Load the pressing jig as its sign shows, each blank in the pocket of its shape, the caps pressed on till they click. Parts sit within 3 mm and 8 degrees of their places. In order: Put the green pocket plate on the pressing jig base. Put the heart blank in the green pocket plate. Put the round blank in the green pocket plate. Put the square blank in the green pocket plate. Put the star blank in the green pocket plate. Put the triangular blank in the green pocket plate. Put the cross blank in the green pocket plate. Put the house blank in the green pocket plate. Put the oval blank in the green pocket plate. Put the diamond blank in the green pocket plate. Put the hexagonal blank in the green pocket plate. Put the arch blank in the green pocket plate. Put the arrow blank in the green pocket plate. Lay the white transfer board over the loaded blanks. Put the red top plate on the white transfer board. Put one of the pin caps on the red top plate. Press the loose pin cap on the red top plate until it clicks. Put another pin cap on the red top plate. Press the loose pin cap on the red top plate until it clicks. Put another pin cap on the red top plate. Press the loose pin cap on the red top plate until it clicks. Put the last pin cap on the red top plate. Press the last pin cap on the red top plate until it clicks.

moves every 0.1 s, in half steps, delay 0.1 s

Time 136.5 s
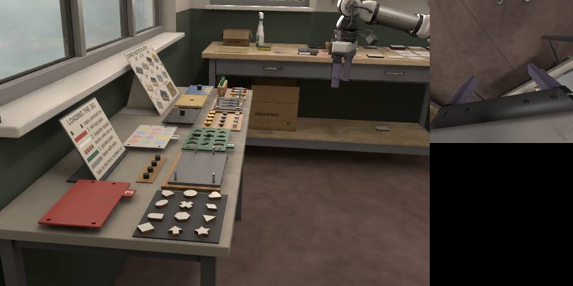C520 R602572591500600500450500413110e687537571

hold
B505500500
B516500500
B531500500
B545500501
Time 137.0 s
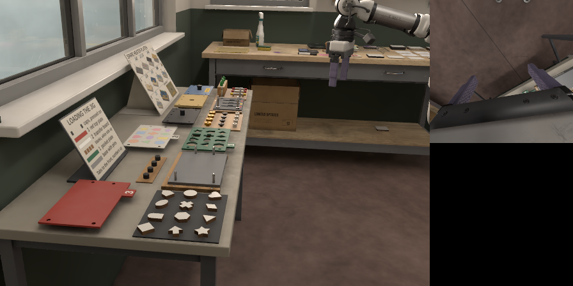C520 R597571594499600500450500413110e682537574

B554500501
B556500500
B553500500
B544500500
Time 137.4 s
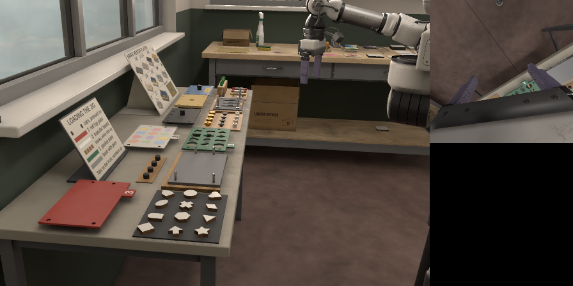C520 R578572604500600500450499413110e666537583

B532500500
B516500500
hold
hold
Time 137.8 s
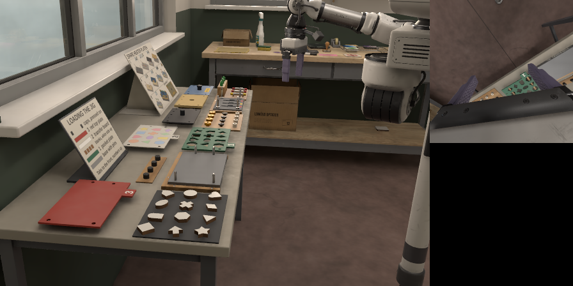C520 R567572610500600499450499413110e653537591

hold
hold
hold
hold
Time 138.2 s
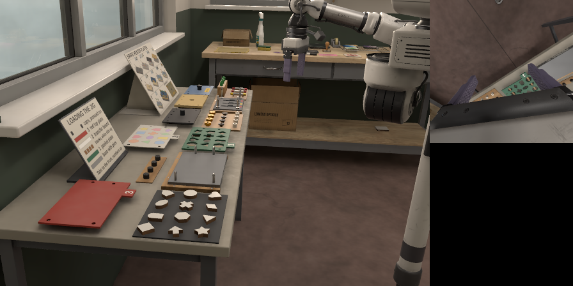C520 R568572610500600500450499413110e654537590

R500502500500502500460
R491510500499516503460
R479520499496534506460
R466534499494558510500
R454546498491576513466
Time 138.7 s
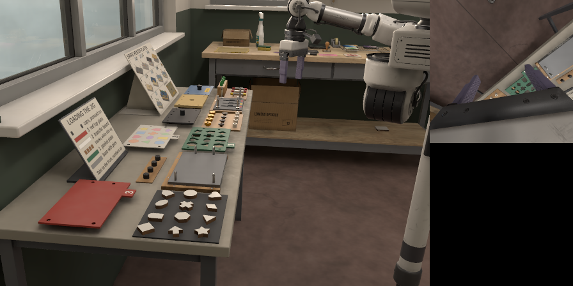C520 R565575610497600498435496424091e653537591

R450554497490584516500e495506504
R448554498490588516500
R449552500490590516500
R449552500490588516500
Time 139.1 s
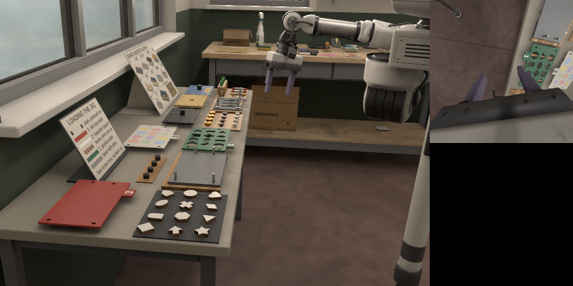C520 R554586610484599497404484479064e652539592

R449552500487588515500
R450552502485588516500
R449552500479584517500e485508510
R448552498471582518500e481512511
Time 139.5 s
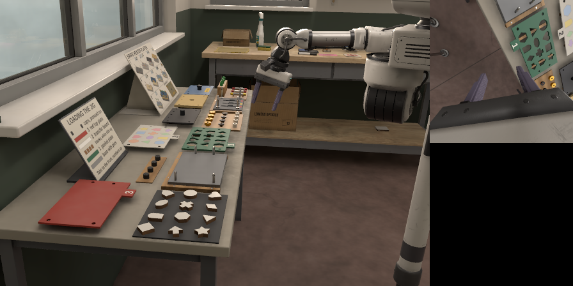C520 R543598610472596501414475544064e649540594

R446552499469580519500e482520513
R446552499469580519500
R449552500468580517500
R449552500468580517500
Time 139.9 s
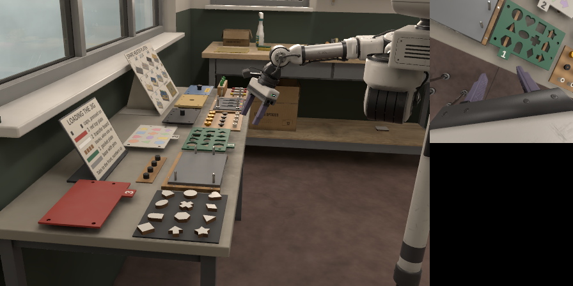C520 R530611610458591500465484593064e644545597

R456548501471574518500
R465544501477564516500
R478546500486538509500
R488546499
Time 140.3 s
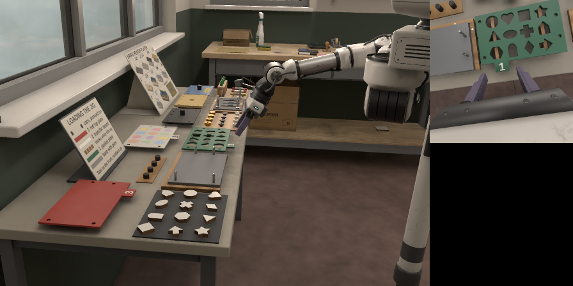C520 R522621610450587505510500600064e639549600

R496530500498502501500
hold
hold
hold
R495522503502500499500
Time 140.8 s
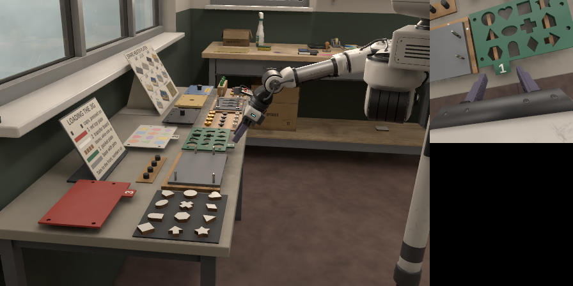C520 R522625610450586505511501599064e638551600

R487540506
R485542505
R486530502
R485522501
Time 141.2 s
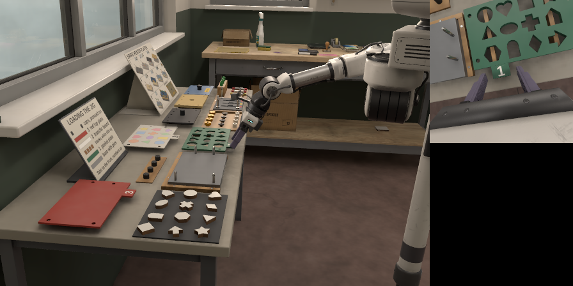C520 R520632611450587506511500599064e635554602

R485518501
R489512501
hold
hold
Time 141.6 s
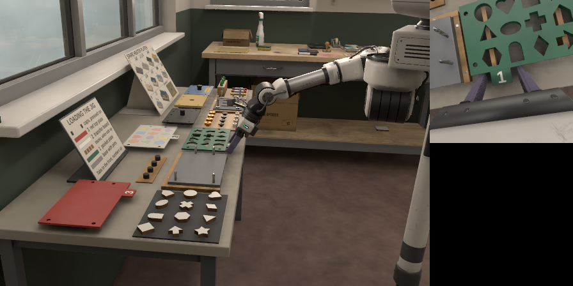C520 R517636611450587506511500599064e632557603

R500498500499500498461
R500500500
hold
hold
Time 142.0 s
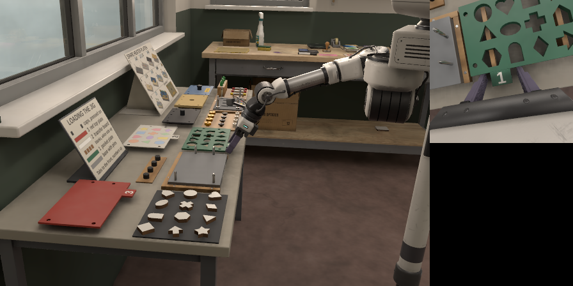C520 R517636611451587505511500599050e632557603

hold
hold
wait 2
R500492500
R500486500
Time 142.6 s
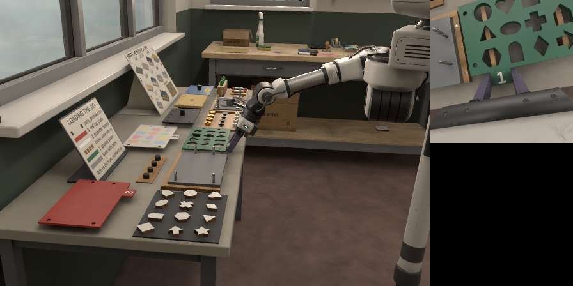C520 R517636611451587505511500599040e632557603

R500482500
R500482500
R501484502504500503500
hold
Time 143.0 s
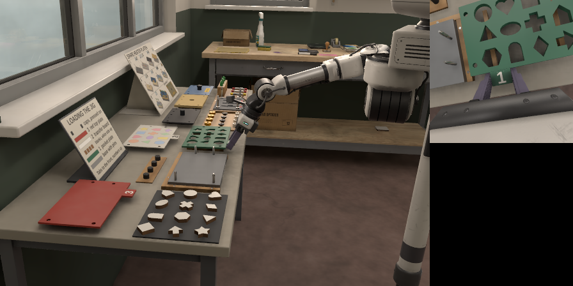C520 R517633611452587505511500599040e632555603

R498496501502500504500
hold
R501496502
R501480502
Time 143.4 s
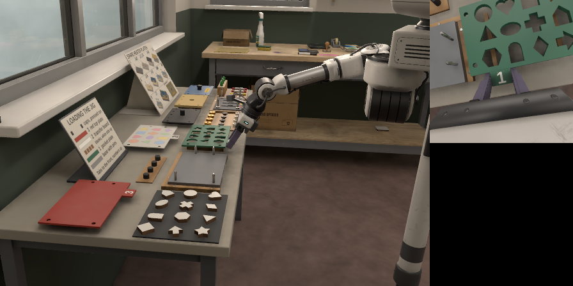C520 R517632611451587505511500599040e632555603

R501462497
R498452486
R494454470
R488468443
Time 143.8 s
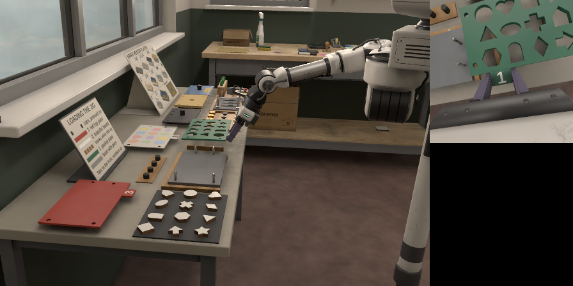C520 R516623608451587506511500599040e633549602

R485484423
R482494411502500504500
R481498405
R482498402
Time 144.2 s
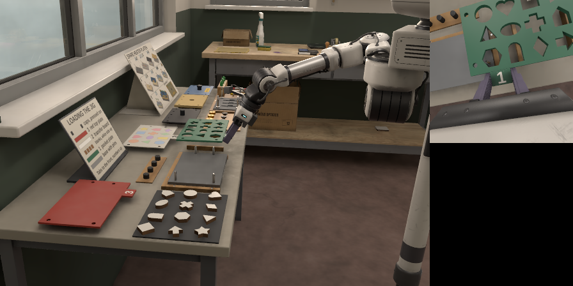C520 R512621589450587506512499599040e627545602

R483498404501498502500
R481498405
R482498407
R484498421
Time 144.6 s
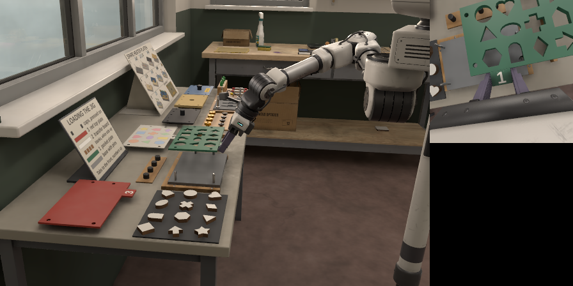C520 R509621571450587506511499599040e619545603

R488498437502498504500e453502500
R493498457
R497498475501500502500
R498498487
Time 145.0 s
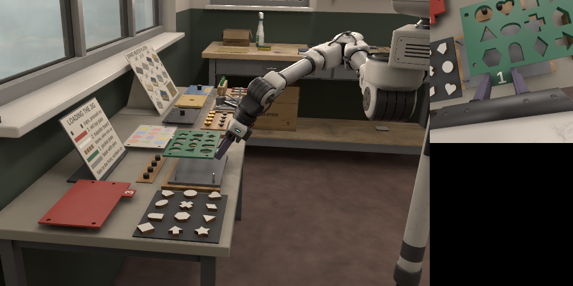C520 R507621558450586506511499599040e608546604

R498498492
hold
hold
hold
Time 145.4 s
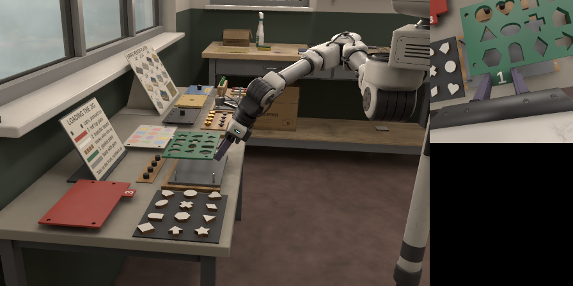C520 R506622557450586506511499599040e607546604

R506498488
R512500474
R517502461502500504500
R519506456
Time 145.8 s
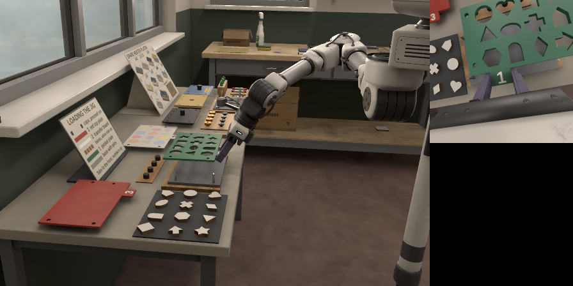C520 R509622552449586506511499599040e606547604

R517508461
R512508470
R508510480
R506512490e490504498
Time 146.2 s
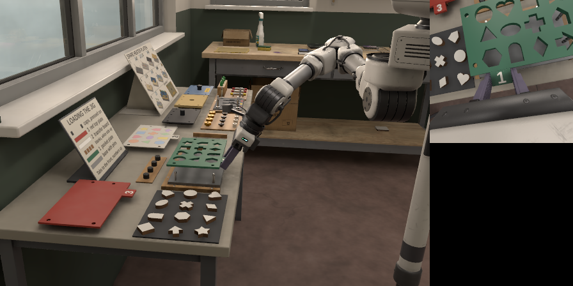C520 R511624546449586506511499599040e603549604

R503514496
R500512500
R500512500
R500514500504500503500
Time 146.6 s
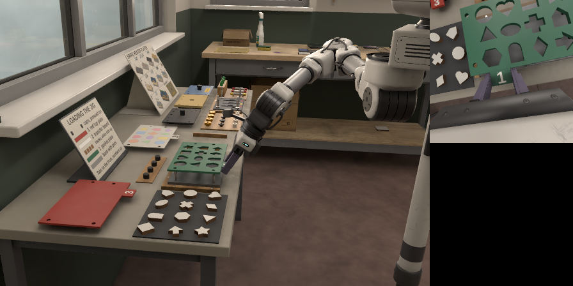C520 R512628545449586506511499599040e602552604

R500516500
R500518500
R501518502501500497500
R500516500499500494500
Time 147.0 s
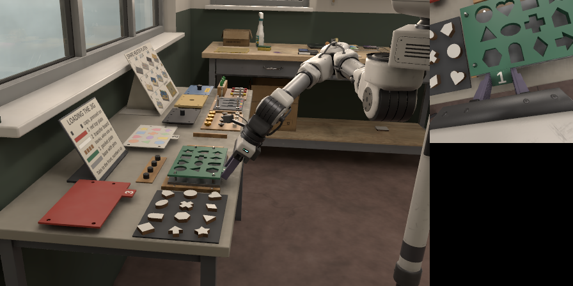C520 R512631545449586507511498599040e601554604

R500510500
hold
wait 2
R500500500500500500510
hold
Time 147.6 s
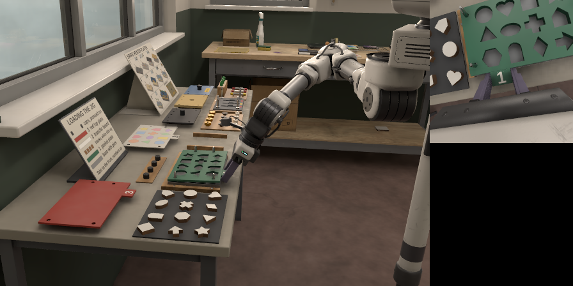C520 R512633545452587507511498599040e599555604

hold
hold
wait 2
R501500502
R503500501
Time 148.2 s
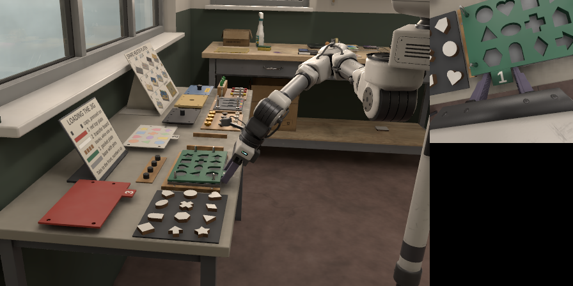C520 R512633545452587507511499599050e599555604

R506502499
R508504498
R508506498
hold
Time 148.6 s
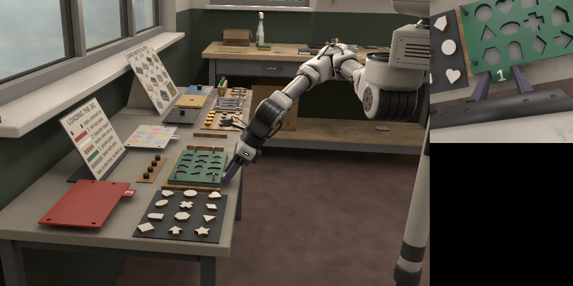C520 R513634545451587507511498599050e600555604

R500500500
hold
hold
R500472500
R499444498501498497500
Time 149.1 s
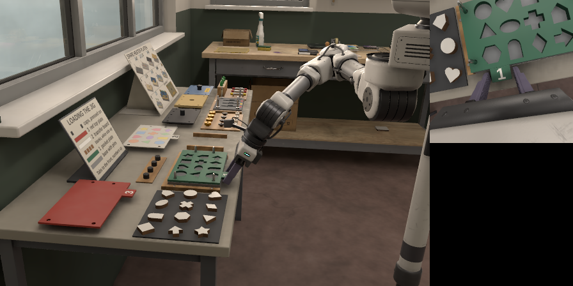C520 R513632545451587507511499599050e601554604

R497436488505488493500e492430488
R492444475509474487492
R489468463514458478500
R487490455517446472500
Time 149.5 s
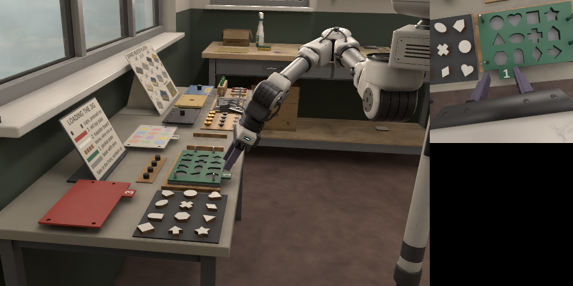C520 R512621540459591504492492599049e595540600

R485502450519440471500e417492476
R484506448519438471500e415520481
R484510443514428469500e412524474
R484512439509420467500e412520465
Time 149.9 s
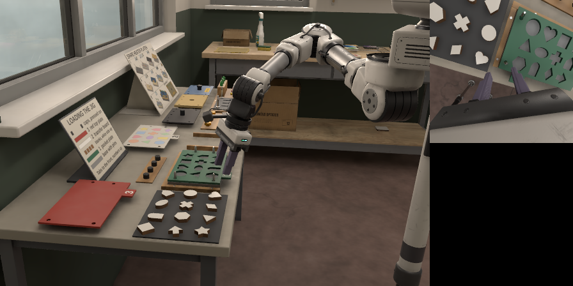C520 R509621528480598501444487582042e576541595

R485516445506422466500e415522461
R488522457506432471500e424526461
R493536472503458483500
R495544485500484496500
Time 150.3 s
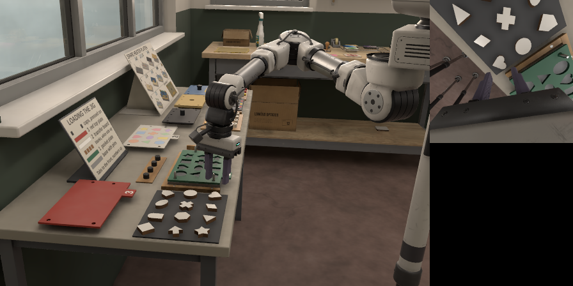C520 R506627518500600500411500546042e560546587

R497530495
hold
hold
hold
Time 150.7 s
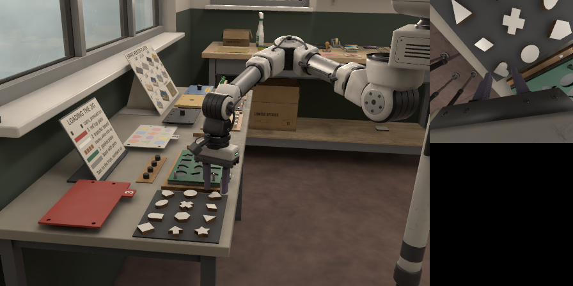C520 R506631517500600500411500545042e559548587

R500508500
R500516500
R501518497501502497500
R501516497
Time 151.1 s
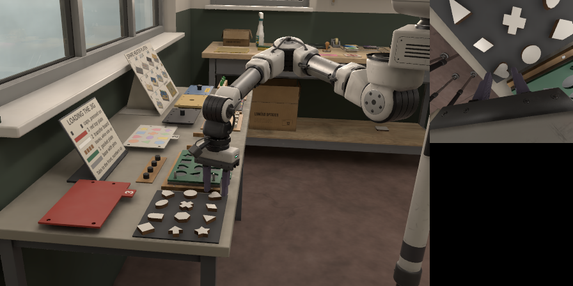C520 R506633517501600500411500546042e558549587

hold
R500504500
R500500500500500500487
hold
hold
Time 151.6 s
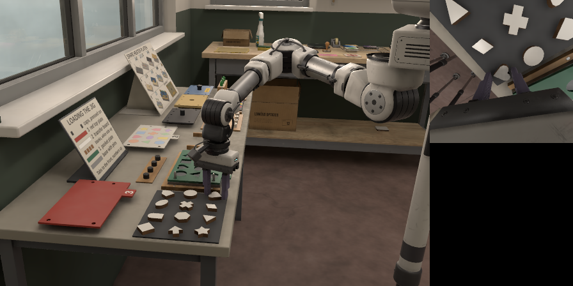C520 R506635517501600500411501546042e558550586

hold
hold
hold
R500500500500500500493
R500500500500500500504
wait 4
R499474503
R495448509500498500500
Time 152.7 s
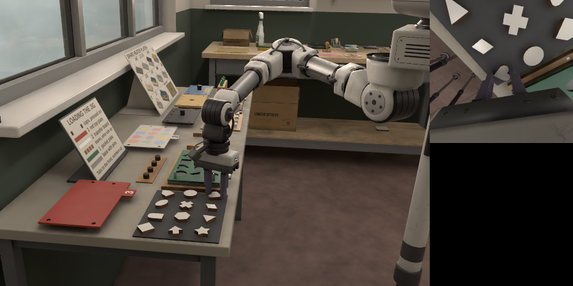C520 R506634517501600500411501546034e558549586

R481444534500492500500
R462456560500484500500
R450470580500478500500
R446482586500476500500
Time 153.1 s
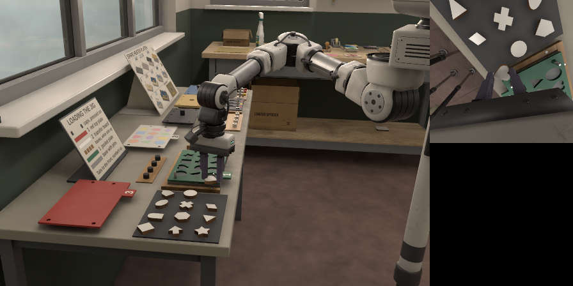C520 R500623526501600500408501538034e563545589

R445490589500476500500
R443494590500476500500
R445498589500476500500
R451504582500478500500
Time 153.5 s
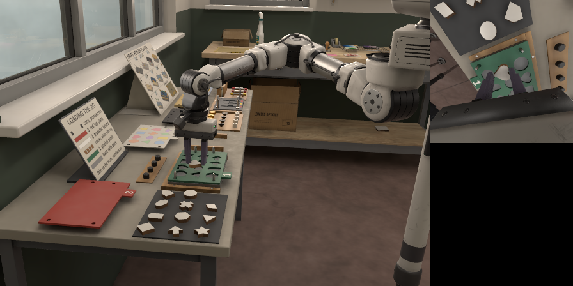C520 R488621546501600499402501521034e565548591

R464518559500484500500
R477532535501490502500
R490532516
R498522505
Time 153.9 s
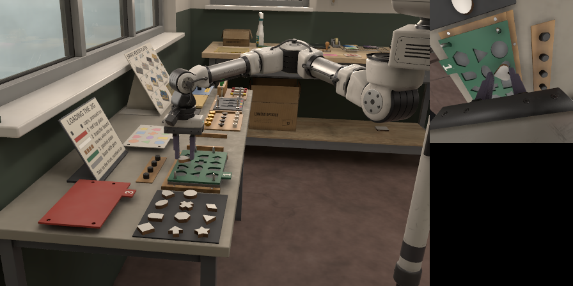C520 R481625557501600499401501511034e564553591

R500512500500500500500
R499506498
hold
hold
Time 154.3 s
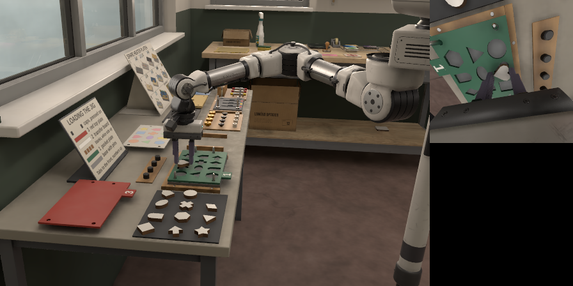C520 R481628557501600500401501510034e564554591

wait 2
R500506500
R500510500
R500512500
R500512500
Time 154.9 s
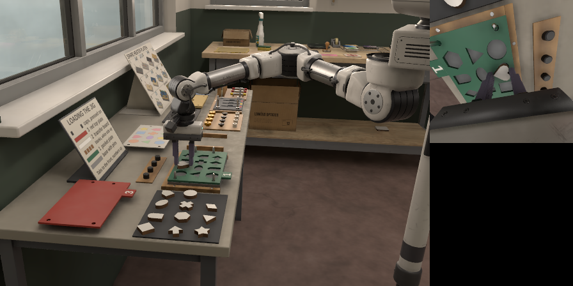C520 R481629557501600499401501510034e563554591

R500508500
hold
hold
R500502500500500500510
R500502500500500500505
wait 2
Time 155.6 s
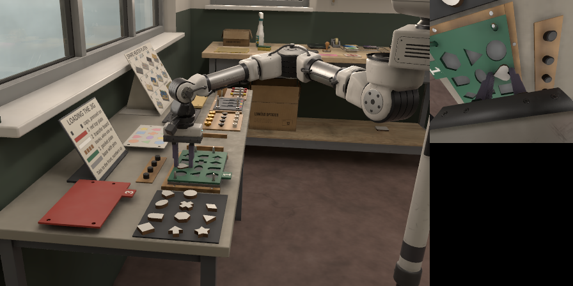C520 R481630557501600500401501510034e563555591

hold
hold
hold
hold
R500476500
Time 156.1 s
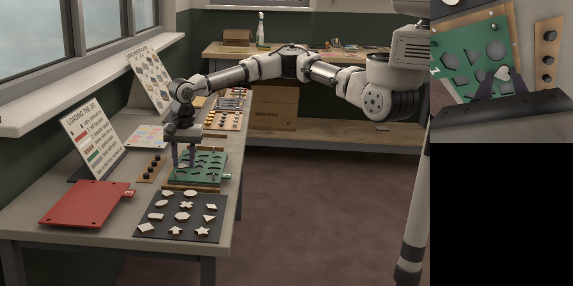C520 R481631557501600500401501510039e563555591

R501454493500500500504
R506450466501496502500
R512460437500490500500
R518478418500486500500
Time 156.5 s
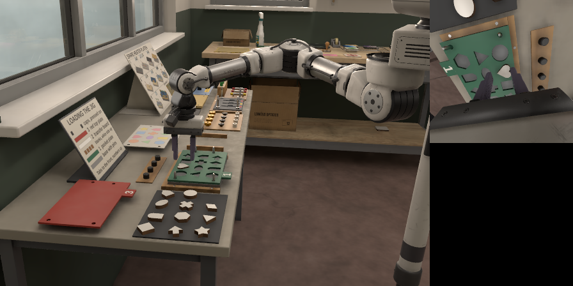C520 R482622552500600500400500508039e563551591

R518496409500486500500
R518506405500488500500
R519512406500488500500
R517520416500488500500
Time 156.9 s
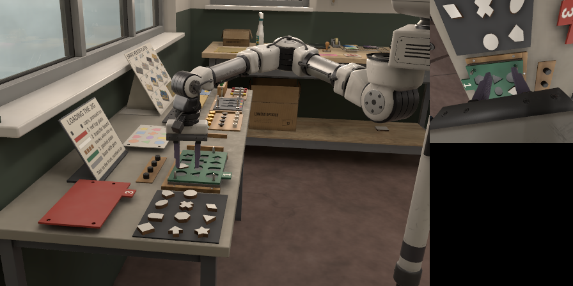C520 R486621532500600500400500498043e558549587

R514528431500488500500
R509538458
R505542482
R500526496
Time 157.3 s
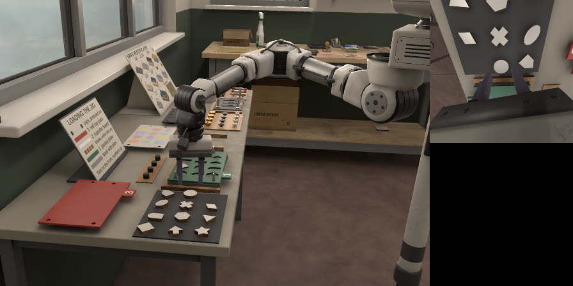C520 R489629520500600501400500492043e552552582

R499508498498500501500
hold
R501500502
hold
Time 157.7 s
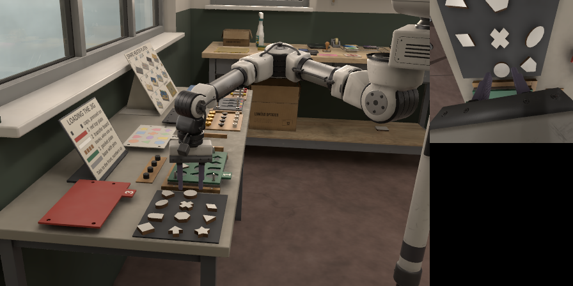C520 R489630520500600500400500492043e552553582

R500508500500498500500
R500516500500496500500
R500520500500496500500
R500518500502496499500
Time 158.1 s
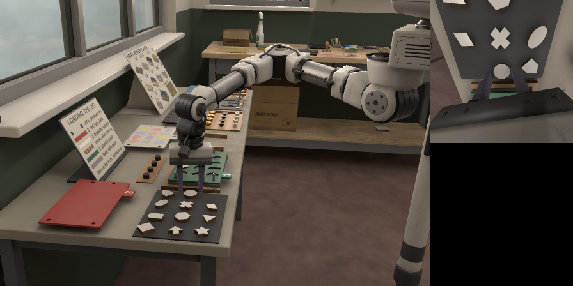C520 R489633520500600500401500490043e552554582

R500512500
hold
R500500500
R500498500498500501487
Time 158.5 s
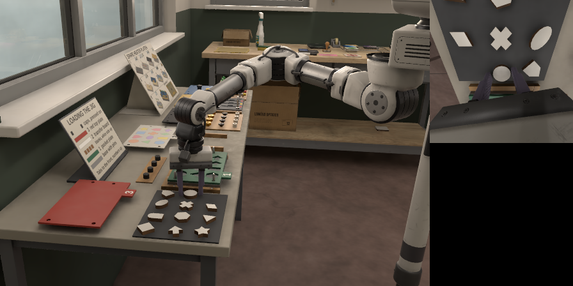C520 R489635520500600501401501489043e551555582

hold
R500500500
hold
hold
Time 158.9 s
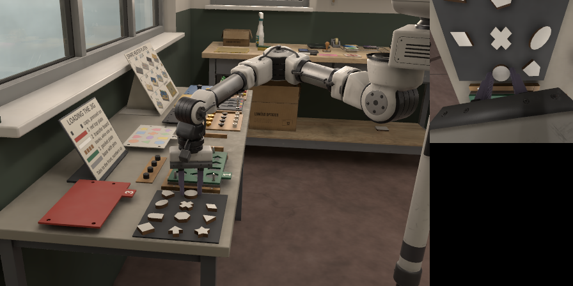C520 R489635520500600500401500489036e551555582

hold
R500500500500500500493
hold
R500500500500500500504
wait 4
R498478501
R498454505500502500500
R492442529502512499500
R481444553501522497500
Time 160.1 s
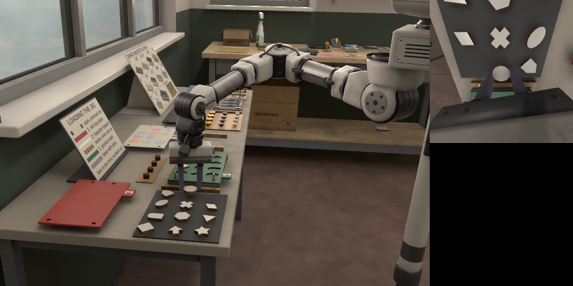C520 R488630520500600500401500489036e552553582

R473458573499532498500
R471478583500536500500
R471494583501538502500
R475508572500534500500
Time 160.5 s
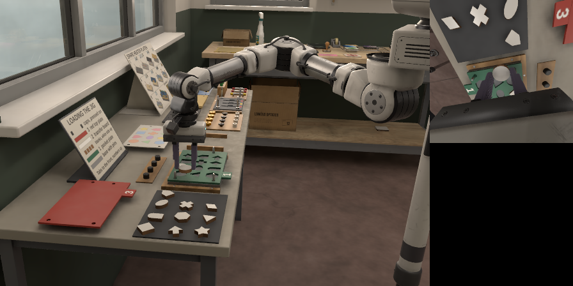C520 R482621537501600500401501514036e558548586

R485524547500522500500
R493534523
R497530508
R498518501
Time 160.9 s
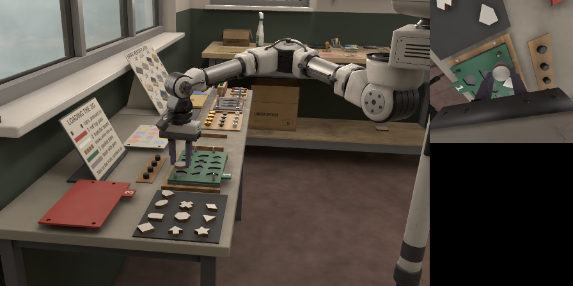C520 R480626546501600500404501528036e558552587

R499510498
R501506497
hold
hold
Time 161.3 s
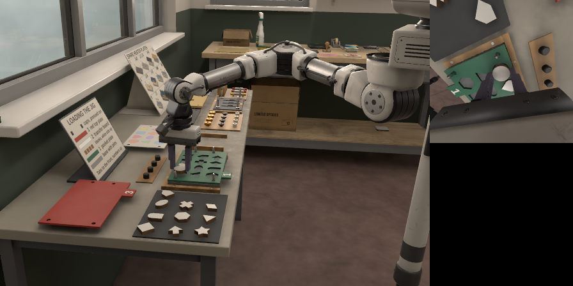C520 R479628546501600500404501528036e558552587

hold
R500506500
R500510500
R500512500502498499500
R500512500
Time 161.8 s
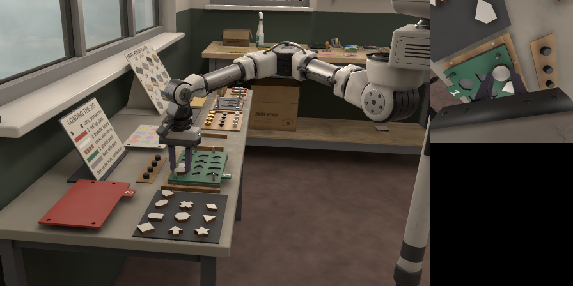C520 R480629546501600500404501527036e558553587

R500508500501500502500
hold
hold
R500500500500500500510
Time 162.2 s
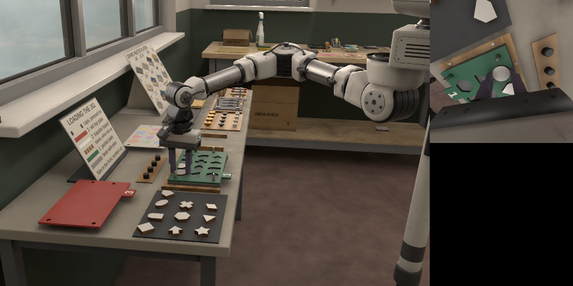C520 R480630546500600501404500527036e558554587

R500500500500500500505
hold
hold
hold
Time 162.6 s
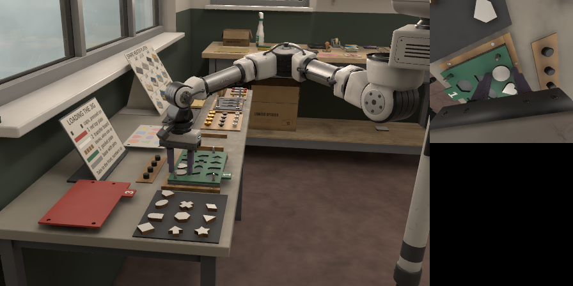C520 R480631546500600501404500527046e558554587

hold
hold
hold
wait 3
R500476500
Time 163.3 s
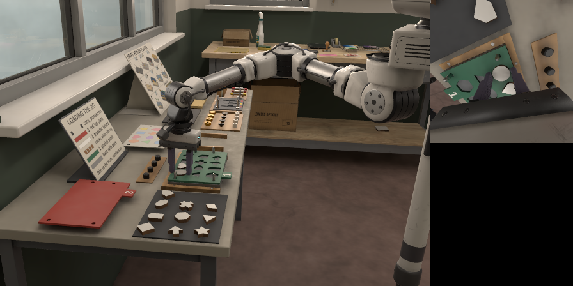C520 R480630546500600501404500527041e558554587

R497452495500498500497
R492448466500488500500
R487462435499476498500
R482480413500470500500
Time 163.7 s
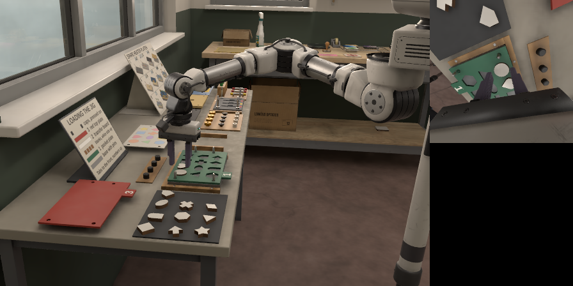C520 R479622541500600500402500521038e555549584

R481494405500468500500
R481500400500466500500
R481502400500466500500
R479504401500466500500
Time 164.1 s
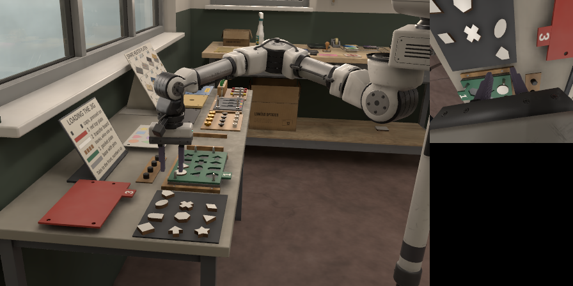C520 R474620520500600500400500496038e544550573

R479504401500466500500
R479506401498466501500
R482508402498466501500
R482508402500466500500
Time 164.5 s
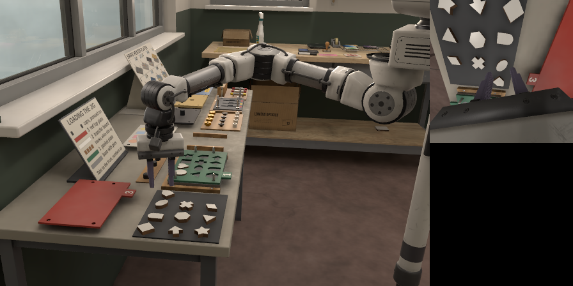C520 R470621501500600500404500474038e536552563

R481510405500466500500
R483514415500470500500
R486522429498474501500
R491534458498484501500
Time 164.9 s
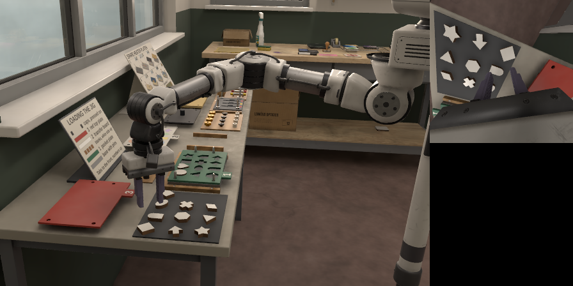C520 R466624479501600500414501449038e526556544

R496540482
R500528496
hold
hold
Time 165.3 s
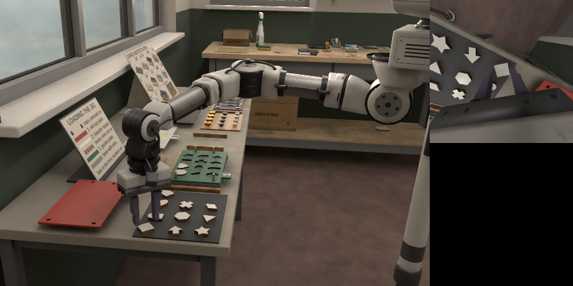C520 R465630475501600500417500445038e525559541

hold
hold
R497508499501502502500
R495516498503502501500
R497520499
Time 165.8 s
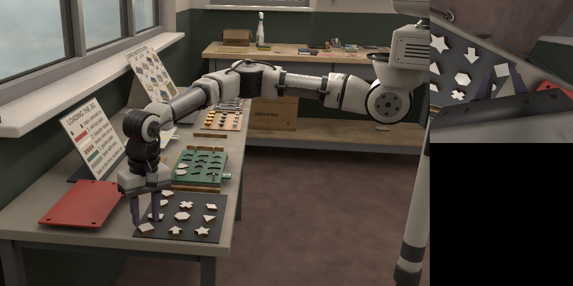C520 R465632474500600500416500445038e525560541

R500518500
R500512500
R500504500
hold
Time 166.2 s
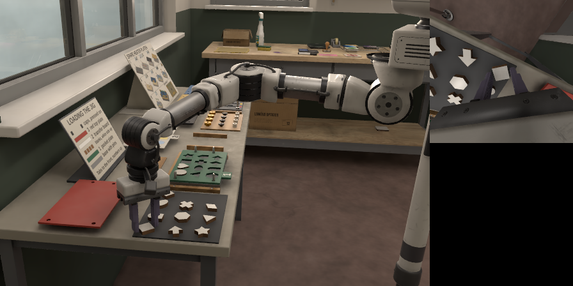C520 R465635474500600501416500446038e525561540

R502500499500502500487
hold
R500500500500500500500
hold
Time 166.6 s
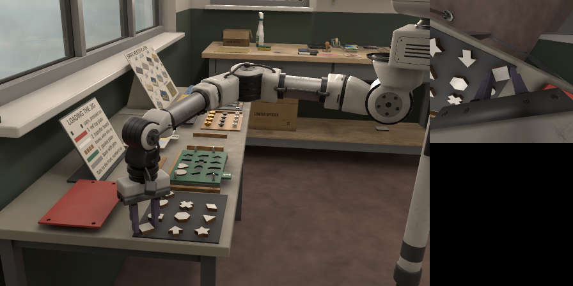C520 R465635474500600501416500446038e525561540

hold
hold
R500500500500500500493
hold
R500500500500500500504
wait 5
R501472502
R501446511500502500500
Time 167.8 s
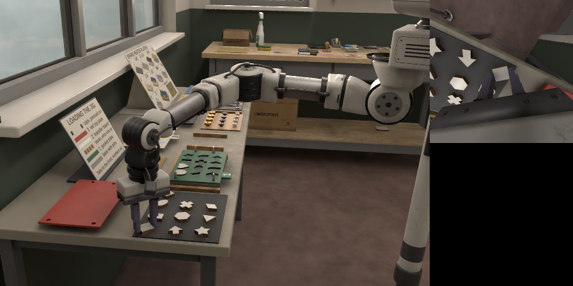C520 R465634474500600501416501446030e525561540

R507444543500508500500
R513460578500516500500
R516476599500520500500
R519486604499522498500
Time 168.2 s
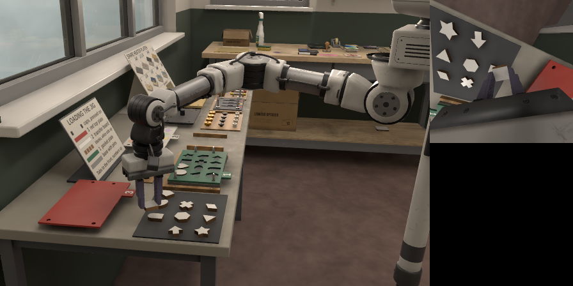C520 R467623489499600501411500455030e530554553

R520490606499522498500
R520490606500522500500
R520492606500522500500
R520494606499522498500
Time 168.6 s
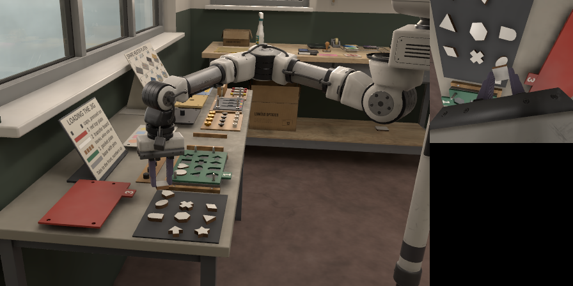C520 R471621509500600500405500468030e538552566

R517494605499522498500
R517496605502522499500
R520498606502522499500
R520498606500522500500
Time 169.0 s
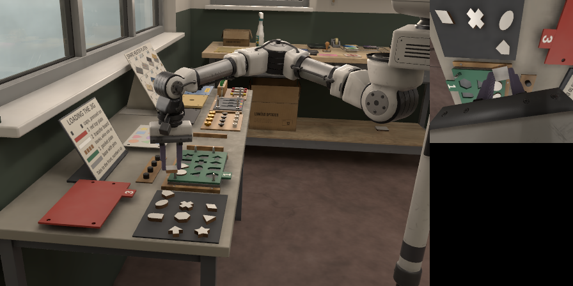C520 R475620532500600500401500485030e549551579

R518498607500522500500
R518500607500522500500
R519502604502522499500
R517506596502522499500
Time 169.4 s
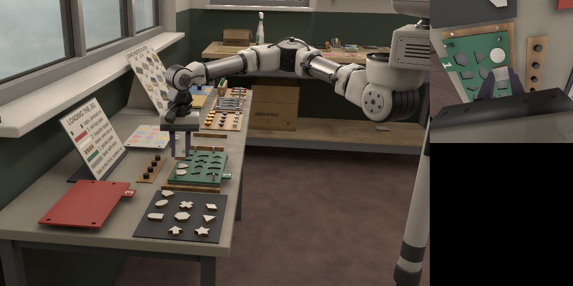C520 R480620558500600500400500504030e564550591

R513520569500514500500
R508534540500506500500
R502532519
R500524504
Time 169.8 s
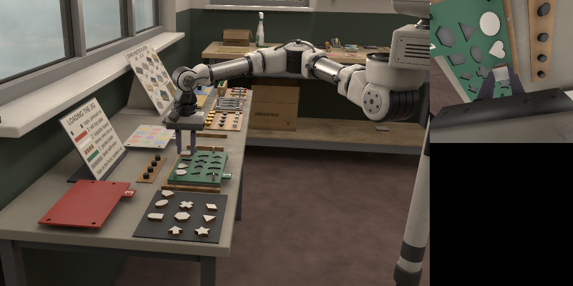C520 R482625569501600500401501511030e568552593

R500514500
R500506500
R500502500
hold
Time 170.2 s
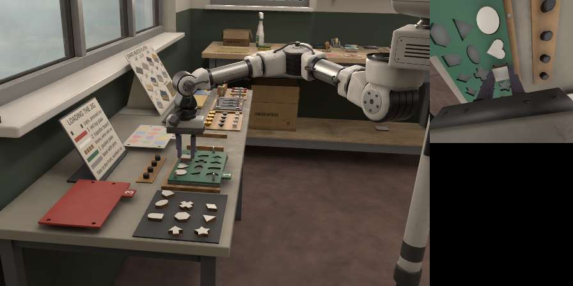C520 R482628569501600500401501511030e568554594

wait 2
R499506498500502500500
R497510499
R498514501
R500512500
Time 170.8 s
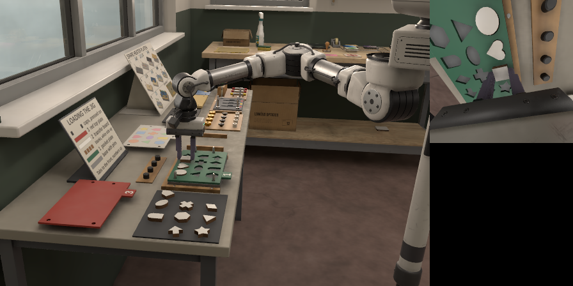C520 R482629569501600500401501511030e567554593

R500508500498500501500
hold
hold
R500502500500500500510
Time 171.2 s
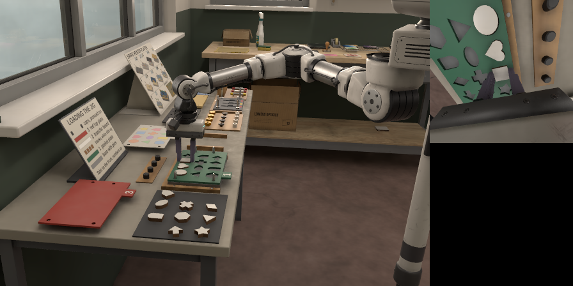C520 R482631569500600500401500511030e567556594

R500502500500500500505
hold
hold
hold
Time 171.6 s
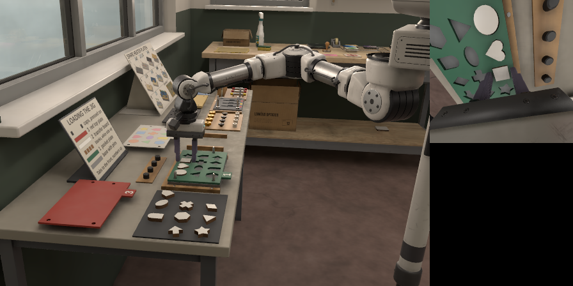C520 R482631569500600500401500511036e568556594

hold
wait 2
R502474499
R503450492502498499506
R506448462502488499500
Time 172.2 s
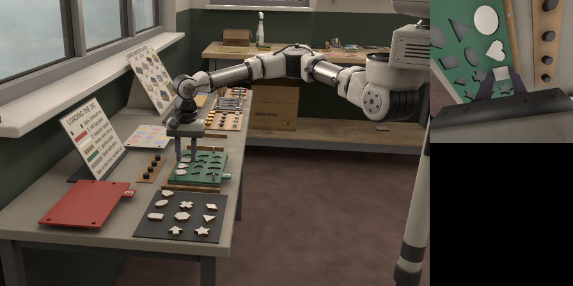C520 R482627569500600500401500511035e568553594

R510462429500476500500
R514480409500466500500
R516492399500464500500
R519500396499464498500
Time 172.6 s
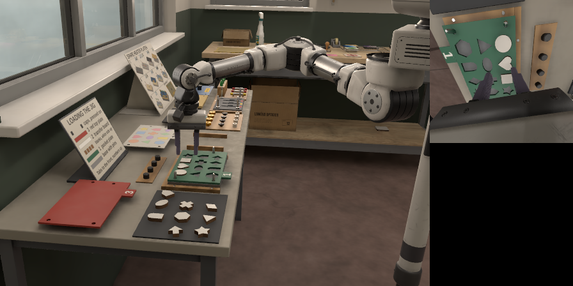C520 R484620556500600500400500495041e566549592

R517502396499464498500
R517502396498464501500
R517500396498464501500
R517502396500464500500
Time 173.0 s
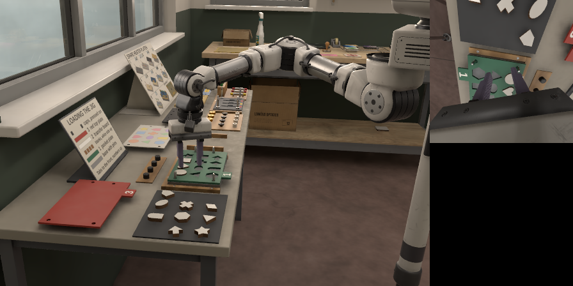C520 R488620530500600500406500465041e557549586

R517504396500462500500
R517504396500464500500
R517504396499464498500
R517506396499464498500
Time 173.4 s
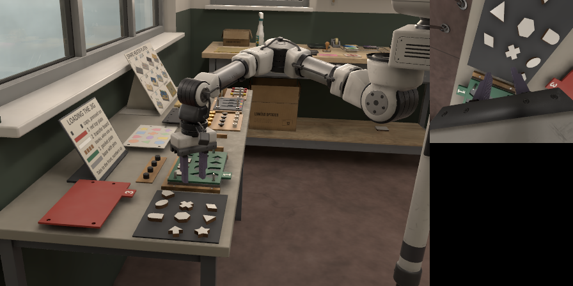C520 R492621507500600501419500441041e546549576

R517506396498464501500
R517506396498464501500
R516508399500464500500
R515512411500466500500
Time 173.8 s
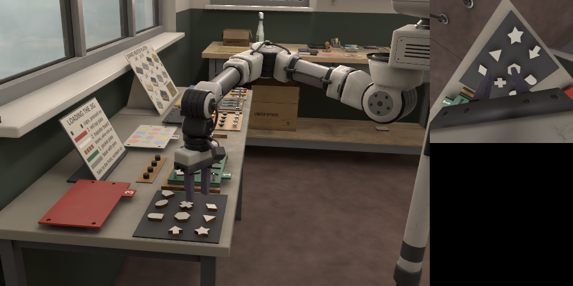C520 R495622485500600500439500421041e536551562

R513518425498472501500
R509532454498484501500
R504542480
R500528496
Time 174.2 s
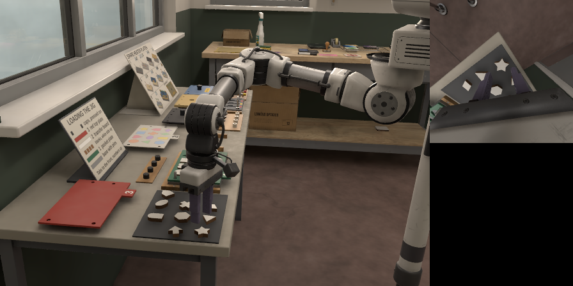C520 R498627472500600500453500412041e531554555

R499510498
hold
hold
R501508502
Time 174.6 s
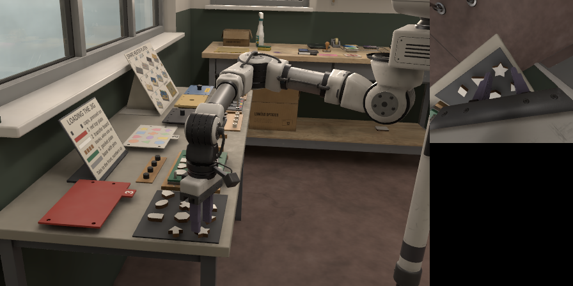C520 R498631471500600500453500412041e530556554

R501516502502500499500
R500518500
R499516498
R500510500
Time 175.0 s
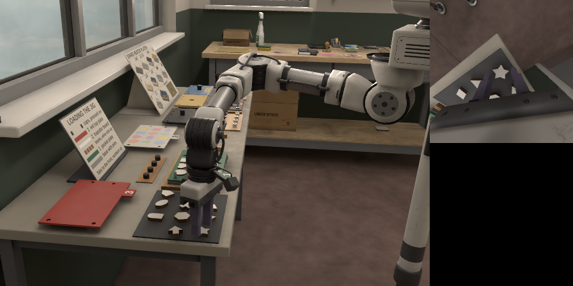C520 R498634471500600501453501412041e530557553

R500504500
hold
R500500500500500500487
hold
hold
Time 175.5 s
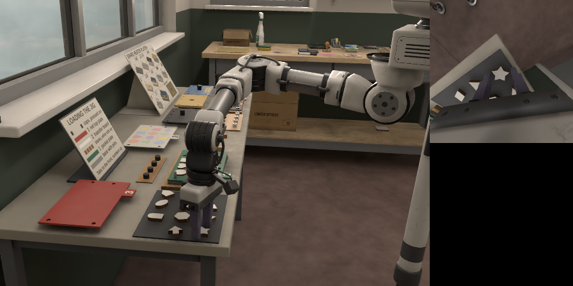C520 R498635471500600501453501412041e530558553

hold
hold
hold
R500500500500500500493
R500500500500500500504
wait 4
R500476500
R499452507500502500500
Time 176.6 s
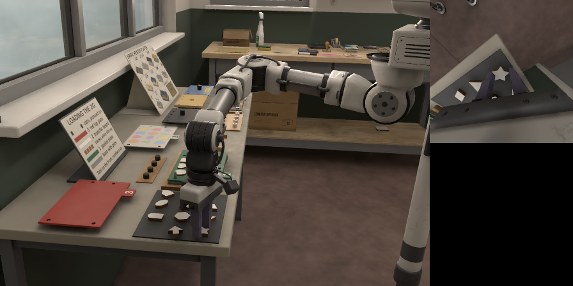C520 R498634471500600501453501412034e530557554

R496446538500512500500
R492458571500522500500
R486474591500528500500
R485488598500532500500
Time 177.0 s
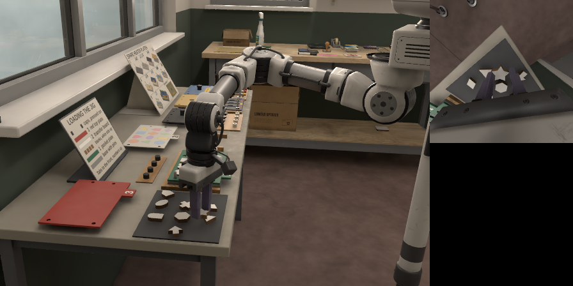C520 R497625479500600500446500416034e534552560

R486492600500532500500
R487492602500532500500
R487492602500532500500
R484494601502532499500
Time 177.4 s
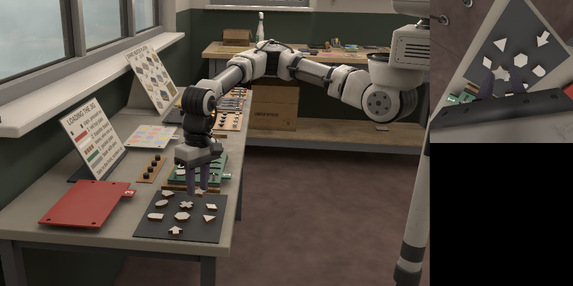C520 R494622503500600500425500434034e548550577

R484494601502532499500
R486496600500532500500
R487496602500532500500
R487496602500532500500
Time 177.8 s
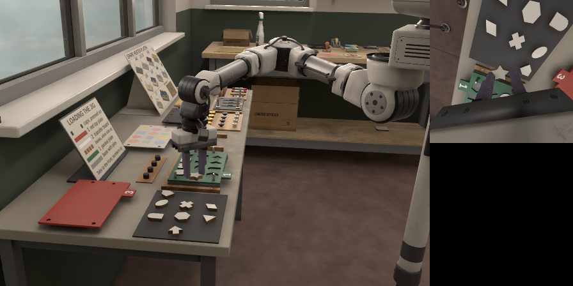C520 R491621523500600500413500451034e556549584

R486498600500532500500
R486498600500532500500
R484500601502532499500
R485500603502532499500
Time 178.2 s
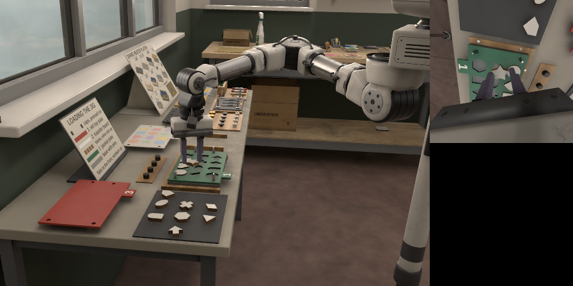C520 R488620545500600500404500474034e565549591

R486500600500532500500
R486500600501532502500
R487504593501532502500
R489508583500530500500
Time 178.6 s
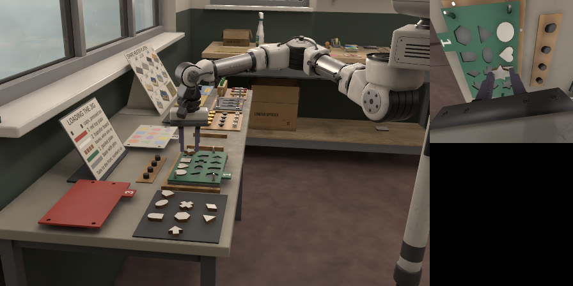C520 R485620567501600500400501498034e570550594

R492522557500520500500
R495534531
R497532512
R500520504
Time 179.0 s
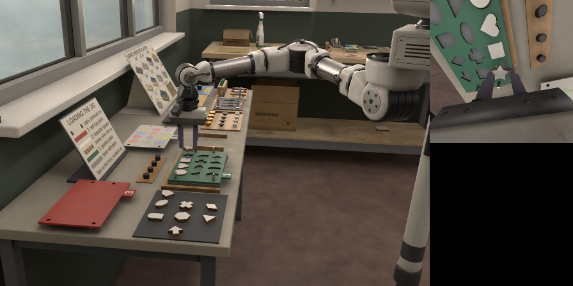C520 R483625580500600499401500513034e571553595

R500510500
R500506500
hold
hold
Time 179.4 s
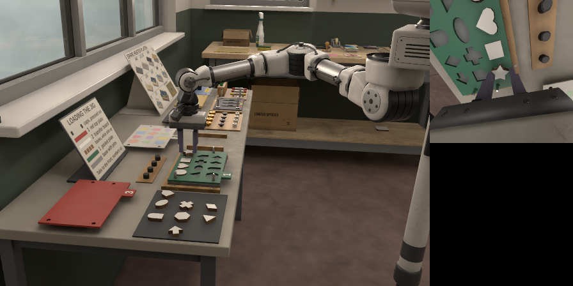C520 R483628581500600500401500513034e571555595

hold
R500504500500504500500
R499510503501508502500
R499514503
R500512500500502500500
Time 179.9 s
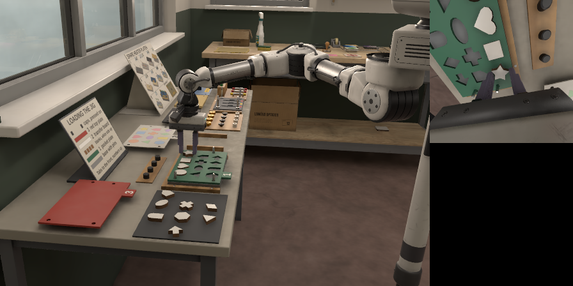C520 R483629581500600500401500516034e571555596

R500506500
R500502500
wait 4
R502502499
hold
hold
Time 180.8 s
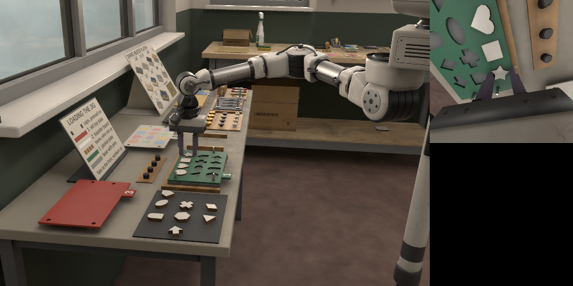C520 R483630581500600500401500517034e571556596

R500502500500500500510
R500502500500500500505
hold
hold
hold
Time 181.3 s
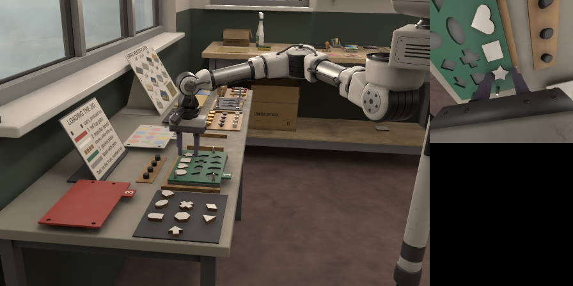C520 R483631581500600500401500517041e571556596

hold
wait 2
R500476500
R501452493500500500497
R509448463500496500500
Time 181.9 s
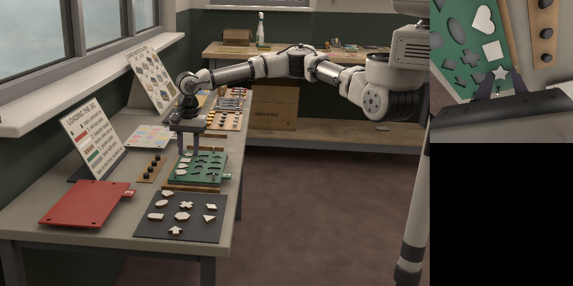C520 R483629581500600500401500517039e571555596

R515462430500490500500
R519480411500486500500
R520494404500486500500
R521500401500486500500
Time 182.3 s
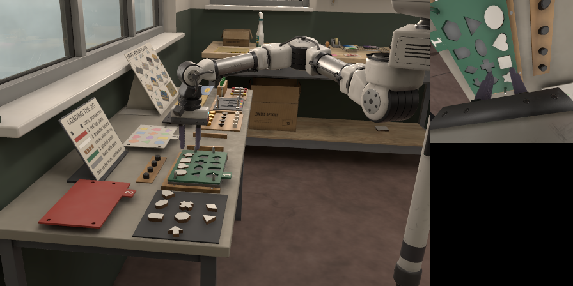C520 R486620565499600500400499509036e571549594

R521500401500486500500
R521500401497486499500
R521502401497484499500
R520504399500484500500
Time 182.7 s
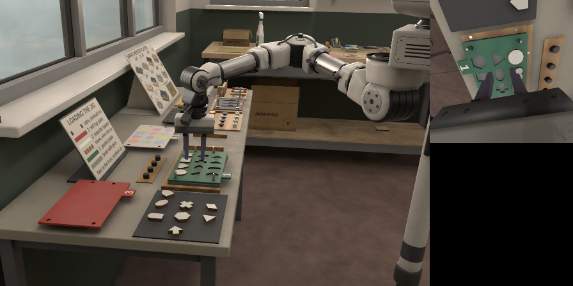C520 R491620544500600500400500499036e566547591

R521504401500486500500
R521504401499486498500
R521504401499486498500
R521506401500486500500
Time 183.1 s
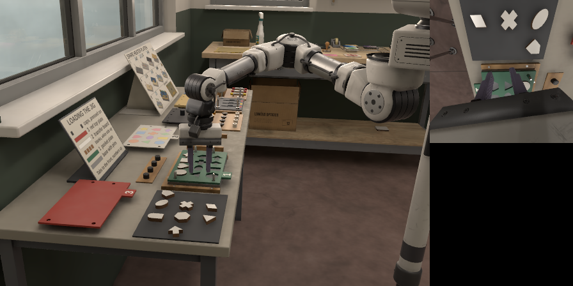C520 R495621522500600500401500487036e557547585

R521506401500486500500
R521506401500486500500
R520508404500486500500
R518512413500486500500
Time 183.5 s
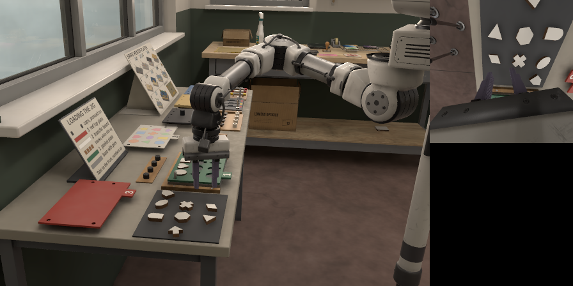C520 R500623500500600501403500477036e545547574

R515518426497488499500
R509532454
R504540480
R502528495500500500500
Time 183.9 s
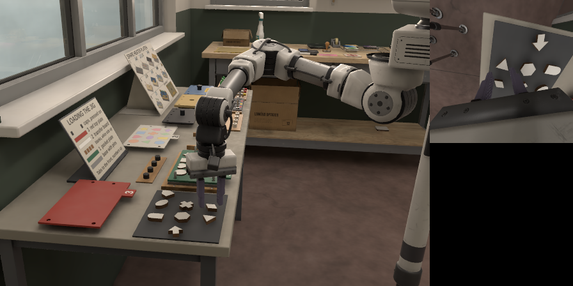C520 R503627487500600500405500470036e540549568

hold
hold
hold
hold
hold
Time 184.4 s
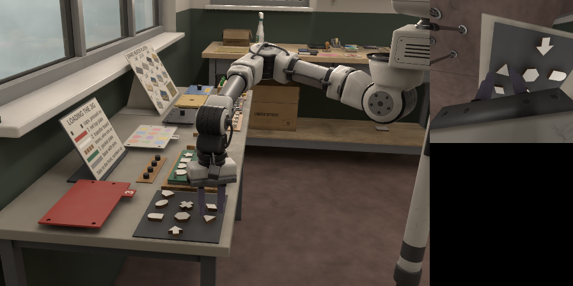C520 R503630487500600500405500470036e539551567

R498500501
hold
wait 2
R501508502
R501516502503500501500
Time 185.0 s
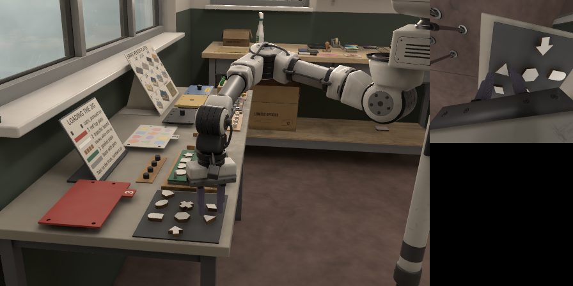C520 R503631487500600500405500470036e539551567

R501520502
R500518500
R499510503
hold
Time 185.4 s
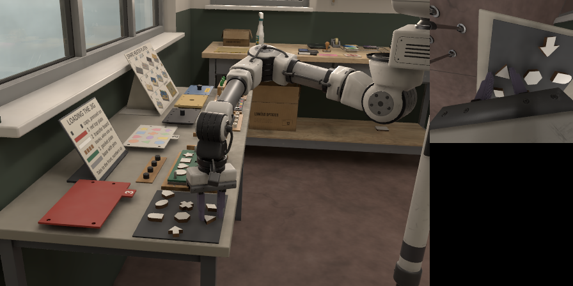C520 R503635487500600501405500470036e538553567

R500500500
R500500500500500500487
R500500500
hold
hold
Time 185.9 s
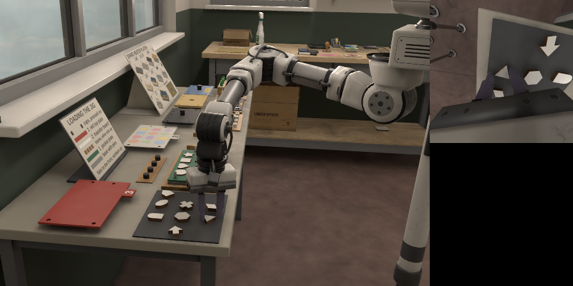C520 R503635487500600501405500470029e538553567

hold
hold
R500500500500500500493
R500500500500500500504
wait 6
R499472503
R498446510500504500500e511478510
R495444536500526500500
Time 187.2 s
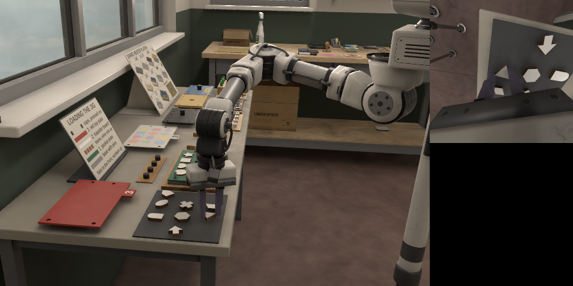C520 R502631488500600501404500471028e539552567

R487458566500550500500
R482472586500566500500
R481480598500576500500
R480488605500578500500
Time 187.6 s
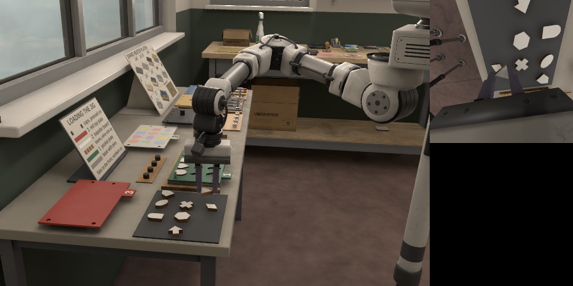C520 R500622503500600501400500510028e547546575

R480490605500578500500
R480494605500578500500
R479498603500578500500
R481500598500578500500
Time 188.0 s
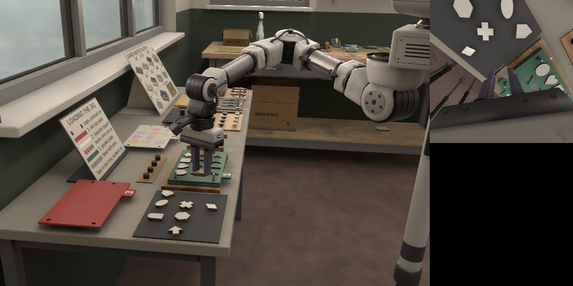C520 R495620526501600500423501564028e559543585

R483504588500572500500
R488520563502548499500
R493534537503522501500
R496532515501508502500
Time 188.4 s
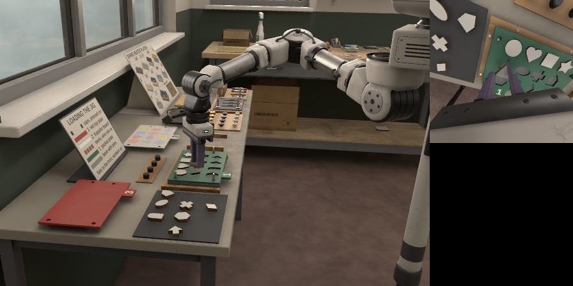C520 R492623542501600500458501591028e566543590

R500522504
R500514500
R499508498
hold
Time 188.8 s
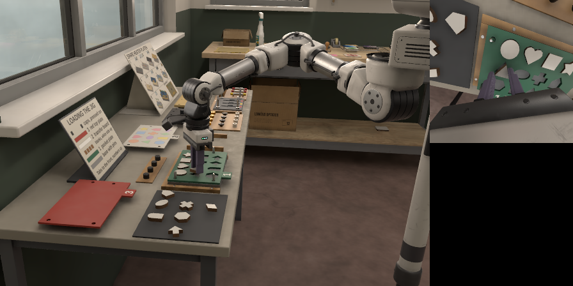C520 R492628543500600500460500592028e566546591

hold
hold
R500506500
R502512499
R502514499
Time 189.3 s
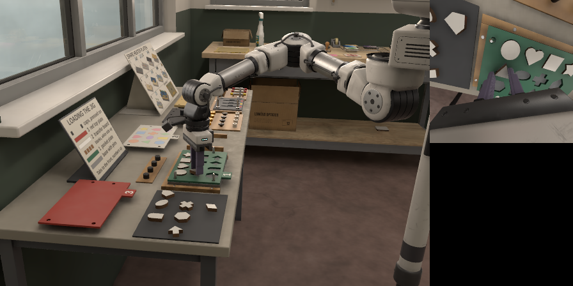C520 R492629543500600500460500592028e565547591

R500510500
R500506500
hold
hold
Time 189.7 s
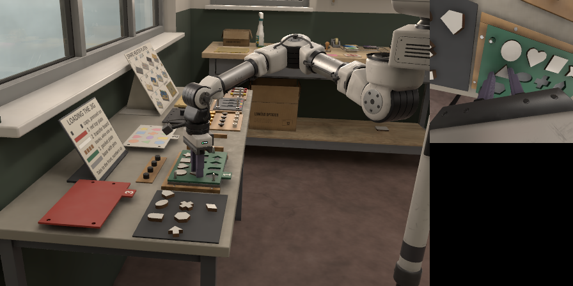C520 R492630543500600500460500592028e565547591

R500500500500500500510
R500500500500500500505
hold
hold
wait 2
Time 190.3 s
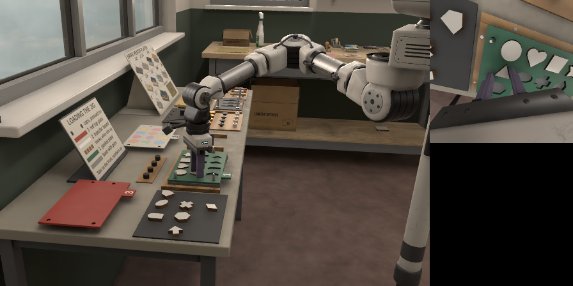C520 R492630543500600500460500592033e565547591

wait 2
R499476498
R498452492500498500510
R496450464500492500500
R492462433500486500500
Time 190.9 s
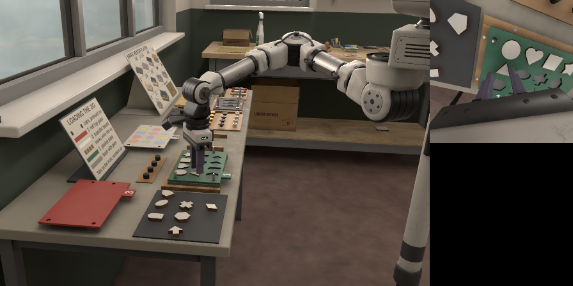C520 R492625542500600500459500591033e565545590

R488482410500482500500
R486496402500480500500
R487506400500480500500
R488512401500482500500
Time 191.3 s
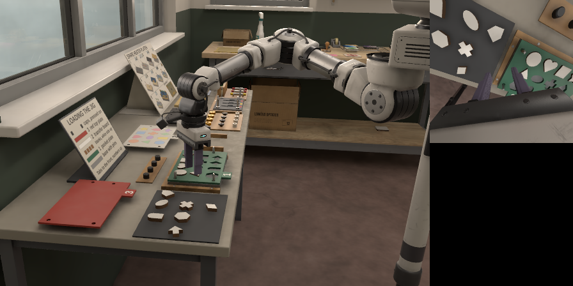C520 R489621522500600500447500585043e553543580

R489520412500482500500
R491526427498484501500
R495538453
R498542481
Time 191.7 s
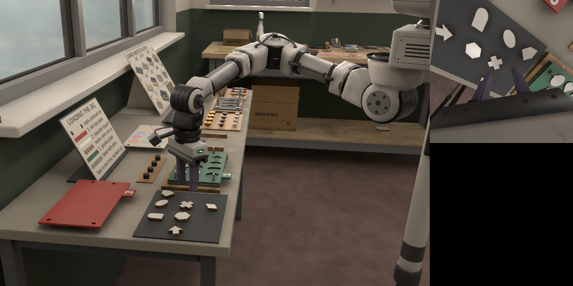C520 R487625506500600500437500578043e545546573

R498528496
hold
hold
hold
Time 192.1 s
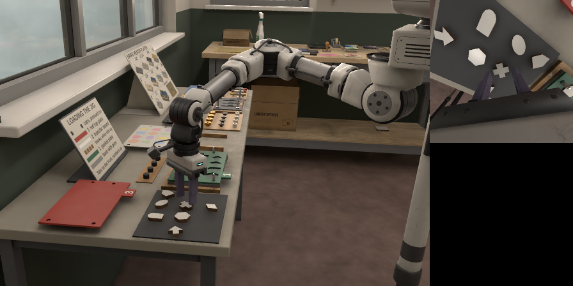C520 R487630503500600500437500577043e542549571

R500508500500498500500
R502516499
R502520499502500499500
R502518499502500499500
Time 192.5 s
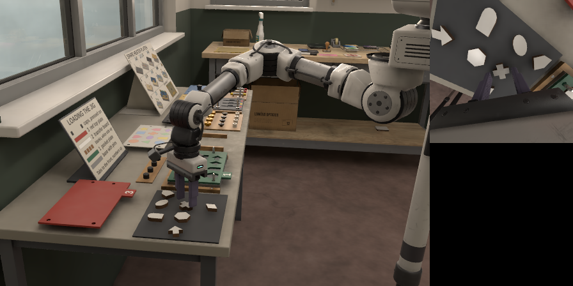C520 R487633503500600500436500577043e542550571

R500512500
hold
hold
R502500499500500500486
hold
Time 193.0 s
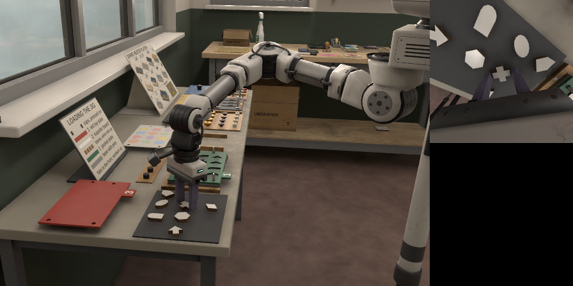C520 R487635503501600500436500577043e541551571

hold
hold
hold
hold
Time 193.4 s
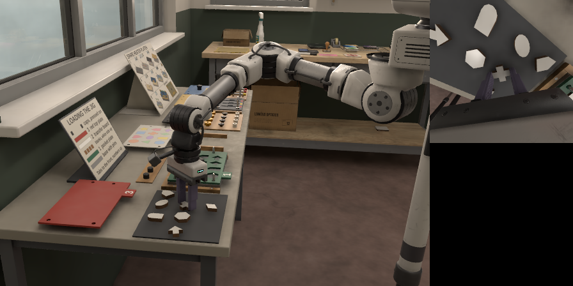C520 R487635503501600500436500577036e541551571

hold
R500498500500500500492
hold
R500500500
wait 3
R499474503
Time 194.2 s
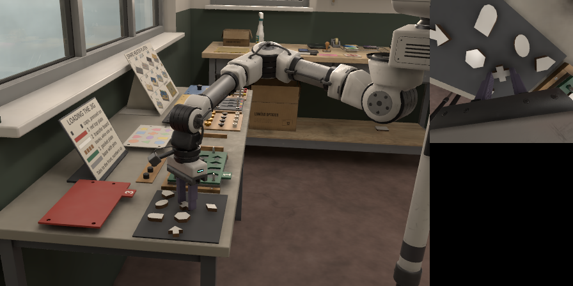C520 R487635503501600500436500577036e542551571

R500450509500502500500
R504446536500512500500
R508456567500524500500
R509470589500532500500
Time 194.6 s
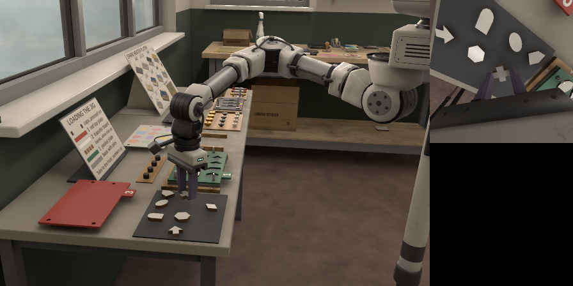C520 R487626506500600501439500579036e545546573

R508482596500534500500
R510488599500536500500
R511490601500536500500
R511492601500536500500
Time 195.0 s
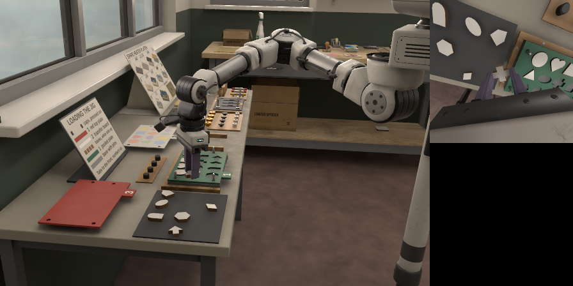C520 R489622527500600500461500592036e557542584

R508496600500536500500
R508498600500536500500
R510500599502536499500
R510502595502536499500
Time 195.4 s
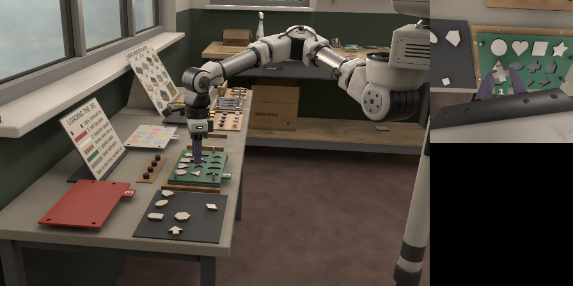C520 R492620551500600500491500600036e572541593

R509506582500534500500
R505522557500520500500
R504536531500508500500
R501532511
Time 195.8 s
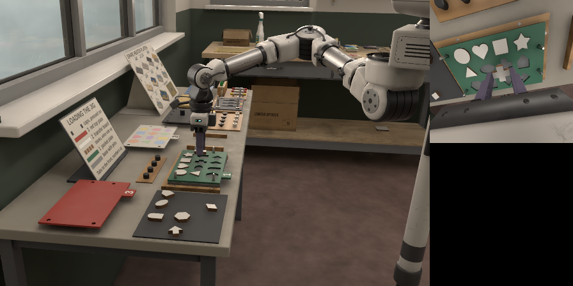C520 R494622566500600500510500599036e577542595

R499520503
R500510500
R500506500
hold
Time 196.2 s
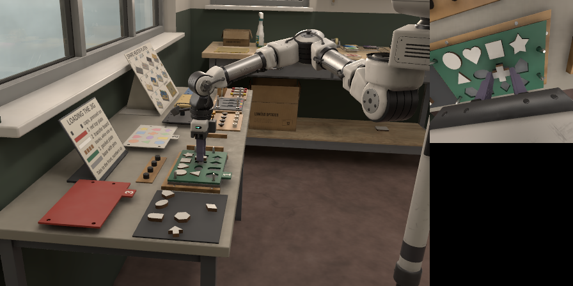C520 R494628568500600500511500599036e576545596

hold
hold
R499506498
R499510498
R500512500
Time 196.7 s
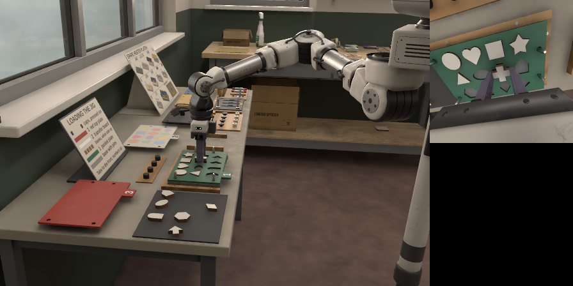C520 R494628568500600500511500599036e576545596

R500512500
R500508500
hold
hold
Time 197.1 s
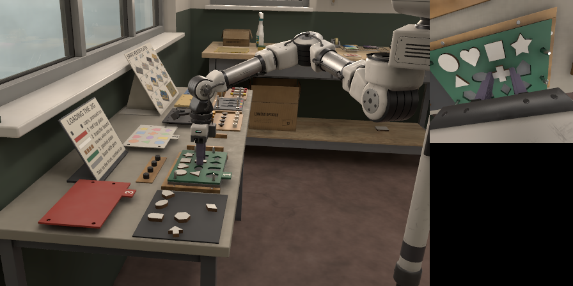C520 R494631567500600500511500599036e576546596

R500500500500498500510
R500500500500498500505
hold
hold
hold
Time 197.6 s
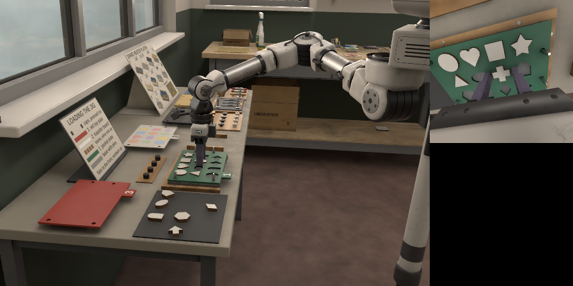C520 R494631567500600500510500599046e576546596

hold
hold
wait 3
R499474498
R497450493500504500494
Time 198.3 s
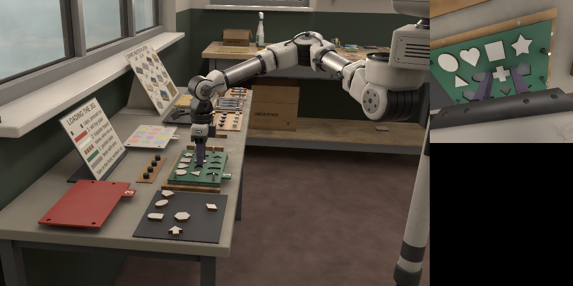C520 R494631567500600500510500599041e576546596

R485448465500516500500
R473462435500530500500
R463482414500538500500
R459496406500542500500
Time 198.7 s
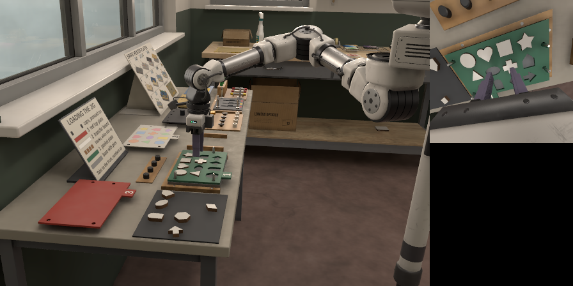C520 R489620558500600500526500597035e569540591

R460504404500542500500
R460506404500542500500
R460508404500542500500
R462512407500542500500
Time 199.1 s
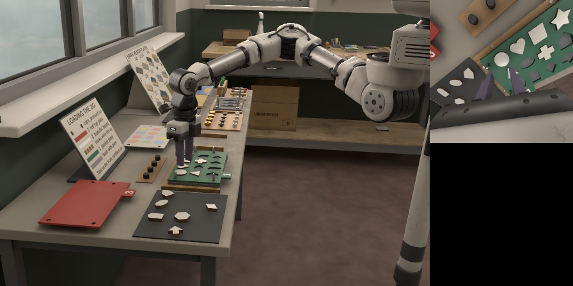C520 R481621537500600500555500584035e554539580

R465518417500538500500
R471524430501532502500
R481534456501520502500
R491540482
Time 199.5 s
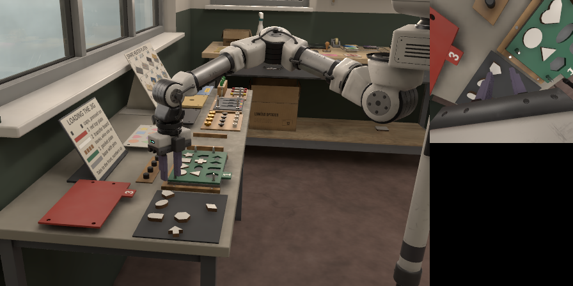C520 R474625521500600500573499568035e545541572

R498530496
hold
hold
hold
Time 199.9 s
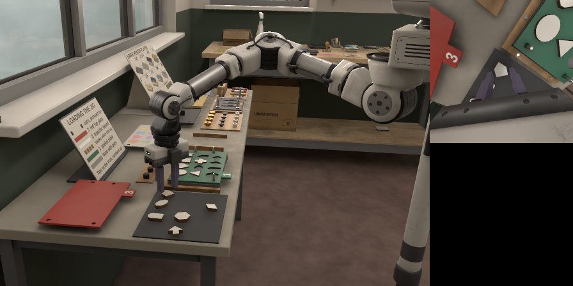C520 R473630519500600500575500566035e543544570

R500508500
R499516498
R499520498498502501500
R501518497
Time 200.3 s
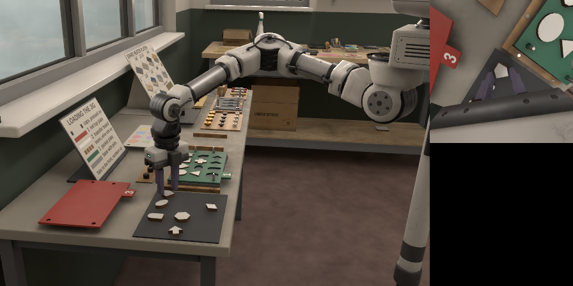C520 R473633518500600500575500566035e542545570

R502510499
hold
R500500500500500500487
hold
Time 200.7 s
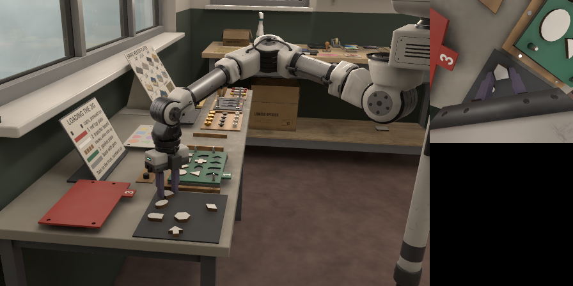C520 R473635518500600500576501565035e542547570

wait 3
R500500500500500500493
hold
hold
R498474501
R502450508500498500500
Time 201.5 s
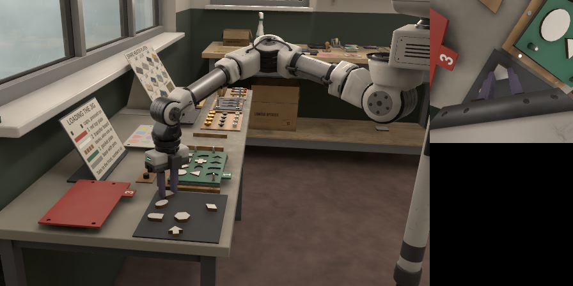C520 R473635518500600500576501565027e542547570

R515446535500488500500
R524456564500476500500
R531470583499470498500
R534482590499468498500
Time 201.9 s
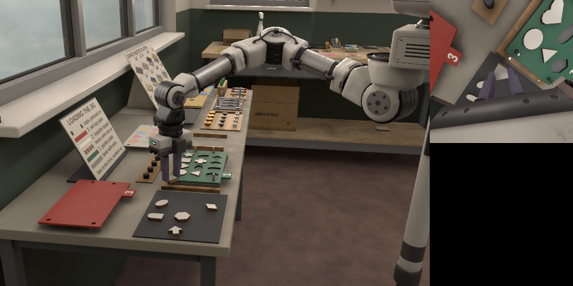C520 R477623528499600500567501574027e551540578

R536488594500468500500
R536490594502466499500
R535492596502466499500
R535496596499466498500
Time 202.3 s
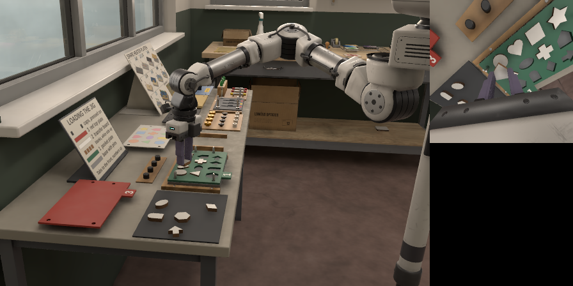C520 R483621546500600500550501587027e562539586

R536498594499468498500
R535500592500468500500
R534502588500466500500
R529508579500466500500
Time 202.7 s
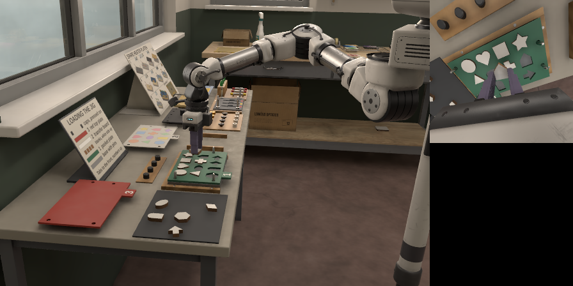C520 R492620569500600499524501597027e578541596

R520522555502480499500
R512536530502494499500
R503532512500498500500
R499520503
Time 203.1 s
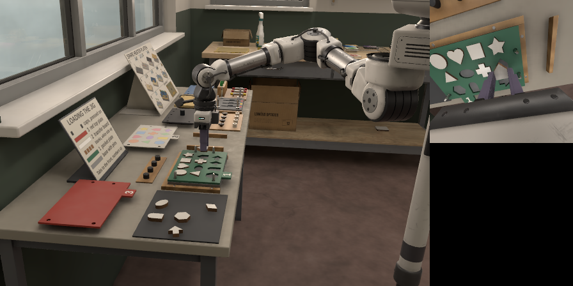C520 R496626579501600500511500599027e582545598

R500510500
R501506497
hold
hold
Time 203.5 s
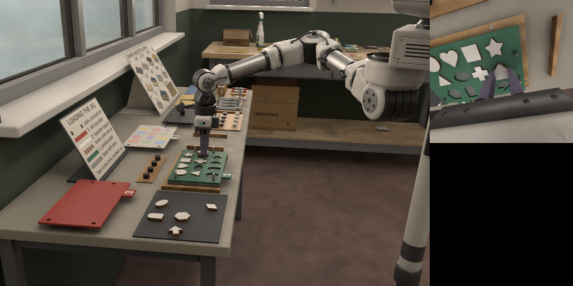C520 R496628579500600499511500599027e581545598

R500500500
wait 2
R500506500
R500510500
R500512500
R500512500
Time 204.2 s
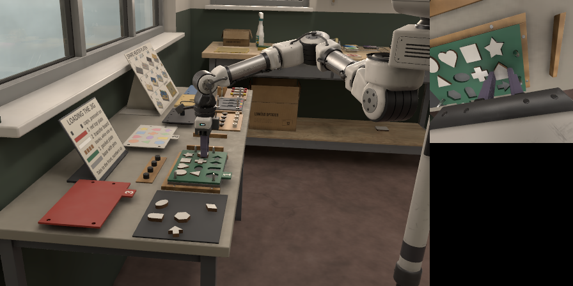C520 R496629579500600499511501599027e581546598

hold
hold
hold
R500500500500502500510
R500500500500502500505
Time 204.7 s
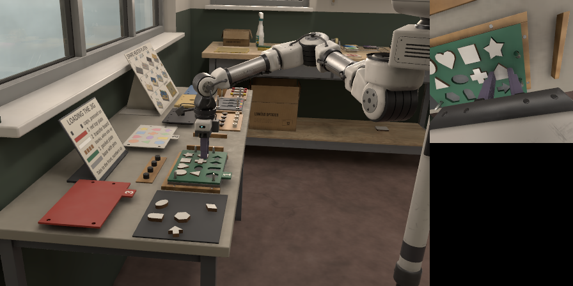C520 R496631579500600499511501599027e581547598

hold
hold
hold
hold
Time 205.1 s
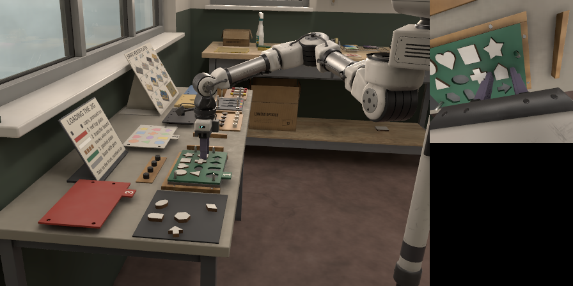C520 R496631579500600499512501599033e581547598

hold
hold
R499472498
R497448493500496500500
R486448462500484500500
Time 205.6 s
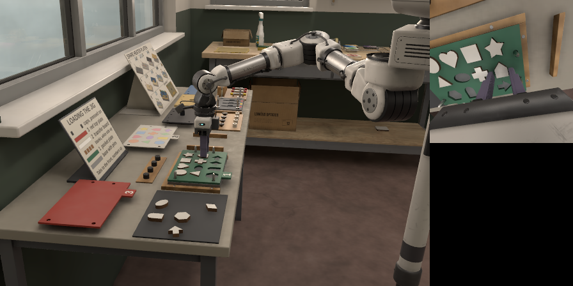C520 R496627579500600499511500599032e581546598

R477464429500472500500
R468482407500466500500
R466494401500462500500
R466500397500462500500
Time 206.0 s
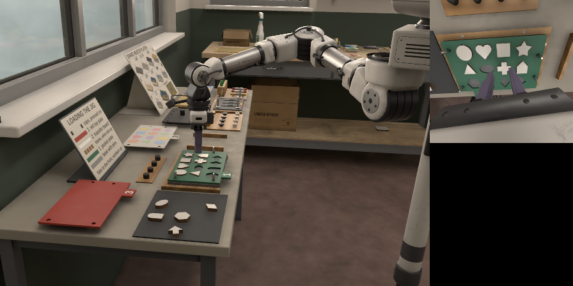C520 R490620560500600500486500599032e572542593

R466502397500462500500
R465504399500462500500
R465504399500462500500
R465506399500462500500
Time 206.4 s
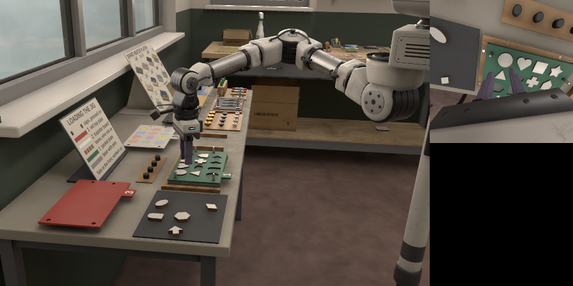C520 R483621541501600500462500592032e561543587

R465508399498460501500
R467508398498460501500
R467508400501462502500
R470514410501466502500
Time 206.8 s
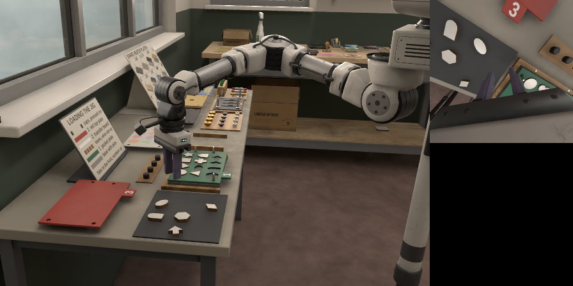C520 R475622516500600500434500575032e544547572

R475520425500470500500
R484532452500482500500
R492542479
R497530495
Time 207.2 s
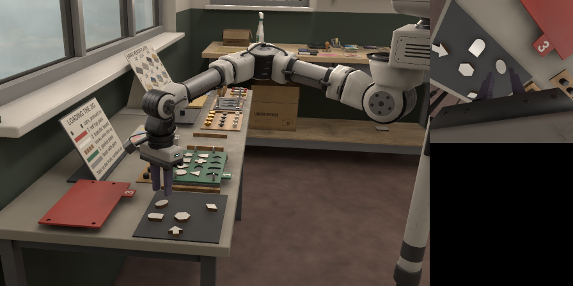C520 R471629504500600500424500565032e536552564

R500510500498500501500
hold
hold
R500508500
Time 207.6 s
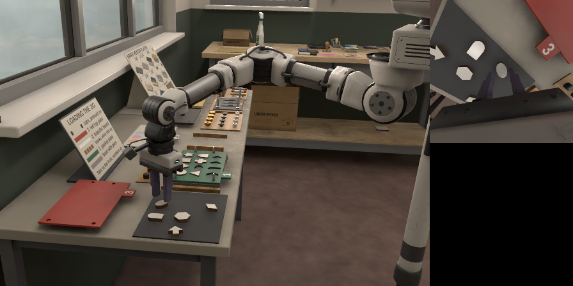C520 R471630504500600500424500564032e537553564

R501516502
R501520502
R501518502499500498500
R500512500
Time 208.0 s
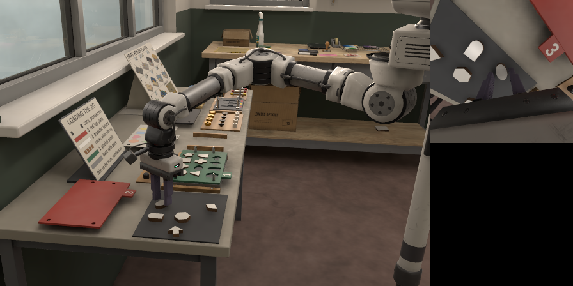C520 R471634505500600500424500564032e536555564

R500504500
hold
R500500500500500500486
R500500500
hold
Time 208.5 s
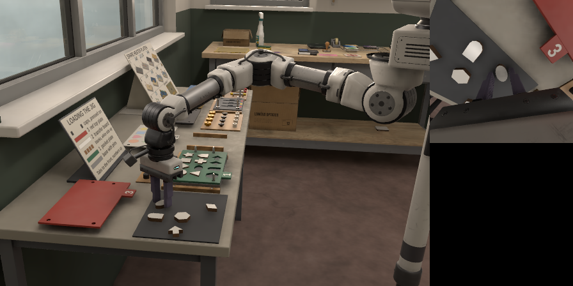C520 R471635505501600499423501564032e536556564

hold
hold
hold
R500500500500500500493
R500500500500500500504
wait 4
R499474503
R502450508500498500500
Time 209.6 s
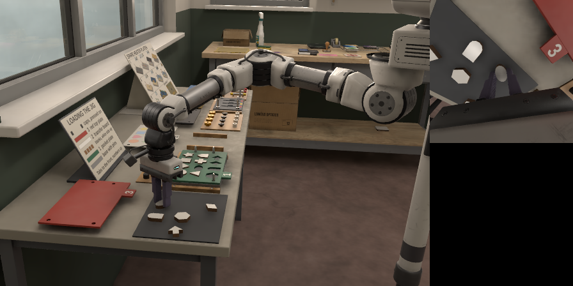C520 R471634505501600499423501564024e536554564

R515444535500488500500
R529454564502478499500
R535466585500472500500
R538480593500470500500
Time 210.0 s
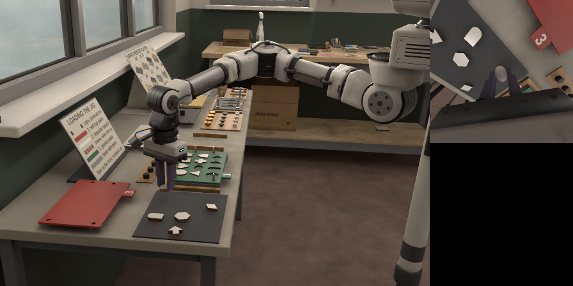C520 R475623514501600500417501555024e545548574

R539488594500470500500
R538490593500470500500
R539494594501468497500
R541498594501468497500
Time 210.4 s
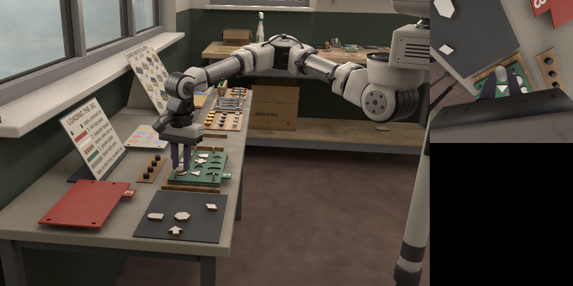C520 R482620532500600500407500538024e556547584

R539502590500468500500
R533506582500470500500
R523520558500480500500
R513534531
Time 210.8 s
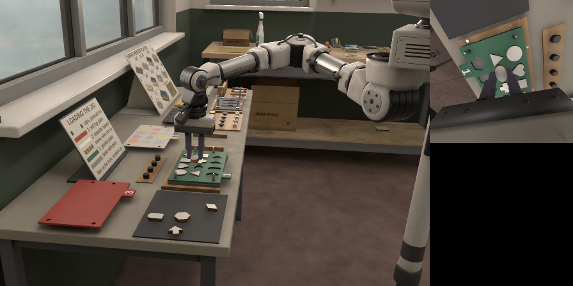C520 R491621554500600500401500513024e572548595

R503532512
R502522504
R500512500
R500506500
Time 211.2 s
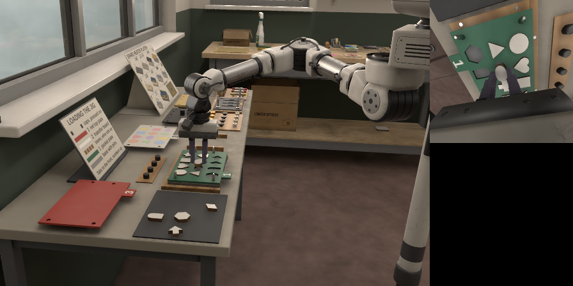C520 R492627556501600500401501511024e572551595

hold
hold
hold
R499506498500498500500
R499512498
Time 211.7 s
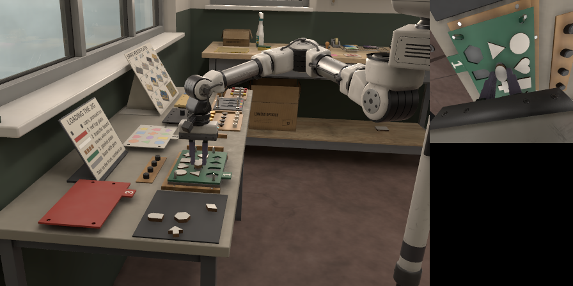C520 R492628556500600500401500511024e572551595

R500514500
R500514500
hold
hold
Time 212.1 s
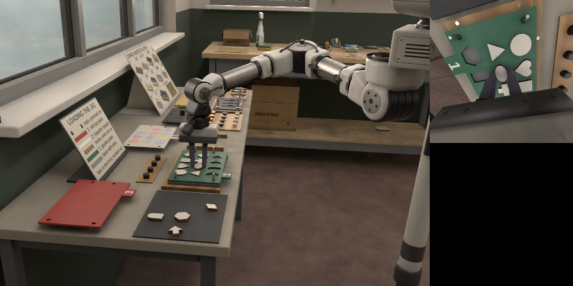C520 R492631556500600500401500510023e571553595

hold
R500502500500500500510
R500502500500500500505
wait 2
R500502500
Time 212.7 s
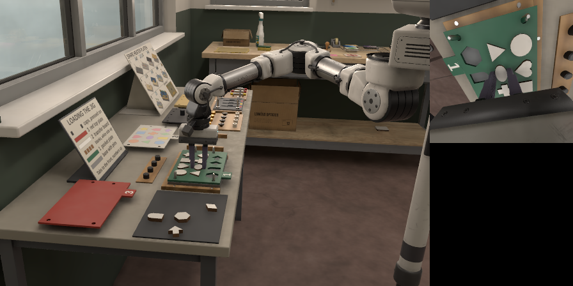C520 R492631556500600500401500510031e572553595

hold
hold
hold
R502474499
R502448490500498500500
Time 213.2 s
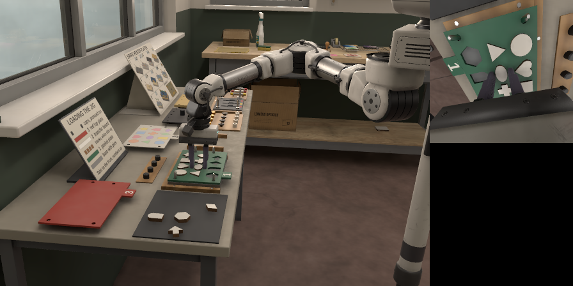C520 R492630556500600500401500510029e572552595

R507446459500492500500
R515462424500484500500
R518482405500480500500
R519496397500480500500
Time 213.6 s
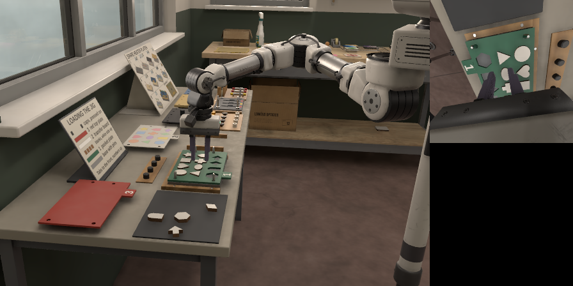C520 R495620545500600500400500502028e569546593

R520504395499480498500
R520506395499480498500
R521508397500480500500
R521510397500480500500
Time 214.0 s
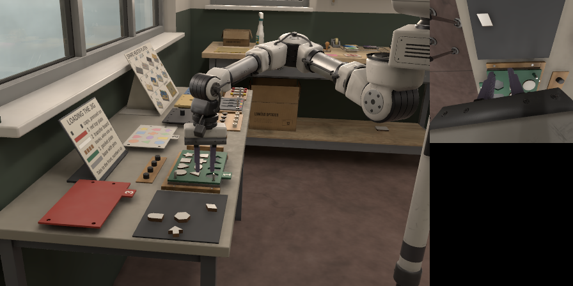C520 R498621525501600500401501489028e561546588

R520516404498480501500
R516522419498482501500
R510534451500490500500
R505542478
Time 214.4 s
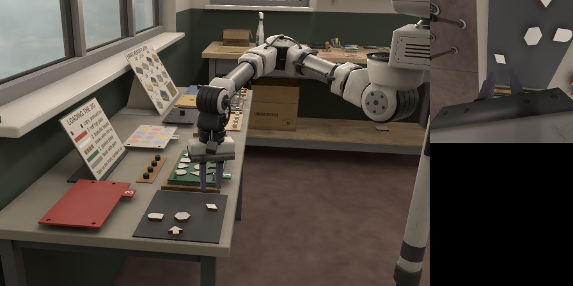C520 R503625503500600500404500474028e548549578

R501530493
hold
hold
hold
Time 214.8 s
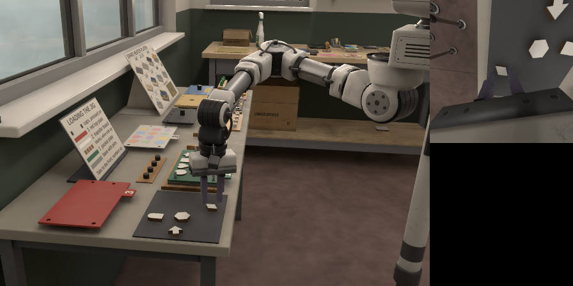C520 R503630501500600501404500473028e547551577

R498508501
R498516501
R498520501
R500518500
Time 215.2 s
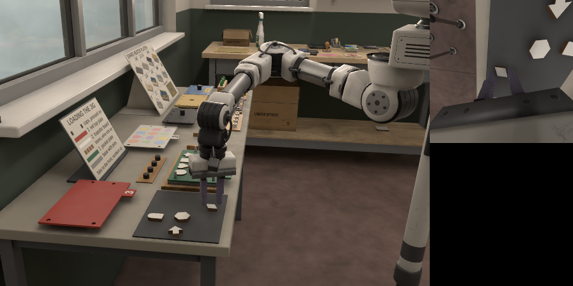C520 R503633501500600500404500473028e547552577

R500512500
hold
hold
R500500500500502500487
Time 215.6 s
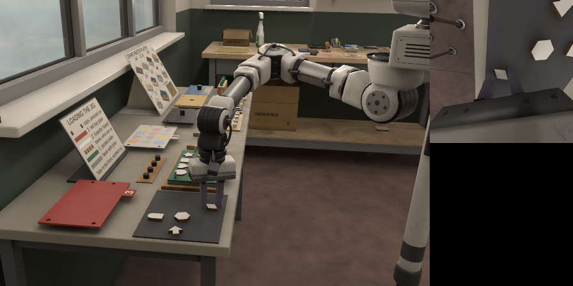C520 R503635501500600500404500473028e547553577

hold
R500500500500500500500
hold
hold
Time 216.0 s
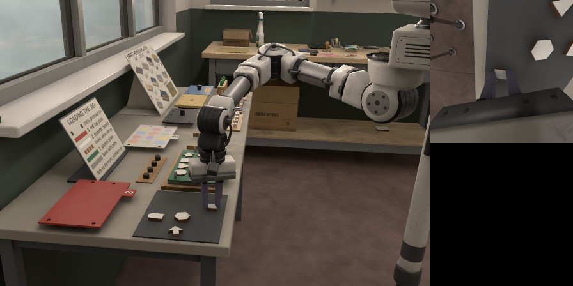C520 R503635501500600500403500474021e547553577

hold
R500500500500500500493
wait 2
R499474503
R499448507500504500500
R501446524500524500500
R503460543500550500500
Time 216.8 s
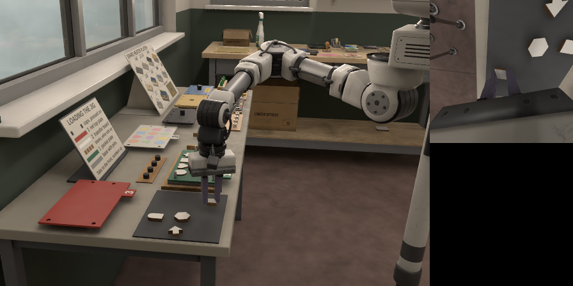C520 R503628503500600500403500477021e549548579

R503476561500570500500
R503484572500582500500
R503488576500586500500
R502490577500586500500
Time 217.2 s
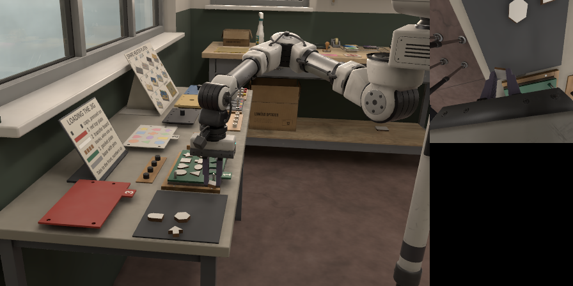C520 R503623514500600500403500523021e557545584

R502494577500586500500
R502494579500588500500
R504494578500588500500
R503496576500586500500
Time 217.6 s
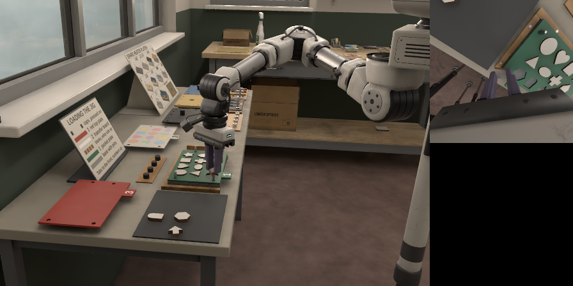C520 R504621533500600500444500583021e571540592

R502498577502586499500
R502498579502588499500
R504498578500588500500
R503500576500586500500
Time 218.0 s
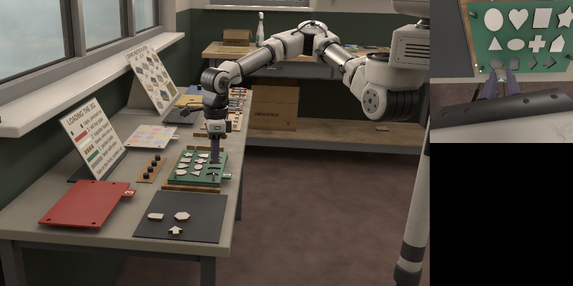C520 R505620548501600500498500600021e578537595

R501502566500584500500e531508514
R500506555500578500500e527530518
R502522541500550500500e516530515
R502534528502520499500e507524510
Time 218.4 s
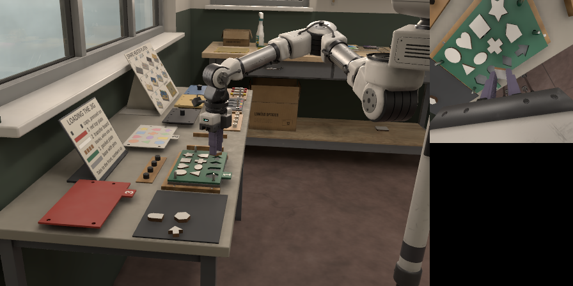C520 R505621564500600499561501579021e586540598

R500532513
R499522503
R500512500
R500506500
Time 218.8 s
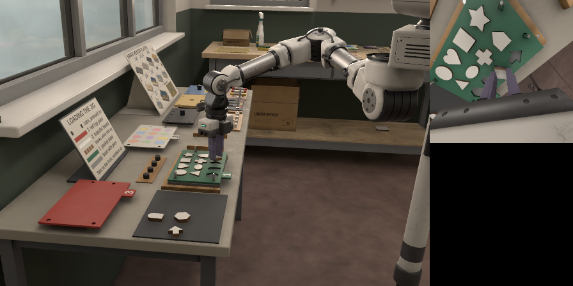C520 R505627566501600500565500576021e586543599

hold
hold
hold
R499506498498500501500
R499512498
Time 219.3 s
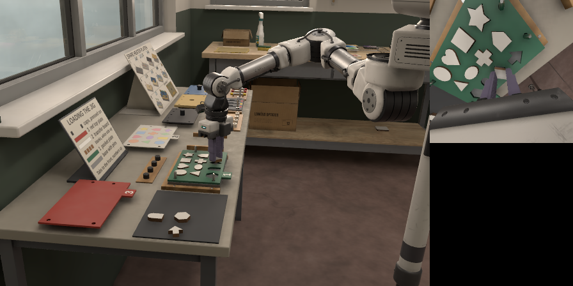C520 R505628566501600500564500577021e586544599

R500514500
R500512500
R502508499
hold
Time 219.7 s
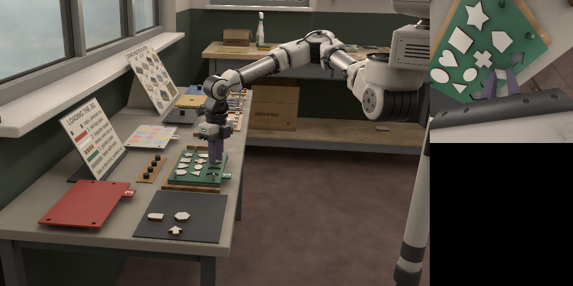C520 R505630566500600499564500576021e585545599

hold
hold
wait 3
R500502500500502500510
R500502500500502500505
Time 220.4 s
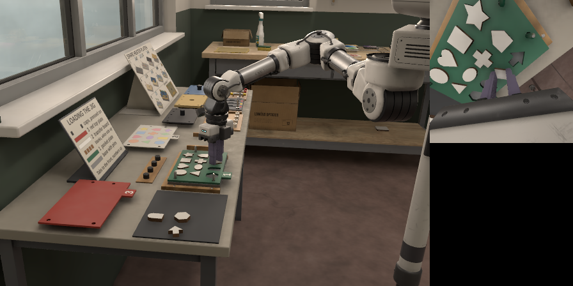C520 R505631566500600499565500576021e585545599

hold
hold
hold
hold
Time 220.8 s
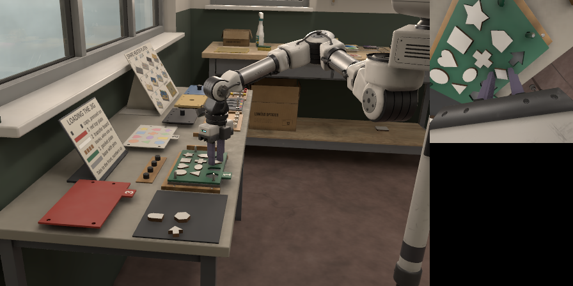C520 R505631566500600499565500576026e585545599

hold
hold
R501474497
R497448490498496501515
R489448459500486500500
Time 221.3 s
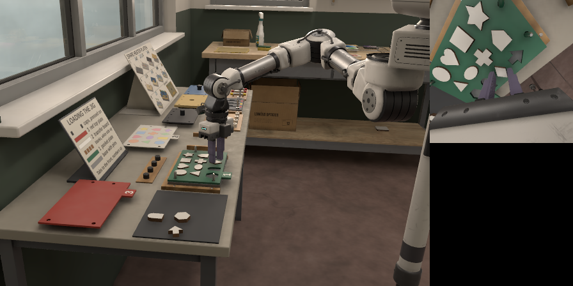C520 R505627566500600499565500576026e586544599

R481464425500476500500
R474482404500470500500
R473494398500468500500
R473500393500468500500
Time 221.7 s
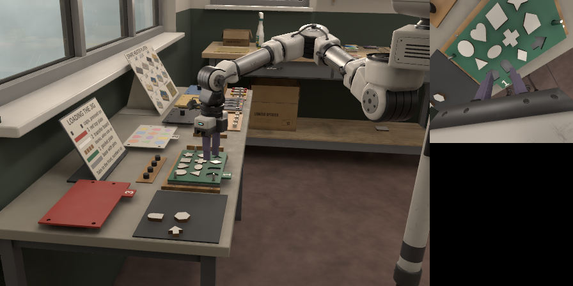C520 R500620546500600499547501588041e575540594

R474502395500468500500
R472504396501468502500
R472504396501468502500
R474506395500468500500
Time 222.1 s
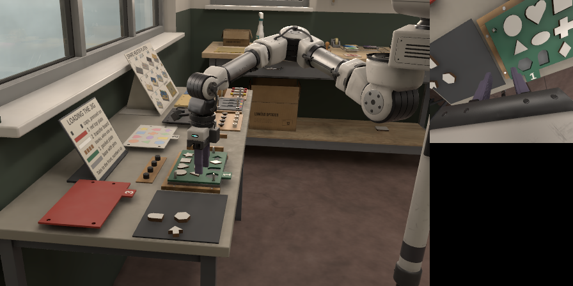C520 R494621523500600500524500597041e558542584

R474506395500468500500
R472508396498468501500
R473508398498468501500
R476512405500470500500
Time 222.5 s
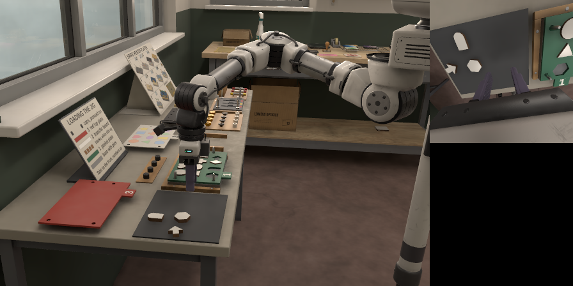C520 R489622503500600500503500600041e546544574

R479518419500472500500
R487534451
R494544478498494501500
R497530495
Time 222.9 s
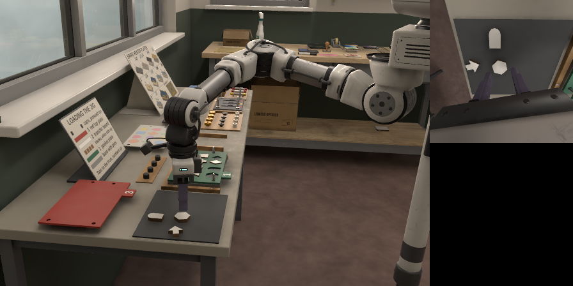C520 R485629489501600500487500599041e535550561

hold
hold
hold
R500500500
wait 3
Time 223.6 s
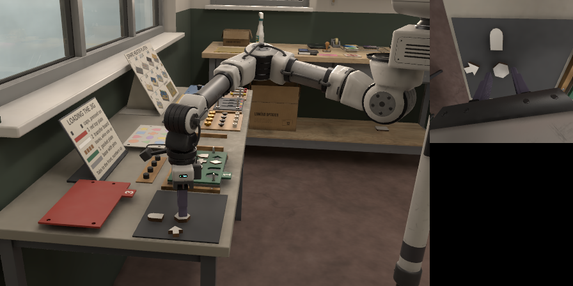C520 R485630488500600499486501599041e535551561

hold
R500508500
R500516500502502499500
R502520499
R501518497
hold
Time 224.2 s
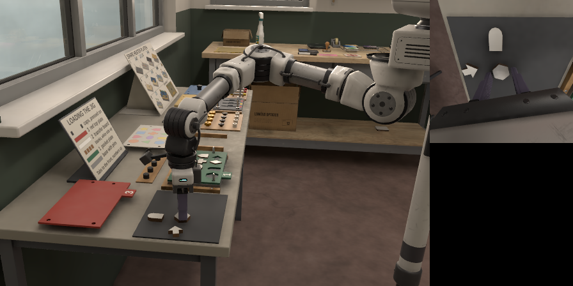C520 R485633488501600500488500599041e535552561

R500502500
R500500500500500500487
hold
hold
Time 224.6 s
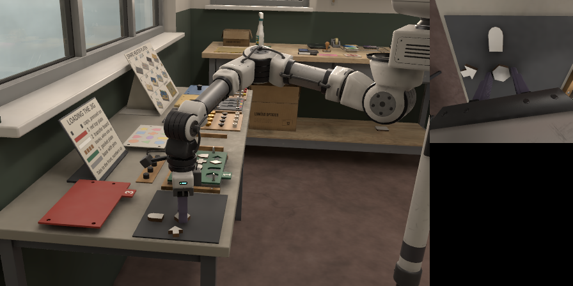C520 R485635488501600500487500599041e534553561

hold
hold
hold
R501474502500500500493
R503448510500502500500
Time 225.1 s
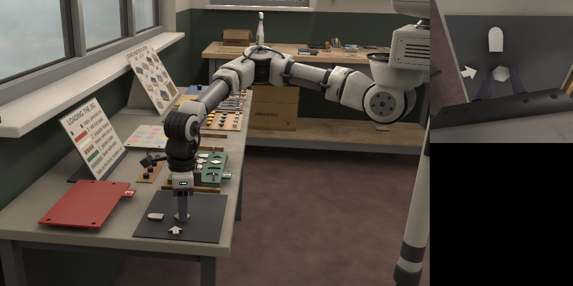C520 R486634488501600500487500599034e534553561

R512444539500514500504
R522456569500528500500
R526468587500536500500
R531480596499538498500
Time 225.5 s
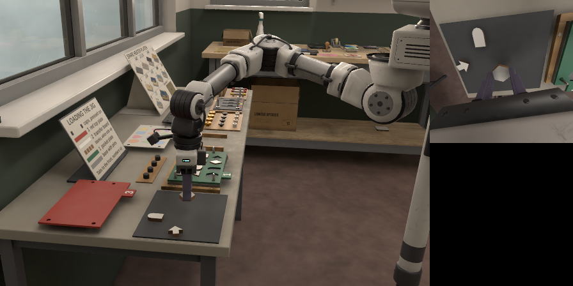C520 R489623499500600500501500600034e540546568

R532488598499540498500
R532492598500540500500
R533494600500540500500
R533496600500540500500
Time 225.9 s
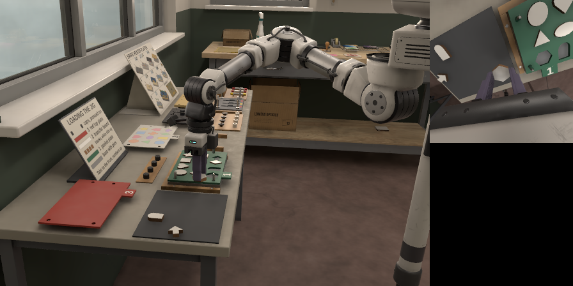C520 R497620523500600499535501594034e560540585

R531500596500540500500e571498546
R526506587501538497500e563500538
R519520562501526497500
R510532535500512500500
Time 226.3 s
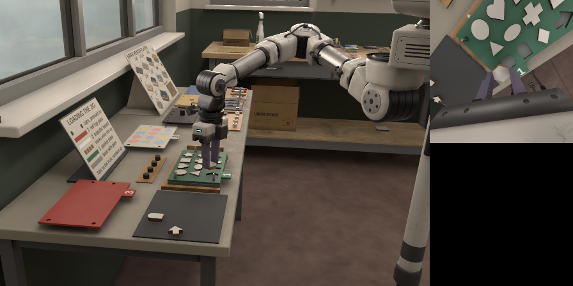C520 R502622541501600499558500581034e573540593

R505532515
R503522505
R500512500
R499506498
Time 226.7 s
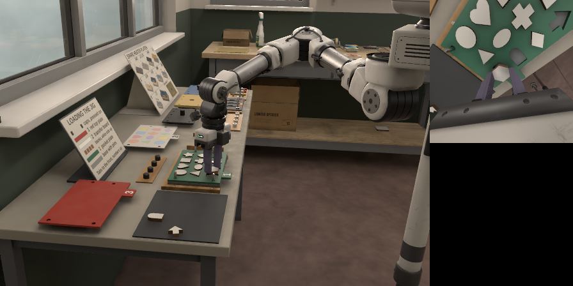C520 R503627543500600499559501581034e573542594

hold
R500502500
hold
hold
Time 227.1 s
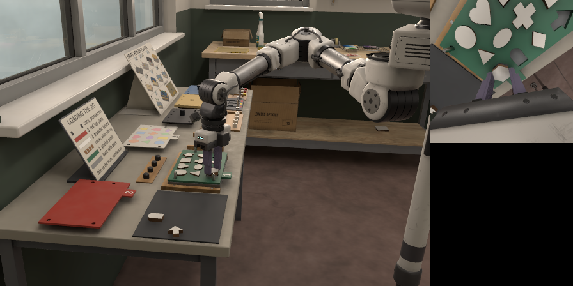C520 R503628543500600499559501581034e573542594

R500506500502500499500
R500512500
R500514500
R500512500
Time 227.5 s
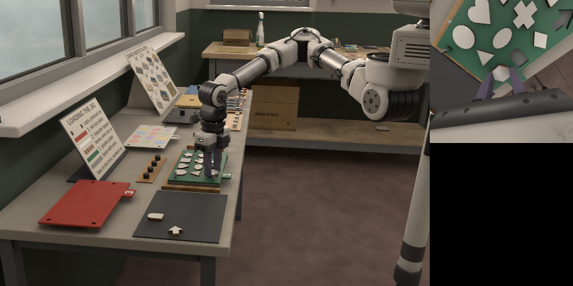C520 R503630543501600500559500581034e572543594

R500508500
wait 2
R500502500500500500510
R500502500500500500505
hold
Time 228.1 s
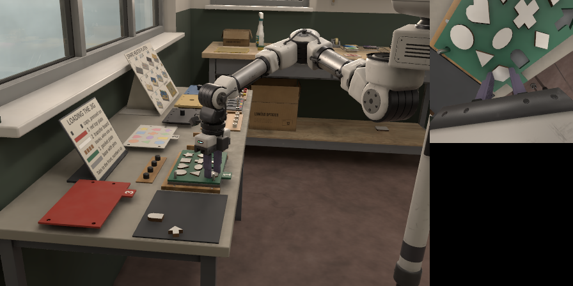C520 R503631543501600500559500581034e572544594

hold
hold
hold
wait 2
R500474500
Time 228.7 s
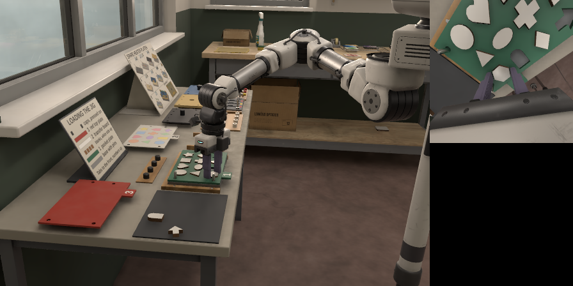C520 R503631543501600500559500581039e572544594

R495450494502500499492
R480450468500492500500
R463464438500482500500
R450482420500478500500
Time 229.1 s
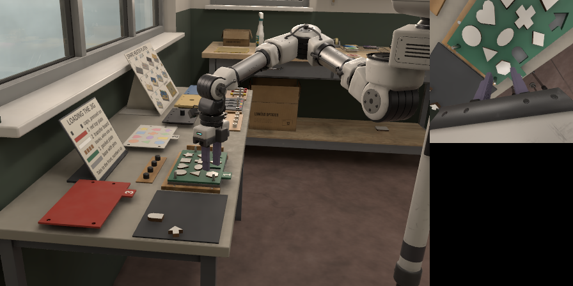C520 R501623540501600500557500582039e571540592

R447494412500478500500
R446500411500476500500
R446504411500476500500
R446506411499476503500
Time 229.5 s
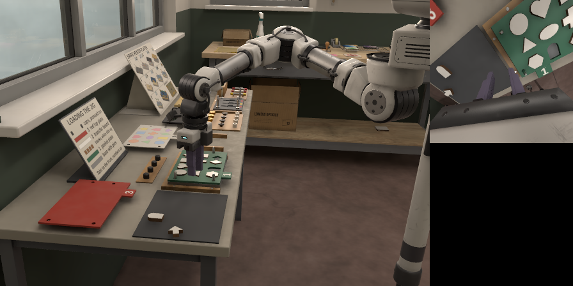C520 R490620521501600500542499591031e554541581

R447506412499476503500
R448506414500478500500
R448510414500478500500
R453516421499478503500
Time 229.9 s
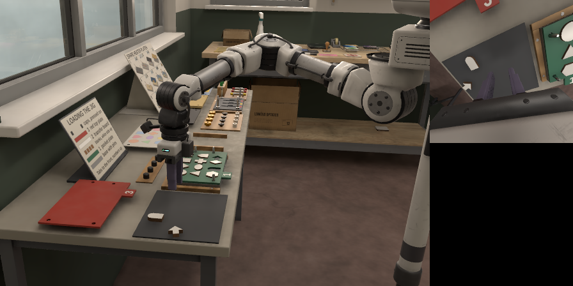C520 R477622500501600500524500597031e536547562

R461522432499480503500
R476532458
R488540484
R496528497
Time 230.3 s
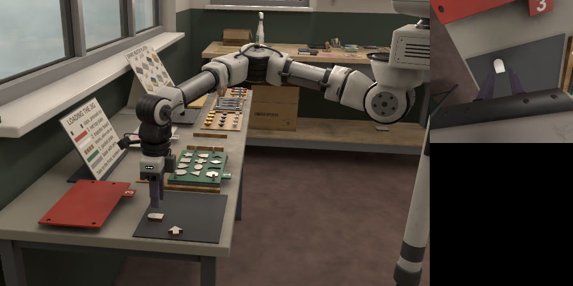C520 R470627488500600500513500599031e531551553

R499510498
hold
hold
R501508502500498500500
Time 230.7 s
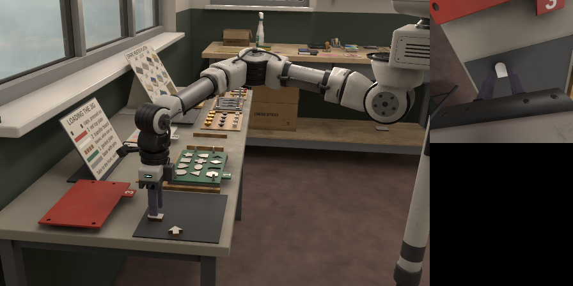C520 R469630487500600500513500599031e530553552

R500516500
R502520499
R501518497
R500510500
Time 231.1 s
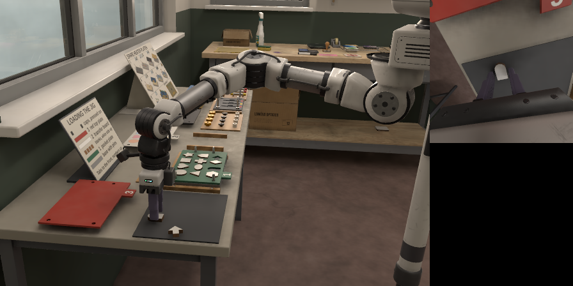C520 R470634487500600500512500599031e530555552

hold
R500500500
R500500500500500500487
hold
R500500500
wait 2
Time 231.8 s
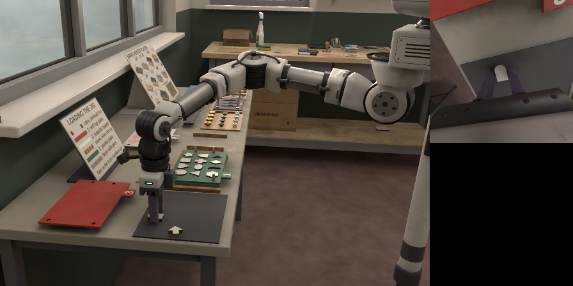C520 R469635487500600500512500599027e530555552

hold
hold
R500500500500500500493
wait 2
R501476502500500500504
R503452507
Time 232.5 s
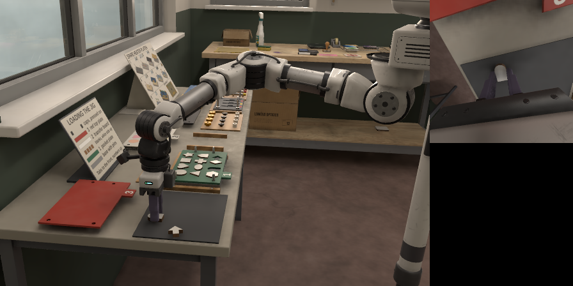C520 R470633487500600500512500599023e530554552

R516446532
R531456560
R541470580
R546482587499498498500
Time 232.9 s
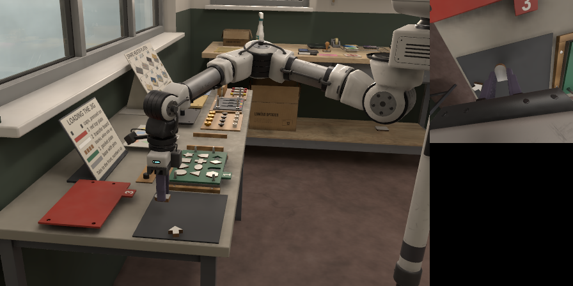C520 R475623499499600500512500599023e537547564

R546488587
R547492588
R545494589
R545494589
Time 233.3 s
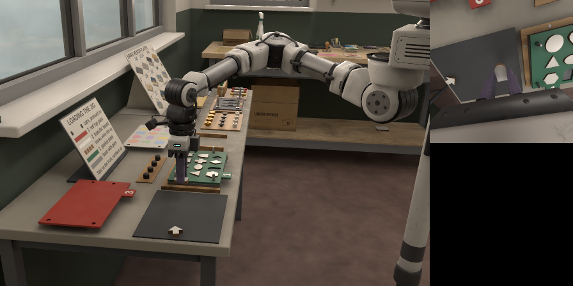C520 R484621516500600500511500599023e547545575

R547494588
R547496588
R547498588e574500548
R544500587
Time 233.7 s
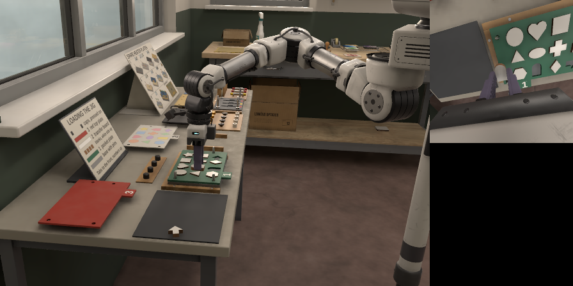C520 R495620535500600500511500599023e563542588

R543504584
R539508577
R528522553
R516534528
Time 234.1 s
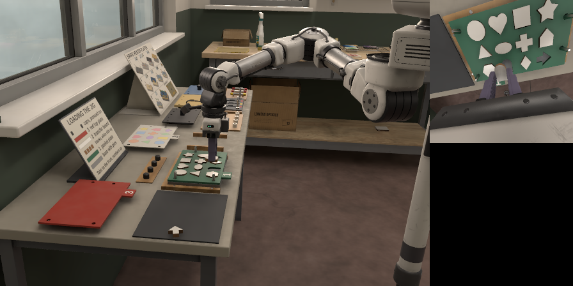C520 R504622553500600499511501599023e581543597

R505532511
R501520502500498500500
R499510498
R499506498
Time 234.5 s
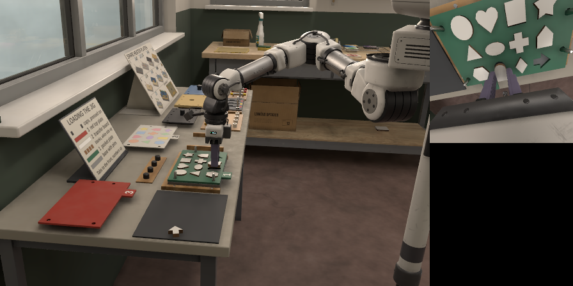C520 R505627555500600499510501599023e581546598

hold
hold
hold
R500506500
R500512500500502500500
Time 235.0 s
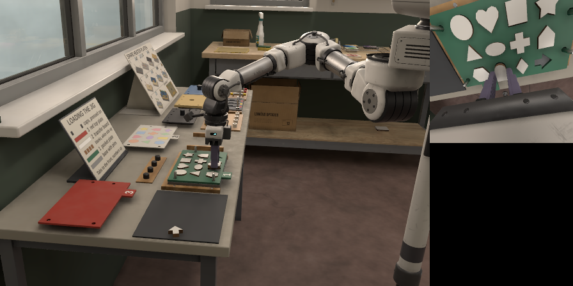C520 R505628555500600499510501599023e581546598

R500514500
R500512500
hold
hold
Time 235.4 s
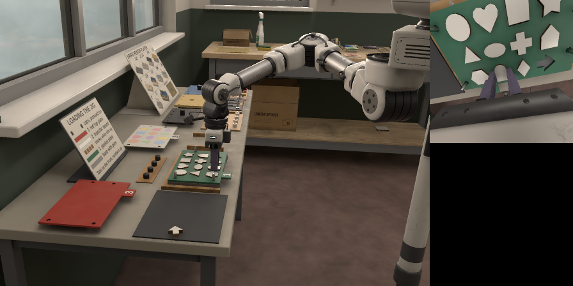C520 R505631554500600499511500599023e580547598

hold
R502500499500500500510
R502500499500500500505
hold
hold
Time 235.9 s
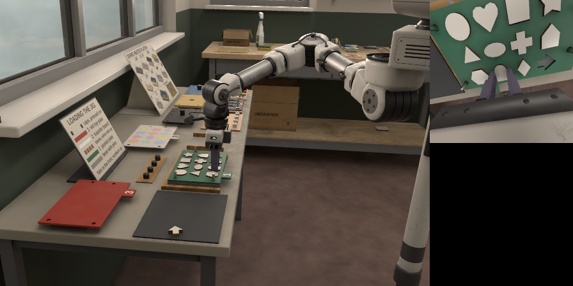C520 R505631554500600500511500599024e580547598

hold
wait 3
R500476500
R497452493500498500512
R490448465502496499500
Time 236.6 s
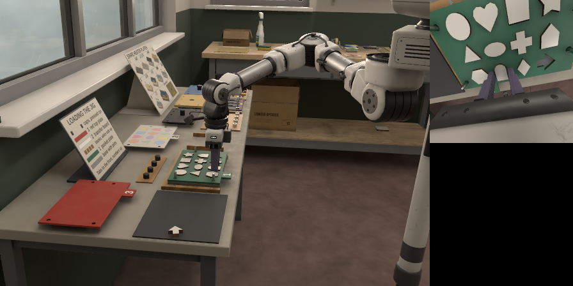C520 R505629554500600499511501599028e581546598

R482462431500494500500
R475480412500492500500
R474494404500490500500
R475500401500490500500
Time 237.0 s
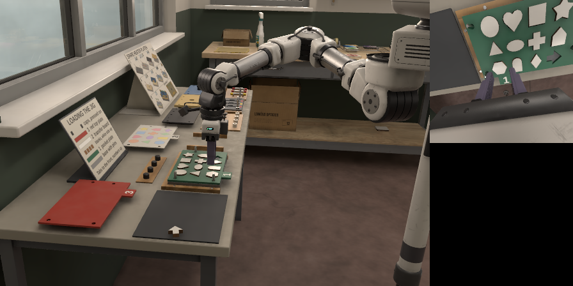C520 R501620542500600500507500600040e573542594

R475502401500492500500
R473502402500492500500
R473502402498490501500
R475504401498490501500
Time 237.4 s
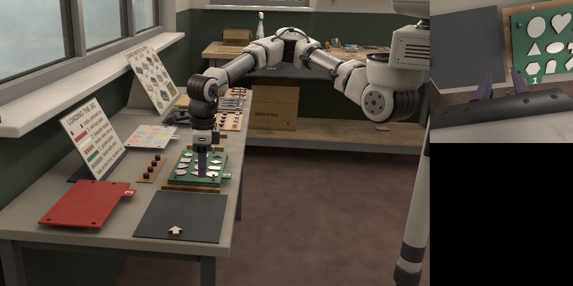C520 R496620520501600500500500600040e557542584

R475506401500490500500
R473506402501492502500
R473506402501492502500
R475506403500490500500
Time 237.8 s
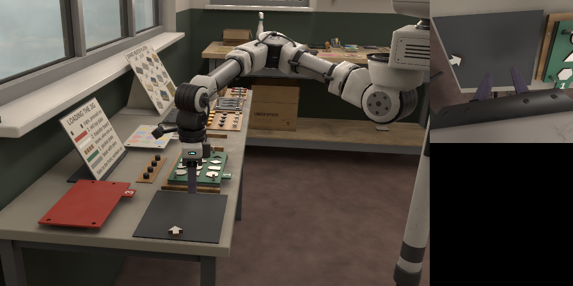C520 R489622496500600500492500600040e539545566

R475508403498490501500
R475512412498492501500
R480520427500494500500
R489534454500496500500
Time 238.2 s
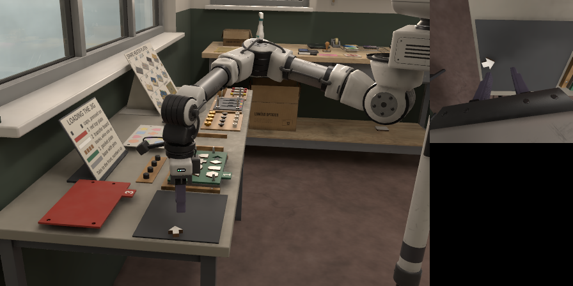C520 R484624476501600500485500599040e530549550

R495540480
R498526496
R500510500
hold
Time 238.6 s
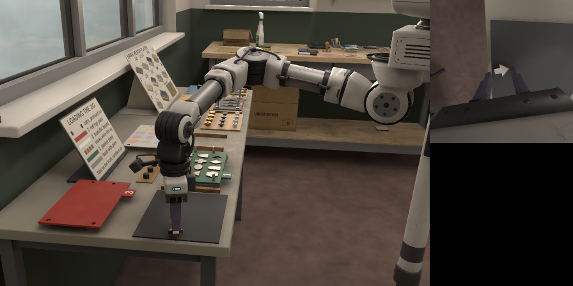C520 R483630472501600500484500599040e528552547

hold
R500508500
R500516500
R501520502498498501500
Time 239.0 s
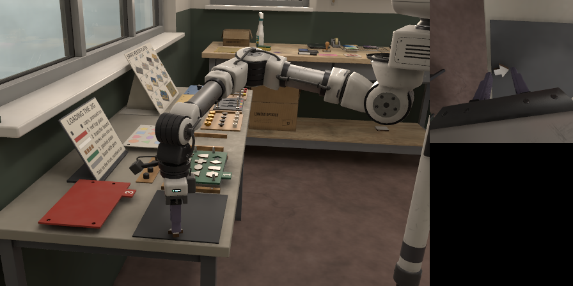C520 R483632472500600500484500599040e528552547

R501518502
hold
hold
R500500500500500500487
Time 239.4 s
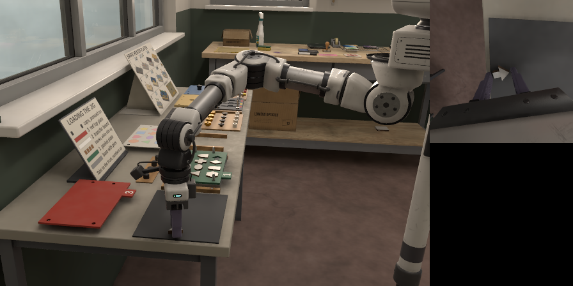C520 R483635472500600499483501599040e528554548

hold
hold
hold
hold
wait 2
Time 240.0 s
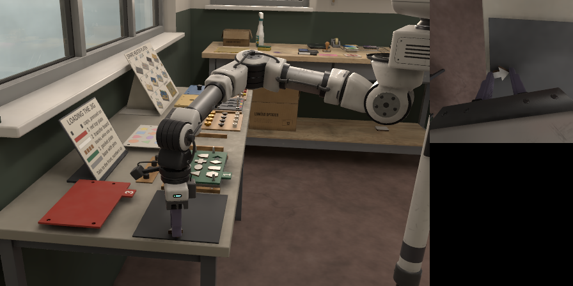C520 R483635472500600499483501599033e528554548

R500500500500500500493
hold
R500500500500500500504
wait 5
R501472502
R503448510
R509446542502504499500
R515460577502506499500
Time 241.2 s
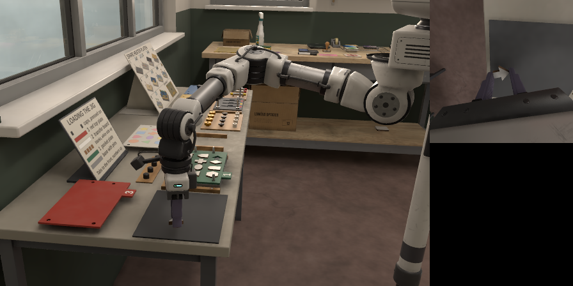C520 R484626476500600500484500599034e530549552

R521476599500508500500
R525486603499508498500
R525492603499508498500
R524492604500508500500e561492575
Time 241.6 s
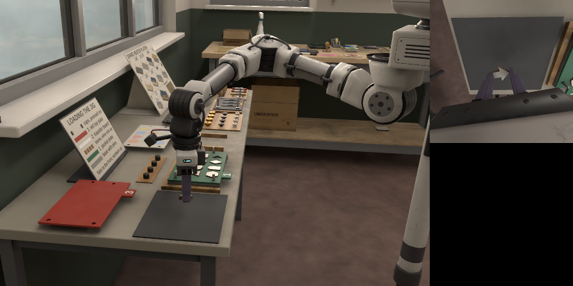C520 R488623495500600499489501599034e539546565

R522492605500508500500e563496572
R524494604502506499500
R524496606502506499500
R524496606500508500500
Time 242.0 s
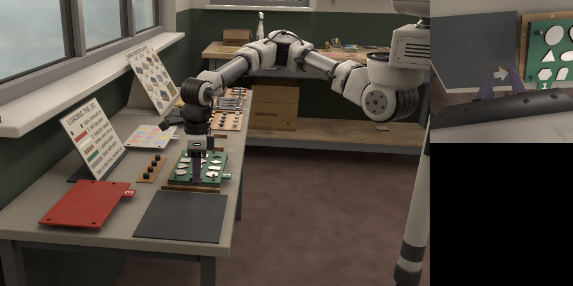C520 R494621521500600500495500600033e557543584

R524496604499508498500
R522496605500508500500
R522498605502508499500
R524498604502508499500
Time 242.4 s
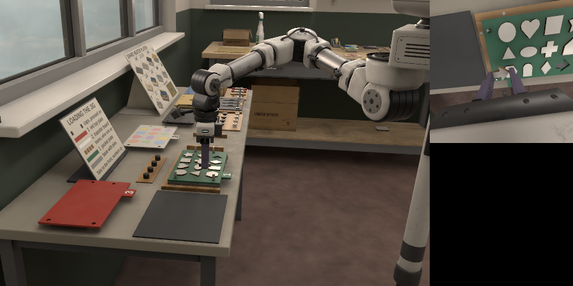C520 R499620544500600499502501600033e573543594

R524500604500508500500
R524500606500508500500
R524500604500508500500
R522504596502508499500
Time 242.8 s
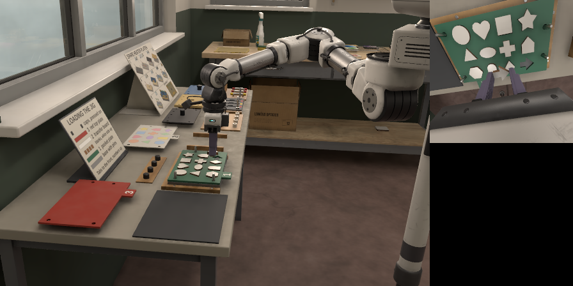C520 R504620567500600499508501600033e587543600

R516520570
R509536542500502500500
R502534519
R500524504
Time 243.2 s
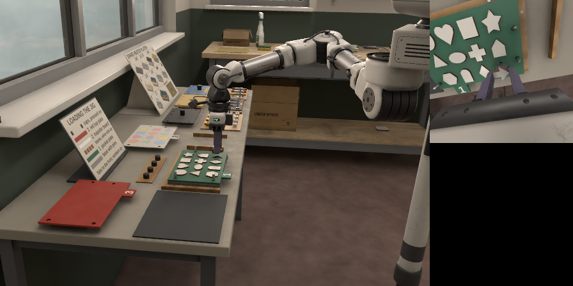C520 R507626577500600499510501599033e592546602

R500512500
R499506498
hold
hold
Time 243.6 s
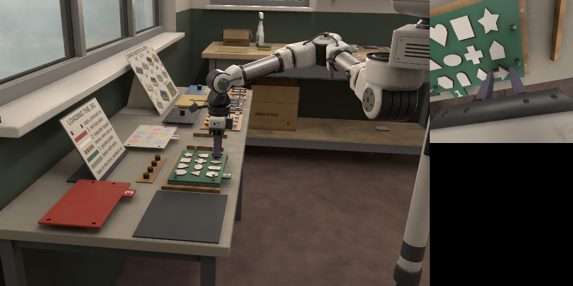C520 R507628577500600499510501599033e592547602

R500500500
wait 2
R500506500
R502512499
R502514499
R500512500
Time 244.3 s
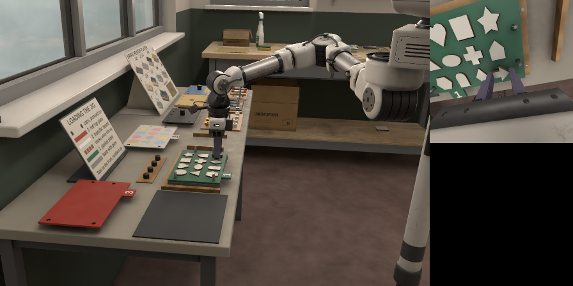C520 R507629577500600499510501599033e591548602

hold
R500502500
hold
hold
R500500500501500497510
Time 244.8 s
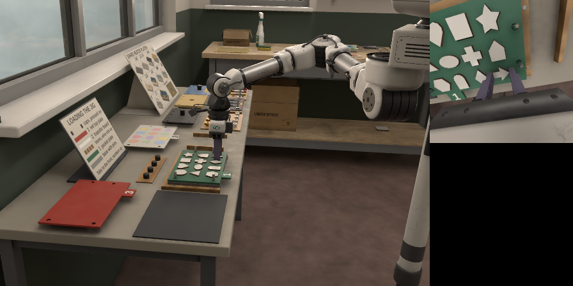C520 R507631577500600499510501599033e591549602

R500500500501500497505
R500500500500500500500
hold
hold
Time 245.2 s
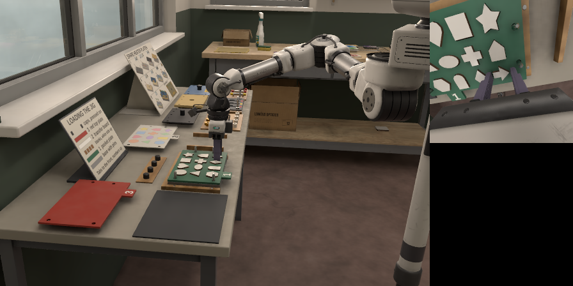C520 R507631577501600500510500599038e591548602

hold
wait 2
R499474503
R496450506
R484450523501502506500
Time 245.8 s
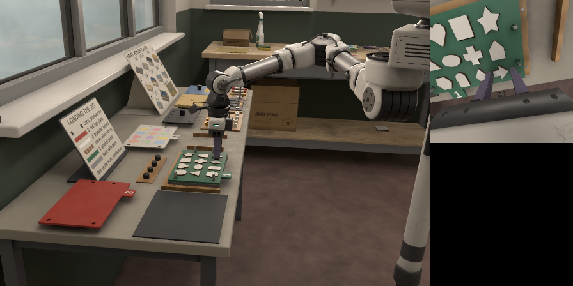C520 R506627578501600500510500599038e591547602

R468464544502502513526
R454480566502500517500
R444492582501500521500
R441500589502500523500
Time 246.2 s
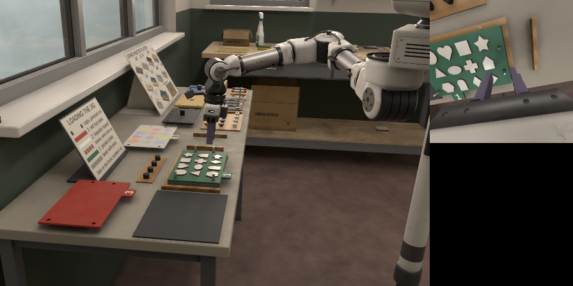C520 R499620589491600500511501599038e593545602

R441502589503500525500
R439500589503500525500
R439498589503500525500
R439498589505500524500
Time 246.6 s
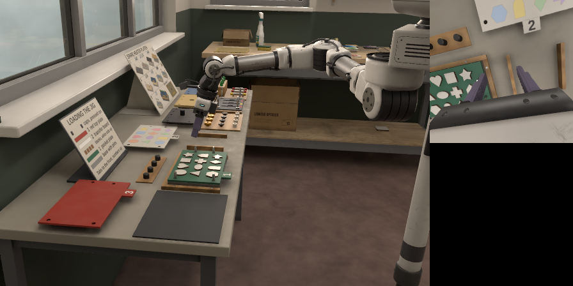C520 R484620611471596502511501599064e591554603

R441500589504500522500
R445500580502500523500
R451504568502500523500
R467520547
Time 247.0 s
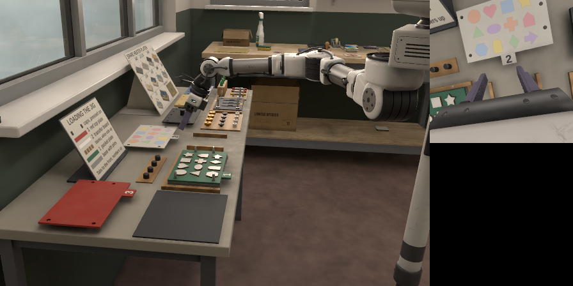C520 R473620628455589504510501599064e586562602

R483534524503502505500
R493526508
hold
hold
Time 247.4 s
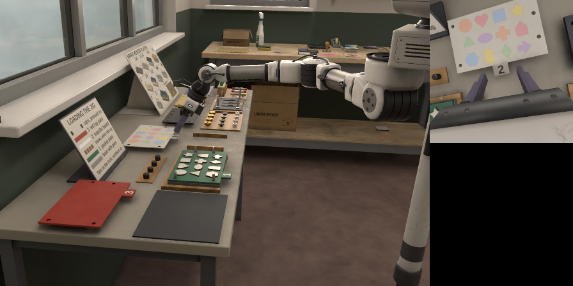C520 R470625631453588505511500599064e584565601

hold
R493514499
R486528498500498500500
R485536496
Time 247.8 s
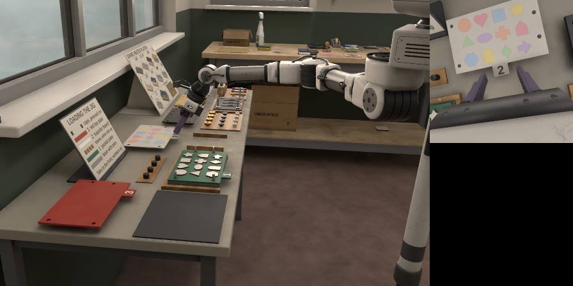C520 R469627631453588505511500599064e583567601

R488532497
R493528499
R496526500
R496516500
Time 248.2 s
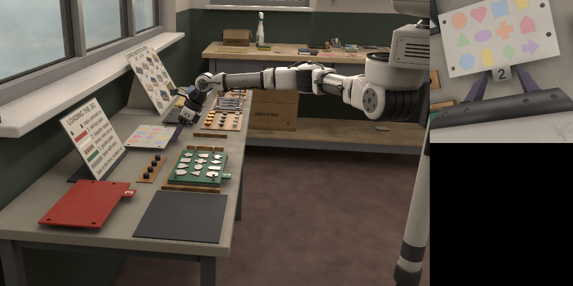C520 R467633631453588505510500599064e580570600

R498506501
hold
R501500502499500498461
hold
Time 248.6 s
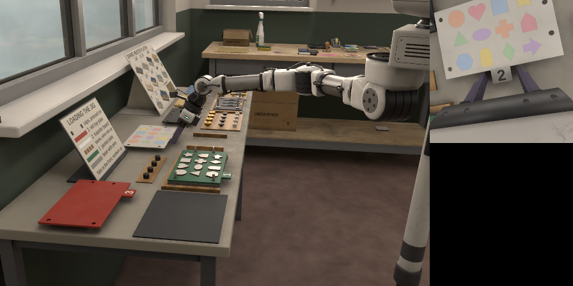C520 R467635631454588505510500599064e579571600

hold
hold
hold
hold
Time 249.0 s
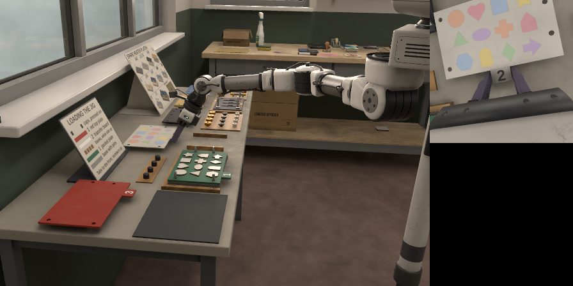C520 R467635631454589505510500599040e579571599

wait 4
R500492500
R500486500
R500482500
R500484500
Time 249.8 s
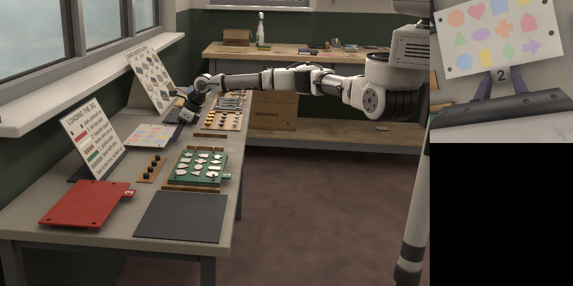C520 R467633631454589505510500599039e579570600

R500488500499500503500
hold
hold
hold
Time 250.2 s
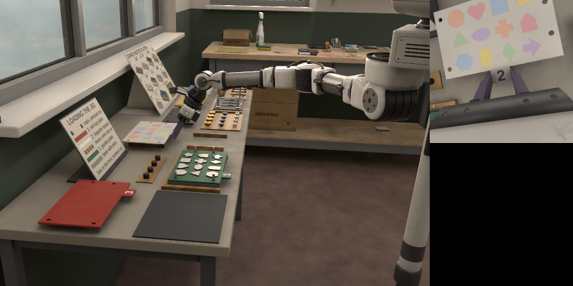C520 R467631631453588504510501599039e580569600

R499484498
R504468498
R517454498
R537452498
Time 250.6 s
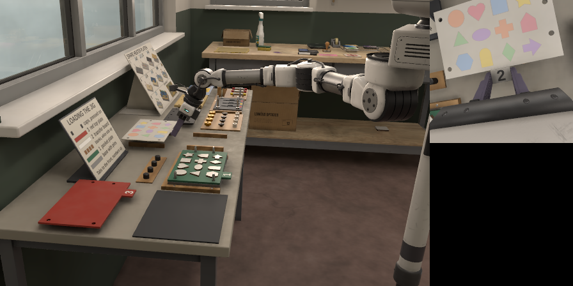C520 R467628631453588504510501599039e580567600

R566466490
R588486480500500500500
R586498458
R573500436
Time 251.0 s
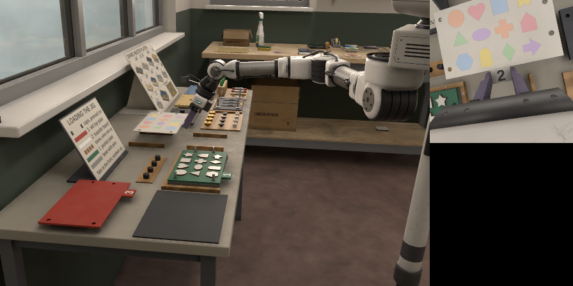C520 R483621628453588505511500599039e601561605

R553500417
R536500405e540484501
R527500398e526482499
R524502397e517482498
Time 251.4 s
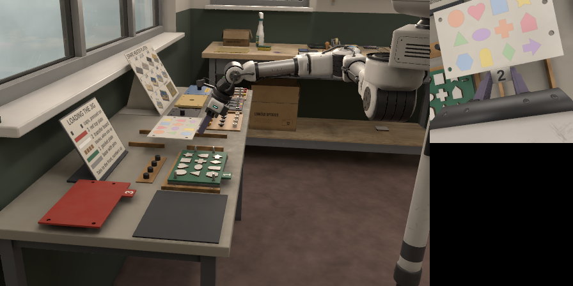C520 R493621612453588505511500599039e610557605

R525500399499498498500e513482498
R525500399
R525500399
R524500402
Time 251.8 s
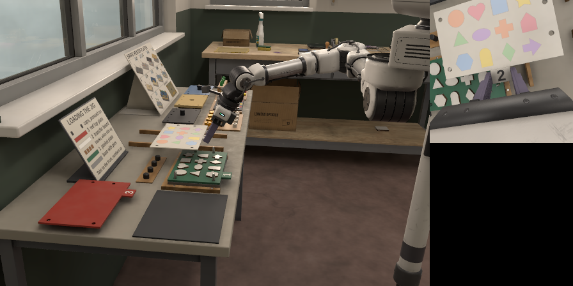C520 R498621590454589505510500599039e613553605

R520500417
R516500437
R510500460
R504500476
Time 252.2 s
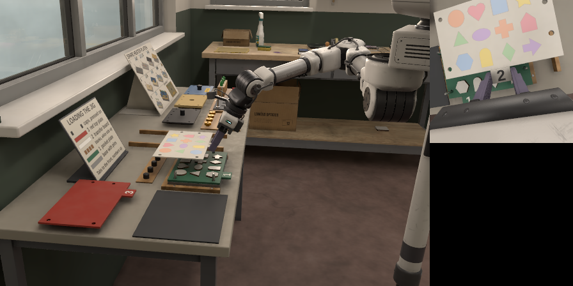C520 R503621571454589504510500599039e611551604

R503500488
R502500495
hold
hold
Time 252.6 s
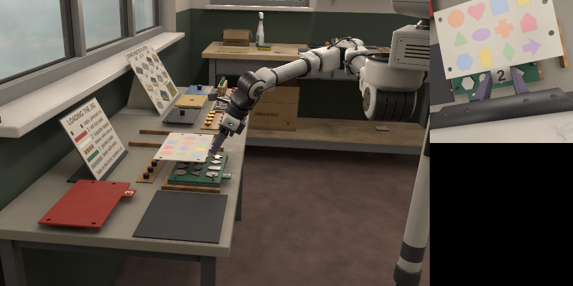C520 R503621568455589504510500600039e610551604

R513500489
R525500479
R535502472
R539506470
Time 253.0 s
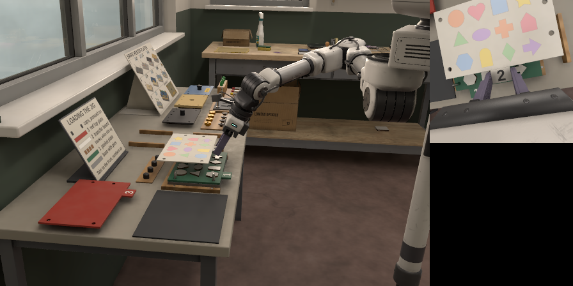C520 R507621565454589504510500599039e612550604

R535508472
R527510478
R517512485
R510514493
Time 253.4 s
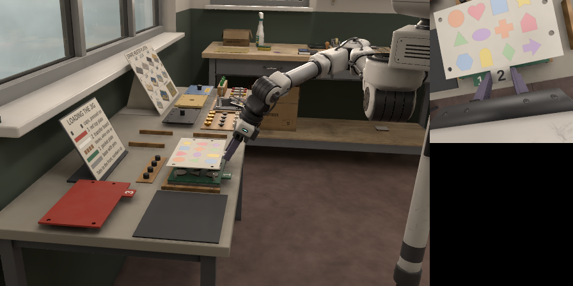C520 R514624560455589504510500599039e616551605

R505514496
R500514500
R500514500
R500516500
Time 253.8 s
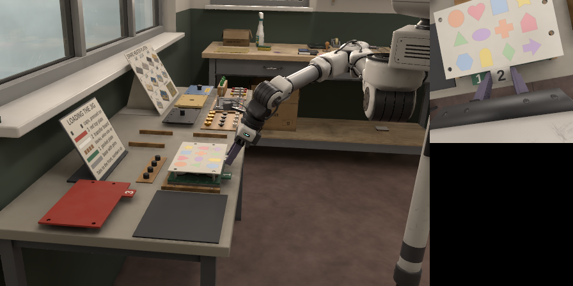C520 R515626559455589504510500600039e615553605

R500516500
R500516500
R500516500
R499512498
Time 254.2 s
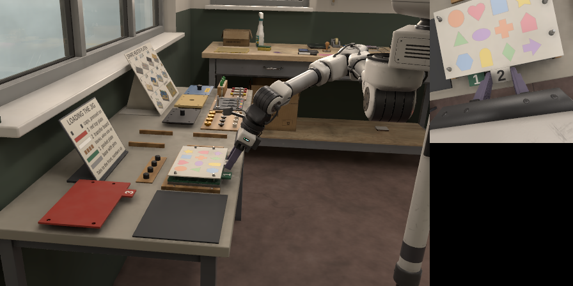C520 R515631559455589504510500599039e615556605

R499508498
hold
R500500500
hold
R500498500500500500511
hold
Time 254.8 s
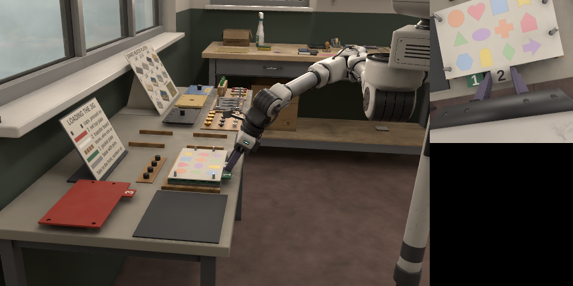C520 R515632559455589504510500599039e614557605

hold
R500500500
hold
hold
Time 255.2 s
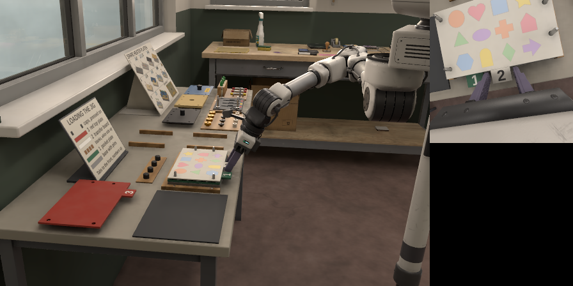C520 R515631559455589504510500599050e614557605

hold
hold
R500474500e504474498
R496448495
R473442482
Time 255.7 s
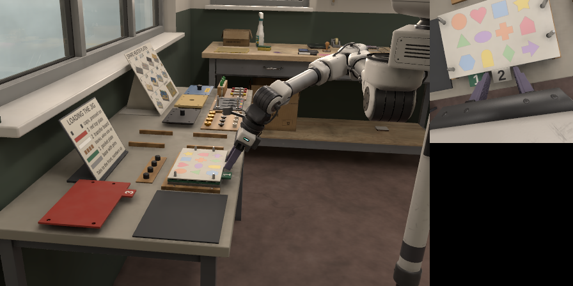C520 R514628559455589504510500599050e615555605

R447454463501500502514
R426474452502500504500
R416490445500500504500
R413498440500500504500
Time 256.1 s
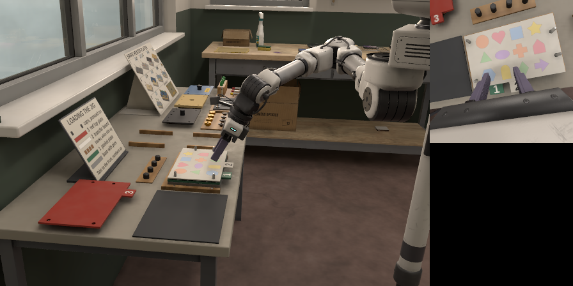C520 R500619549453588505510500599051e596551603

R413500440500502504500
R413500440500502504500
R414498441500500504500e403504460
R414498442501500506500
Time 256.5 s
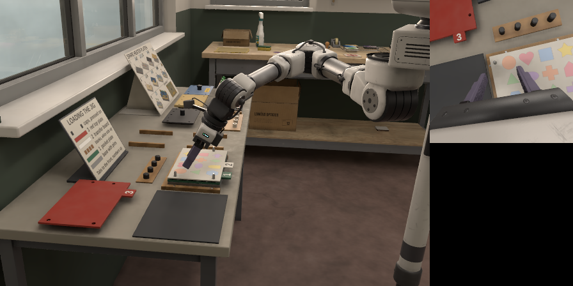C520 R481619536451587505511500599064e573553596

R414498441
R414500442500500504500
R414500441500500504500
R419502443501500506500
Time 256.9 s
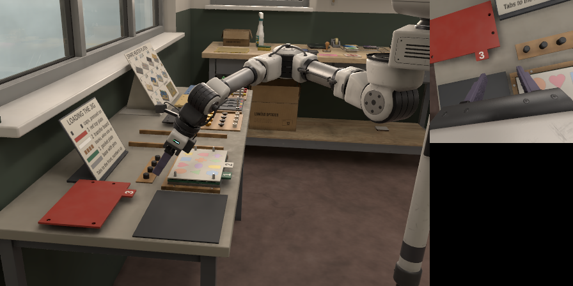C520 R462619523448585505511500599064e554556585

R427508451
R451524468
R477536484
R494526496
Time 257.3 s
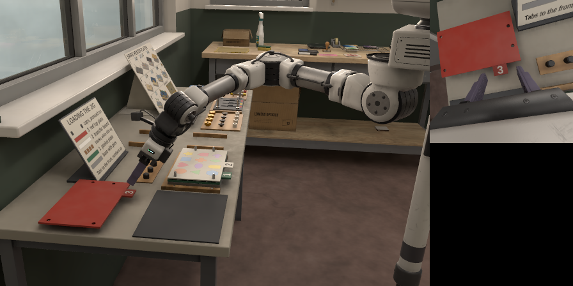C520 R451623516447584506511500599064e546558577

hold
hold
hold
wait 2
R496516500
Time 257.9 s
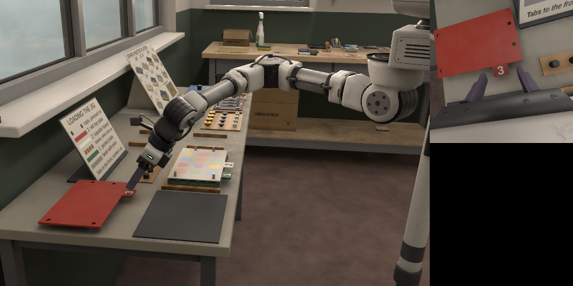C520 R451625515446584506511500599064e545560576

R492532497
R491538495
R489534496
R488526499
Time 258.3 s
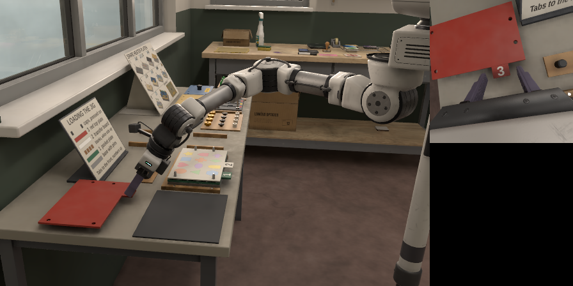C520 R449630515446584506511500599064e544564575

R489520501
R487514502
R487512502500498500500
hold
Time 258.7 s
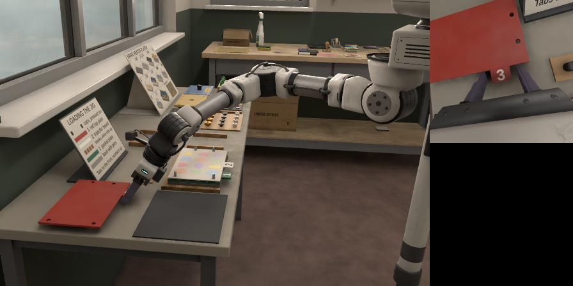C520 R447635515446584506511500599064e542567573

R497502499
hold
R500500500500500500461
hold
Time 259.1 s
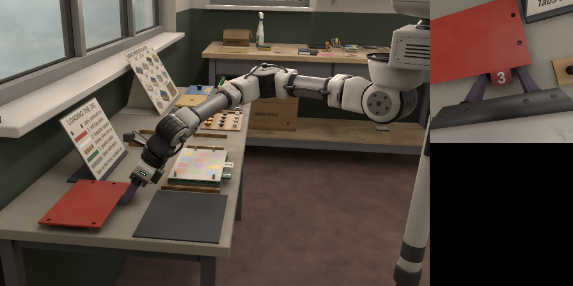C520 R446636515446584505510500599064e542567573

hold
hold
hold
hold
hold
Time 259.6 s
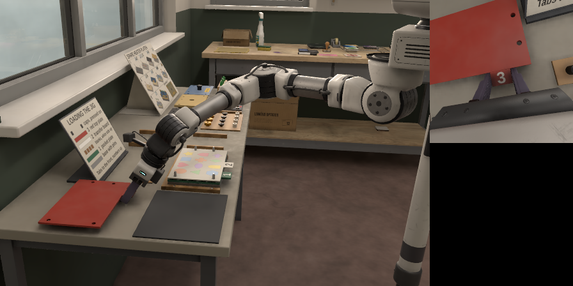C520 R446636515446584505510500599040e542567573

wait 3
R500494500
R500486500
R500480500
R499480498
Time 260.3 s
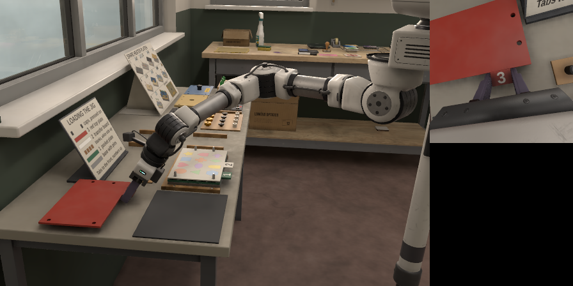C520 R446634515447585506510500599040e542566573

hold
R500492500
hold
hold
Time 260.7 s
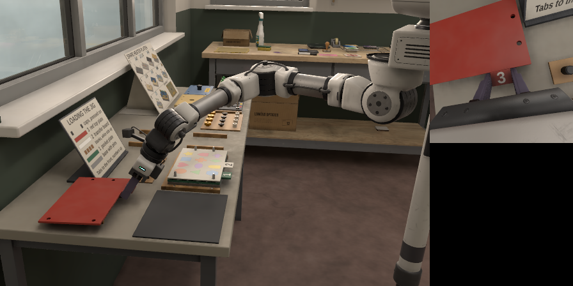C520 R446632515447585506510500599040e542565573

R500484500
R500468500
R504458500498500505500e504470505
R511458499e504472505
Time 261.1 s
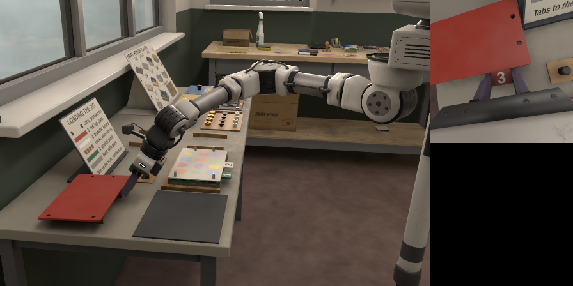C520 R446628515447585506510500599040e542562573

R521462499e509478509
R534470497e514486515
R553482495e522488523
R570492493
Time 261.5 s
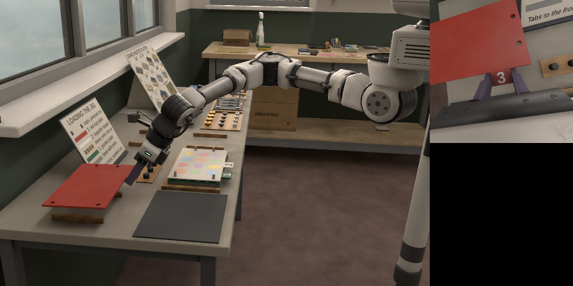C520 R450622515446584506510500599040e545558576

R580496495
R584496504499500503500
R583498520
R577498536497500504500
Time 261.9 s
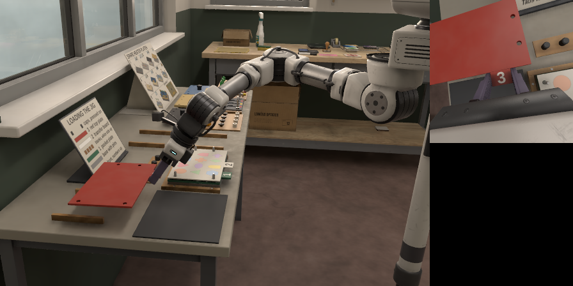C520 R469621515445584505510500599040e555556585

R565498553
R556500566
R550500571e580490541
R547500575
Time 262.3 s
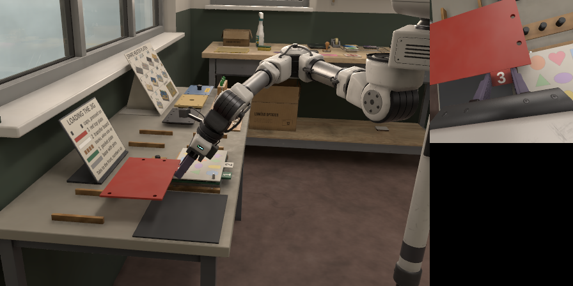C520 R483621527445583505510501600040e572554596

R545498576
R545500576499502503500
R546500573
R546500573
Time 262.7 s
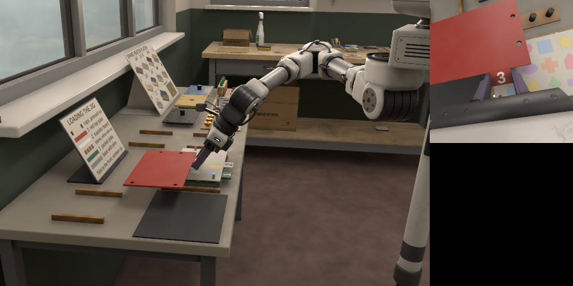C520 R492621541445583505510501599040e587553602

R545498574e592488511
R542498569e588484507
R537500558
R527500547
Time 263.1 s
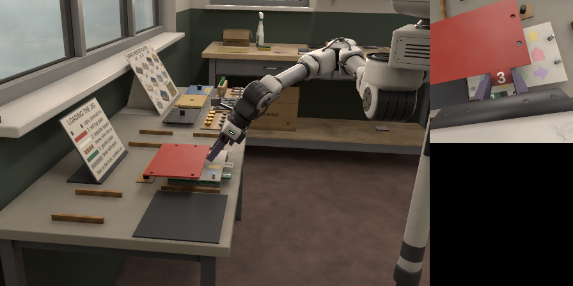C520 R502622557445583505510501599040e607551604

R517498532
R511498519
R507498510
R503498505
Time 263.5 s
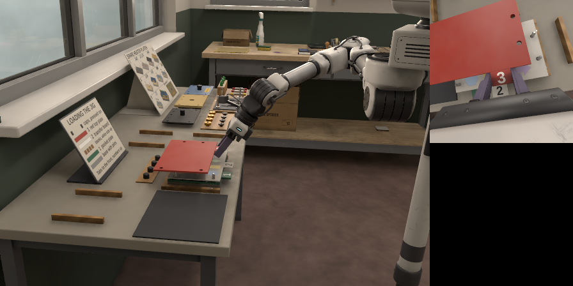C520 R507622565445583505511501599040e616550604

R501498502497500504500
hold
R500498500499500503500
hold
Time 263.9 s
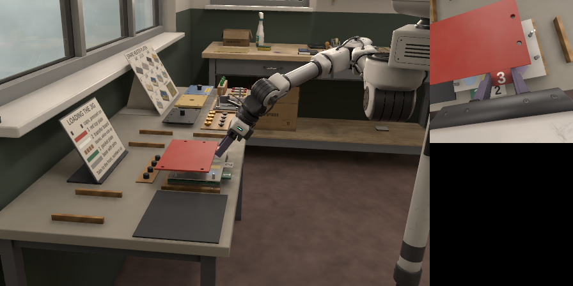C520 R507622565444583505511502599040e617550604

R501496502
R509498509
R518500518
R525502528
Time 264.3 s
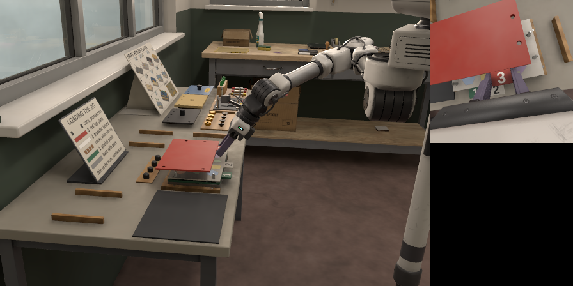C520 R509622567444583505511502599040e620550604

R527504533499500503500
R526506530
R519508522
R511510513
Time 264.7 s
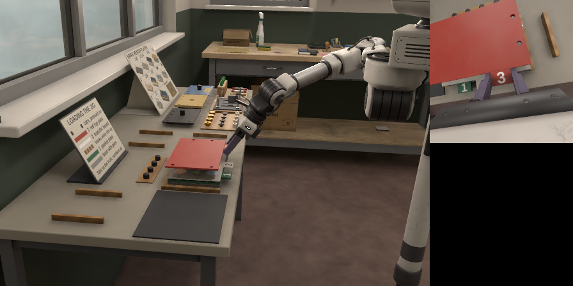C520 R514624574444583505511502599040e628550603

R505512506e508504498
R504512503499500503500
R501512502
R500512500
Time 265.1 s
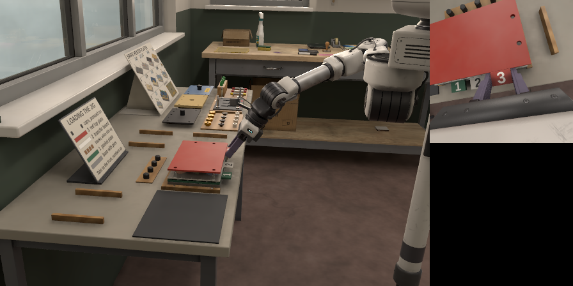C520 R515627575444583505510502599040e629551603

R499514498
R500512500499500498500
R502508499497500495500
hold
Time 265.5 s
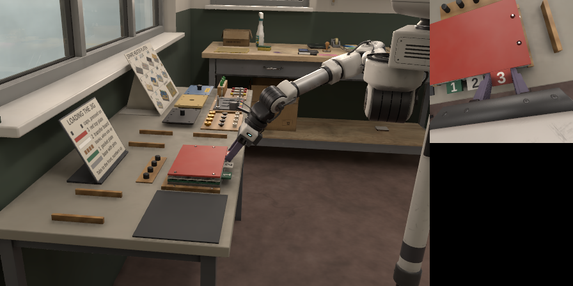C520 R515630575445584505511502599040e628553603

hold
hold
R500500500500500500510
hold
R500498500
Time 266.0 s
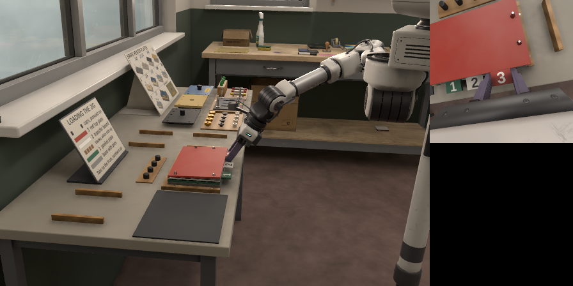C520 R515630574447585504511502599040e626552603

hold
hold
hold
R499500498
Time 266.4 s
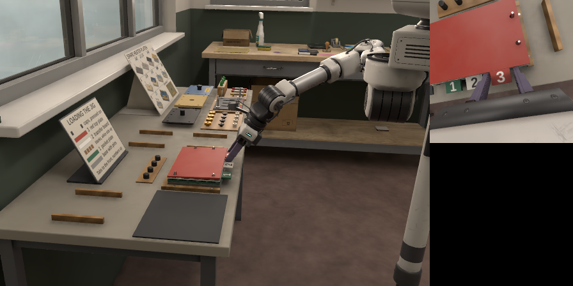C520 R515630575447585504511502599050e626552603

R502502499
R505504497
R508506498
hold
R504502500
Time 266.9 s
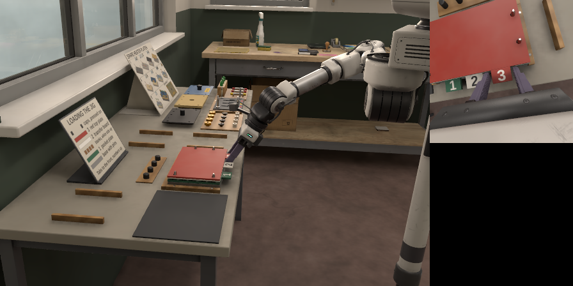C520 R516631574447584504510502599050e627552603

hold
hold
hold
R498474501
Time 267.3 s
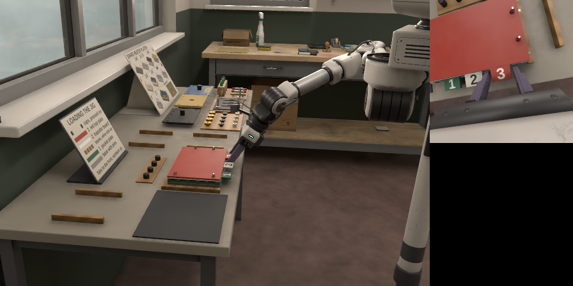C520 R517631574447584504511502599050e628553603

R494448501501500497483
R473446500500500491500
R446460499499500485500
R421480498497500479500
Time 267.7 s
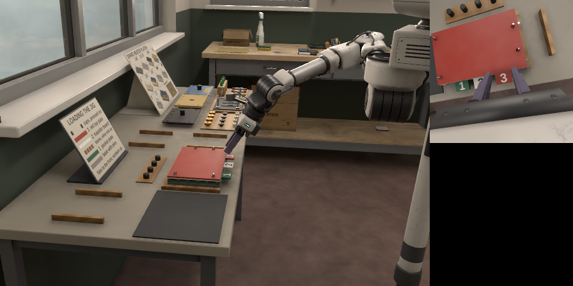C520 R511621574452588504511501599033e620544603

R408496498498500477500
R403502496499500474500
R401504497499500474500
R401506497499500474500
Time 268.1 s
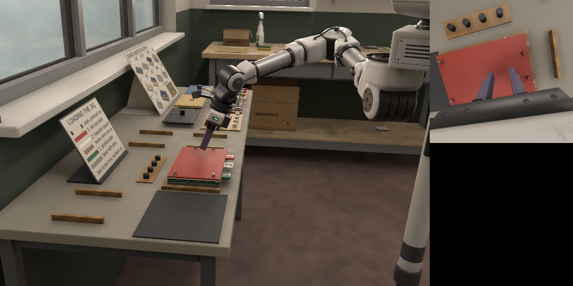C520 R492620573467594502511501599033e599542602

R403506498499500474500
R403506498500500473500
R403508498500500473500
R411510499499500474500
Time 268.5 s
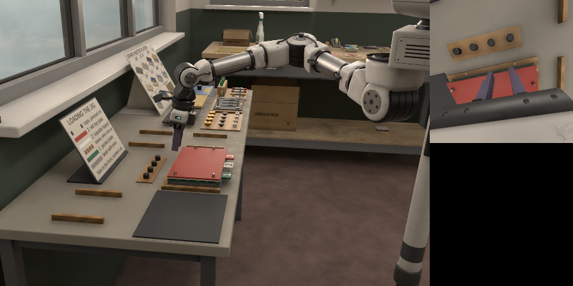C520 R471621573487599501510501599033e570547593

R424516499499500479500
R452530501501500488500
R477540502
R492528506
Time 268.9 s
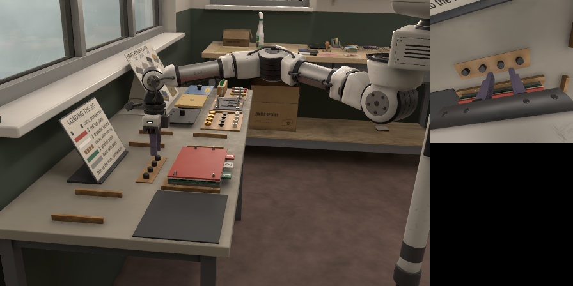C520 R457626572501600499510501599033e548555578

R497510504
R501502502500502500500
hold
R500500500500500500500
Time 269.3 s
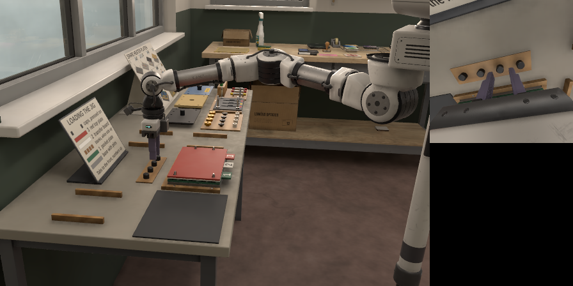C520 R457629572500600500511500599033e546557577

R500502500
R500510500
R499520498
R498524496
R498524496
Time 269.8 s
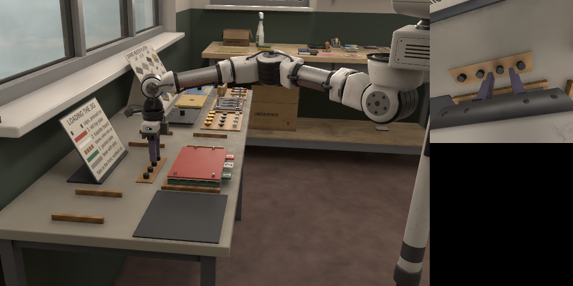C520 R457632572500600500511500599033e546559577

R499516498
hold
hold
R500498500500500500467
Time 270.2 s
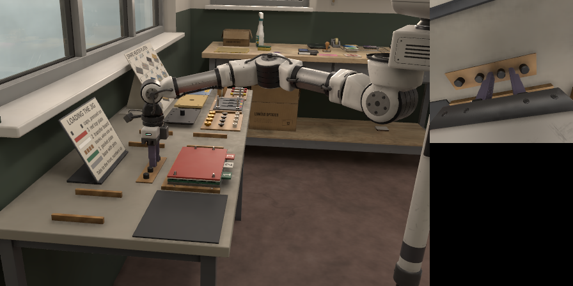C520 R457634571500600500511500599033e546560577

hold
hold
hold
hold
hold
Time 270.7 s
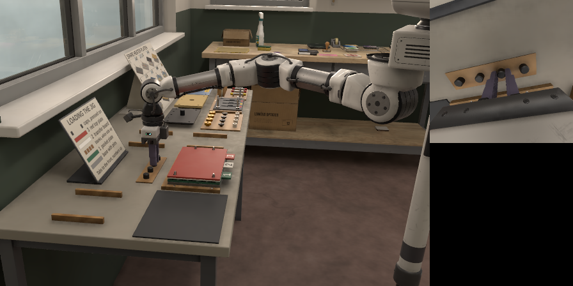C520 R457634571500600500511500599017e546560577

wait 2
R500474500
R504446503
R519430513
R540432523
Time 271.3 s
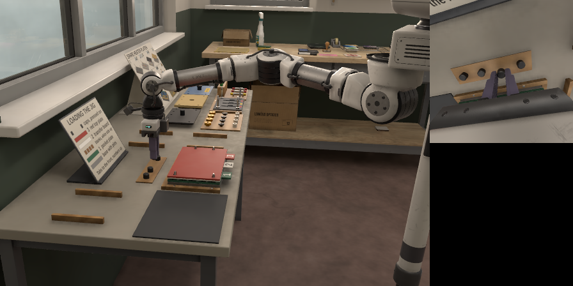C520 R457627572500600500511500599017e546557577

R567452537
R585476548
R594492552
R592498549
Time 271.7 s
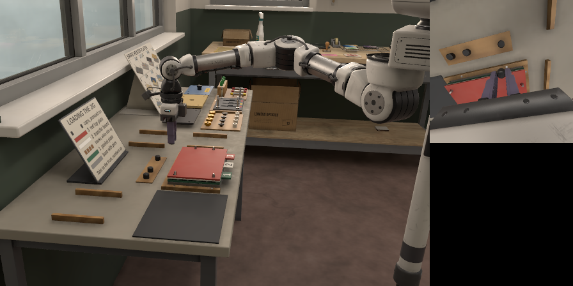C520 R475618582500600500511500599018e565547590

R578504542
R559510534
R534516519
R512518506
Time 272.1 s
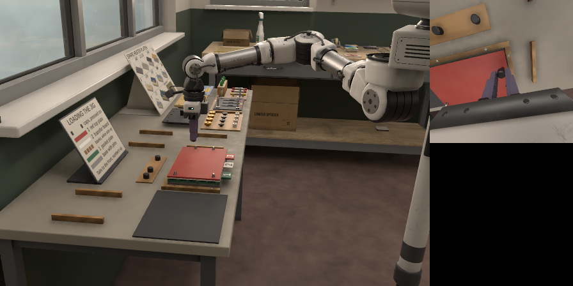C520 R488619589500600500511500599017e576545596

R503514501
R500508500
hold
hold
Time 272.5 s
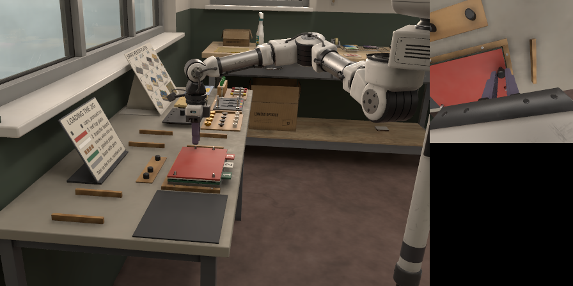C520 R489622589500600500511500599017e577546597

hold
R500508500498500501500
R499516498
R500520500
R500518500
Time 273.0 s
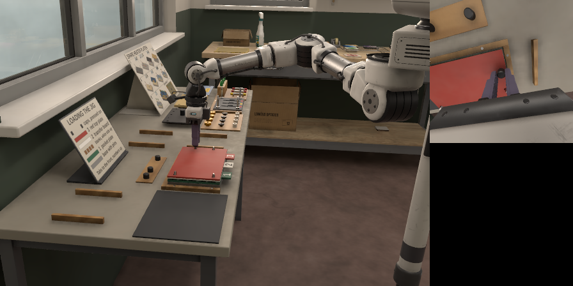C520 R488624589500600499511501599017e577548597

R500512500
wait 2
R500502500
R500500500500500500510
R500500500500500500506
hold
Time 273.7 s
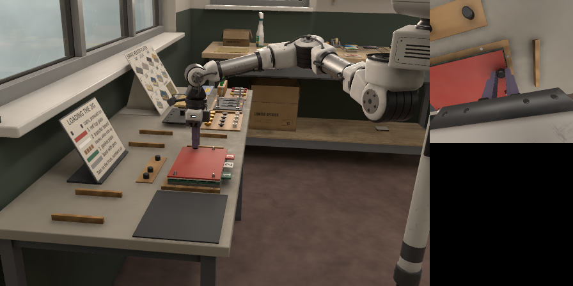C520 R489625589500600499511501599017e577549597

hold
hold
hold
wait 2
R498488501
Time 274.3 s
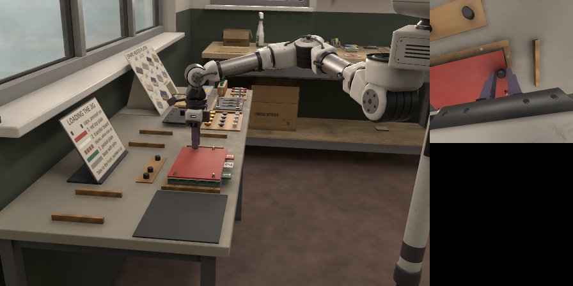C520 R489625589500600499511501599023e577549597

R498480501500500500477
R500484500
hold
hold
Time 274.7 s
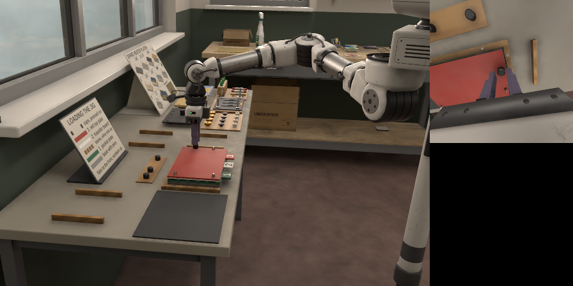C520 R488623589500600499511501599023e577547597

hold
hold
hold
hold
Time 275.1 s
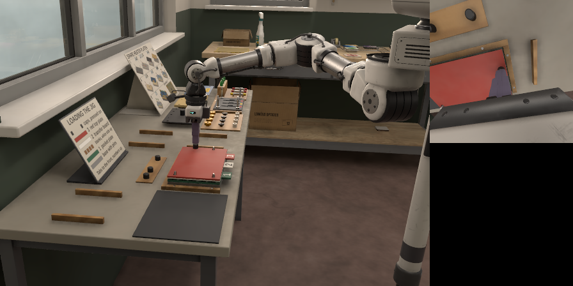C520 R488623589500600499511501599000e577547597

R500506500
R500514500
R499518498
R499522498
R500528500
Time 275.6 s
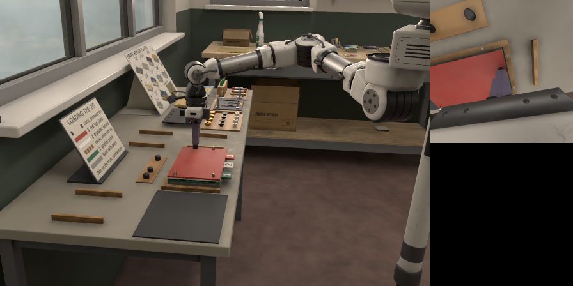C520 R488624589500600499511501599000e577548597

R500532500
hold
hold
R500522500
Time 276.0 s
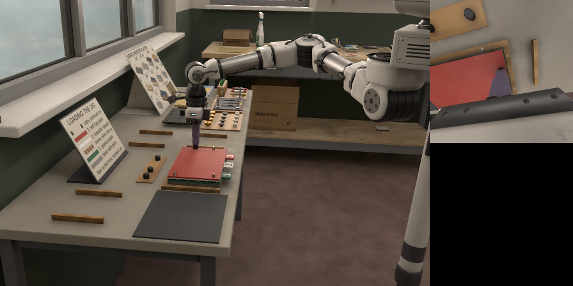C520 R488624589499600500511501599000e577548597

R499512498
R499502498
R499494498499500498526
R499492498
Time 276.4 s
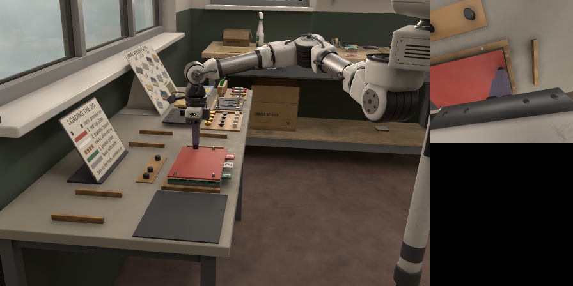C520 R488624589500600499511501599000e577548597

hold
hold
hold
hold
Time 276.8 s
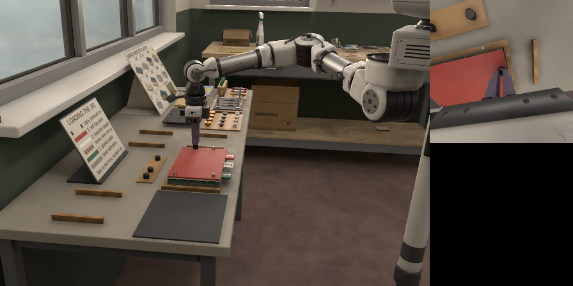C520 R488623589501600499511501599023e577547597

hold
hold
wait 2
R501512502
R501524502500500500474
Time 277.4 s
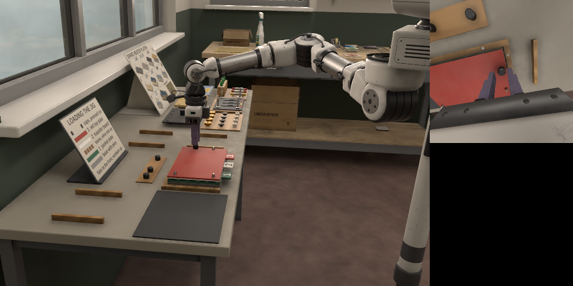C520 R488623589501600499511501599026e577547597

R500518500
hold
R500500500
hold
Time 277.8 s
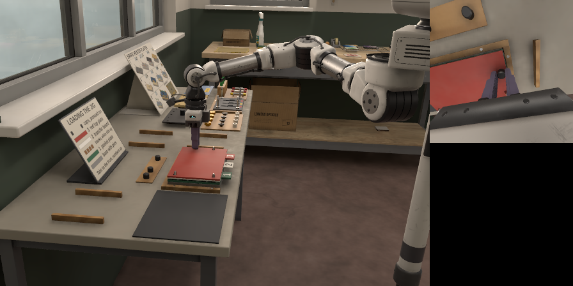C520 R488626589501600499511501599017e577549597

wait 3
R500498500
R500496500
hold
hold
R500496500501500502510
R500496500501500502508
R500496500500500500500
hold
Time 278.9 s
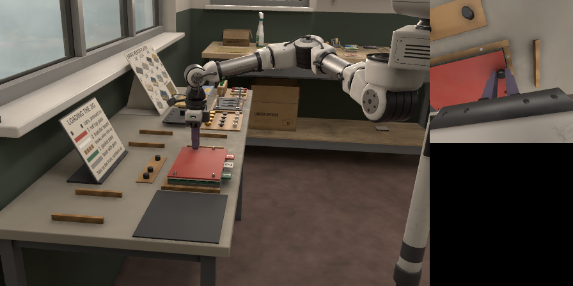C520 R488626589500600499511501599018e577549597

R500498500
hold
hold
hold
R493482499
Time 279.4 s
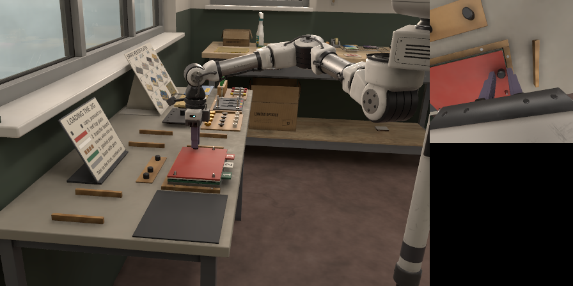C520 R488625589500600499511501599025e577548597

R480468496500500500508
R451476490
R422494485
R408504484
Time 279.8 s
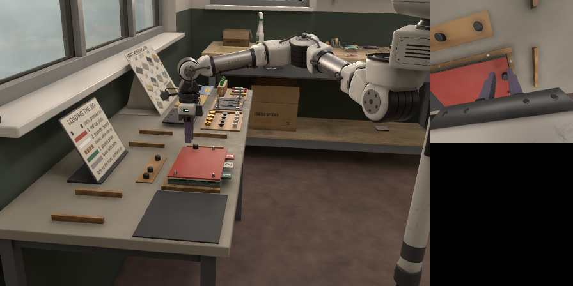C520 R478621587500600499511501599030e568549592

R410506483
R419512484
R430520487
R454532493
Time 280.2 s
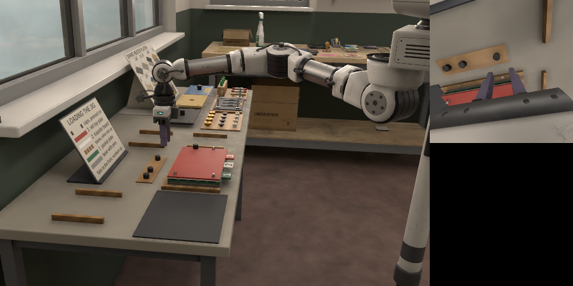C520 R462622584501600499511501599033e554553584

R481538498503500501500
R496526502
hold
hold
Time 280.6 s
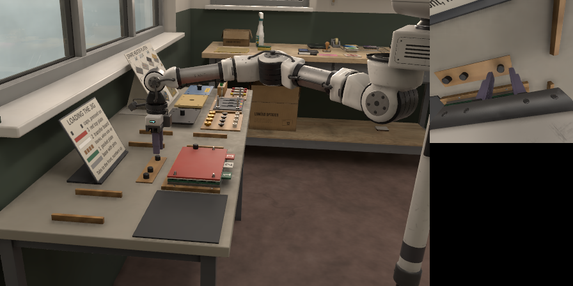C520 R458628584500600500511500599033e548558579

hold
R497510499
R497522499
R499528498
R500526500
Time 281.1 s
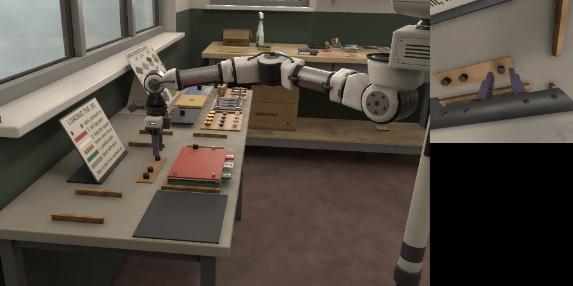C520 R458631583500600500511500599033e547560578

R500516500
R500506500
hold
R500500500500500500467
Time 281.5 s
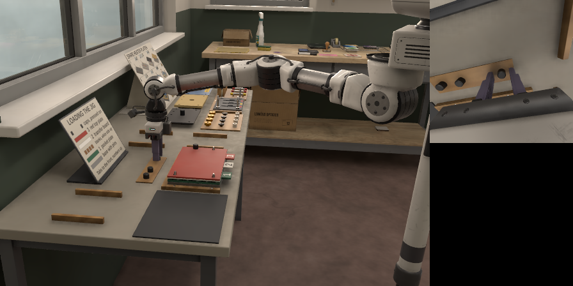C520 R458634583500600500511500599033e547561578

hold
hold
hold
hold
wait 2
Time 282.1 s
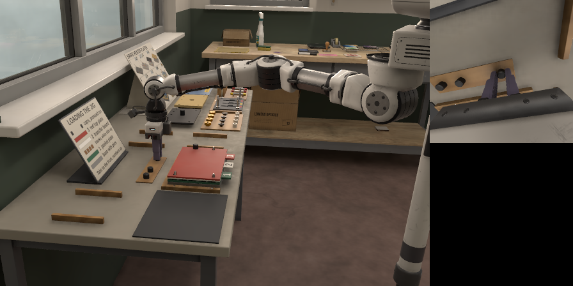C520 R458634583500600500511500599017e547561578

hold
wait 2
R500474500
R503446501
R521430503
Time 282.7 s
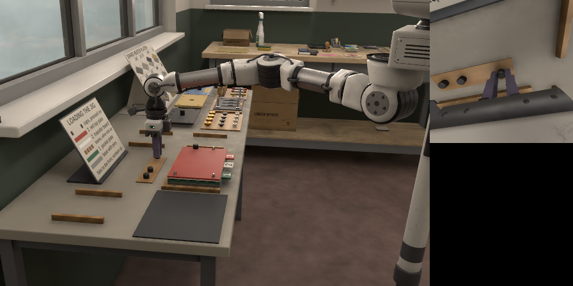C520 R458629583500600500511500599017e548558579

R546434502
R572454507
R593478509
R603490510
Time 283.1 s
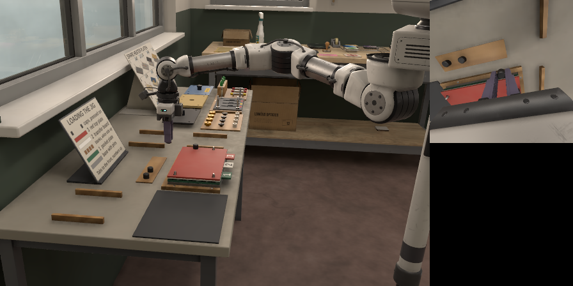C520 R472619585500600500511500599017e562549589

R605494510497500499500
R605498510
R602500509
R586506508
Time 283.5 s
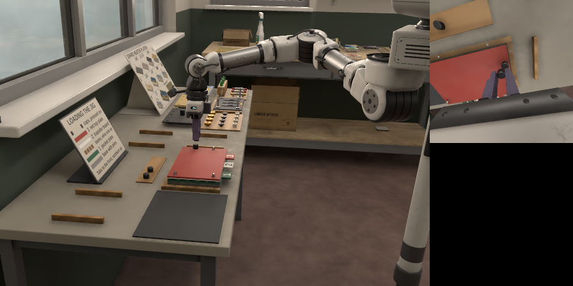C520 R492618586500600500511500599017e578544597

R563512505
R532518502
R512518501
R502512499
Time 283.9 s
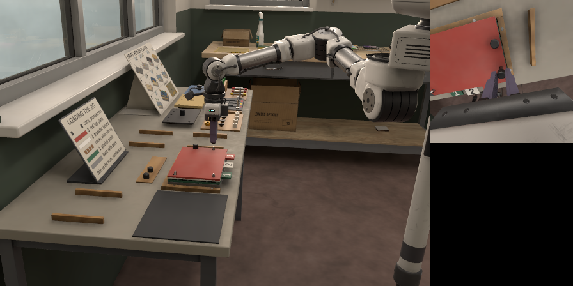C520 R503621587500600499511501599017e591542600

R500506500
hold
hold
hold
R500506500
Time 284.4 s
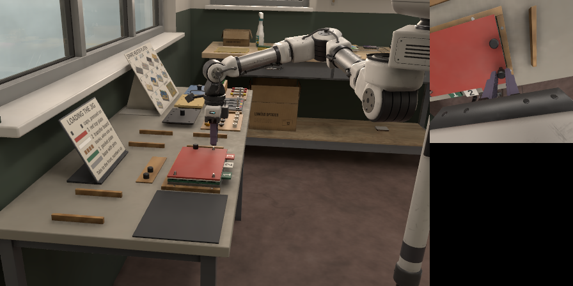C520 R503622587500600499511501599017e591543600

R500512500
R500514500
R500514500
R500514500
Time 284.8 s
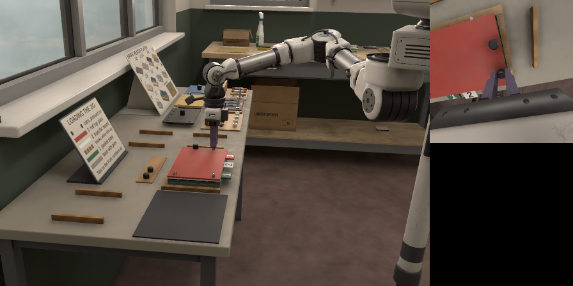C520 R503624587500600499511501599017e591544601

R500514500
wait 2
R500502500
R500500500500500500510
R500500500500500500506
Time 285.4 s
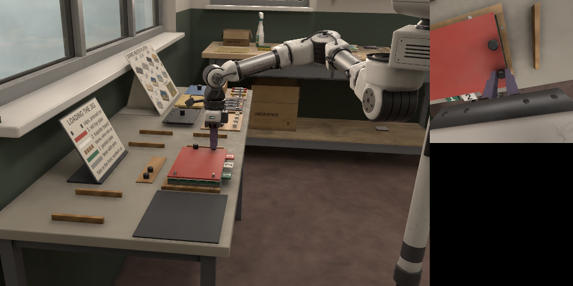C520 R503626587500600499511501599017e590545601

hold
hold
hold
hold
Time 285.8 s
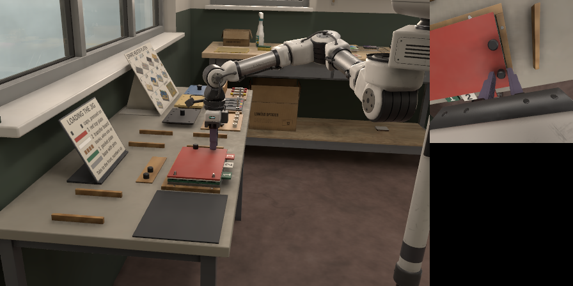C520 R503626587500600499511501599023e590545601

hold
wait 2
R500488500
R500480500500500500477
R502484499
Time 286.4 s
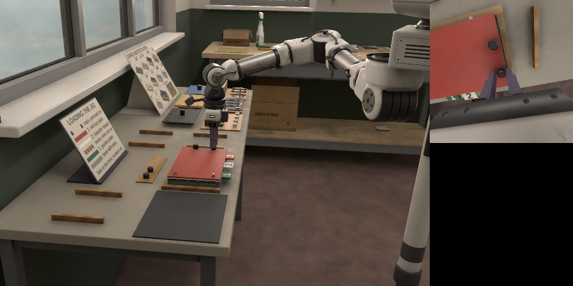C520 R503624587500600499511501599023e590545601

hold
hold
hold
hold
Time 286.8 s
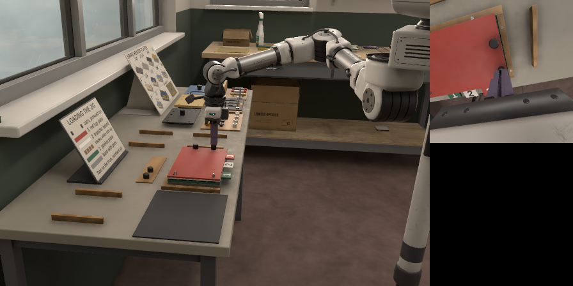C520 R504623587500600499511501599000e591544601

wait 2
R500508500
R500514500
R500516500
R500522500
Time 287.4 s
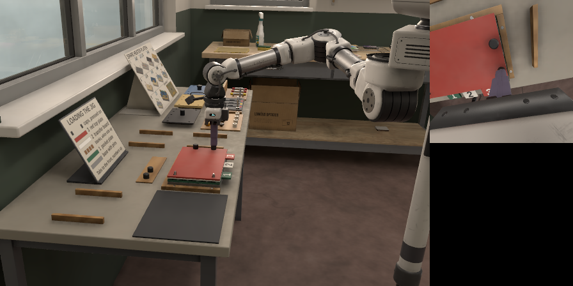C520 R504623587500600499511501599000e591544601

R500528500
R500534500
hold
hold
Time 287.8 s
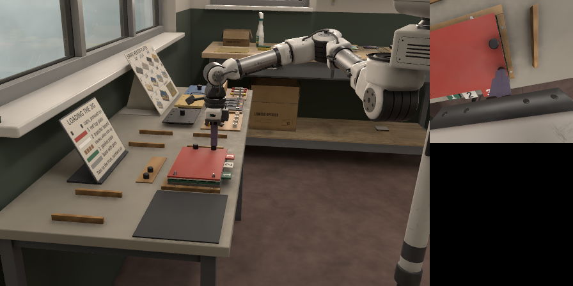C520 R504624587500600500511500599000e590544601

R498524501
R498514501
R498504501
R498494501500500500526
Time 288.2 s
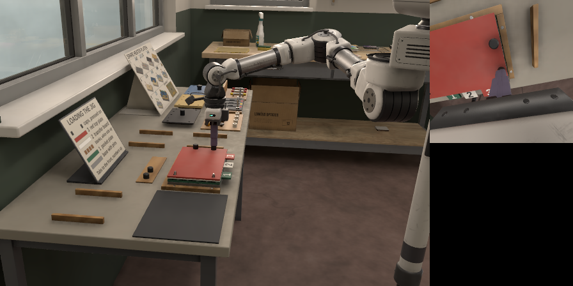C520 R504624587500600500511500599000e590544601

R498492501
hold
hold
hold
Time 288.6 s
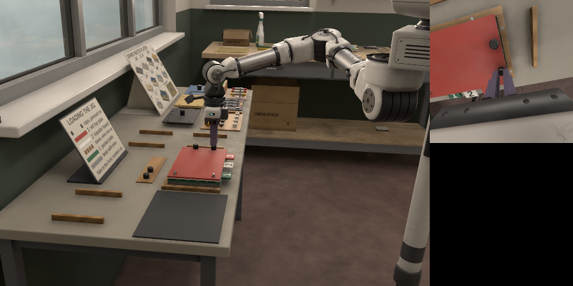C520 R503623587500600500511500599017e591544600

hold
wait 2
R500514500
R500524500500500500474
R500518500
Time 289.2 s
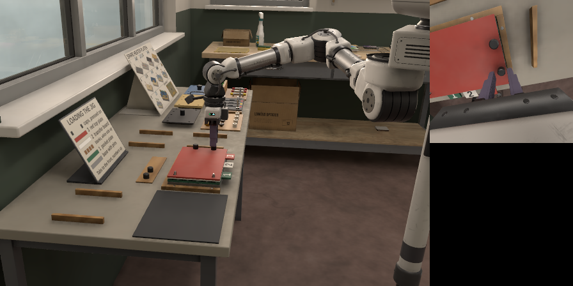C520 R503625587500600500511500599026e590545601

R500506500
hold
hold
hold
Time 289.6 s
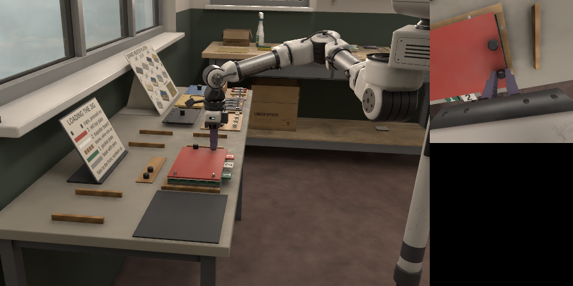C520 R503626587500600500511500599018e590545601

hold
hold
R500498500
R500496500
hold
hold
R500496500500500500510
R500496500500500500508
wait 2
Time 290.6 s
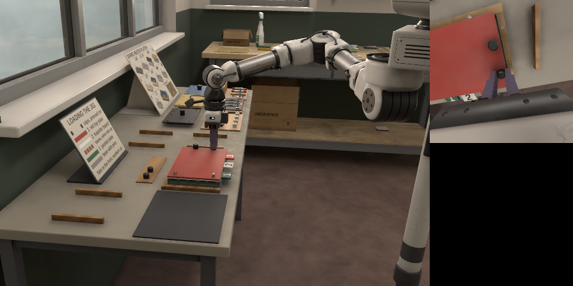C520 R503626587500600500511500599025e590545601

hold
hold
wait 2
R493482495
R479466488500500500508
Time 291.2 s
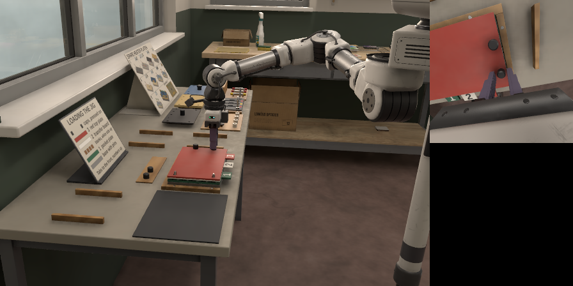C520 R503625587501600500511500599025e590544601

R451474472
R426492458
R414502450
R414502450
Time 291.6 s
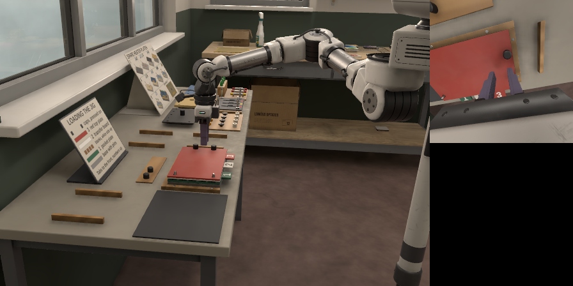C520 R491621580501600499511501599033e576545596

R416502450
R414502450
R414504450
R416506450
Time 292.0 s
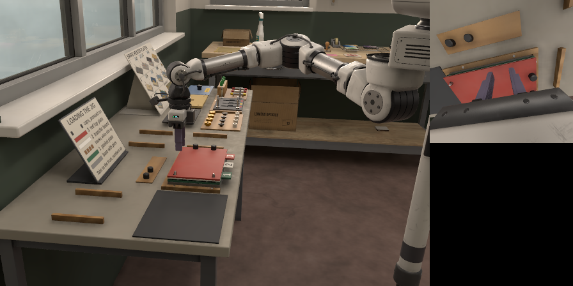C520 R472621569501600499511501599033e558549586

R420510454
R430514461
R457528474
R481538489
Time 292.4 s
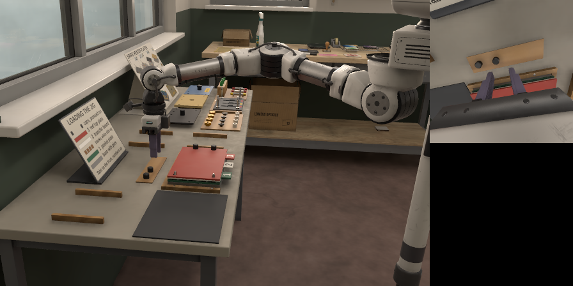C520 R456624560501600499511501599033e544554574

R496528500
R498508501
hold
hold
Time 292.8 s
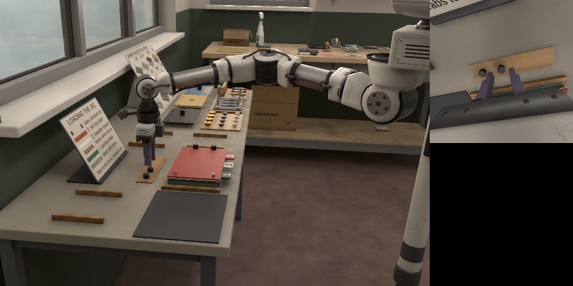C520 R455628559500600500511500599033e543556574

R500512500
R502524499
R502528499
R500526500
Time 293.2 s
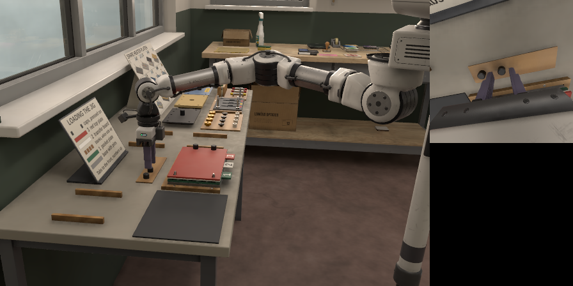C520 R455632559500600499511501599033e543558574

R500516500
hold
hold
R501500502500500500467
hold
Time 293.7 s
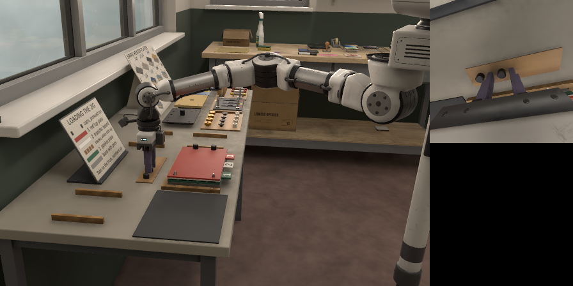C520 R455634559500600500511500599033e543559574

R500500500
hold
hold
hold
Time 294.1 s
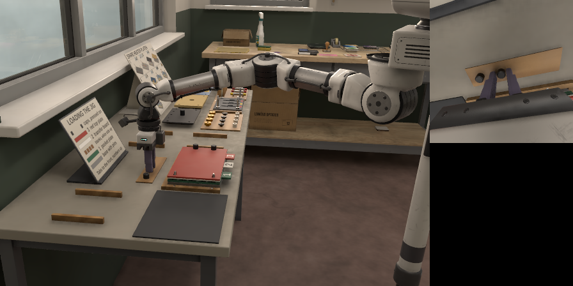C520 R455634559500600500511500599018e543559574

hold
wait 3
R500476500
R502450499
R512432488
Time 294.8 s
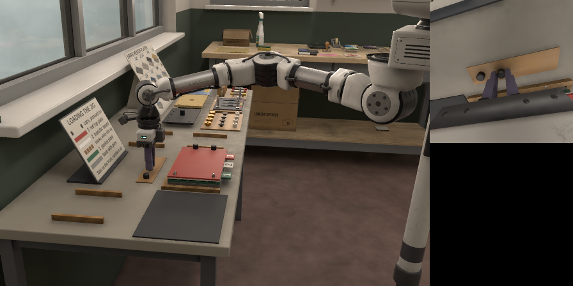C520 R455629559500600500511500599017e544556574

R526430472
R545450451
R560474436
R565490428
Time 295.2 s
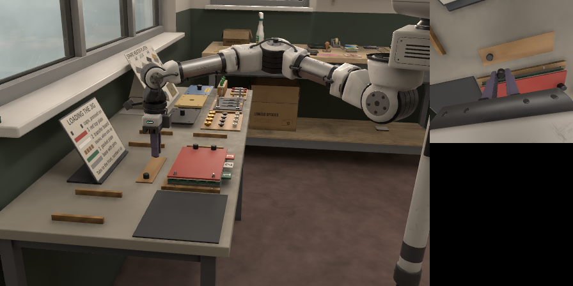C520 R464618550500600500511500599017e550547578

R566496430
R553506444
R537514462
R517518481
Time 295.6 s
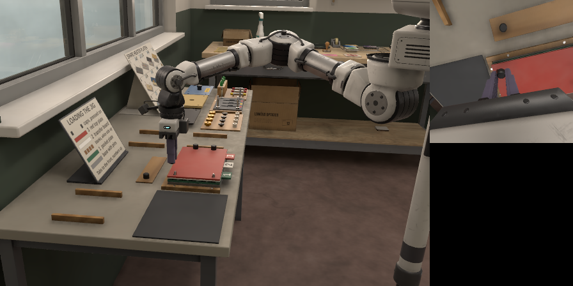C520 R475619538500600500511500599017e553544581

R505516493
R501510497
R500506500
hold
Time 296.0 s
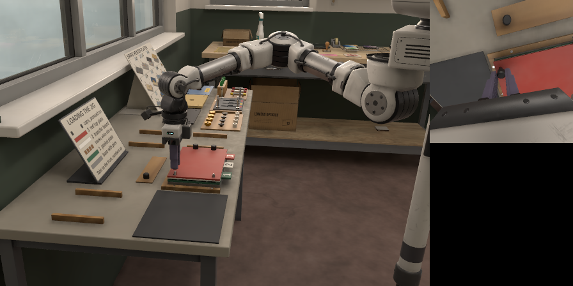C520 R477622537500600500511500599017e553545581

hold
hold
R499506498
R501512497
R501516497
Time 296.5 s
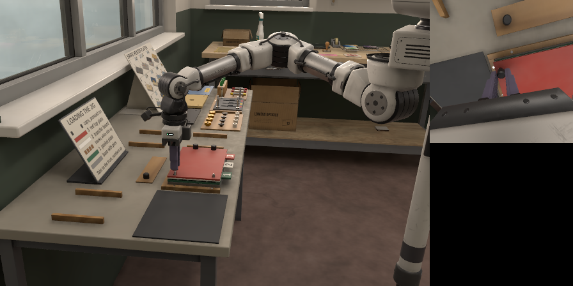C520 R477623536501600500511500599017e553545581

R500514500
R498514501
R498514501
hold
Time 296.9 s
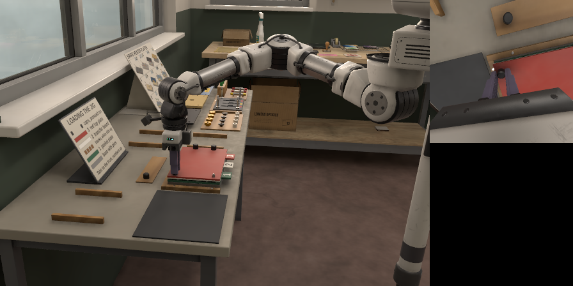C520 R477626536501600500511500599017e553547581

R500508500
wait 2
R500504500
R500502500501500497510
R500500500501500497506
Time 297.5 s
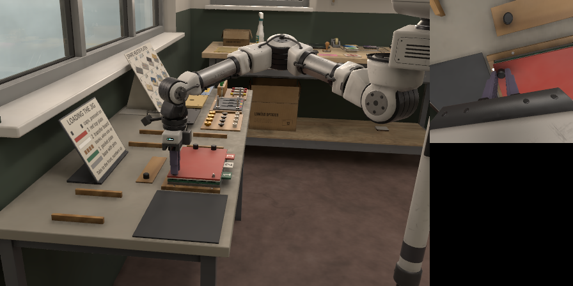C520 R477626536501600500511500599017e552547581

R500500500500500500500
hold
hold
hold
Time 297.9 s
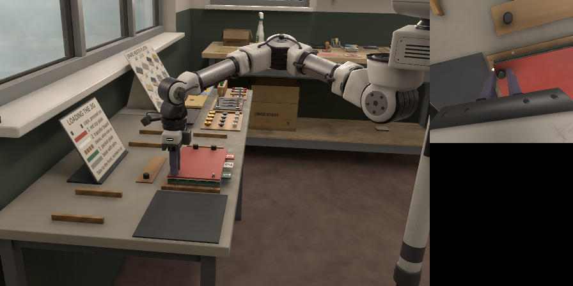C520 R477626536501600500511500599023e552547581

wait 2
R500490500
R500482500500500500477
hold
R500496500
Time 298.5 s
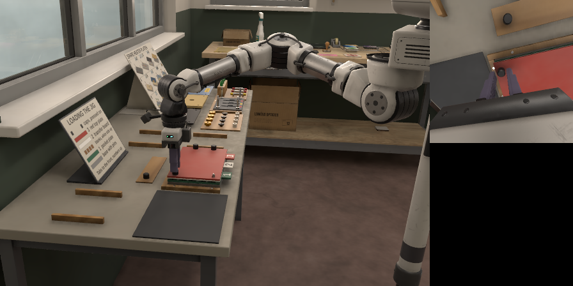C520 R477623536501600500511500599023e553546581

hold
hold
hold
hold
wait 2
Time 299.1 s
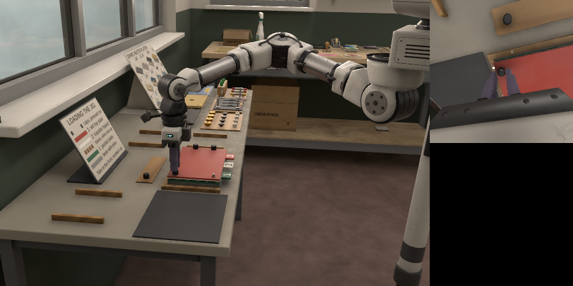C520 R477623536501600500511500599013e553545581

hold
hold
hold
R500506500
R500514500
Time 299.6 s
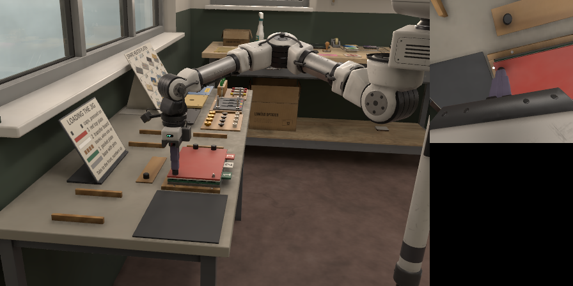C520 R477623536501600500511500599000e553545581

R500518500
R500526500
R500532500
R502536499
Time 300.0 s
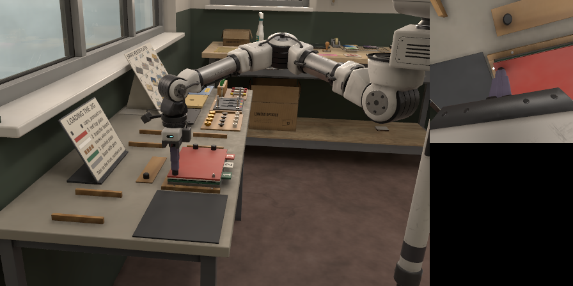C520 R477624536500600500511500599000e552546581

R502538499
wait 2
R500528500
R500518500
R502506499
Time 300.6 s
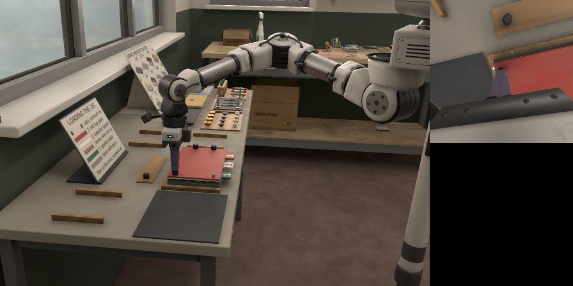C520 R476624536501600500511500599000e552546581

R502498499499500498526
R502496499
hold
hold
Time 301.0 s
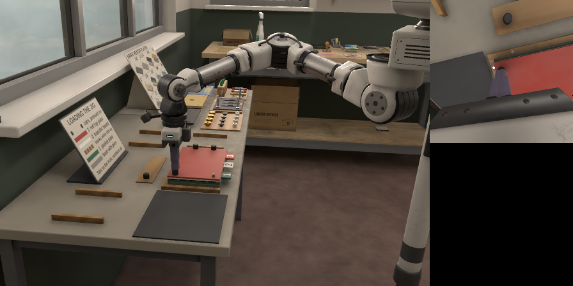C520 R477623536501600500511500599000e553546581

hold
hold
hold
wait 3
R500512500
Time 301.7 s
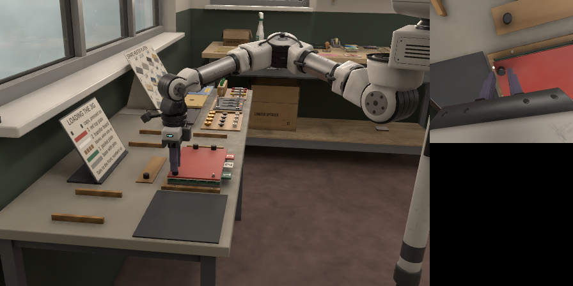C520 R477623536501600500511500599026e553545581

R500524500500500500474
R498520501
R498506501
hold
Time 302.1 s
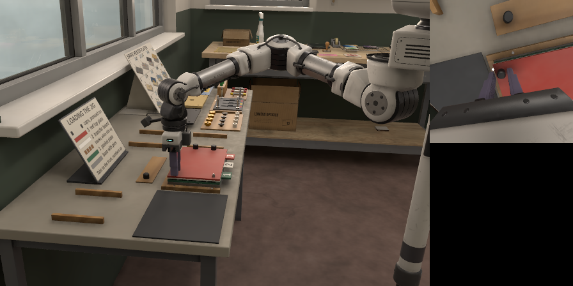C520 R477627536502600500511500599026e552547581

hold
R500500500
hold
hold
R500498500
R500496500
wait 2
R500496500501500502510
R500496500501500502508
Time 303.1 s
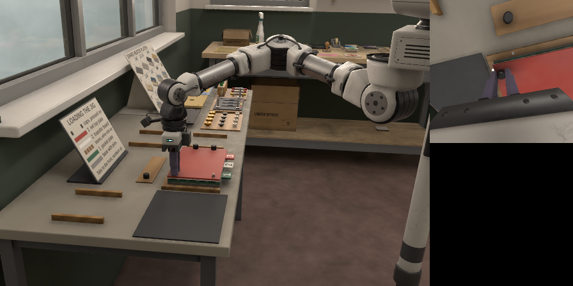C520 R477626536502600500511500599017e552547581

hold
hold
hold
hold
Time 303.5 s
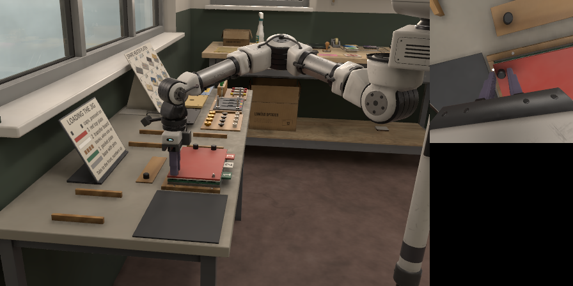C520 R477626536501600500511500599025e552547581

hold
hold
R491480504
R477464511500500500508
R446472526
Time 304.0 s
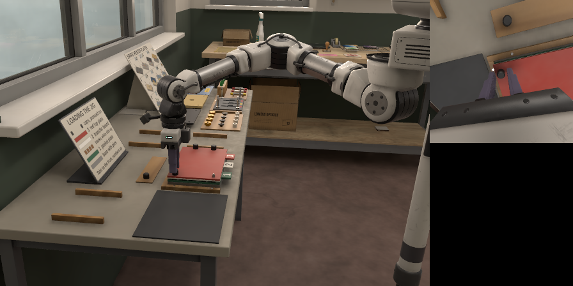C520 R474622537501600500511500599025e552545580

R421494538
R414512542
R421520538
R448532525499500503500
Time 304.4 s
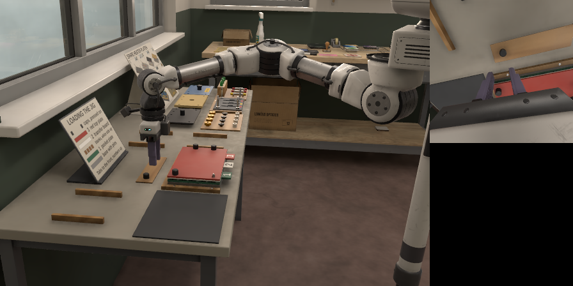C520 R459622545501600500511500599033e545549574

R477542511
R494530505
hold
hold
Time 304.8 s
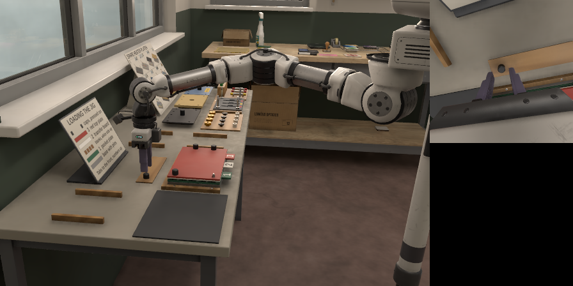C520 R454628547500600499511501599033e541555570

R500500500
R498502501
R500512500
R500522500
R500528500
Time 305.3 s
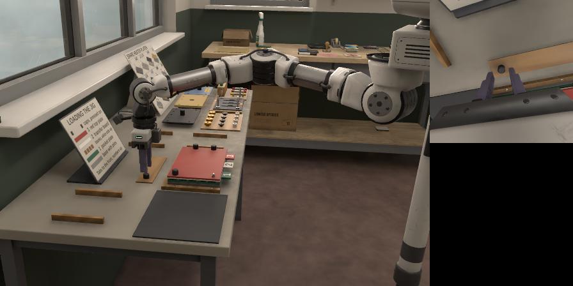C520 R454630547500600499511501599033e541557570

R500526500
R500516500
hold
hold
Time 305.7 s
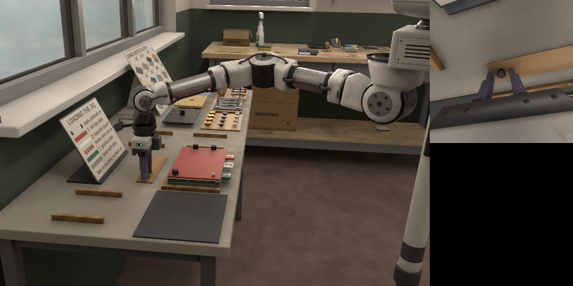C520 R454634548500600499511501599033e540559570

R502500499500500500467
hold
R500500500
hold
hold
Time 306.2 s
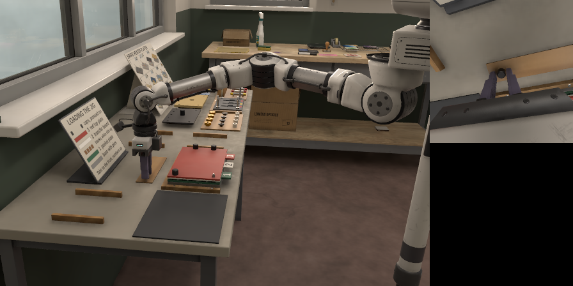C520 R454634547500600499511501599018e540559570

hold
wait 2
R500476500
R502450499
R516434497
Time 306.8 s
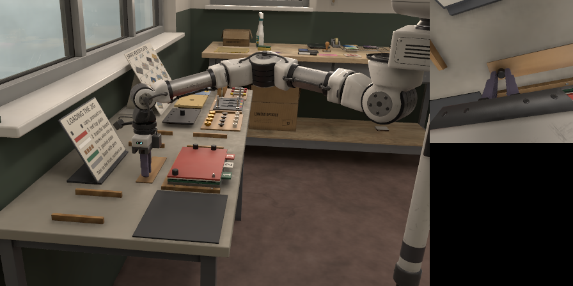C520 R454631547500600499511501599017e540558570

R536434492
R561452484
R584476477
R594490475
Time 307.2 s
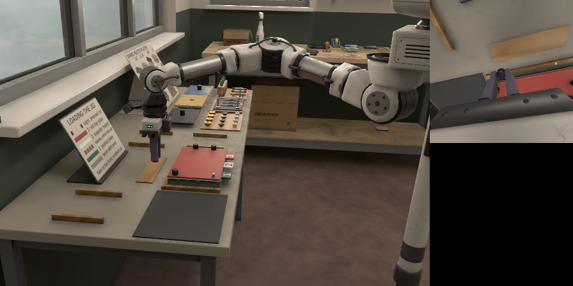C520 R467619544499600500511500599017e550546579

R596494474
R595496472
R595498472
R596500474
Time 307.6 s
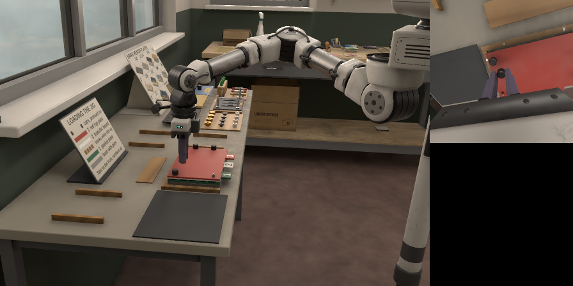C520 R487618538500600500511500599017e562540587

R591500476
R570508480
R549514486
R525518492501500497500
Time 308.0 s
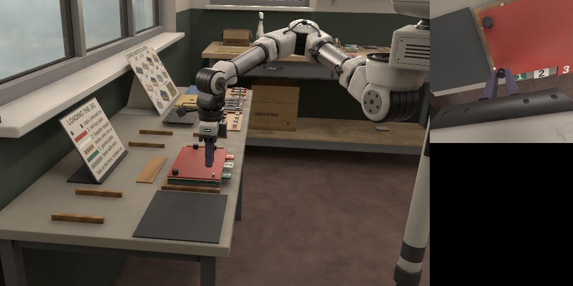C520 R502619534500600500511500599017e569537590

R507516497
R499510498
R498506501
hold
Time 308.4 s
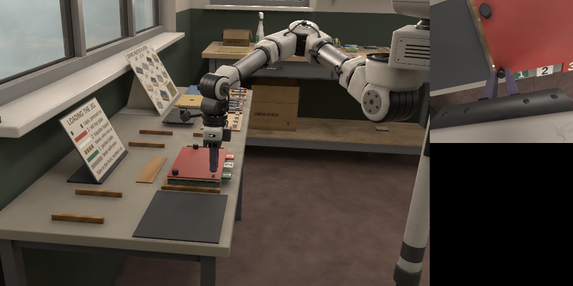C520 R504622534501600500511500599017e569538590

hold
hold
R502508499
R502516499498498501500
R502520499
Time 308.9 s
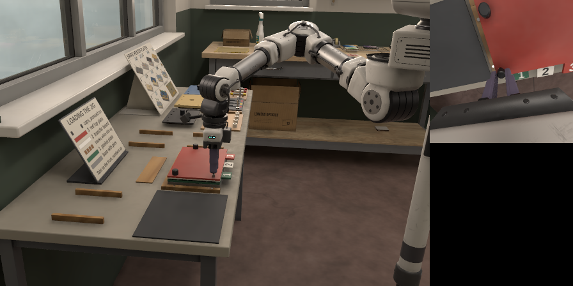C520 R504624533501600500511500599017e569539591

R500518500
R500512500
R500504500
hold
hold
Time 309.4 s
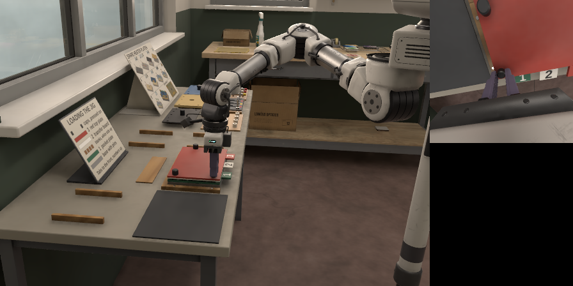C520 R504626533500600499510501599017e569540591

R500502500
R500500500499500498510
R500500500499500498506
hold
hold
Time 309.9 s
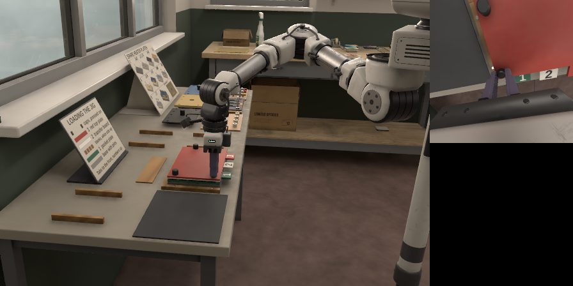C520 R504626533501600499510501599018e569540591

hold
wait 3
R500488500
R500478500500500500477
R500484500
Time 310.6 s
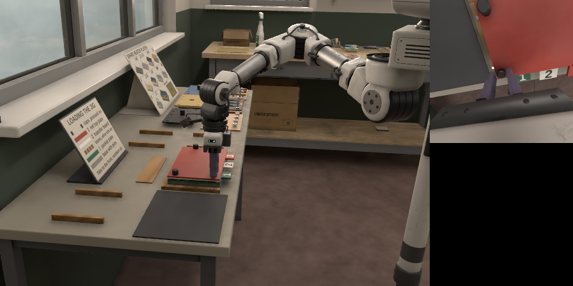C520 R504624533501600499510501599023e569539591

hold
hold
hold
hold
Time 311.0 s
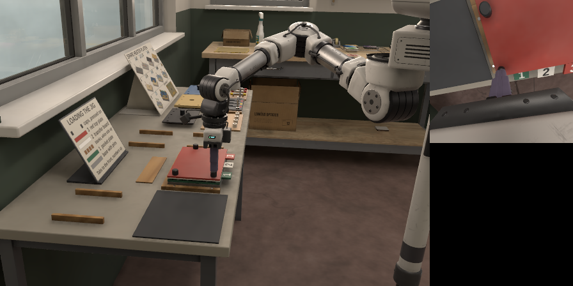C520 R504623533501600499510501599000e570538591

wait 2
R500506500
R500512500
R500516500
R500520500
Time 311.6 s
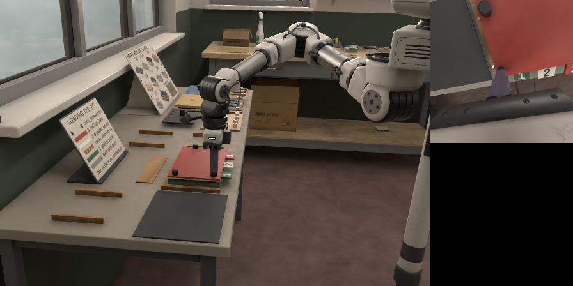C520 R504624533501600499510501599000e569539591

R500526500
R500532500
hold
hold
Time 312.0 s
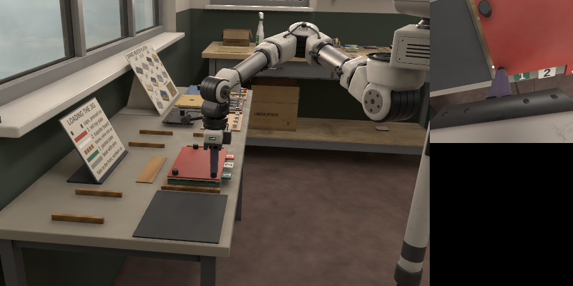C520 R504624533500600499510501599000e569539591

R500522500
R500512500
R500502500
R500494500500500500526
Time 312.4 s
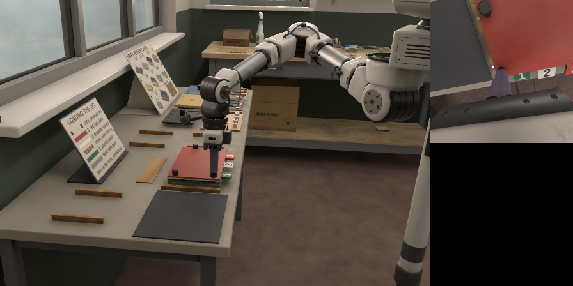C520 R504624533501600499510501599000e569539591

R500492500
R500494500
hold
hold
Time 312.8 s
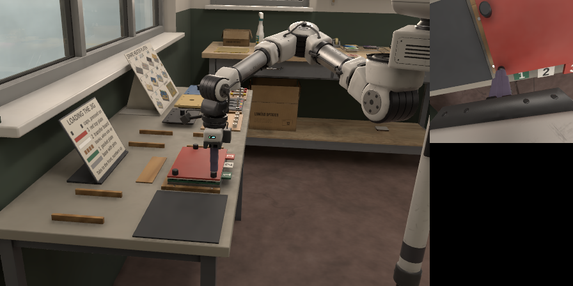C520 R504623533501600499510501599000e570538591

hold
hold
hold
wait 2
R500512500
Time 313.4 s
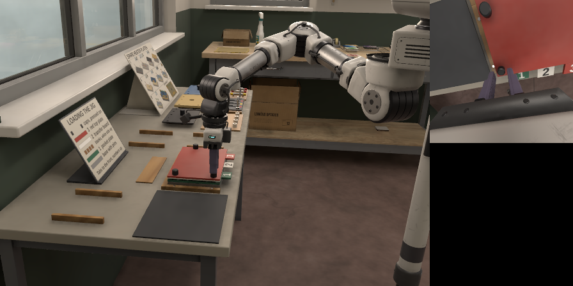C520 R504623533501600499510501599026e570538591

R500524500500500500474
R500518500
hold
R500500500
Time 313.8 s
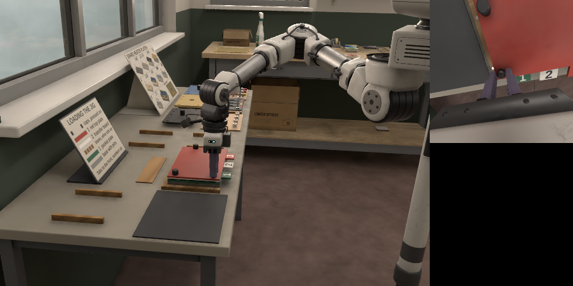C520 R504626533501600499510501599018e569540591

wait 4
R500498500
R500496500
hold
hold
R500496500500500500510
R500496500500500500508
hold
hold
hold
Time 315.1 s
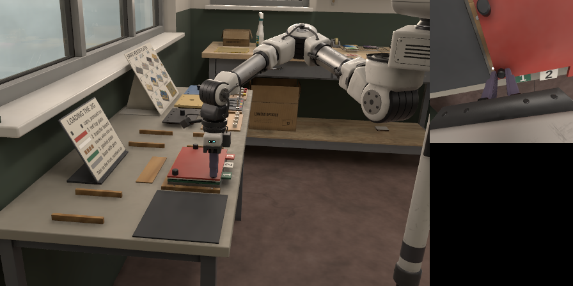C520 R504625533501600499510501599026e569539591

hold
hold
hold
R500474500
R503448501500500500540e514480502
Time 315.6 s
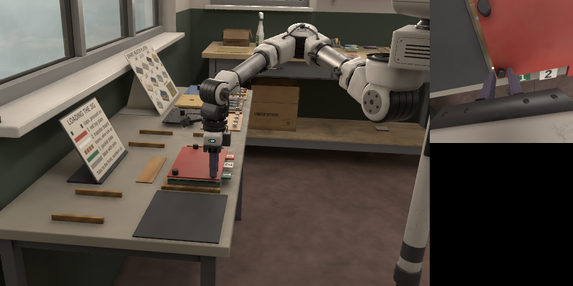C520 R504623533501600499510501599025e569538591

R517424498500500500540e526494512
R531412496500500500540e535498517
R542410495500500500540e539498517
R545412496500502500540e536498516
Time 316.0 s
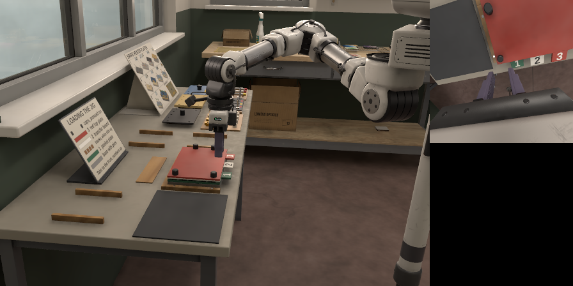C520 R510605533500600499510501600045e577537594

R539426497500502500540e531490509
R530444499501500497540
R517470498501500497537
R506490499
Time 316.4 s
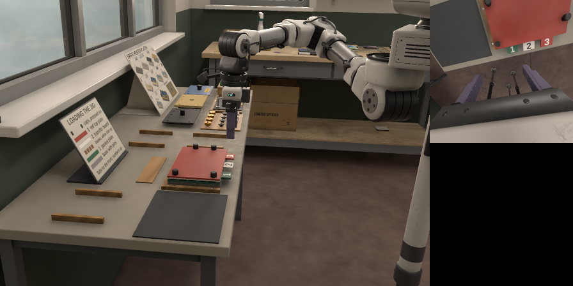C520 R516593532501600500511500599102e582534595

hold
R500500500
hold
hold
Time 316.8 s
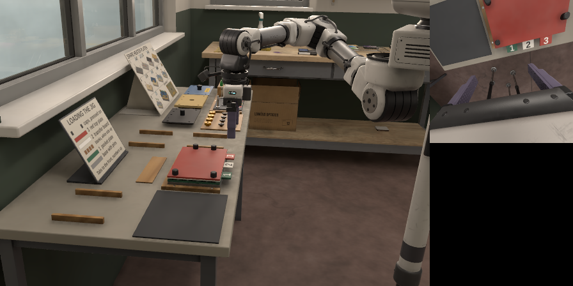C520 R517593532501600500511500599110e582534595

hold
hold
hold
hold
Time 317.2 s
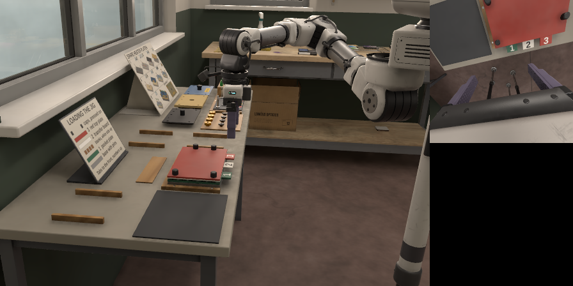C520 R517593532501600500511500599110e582534595

done
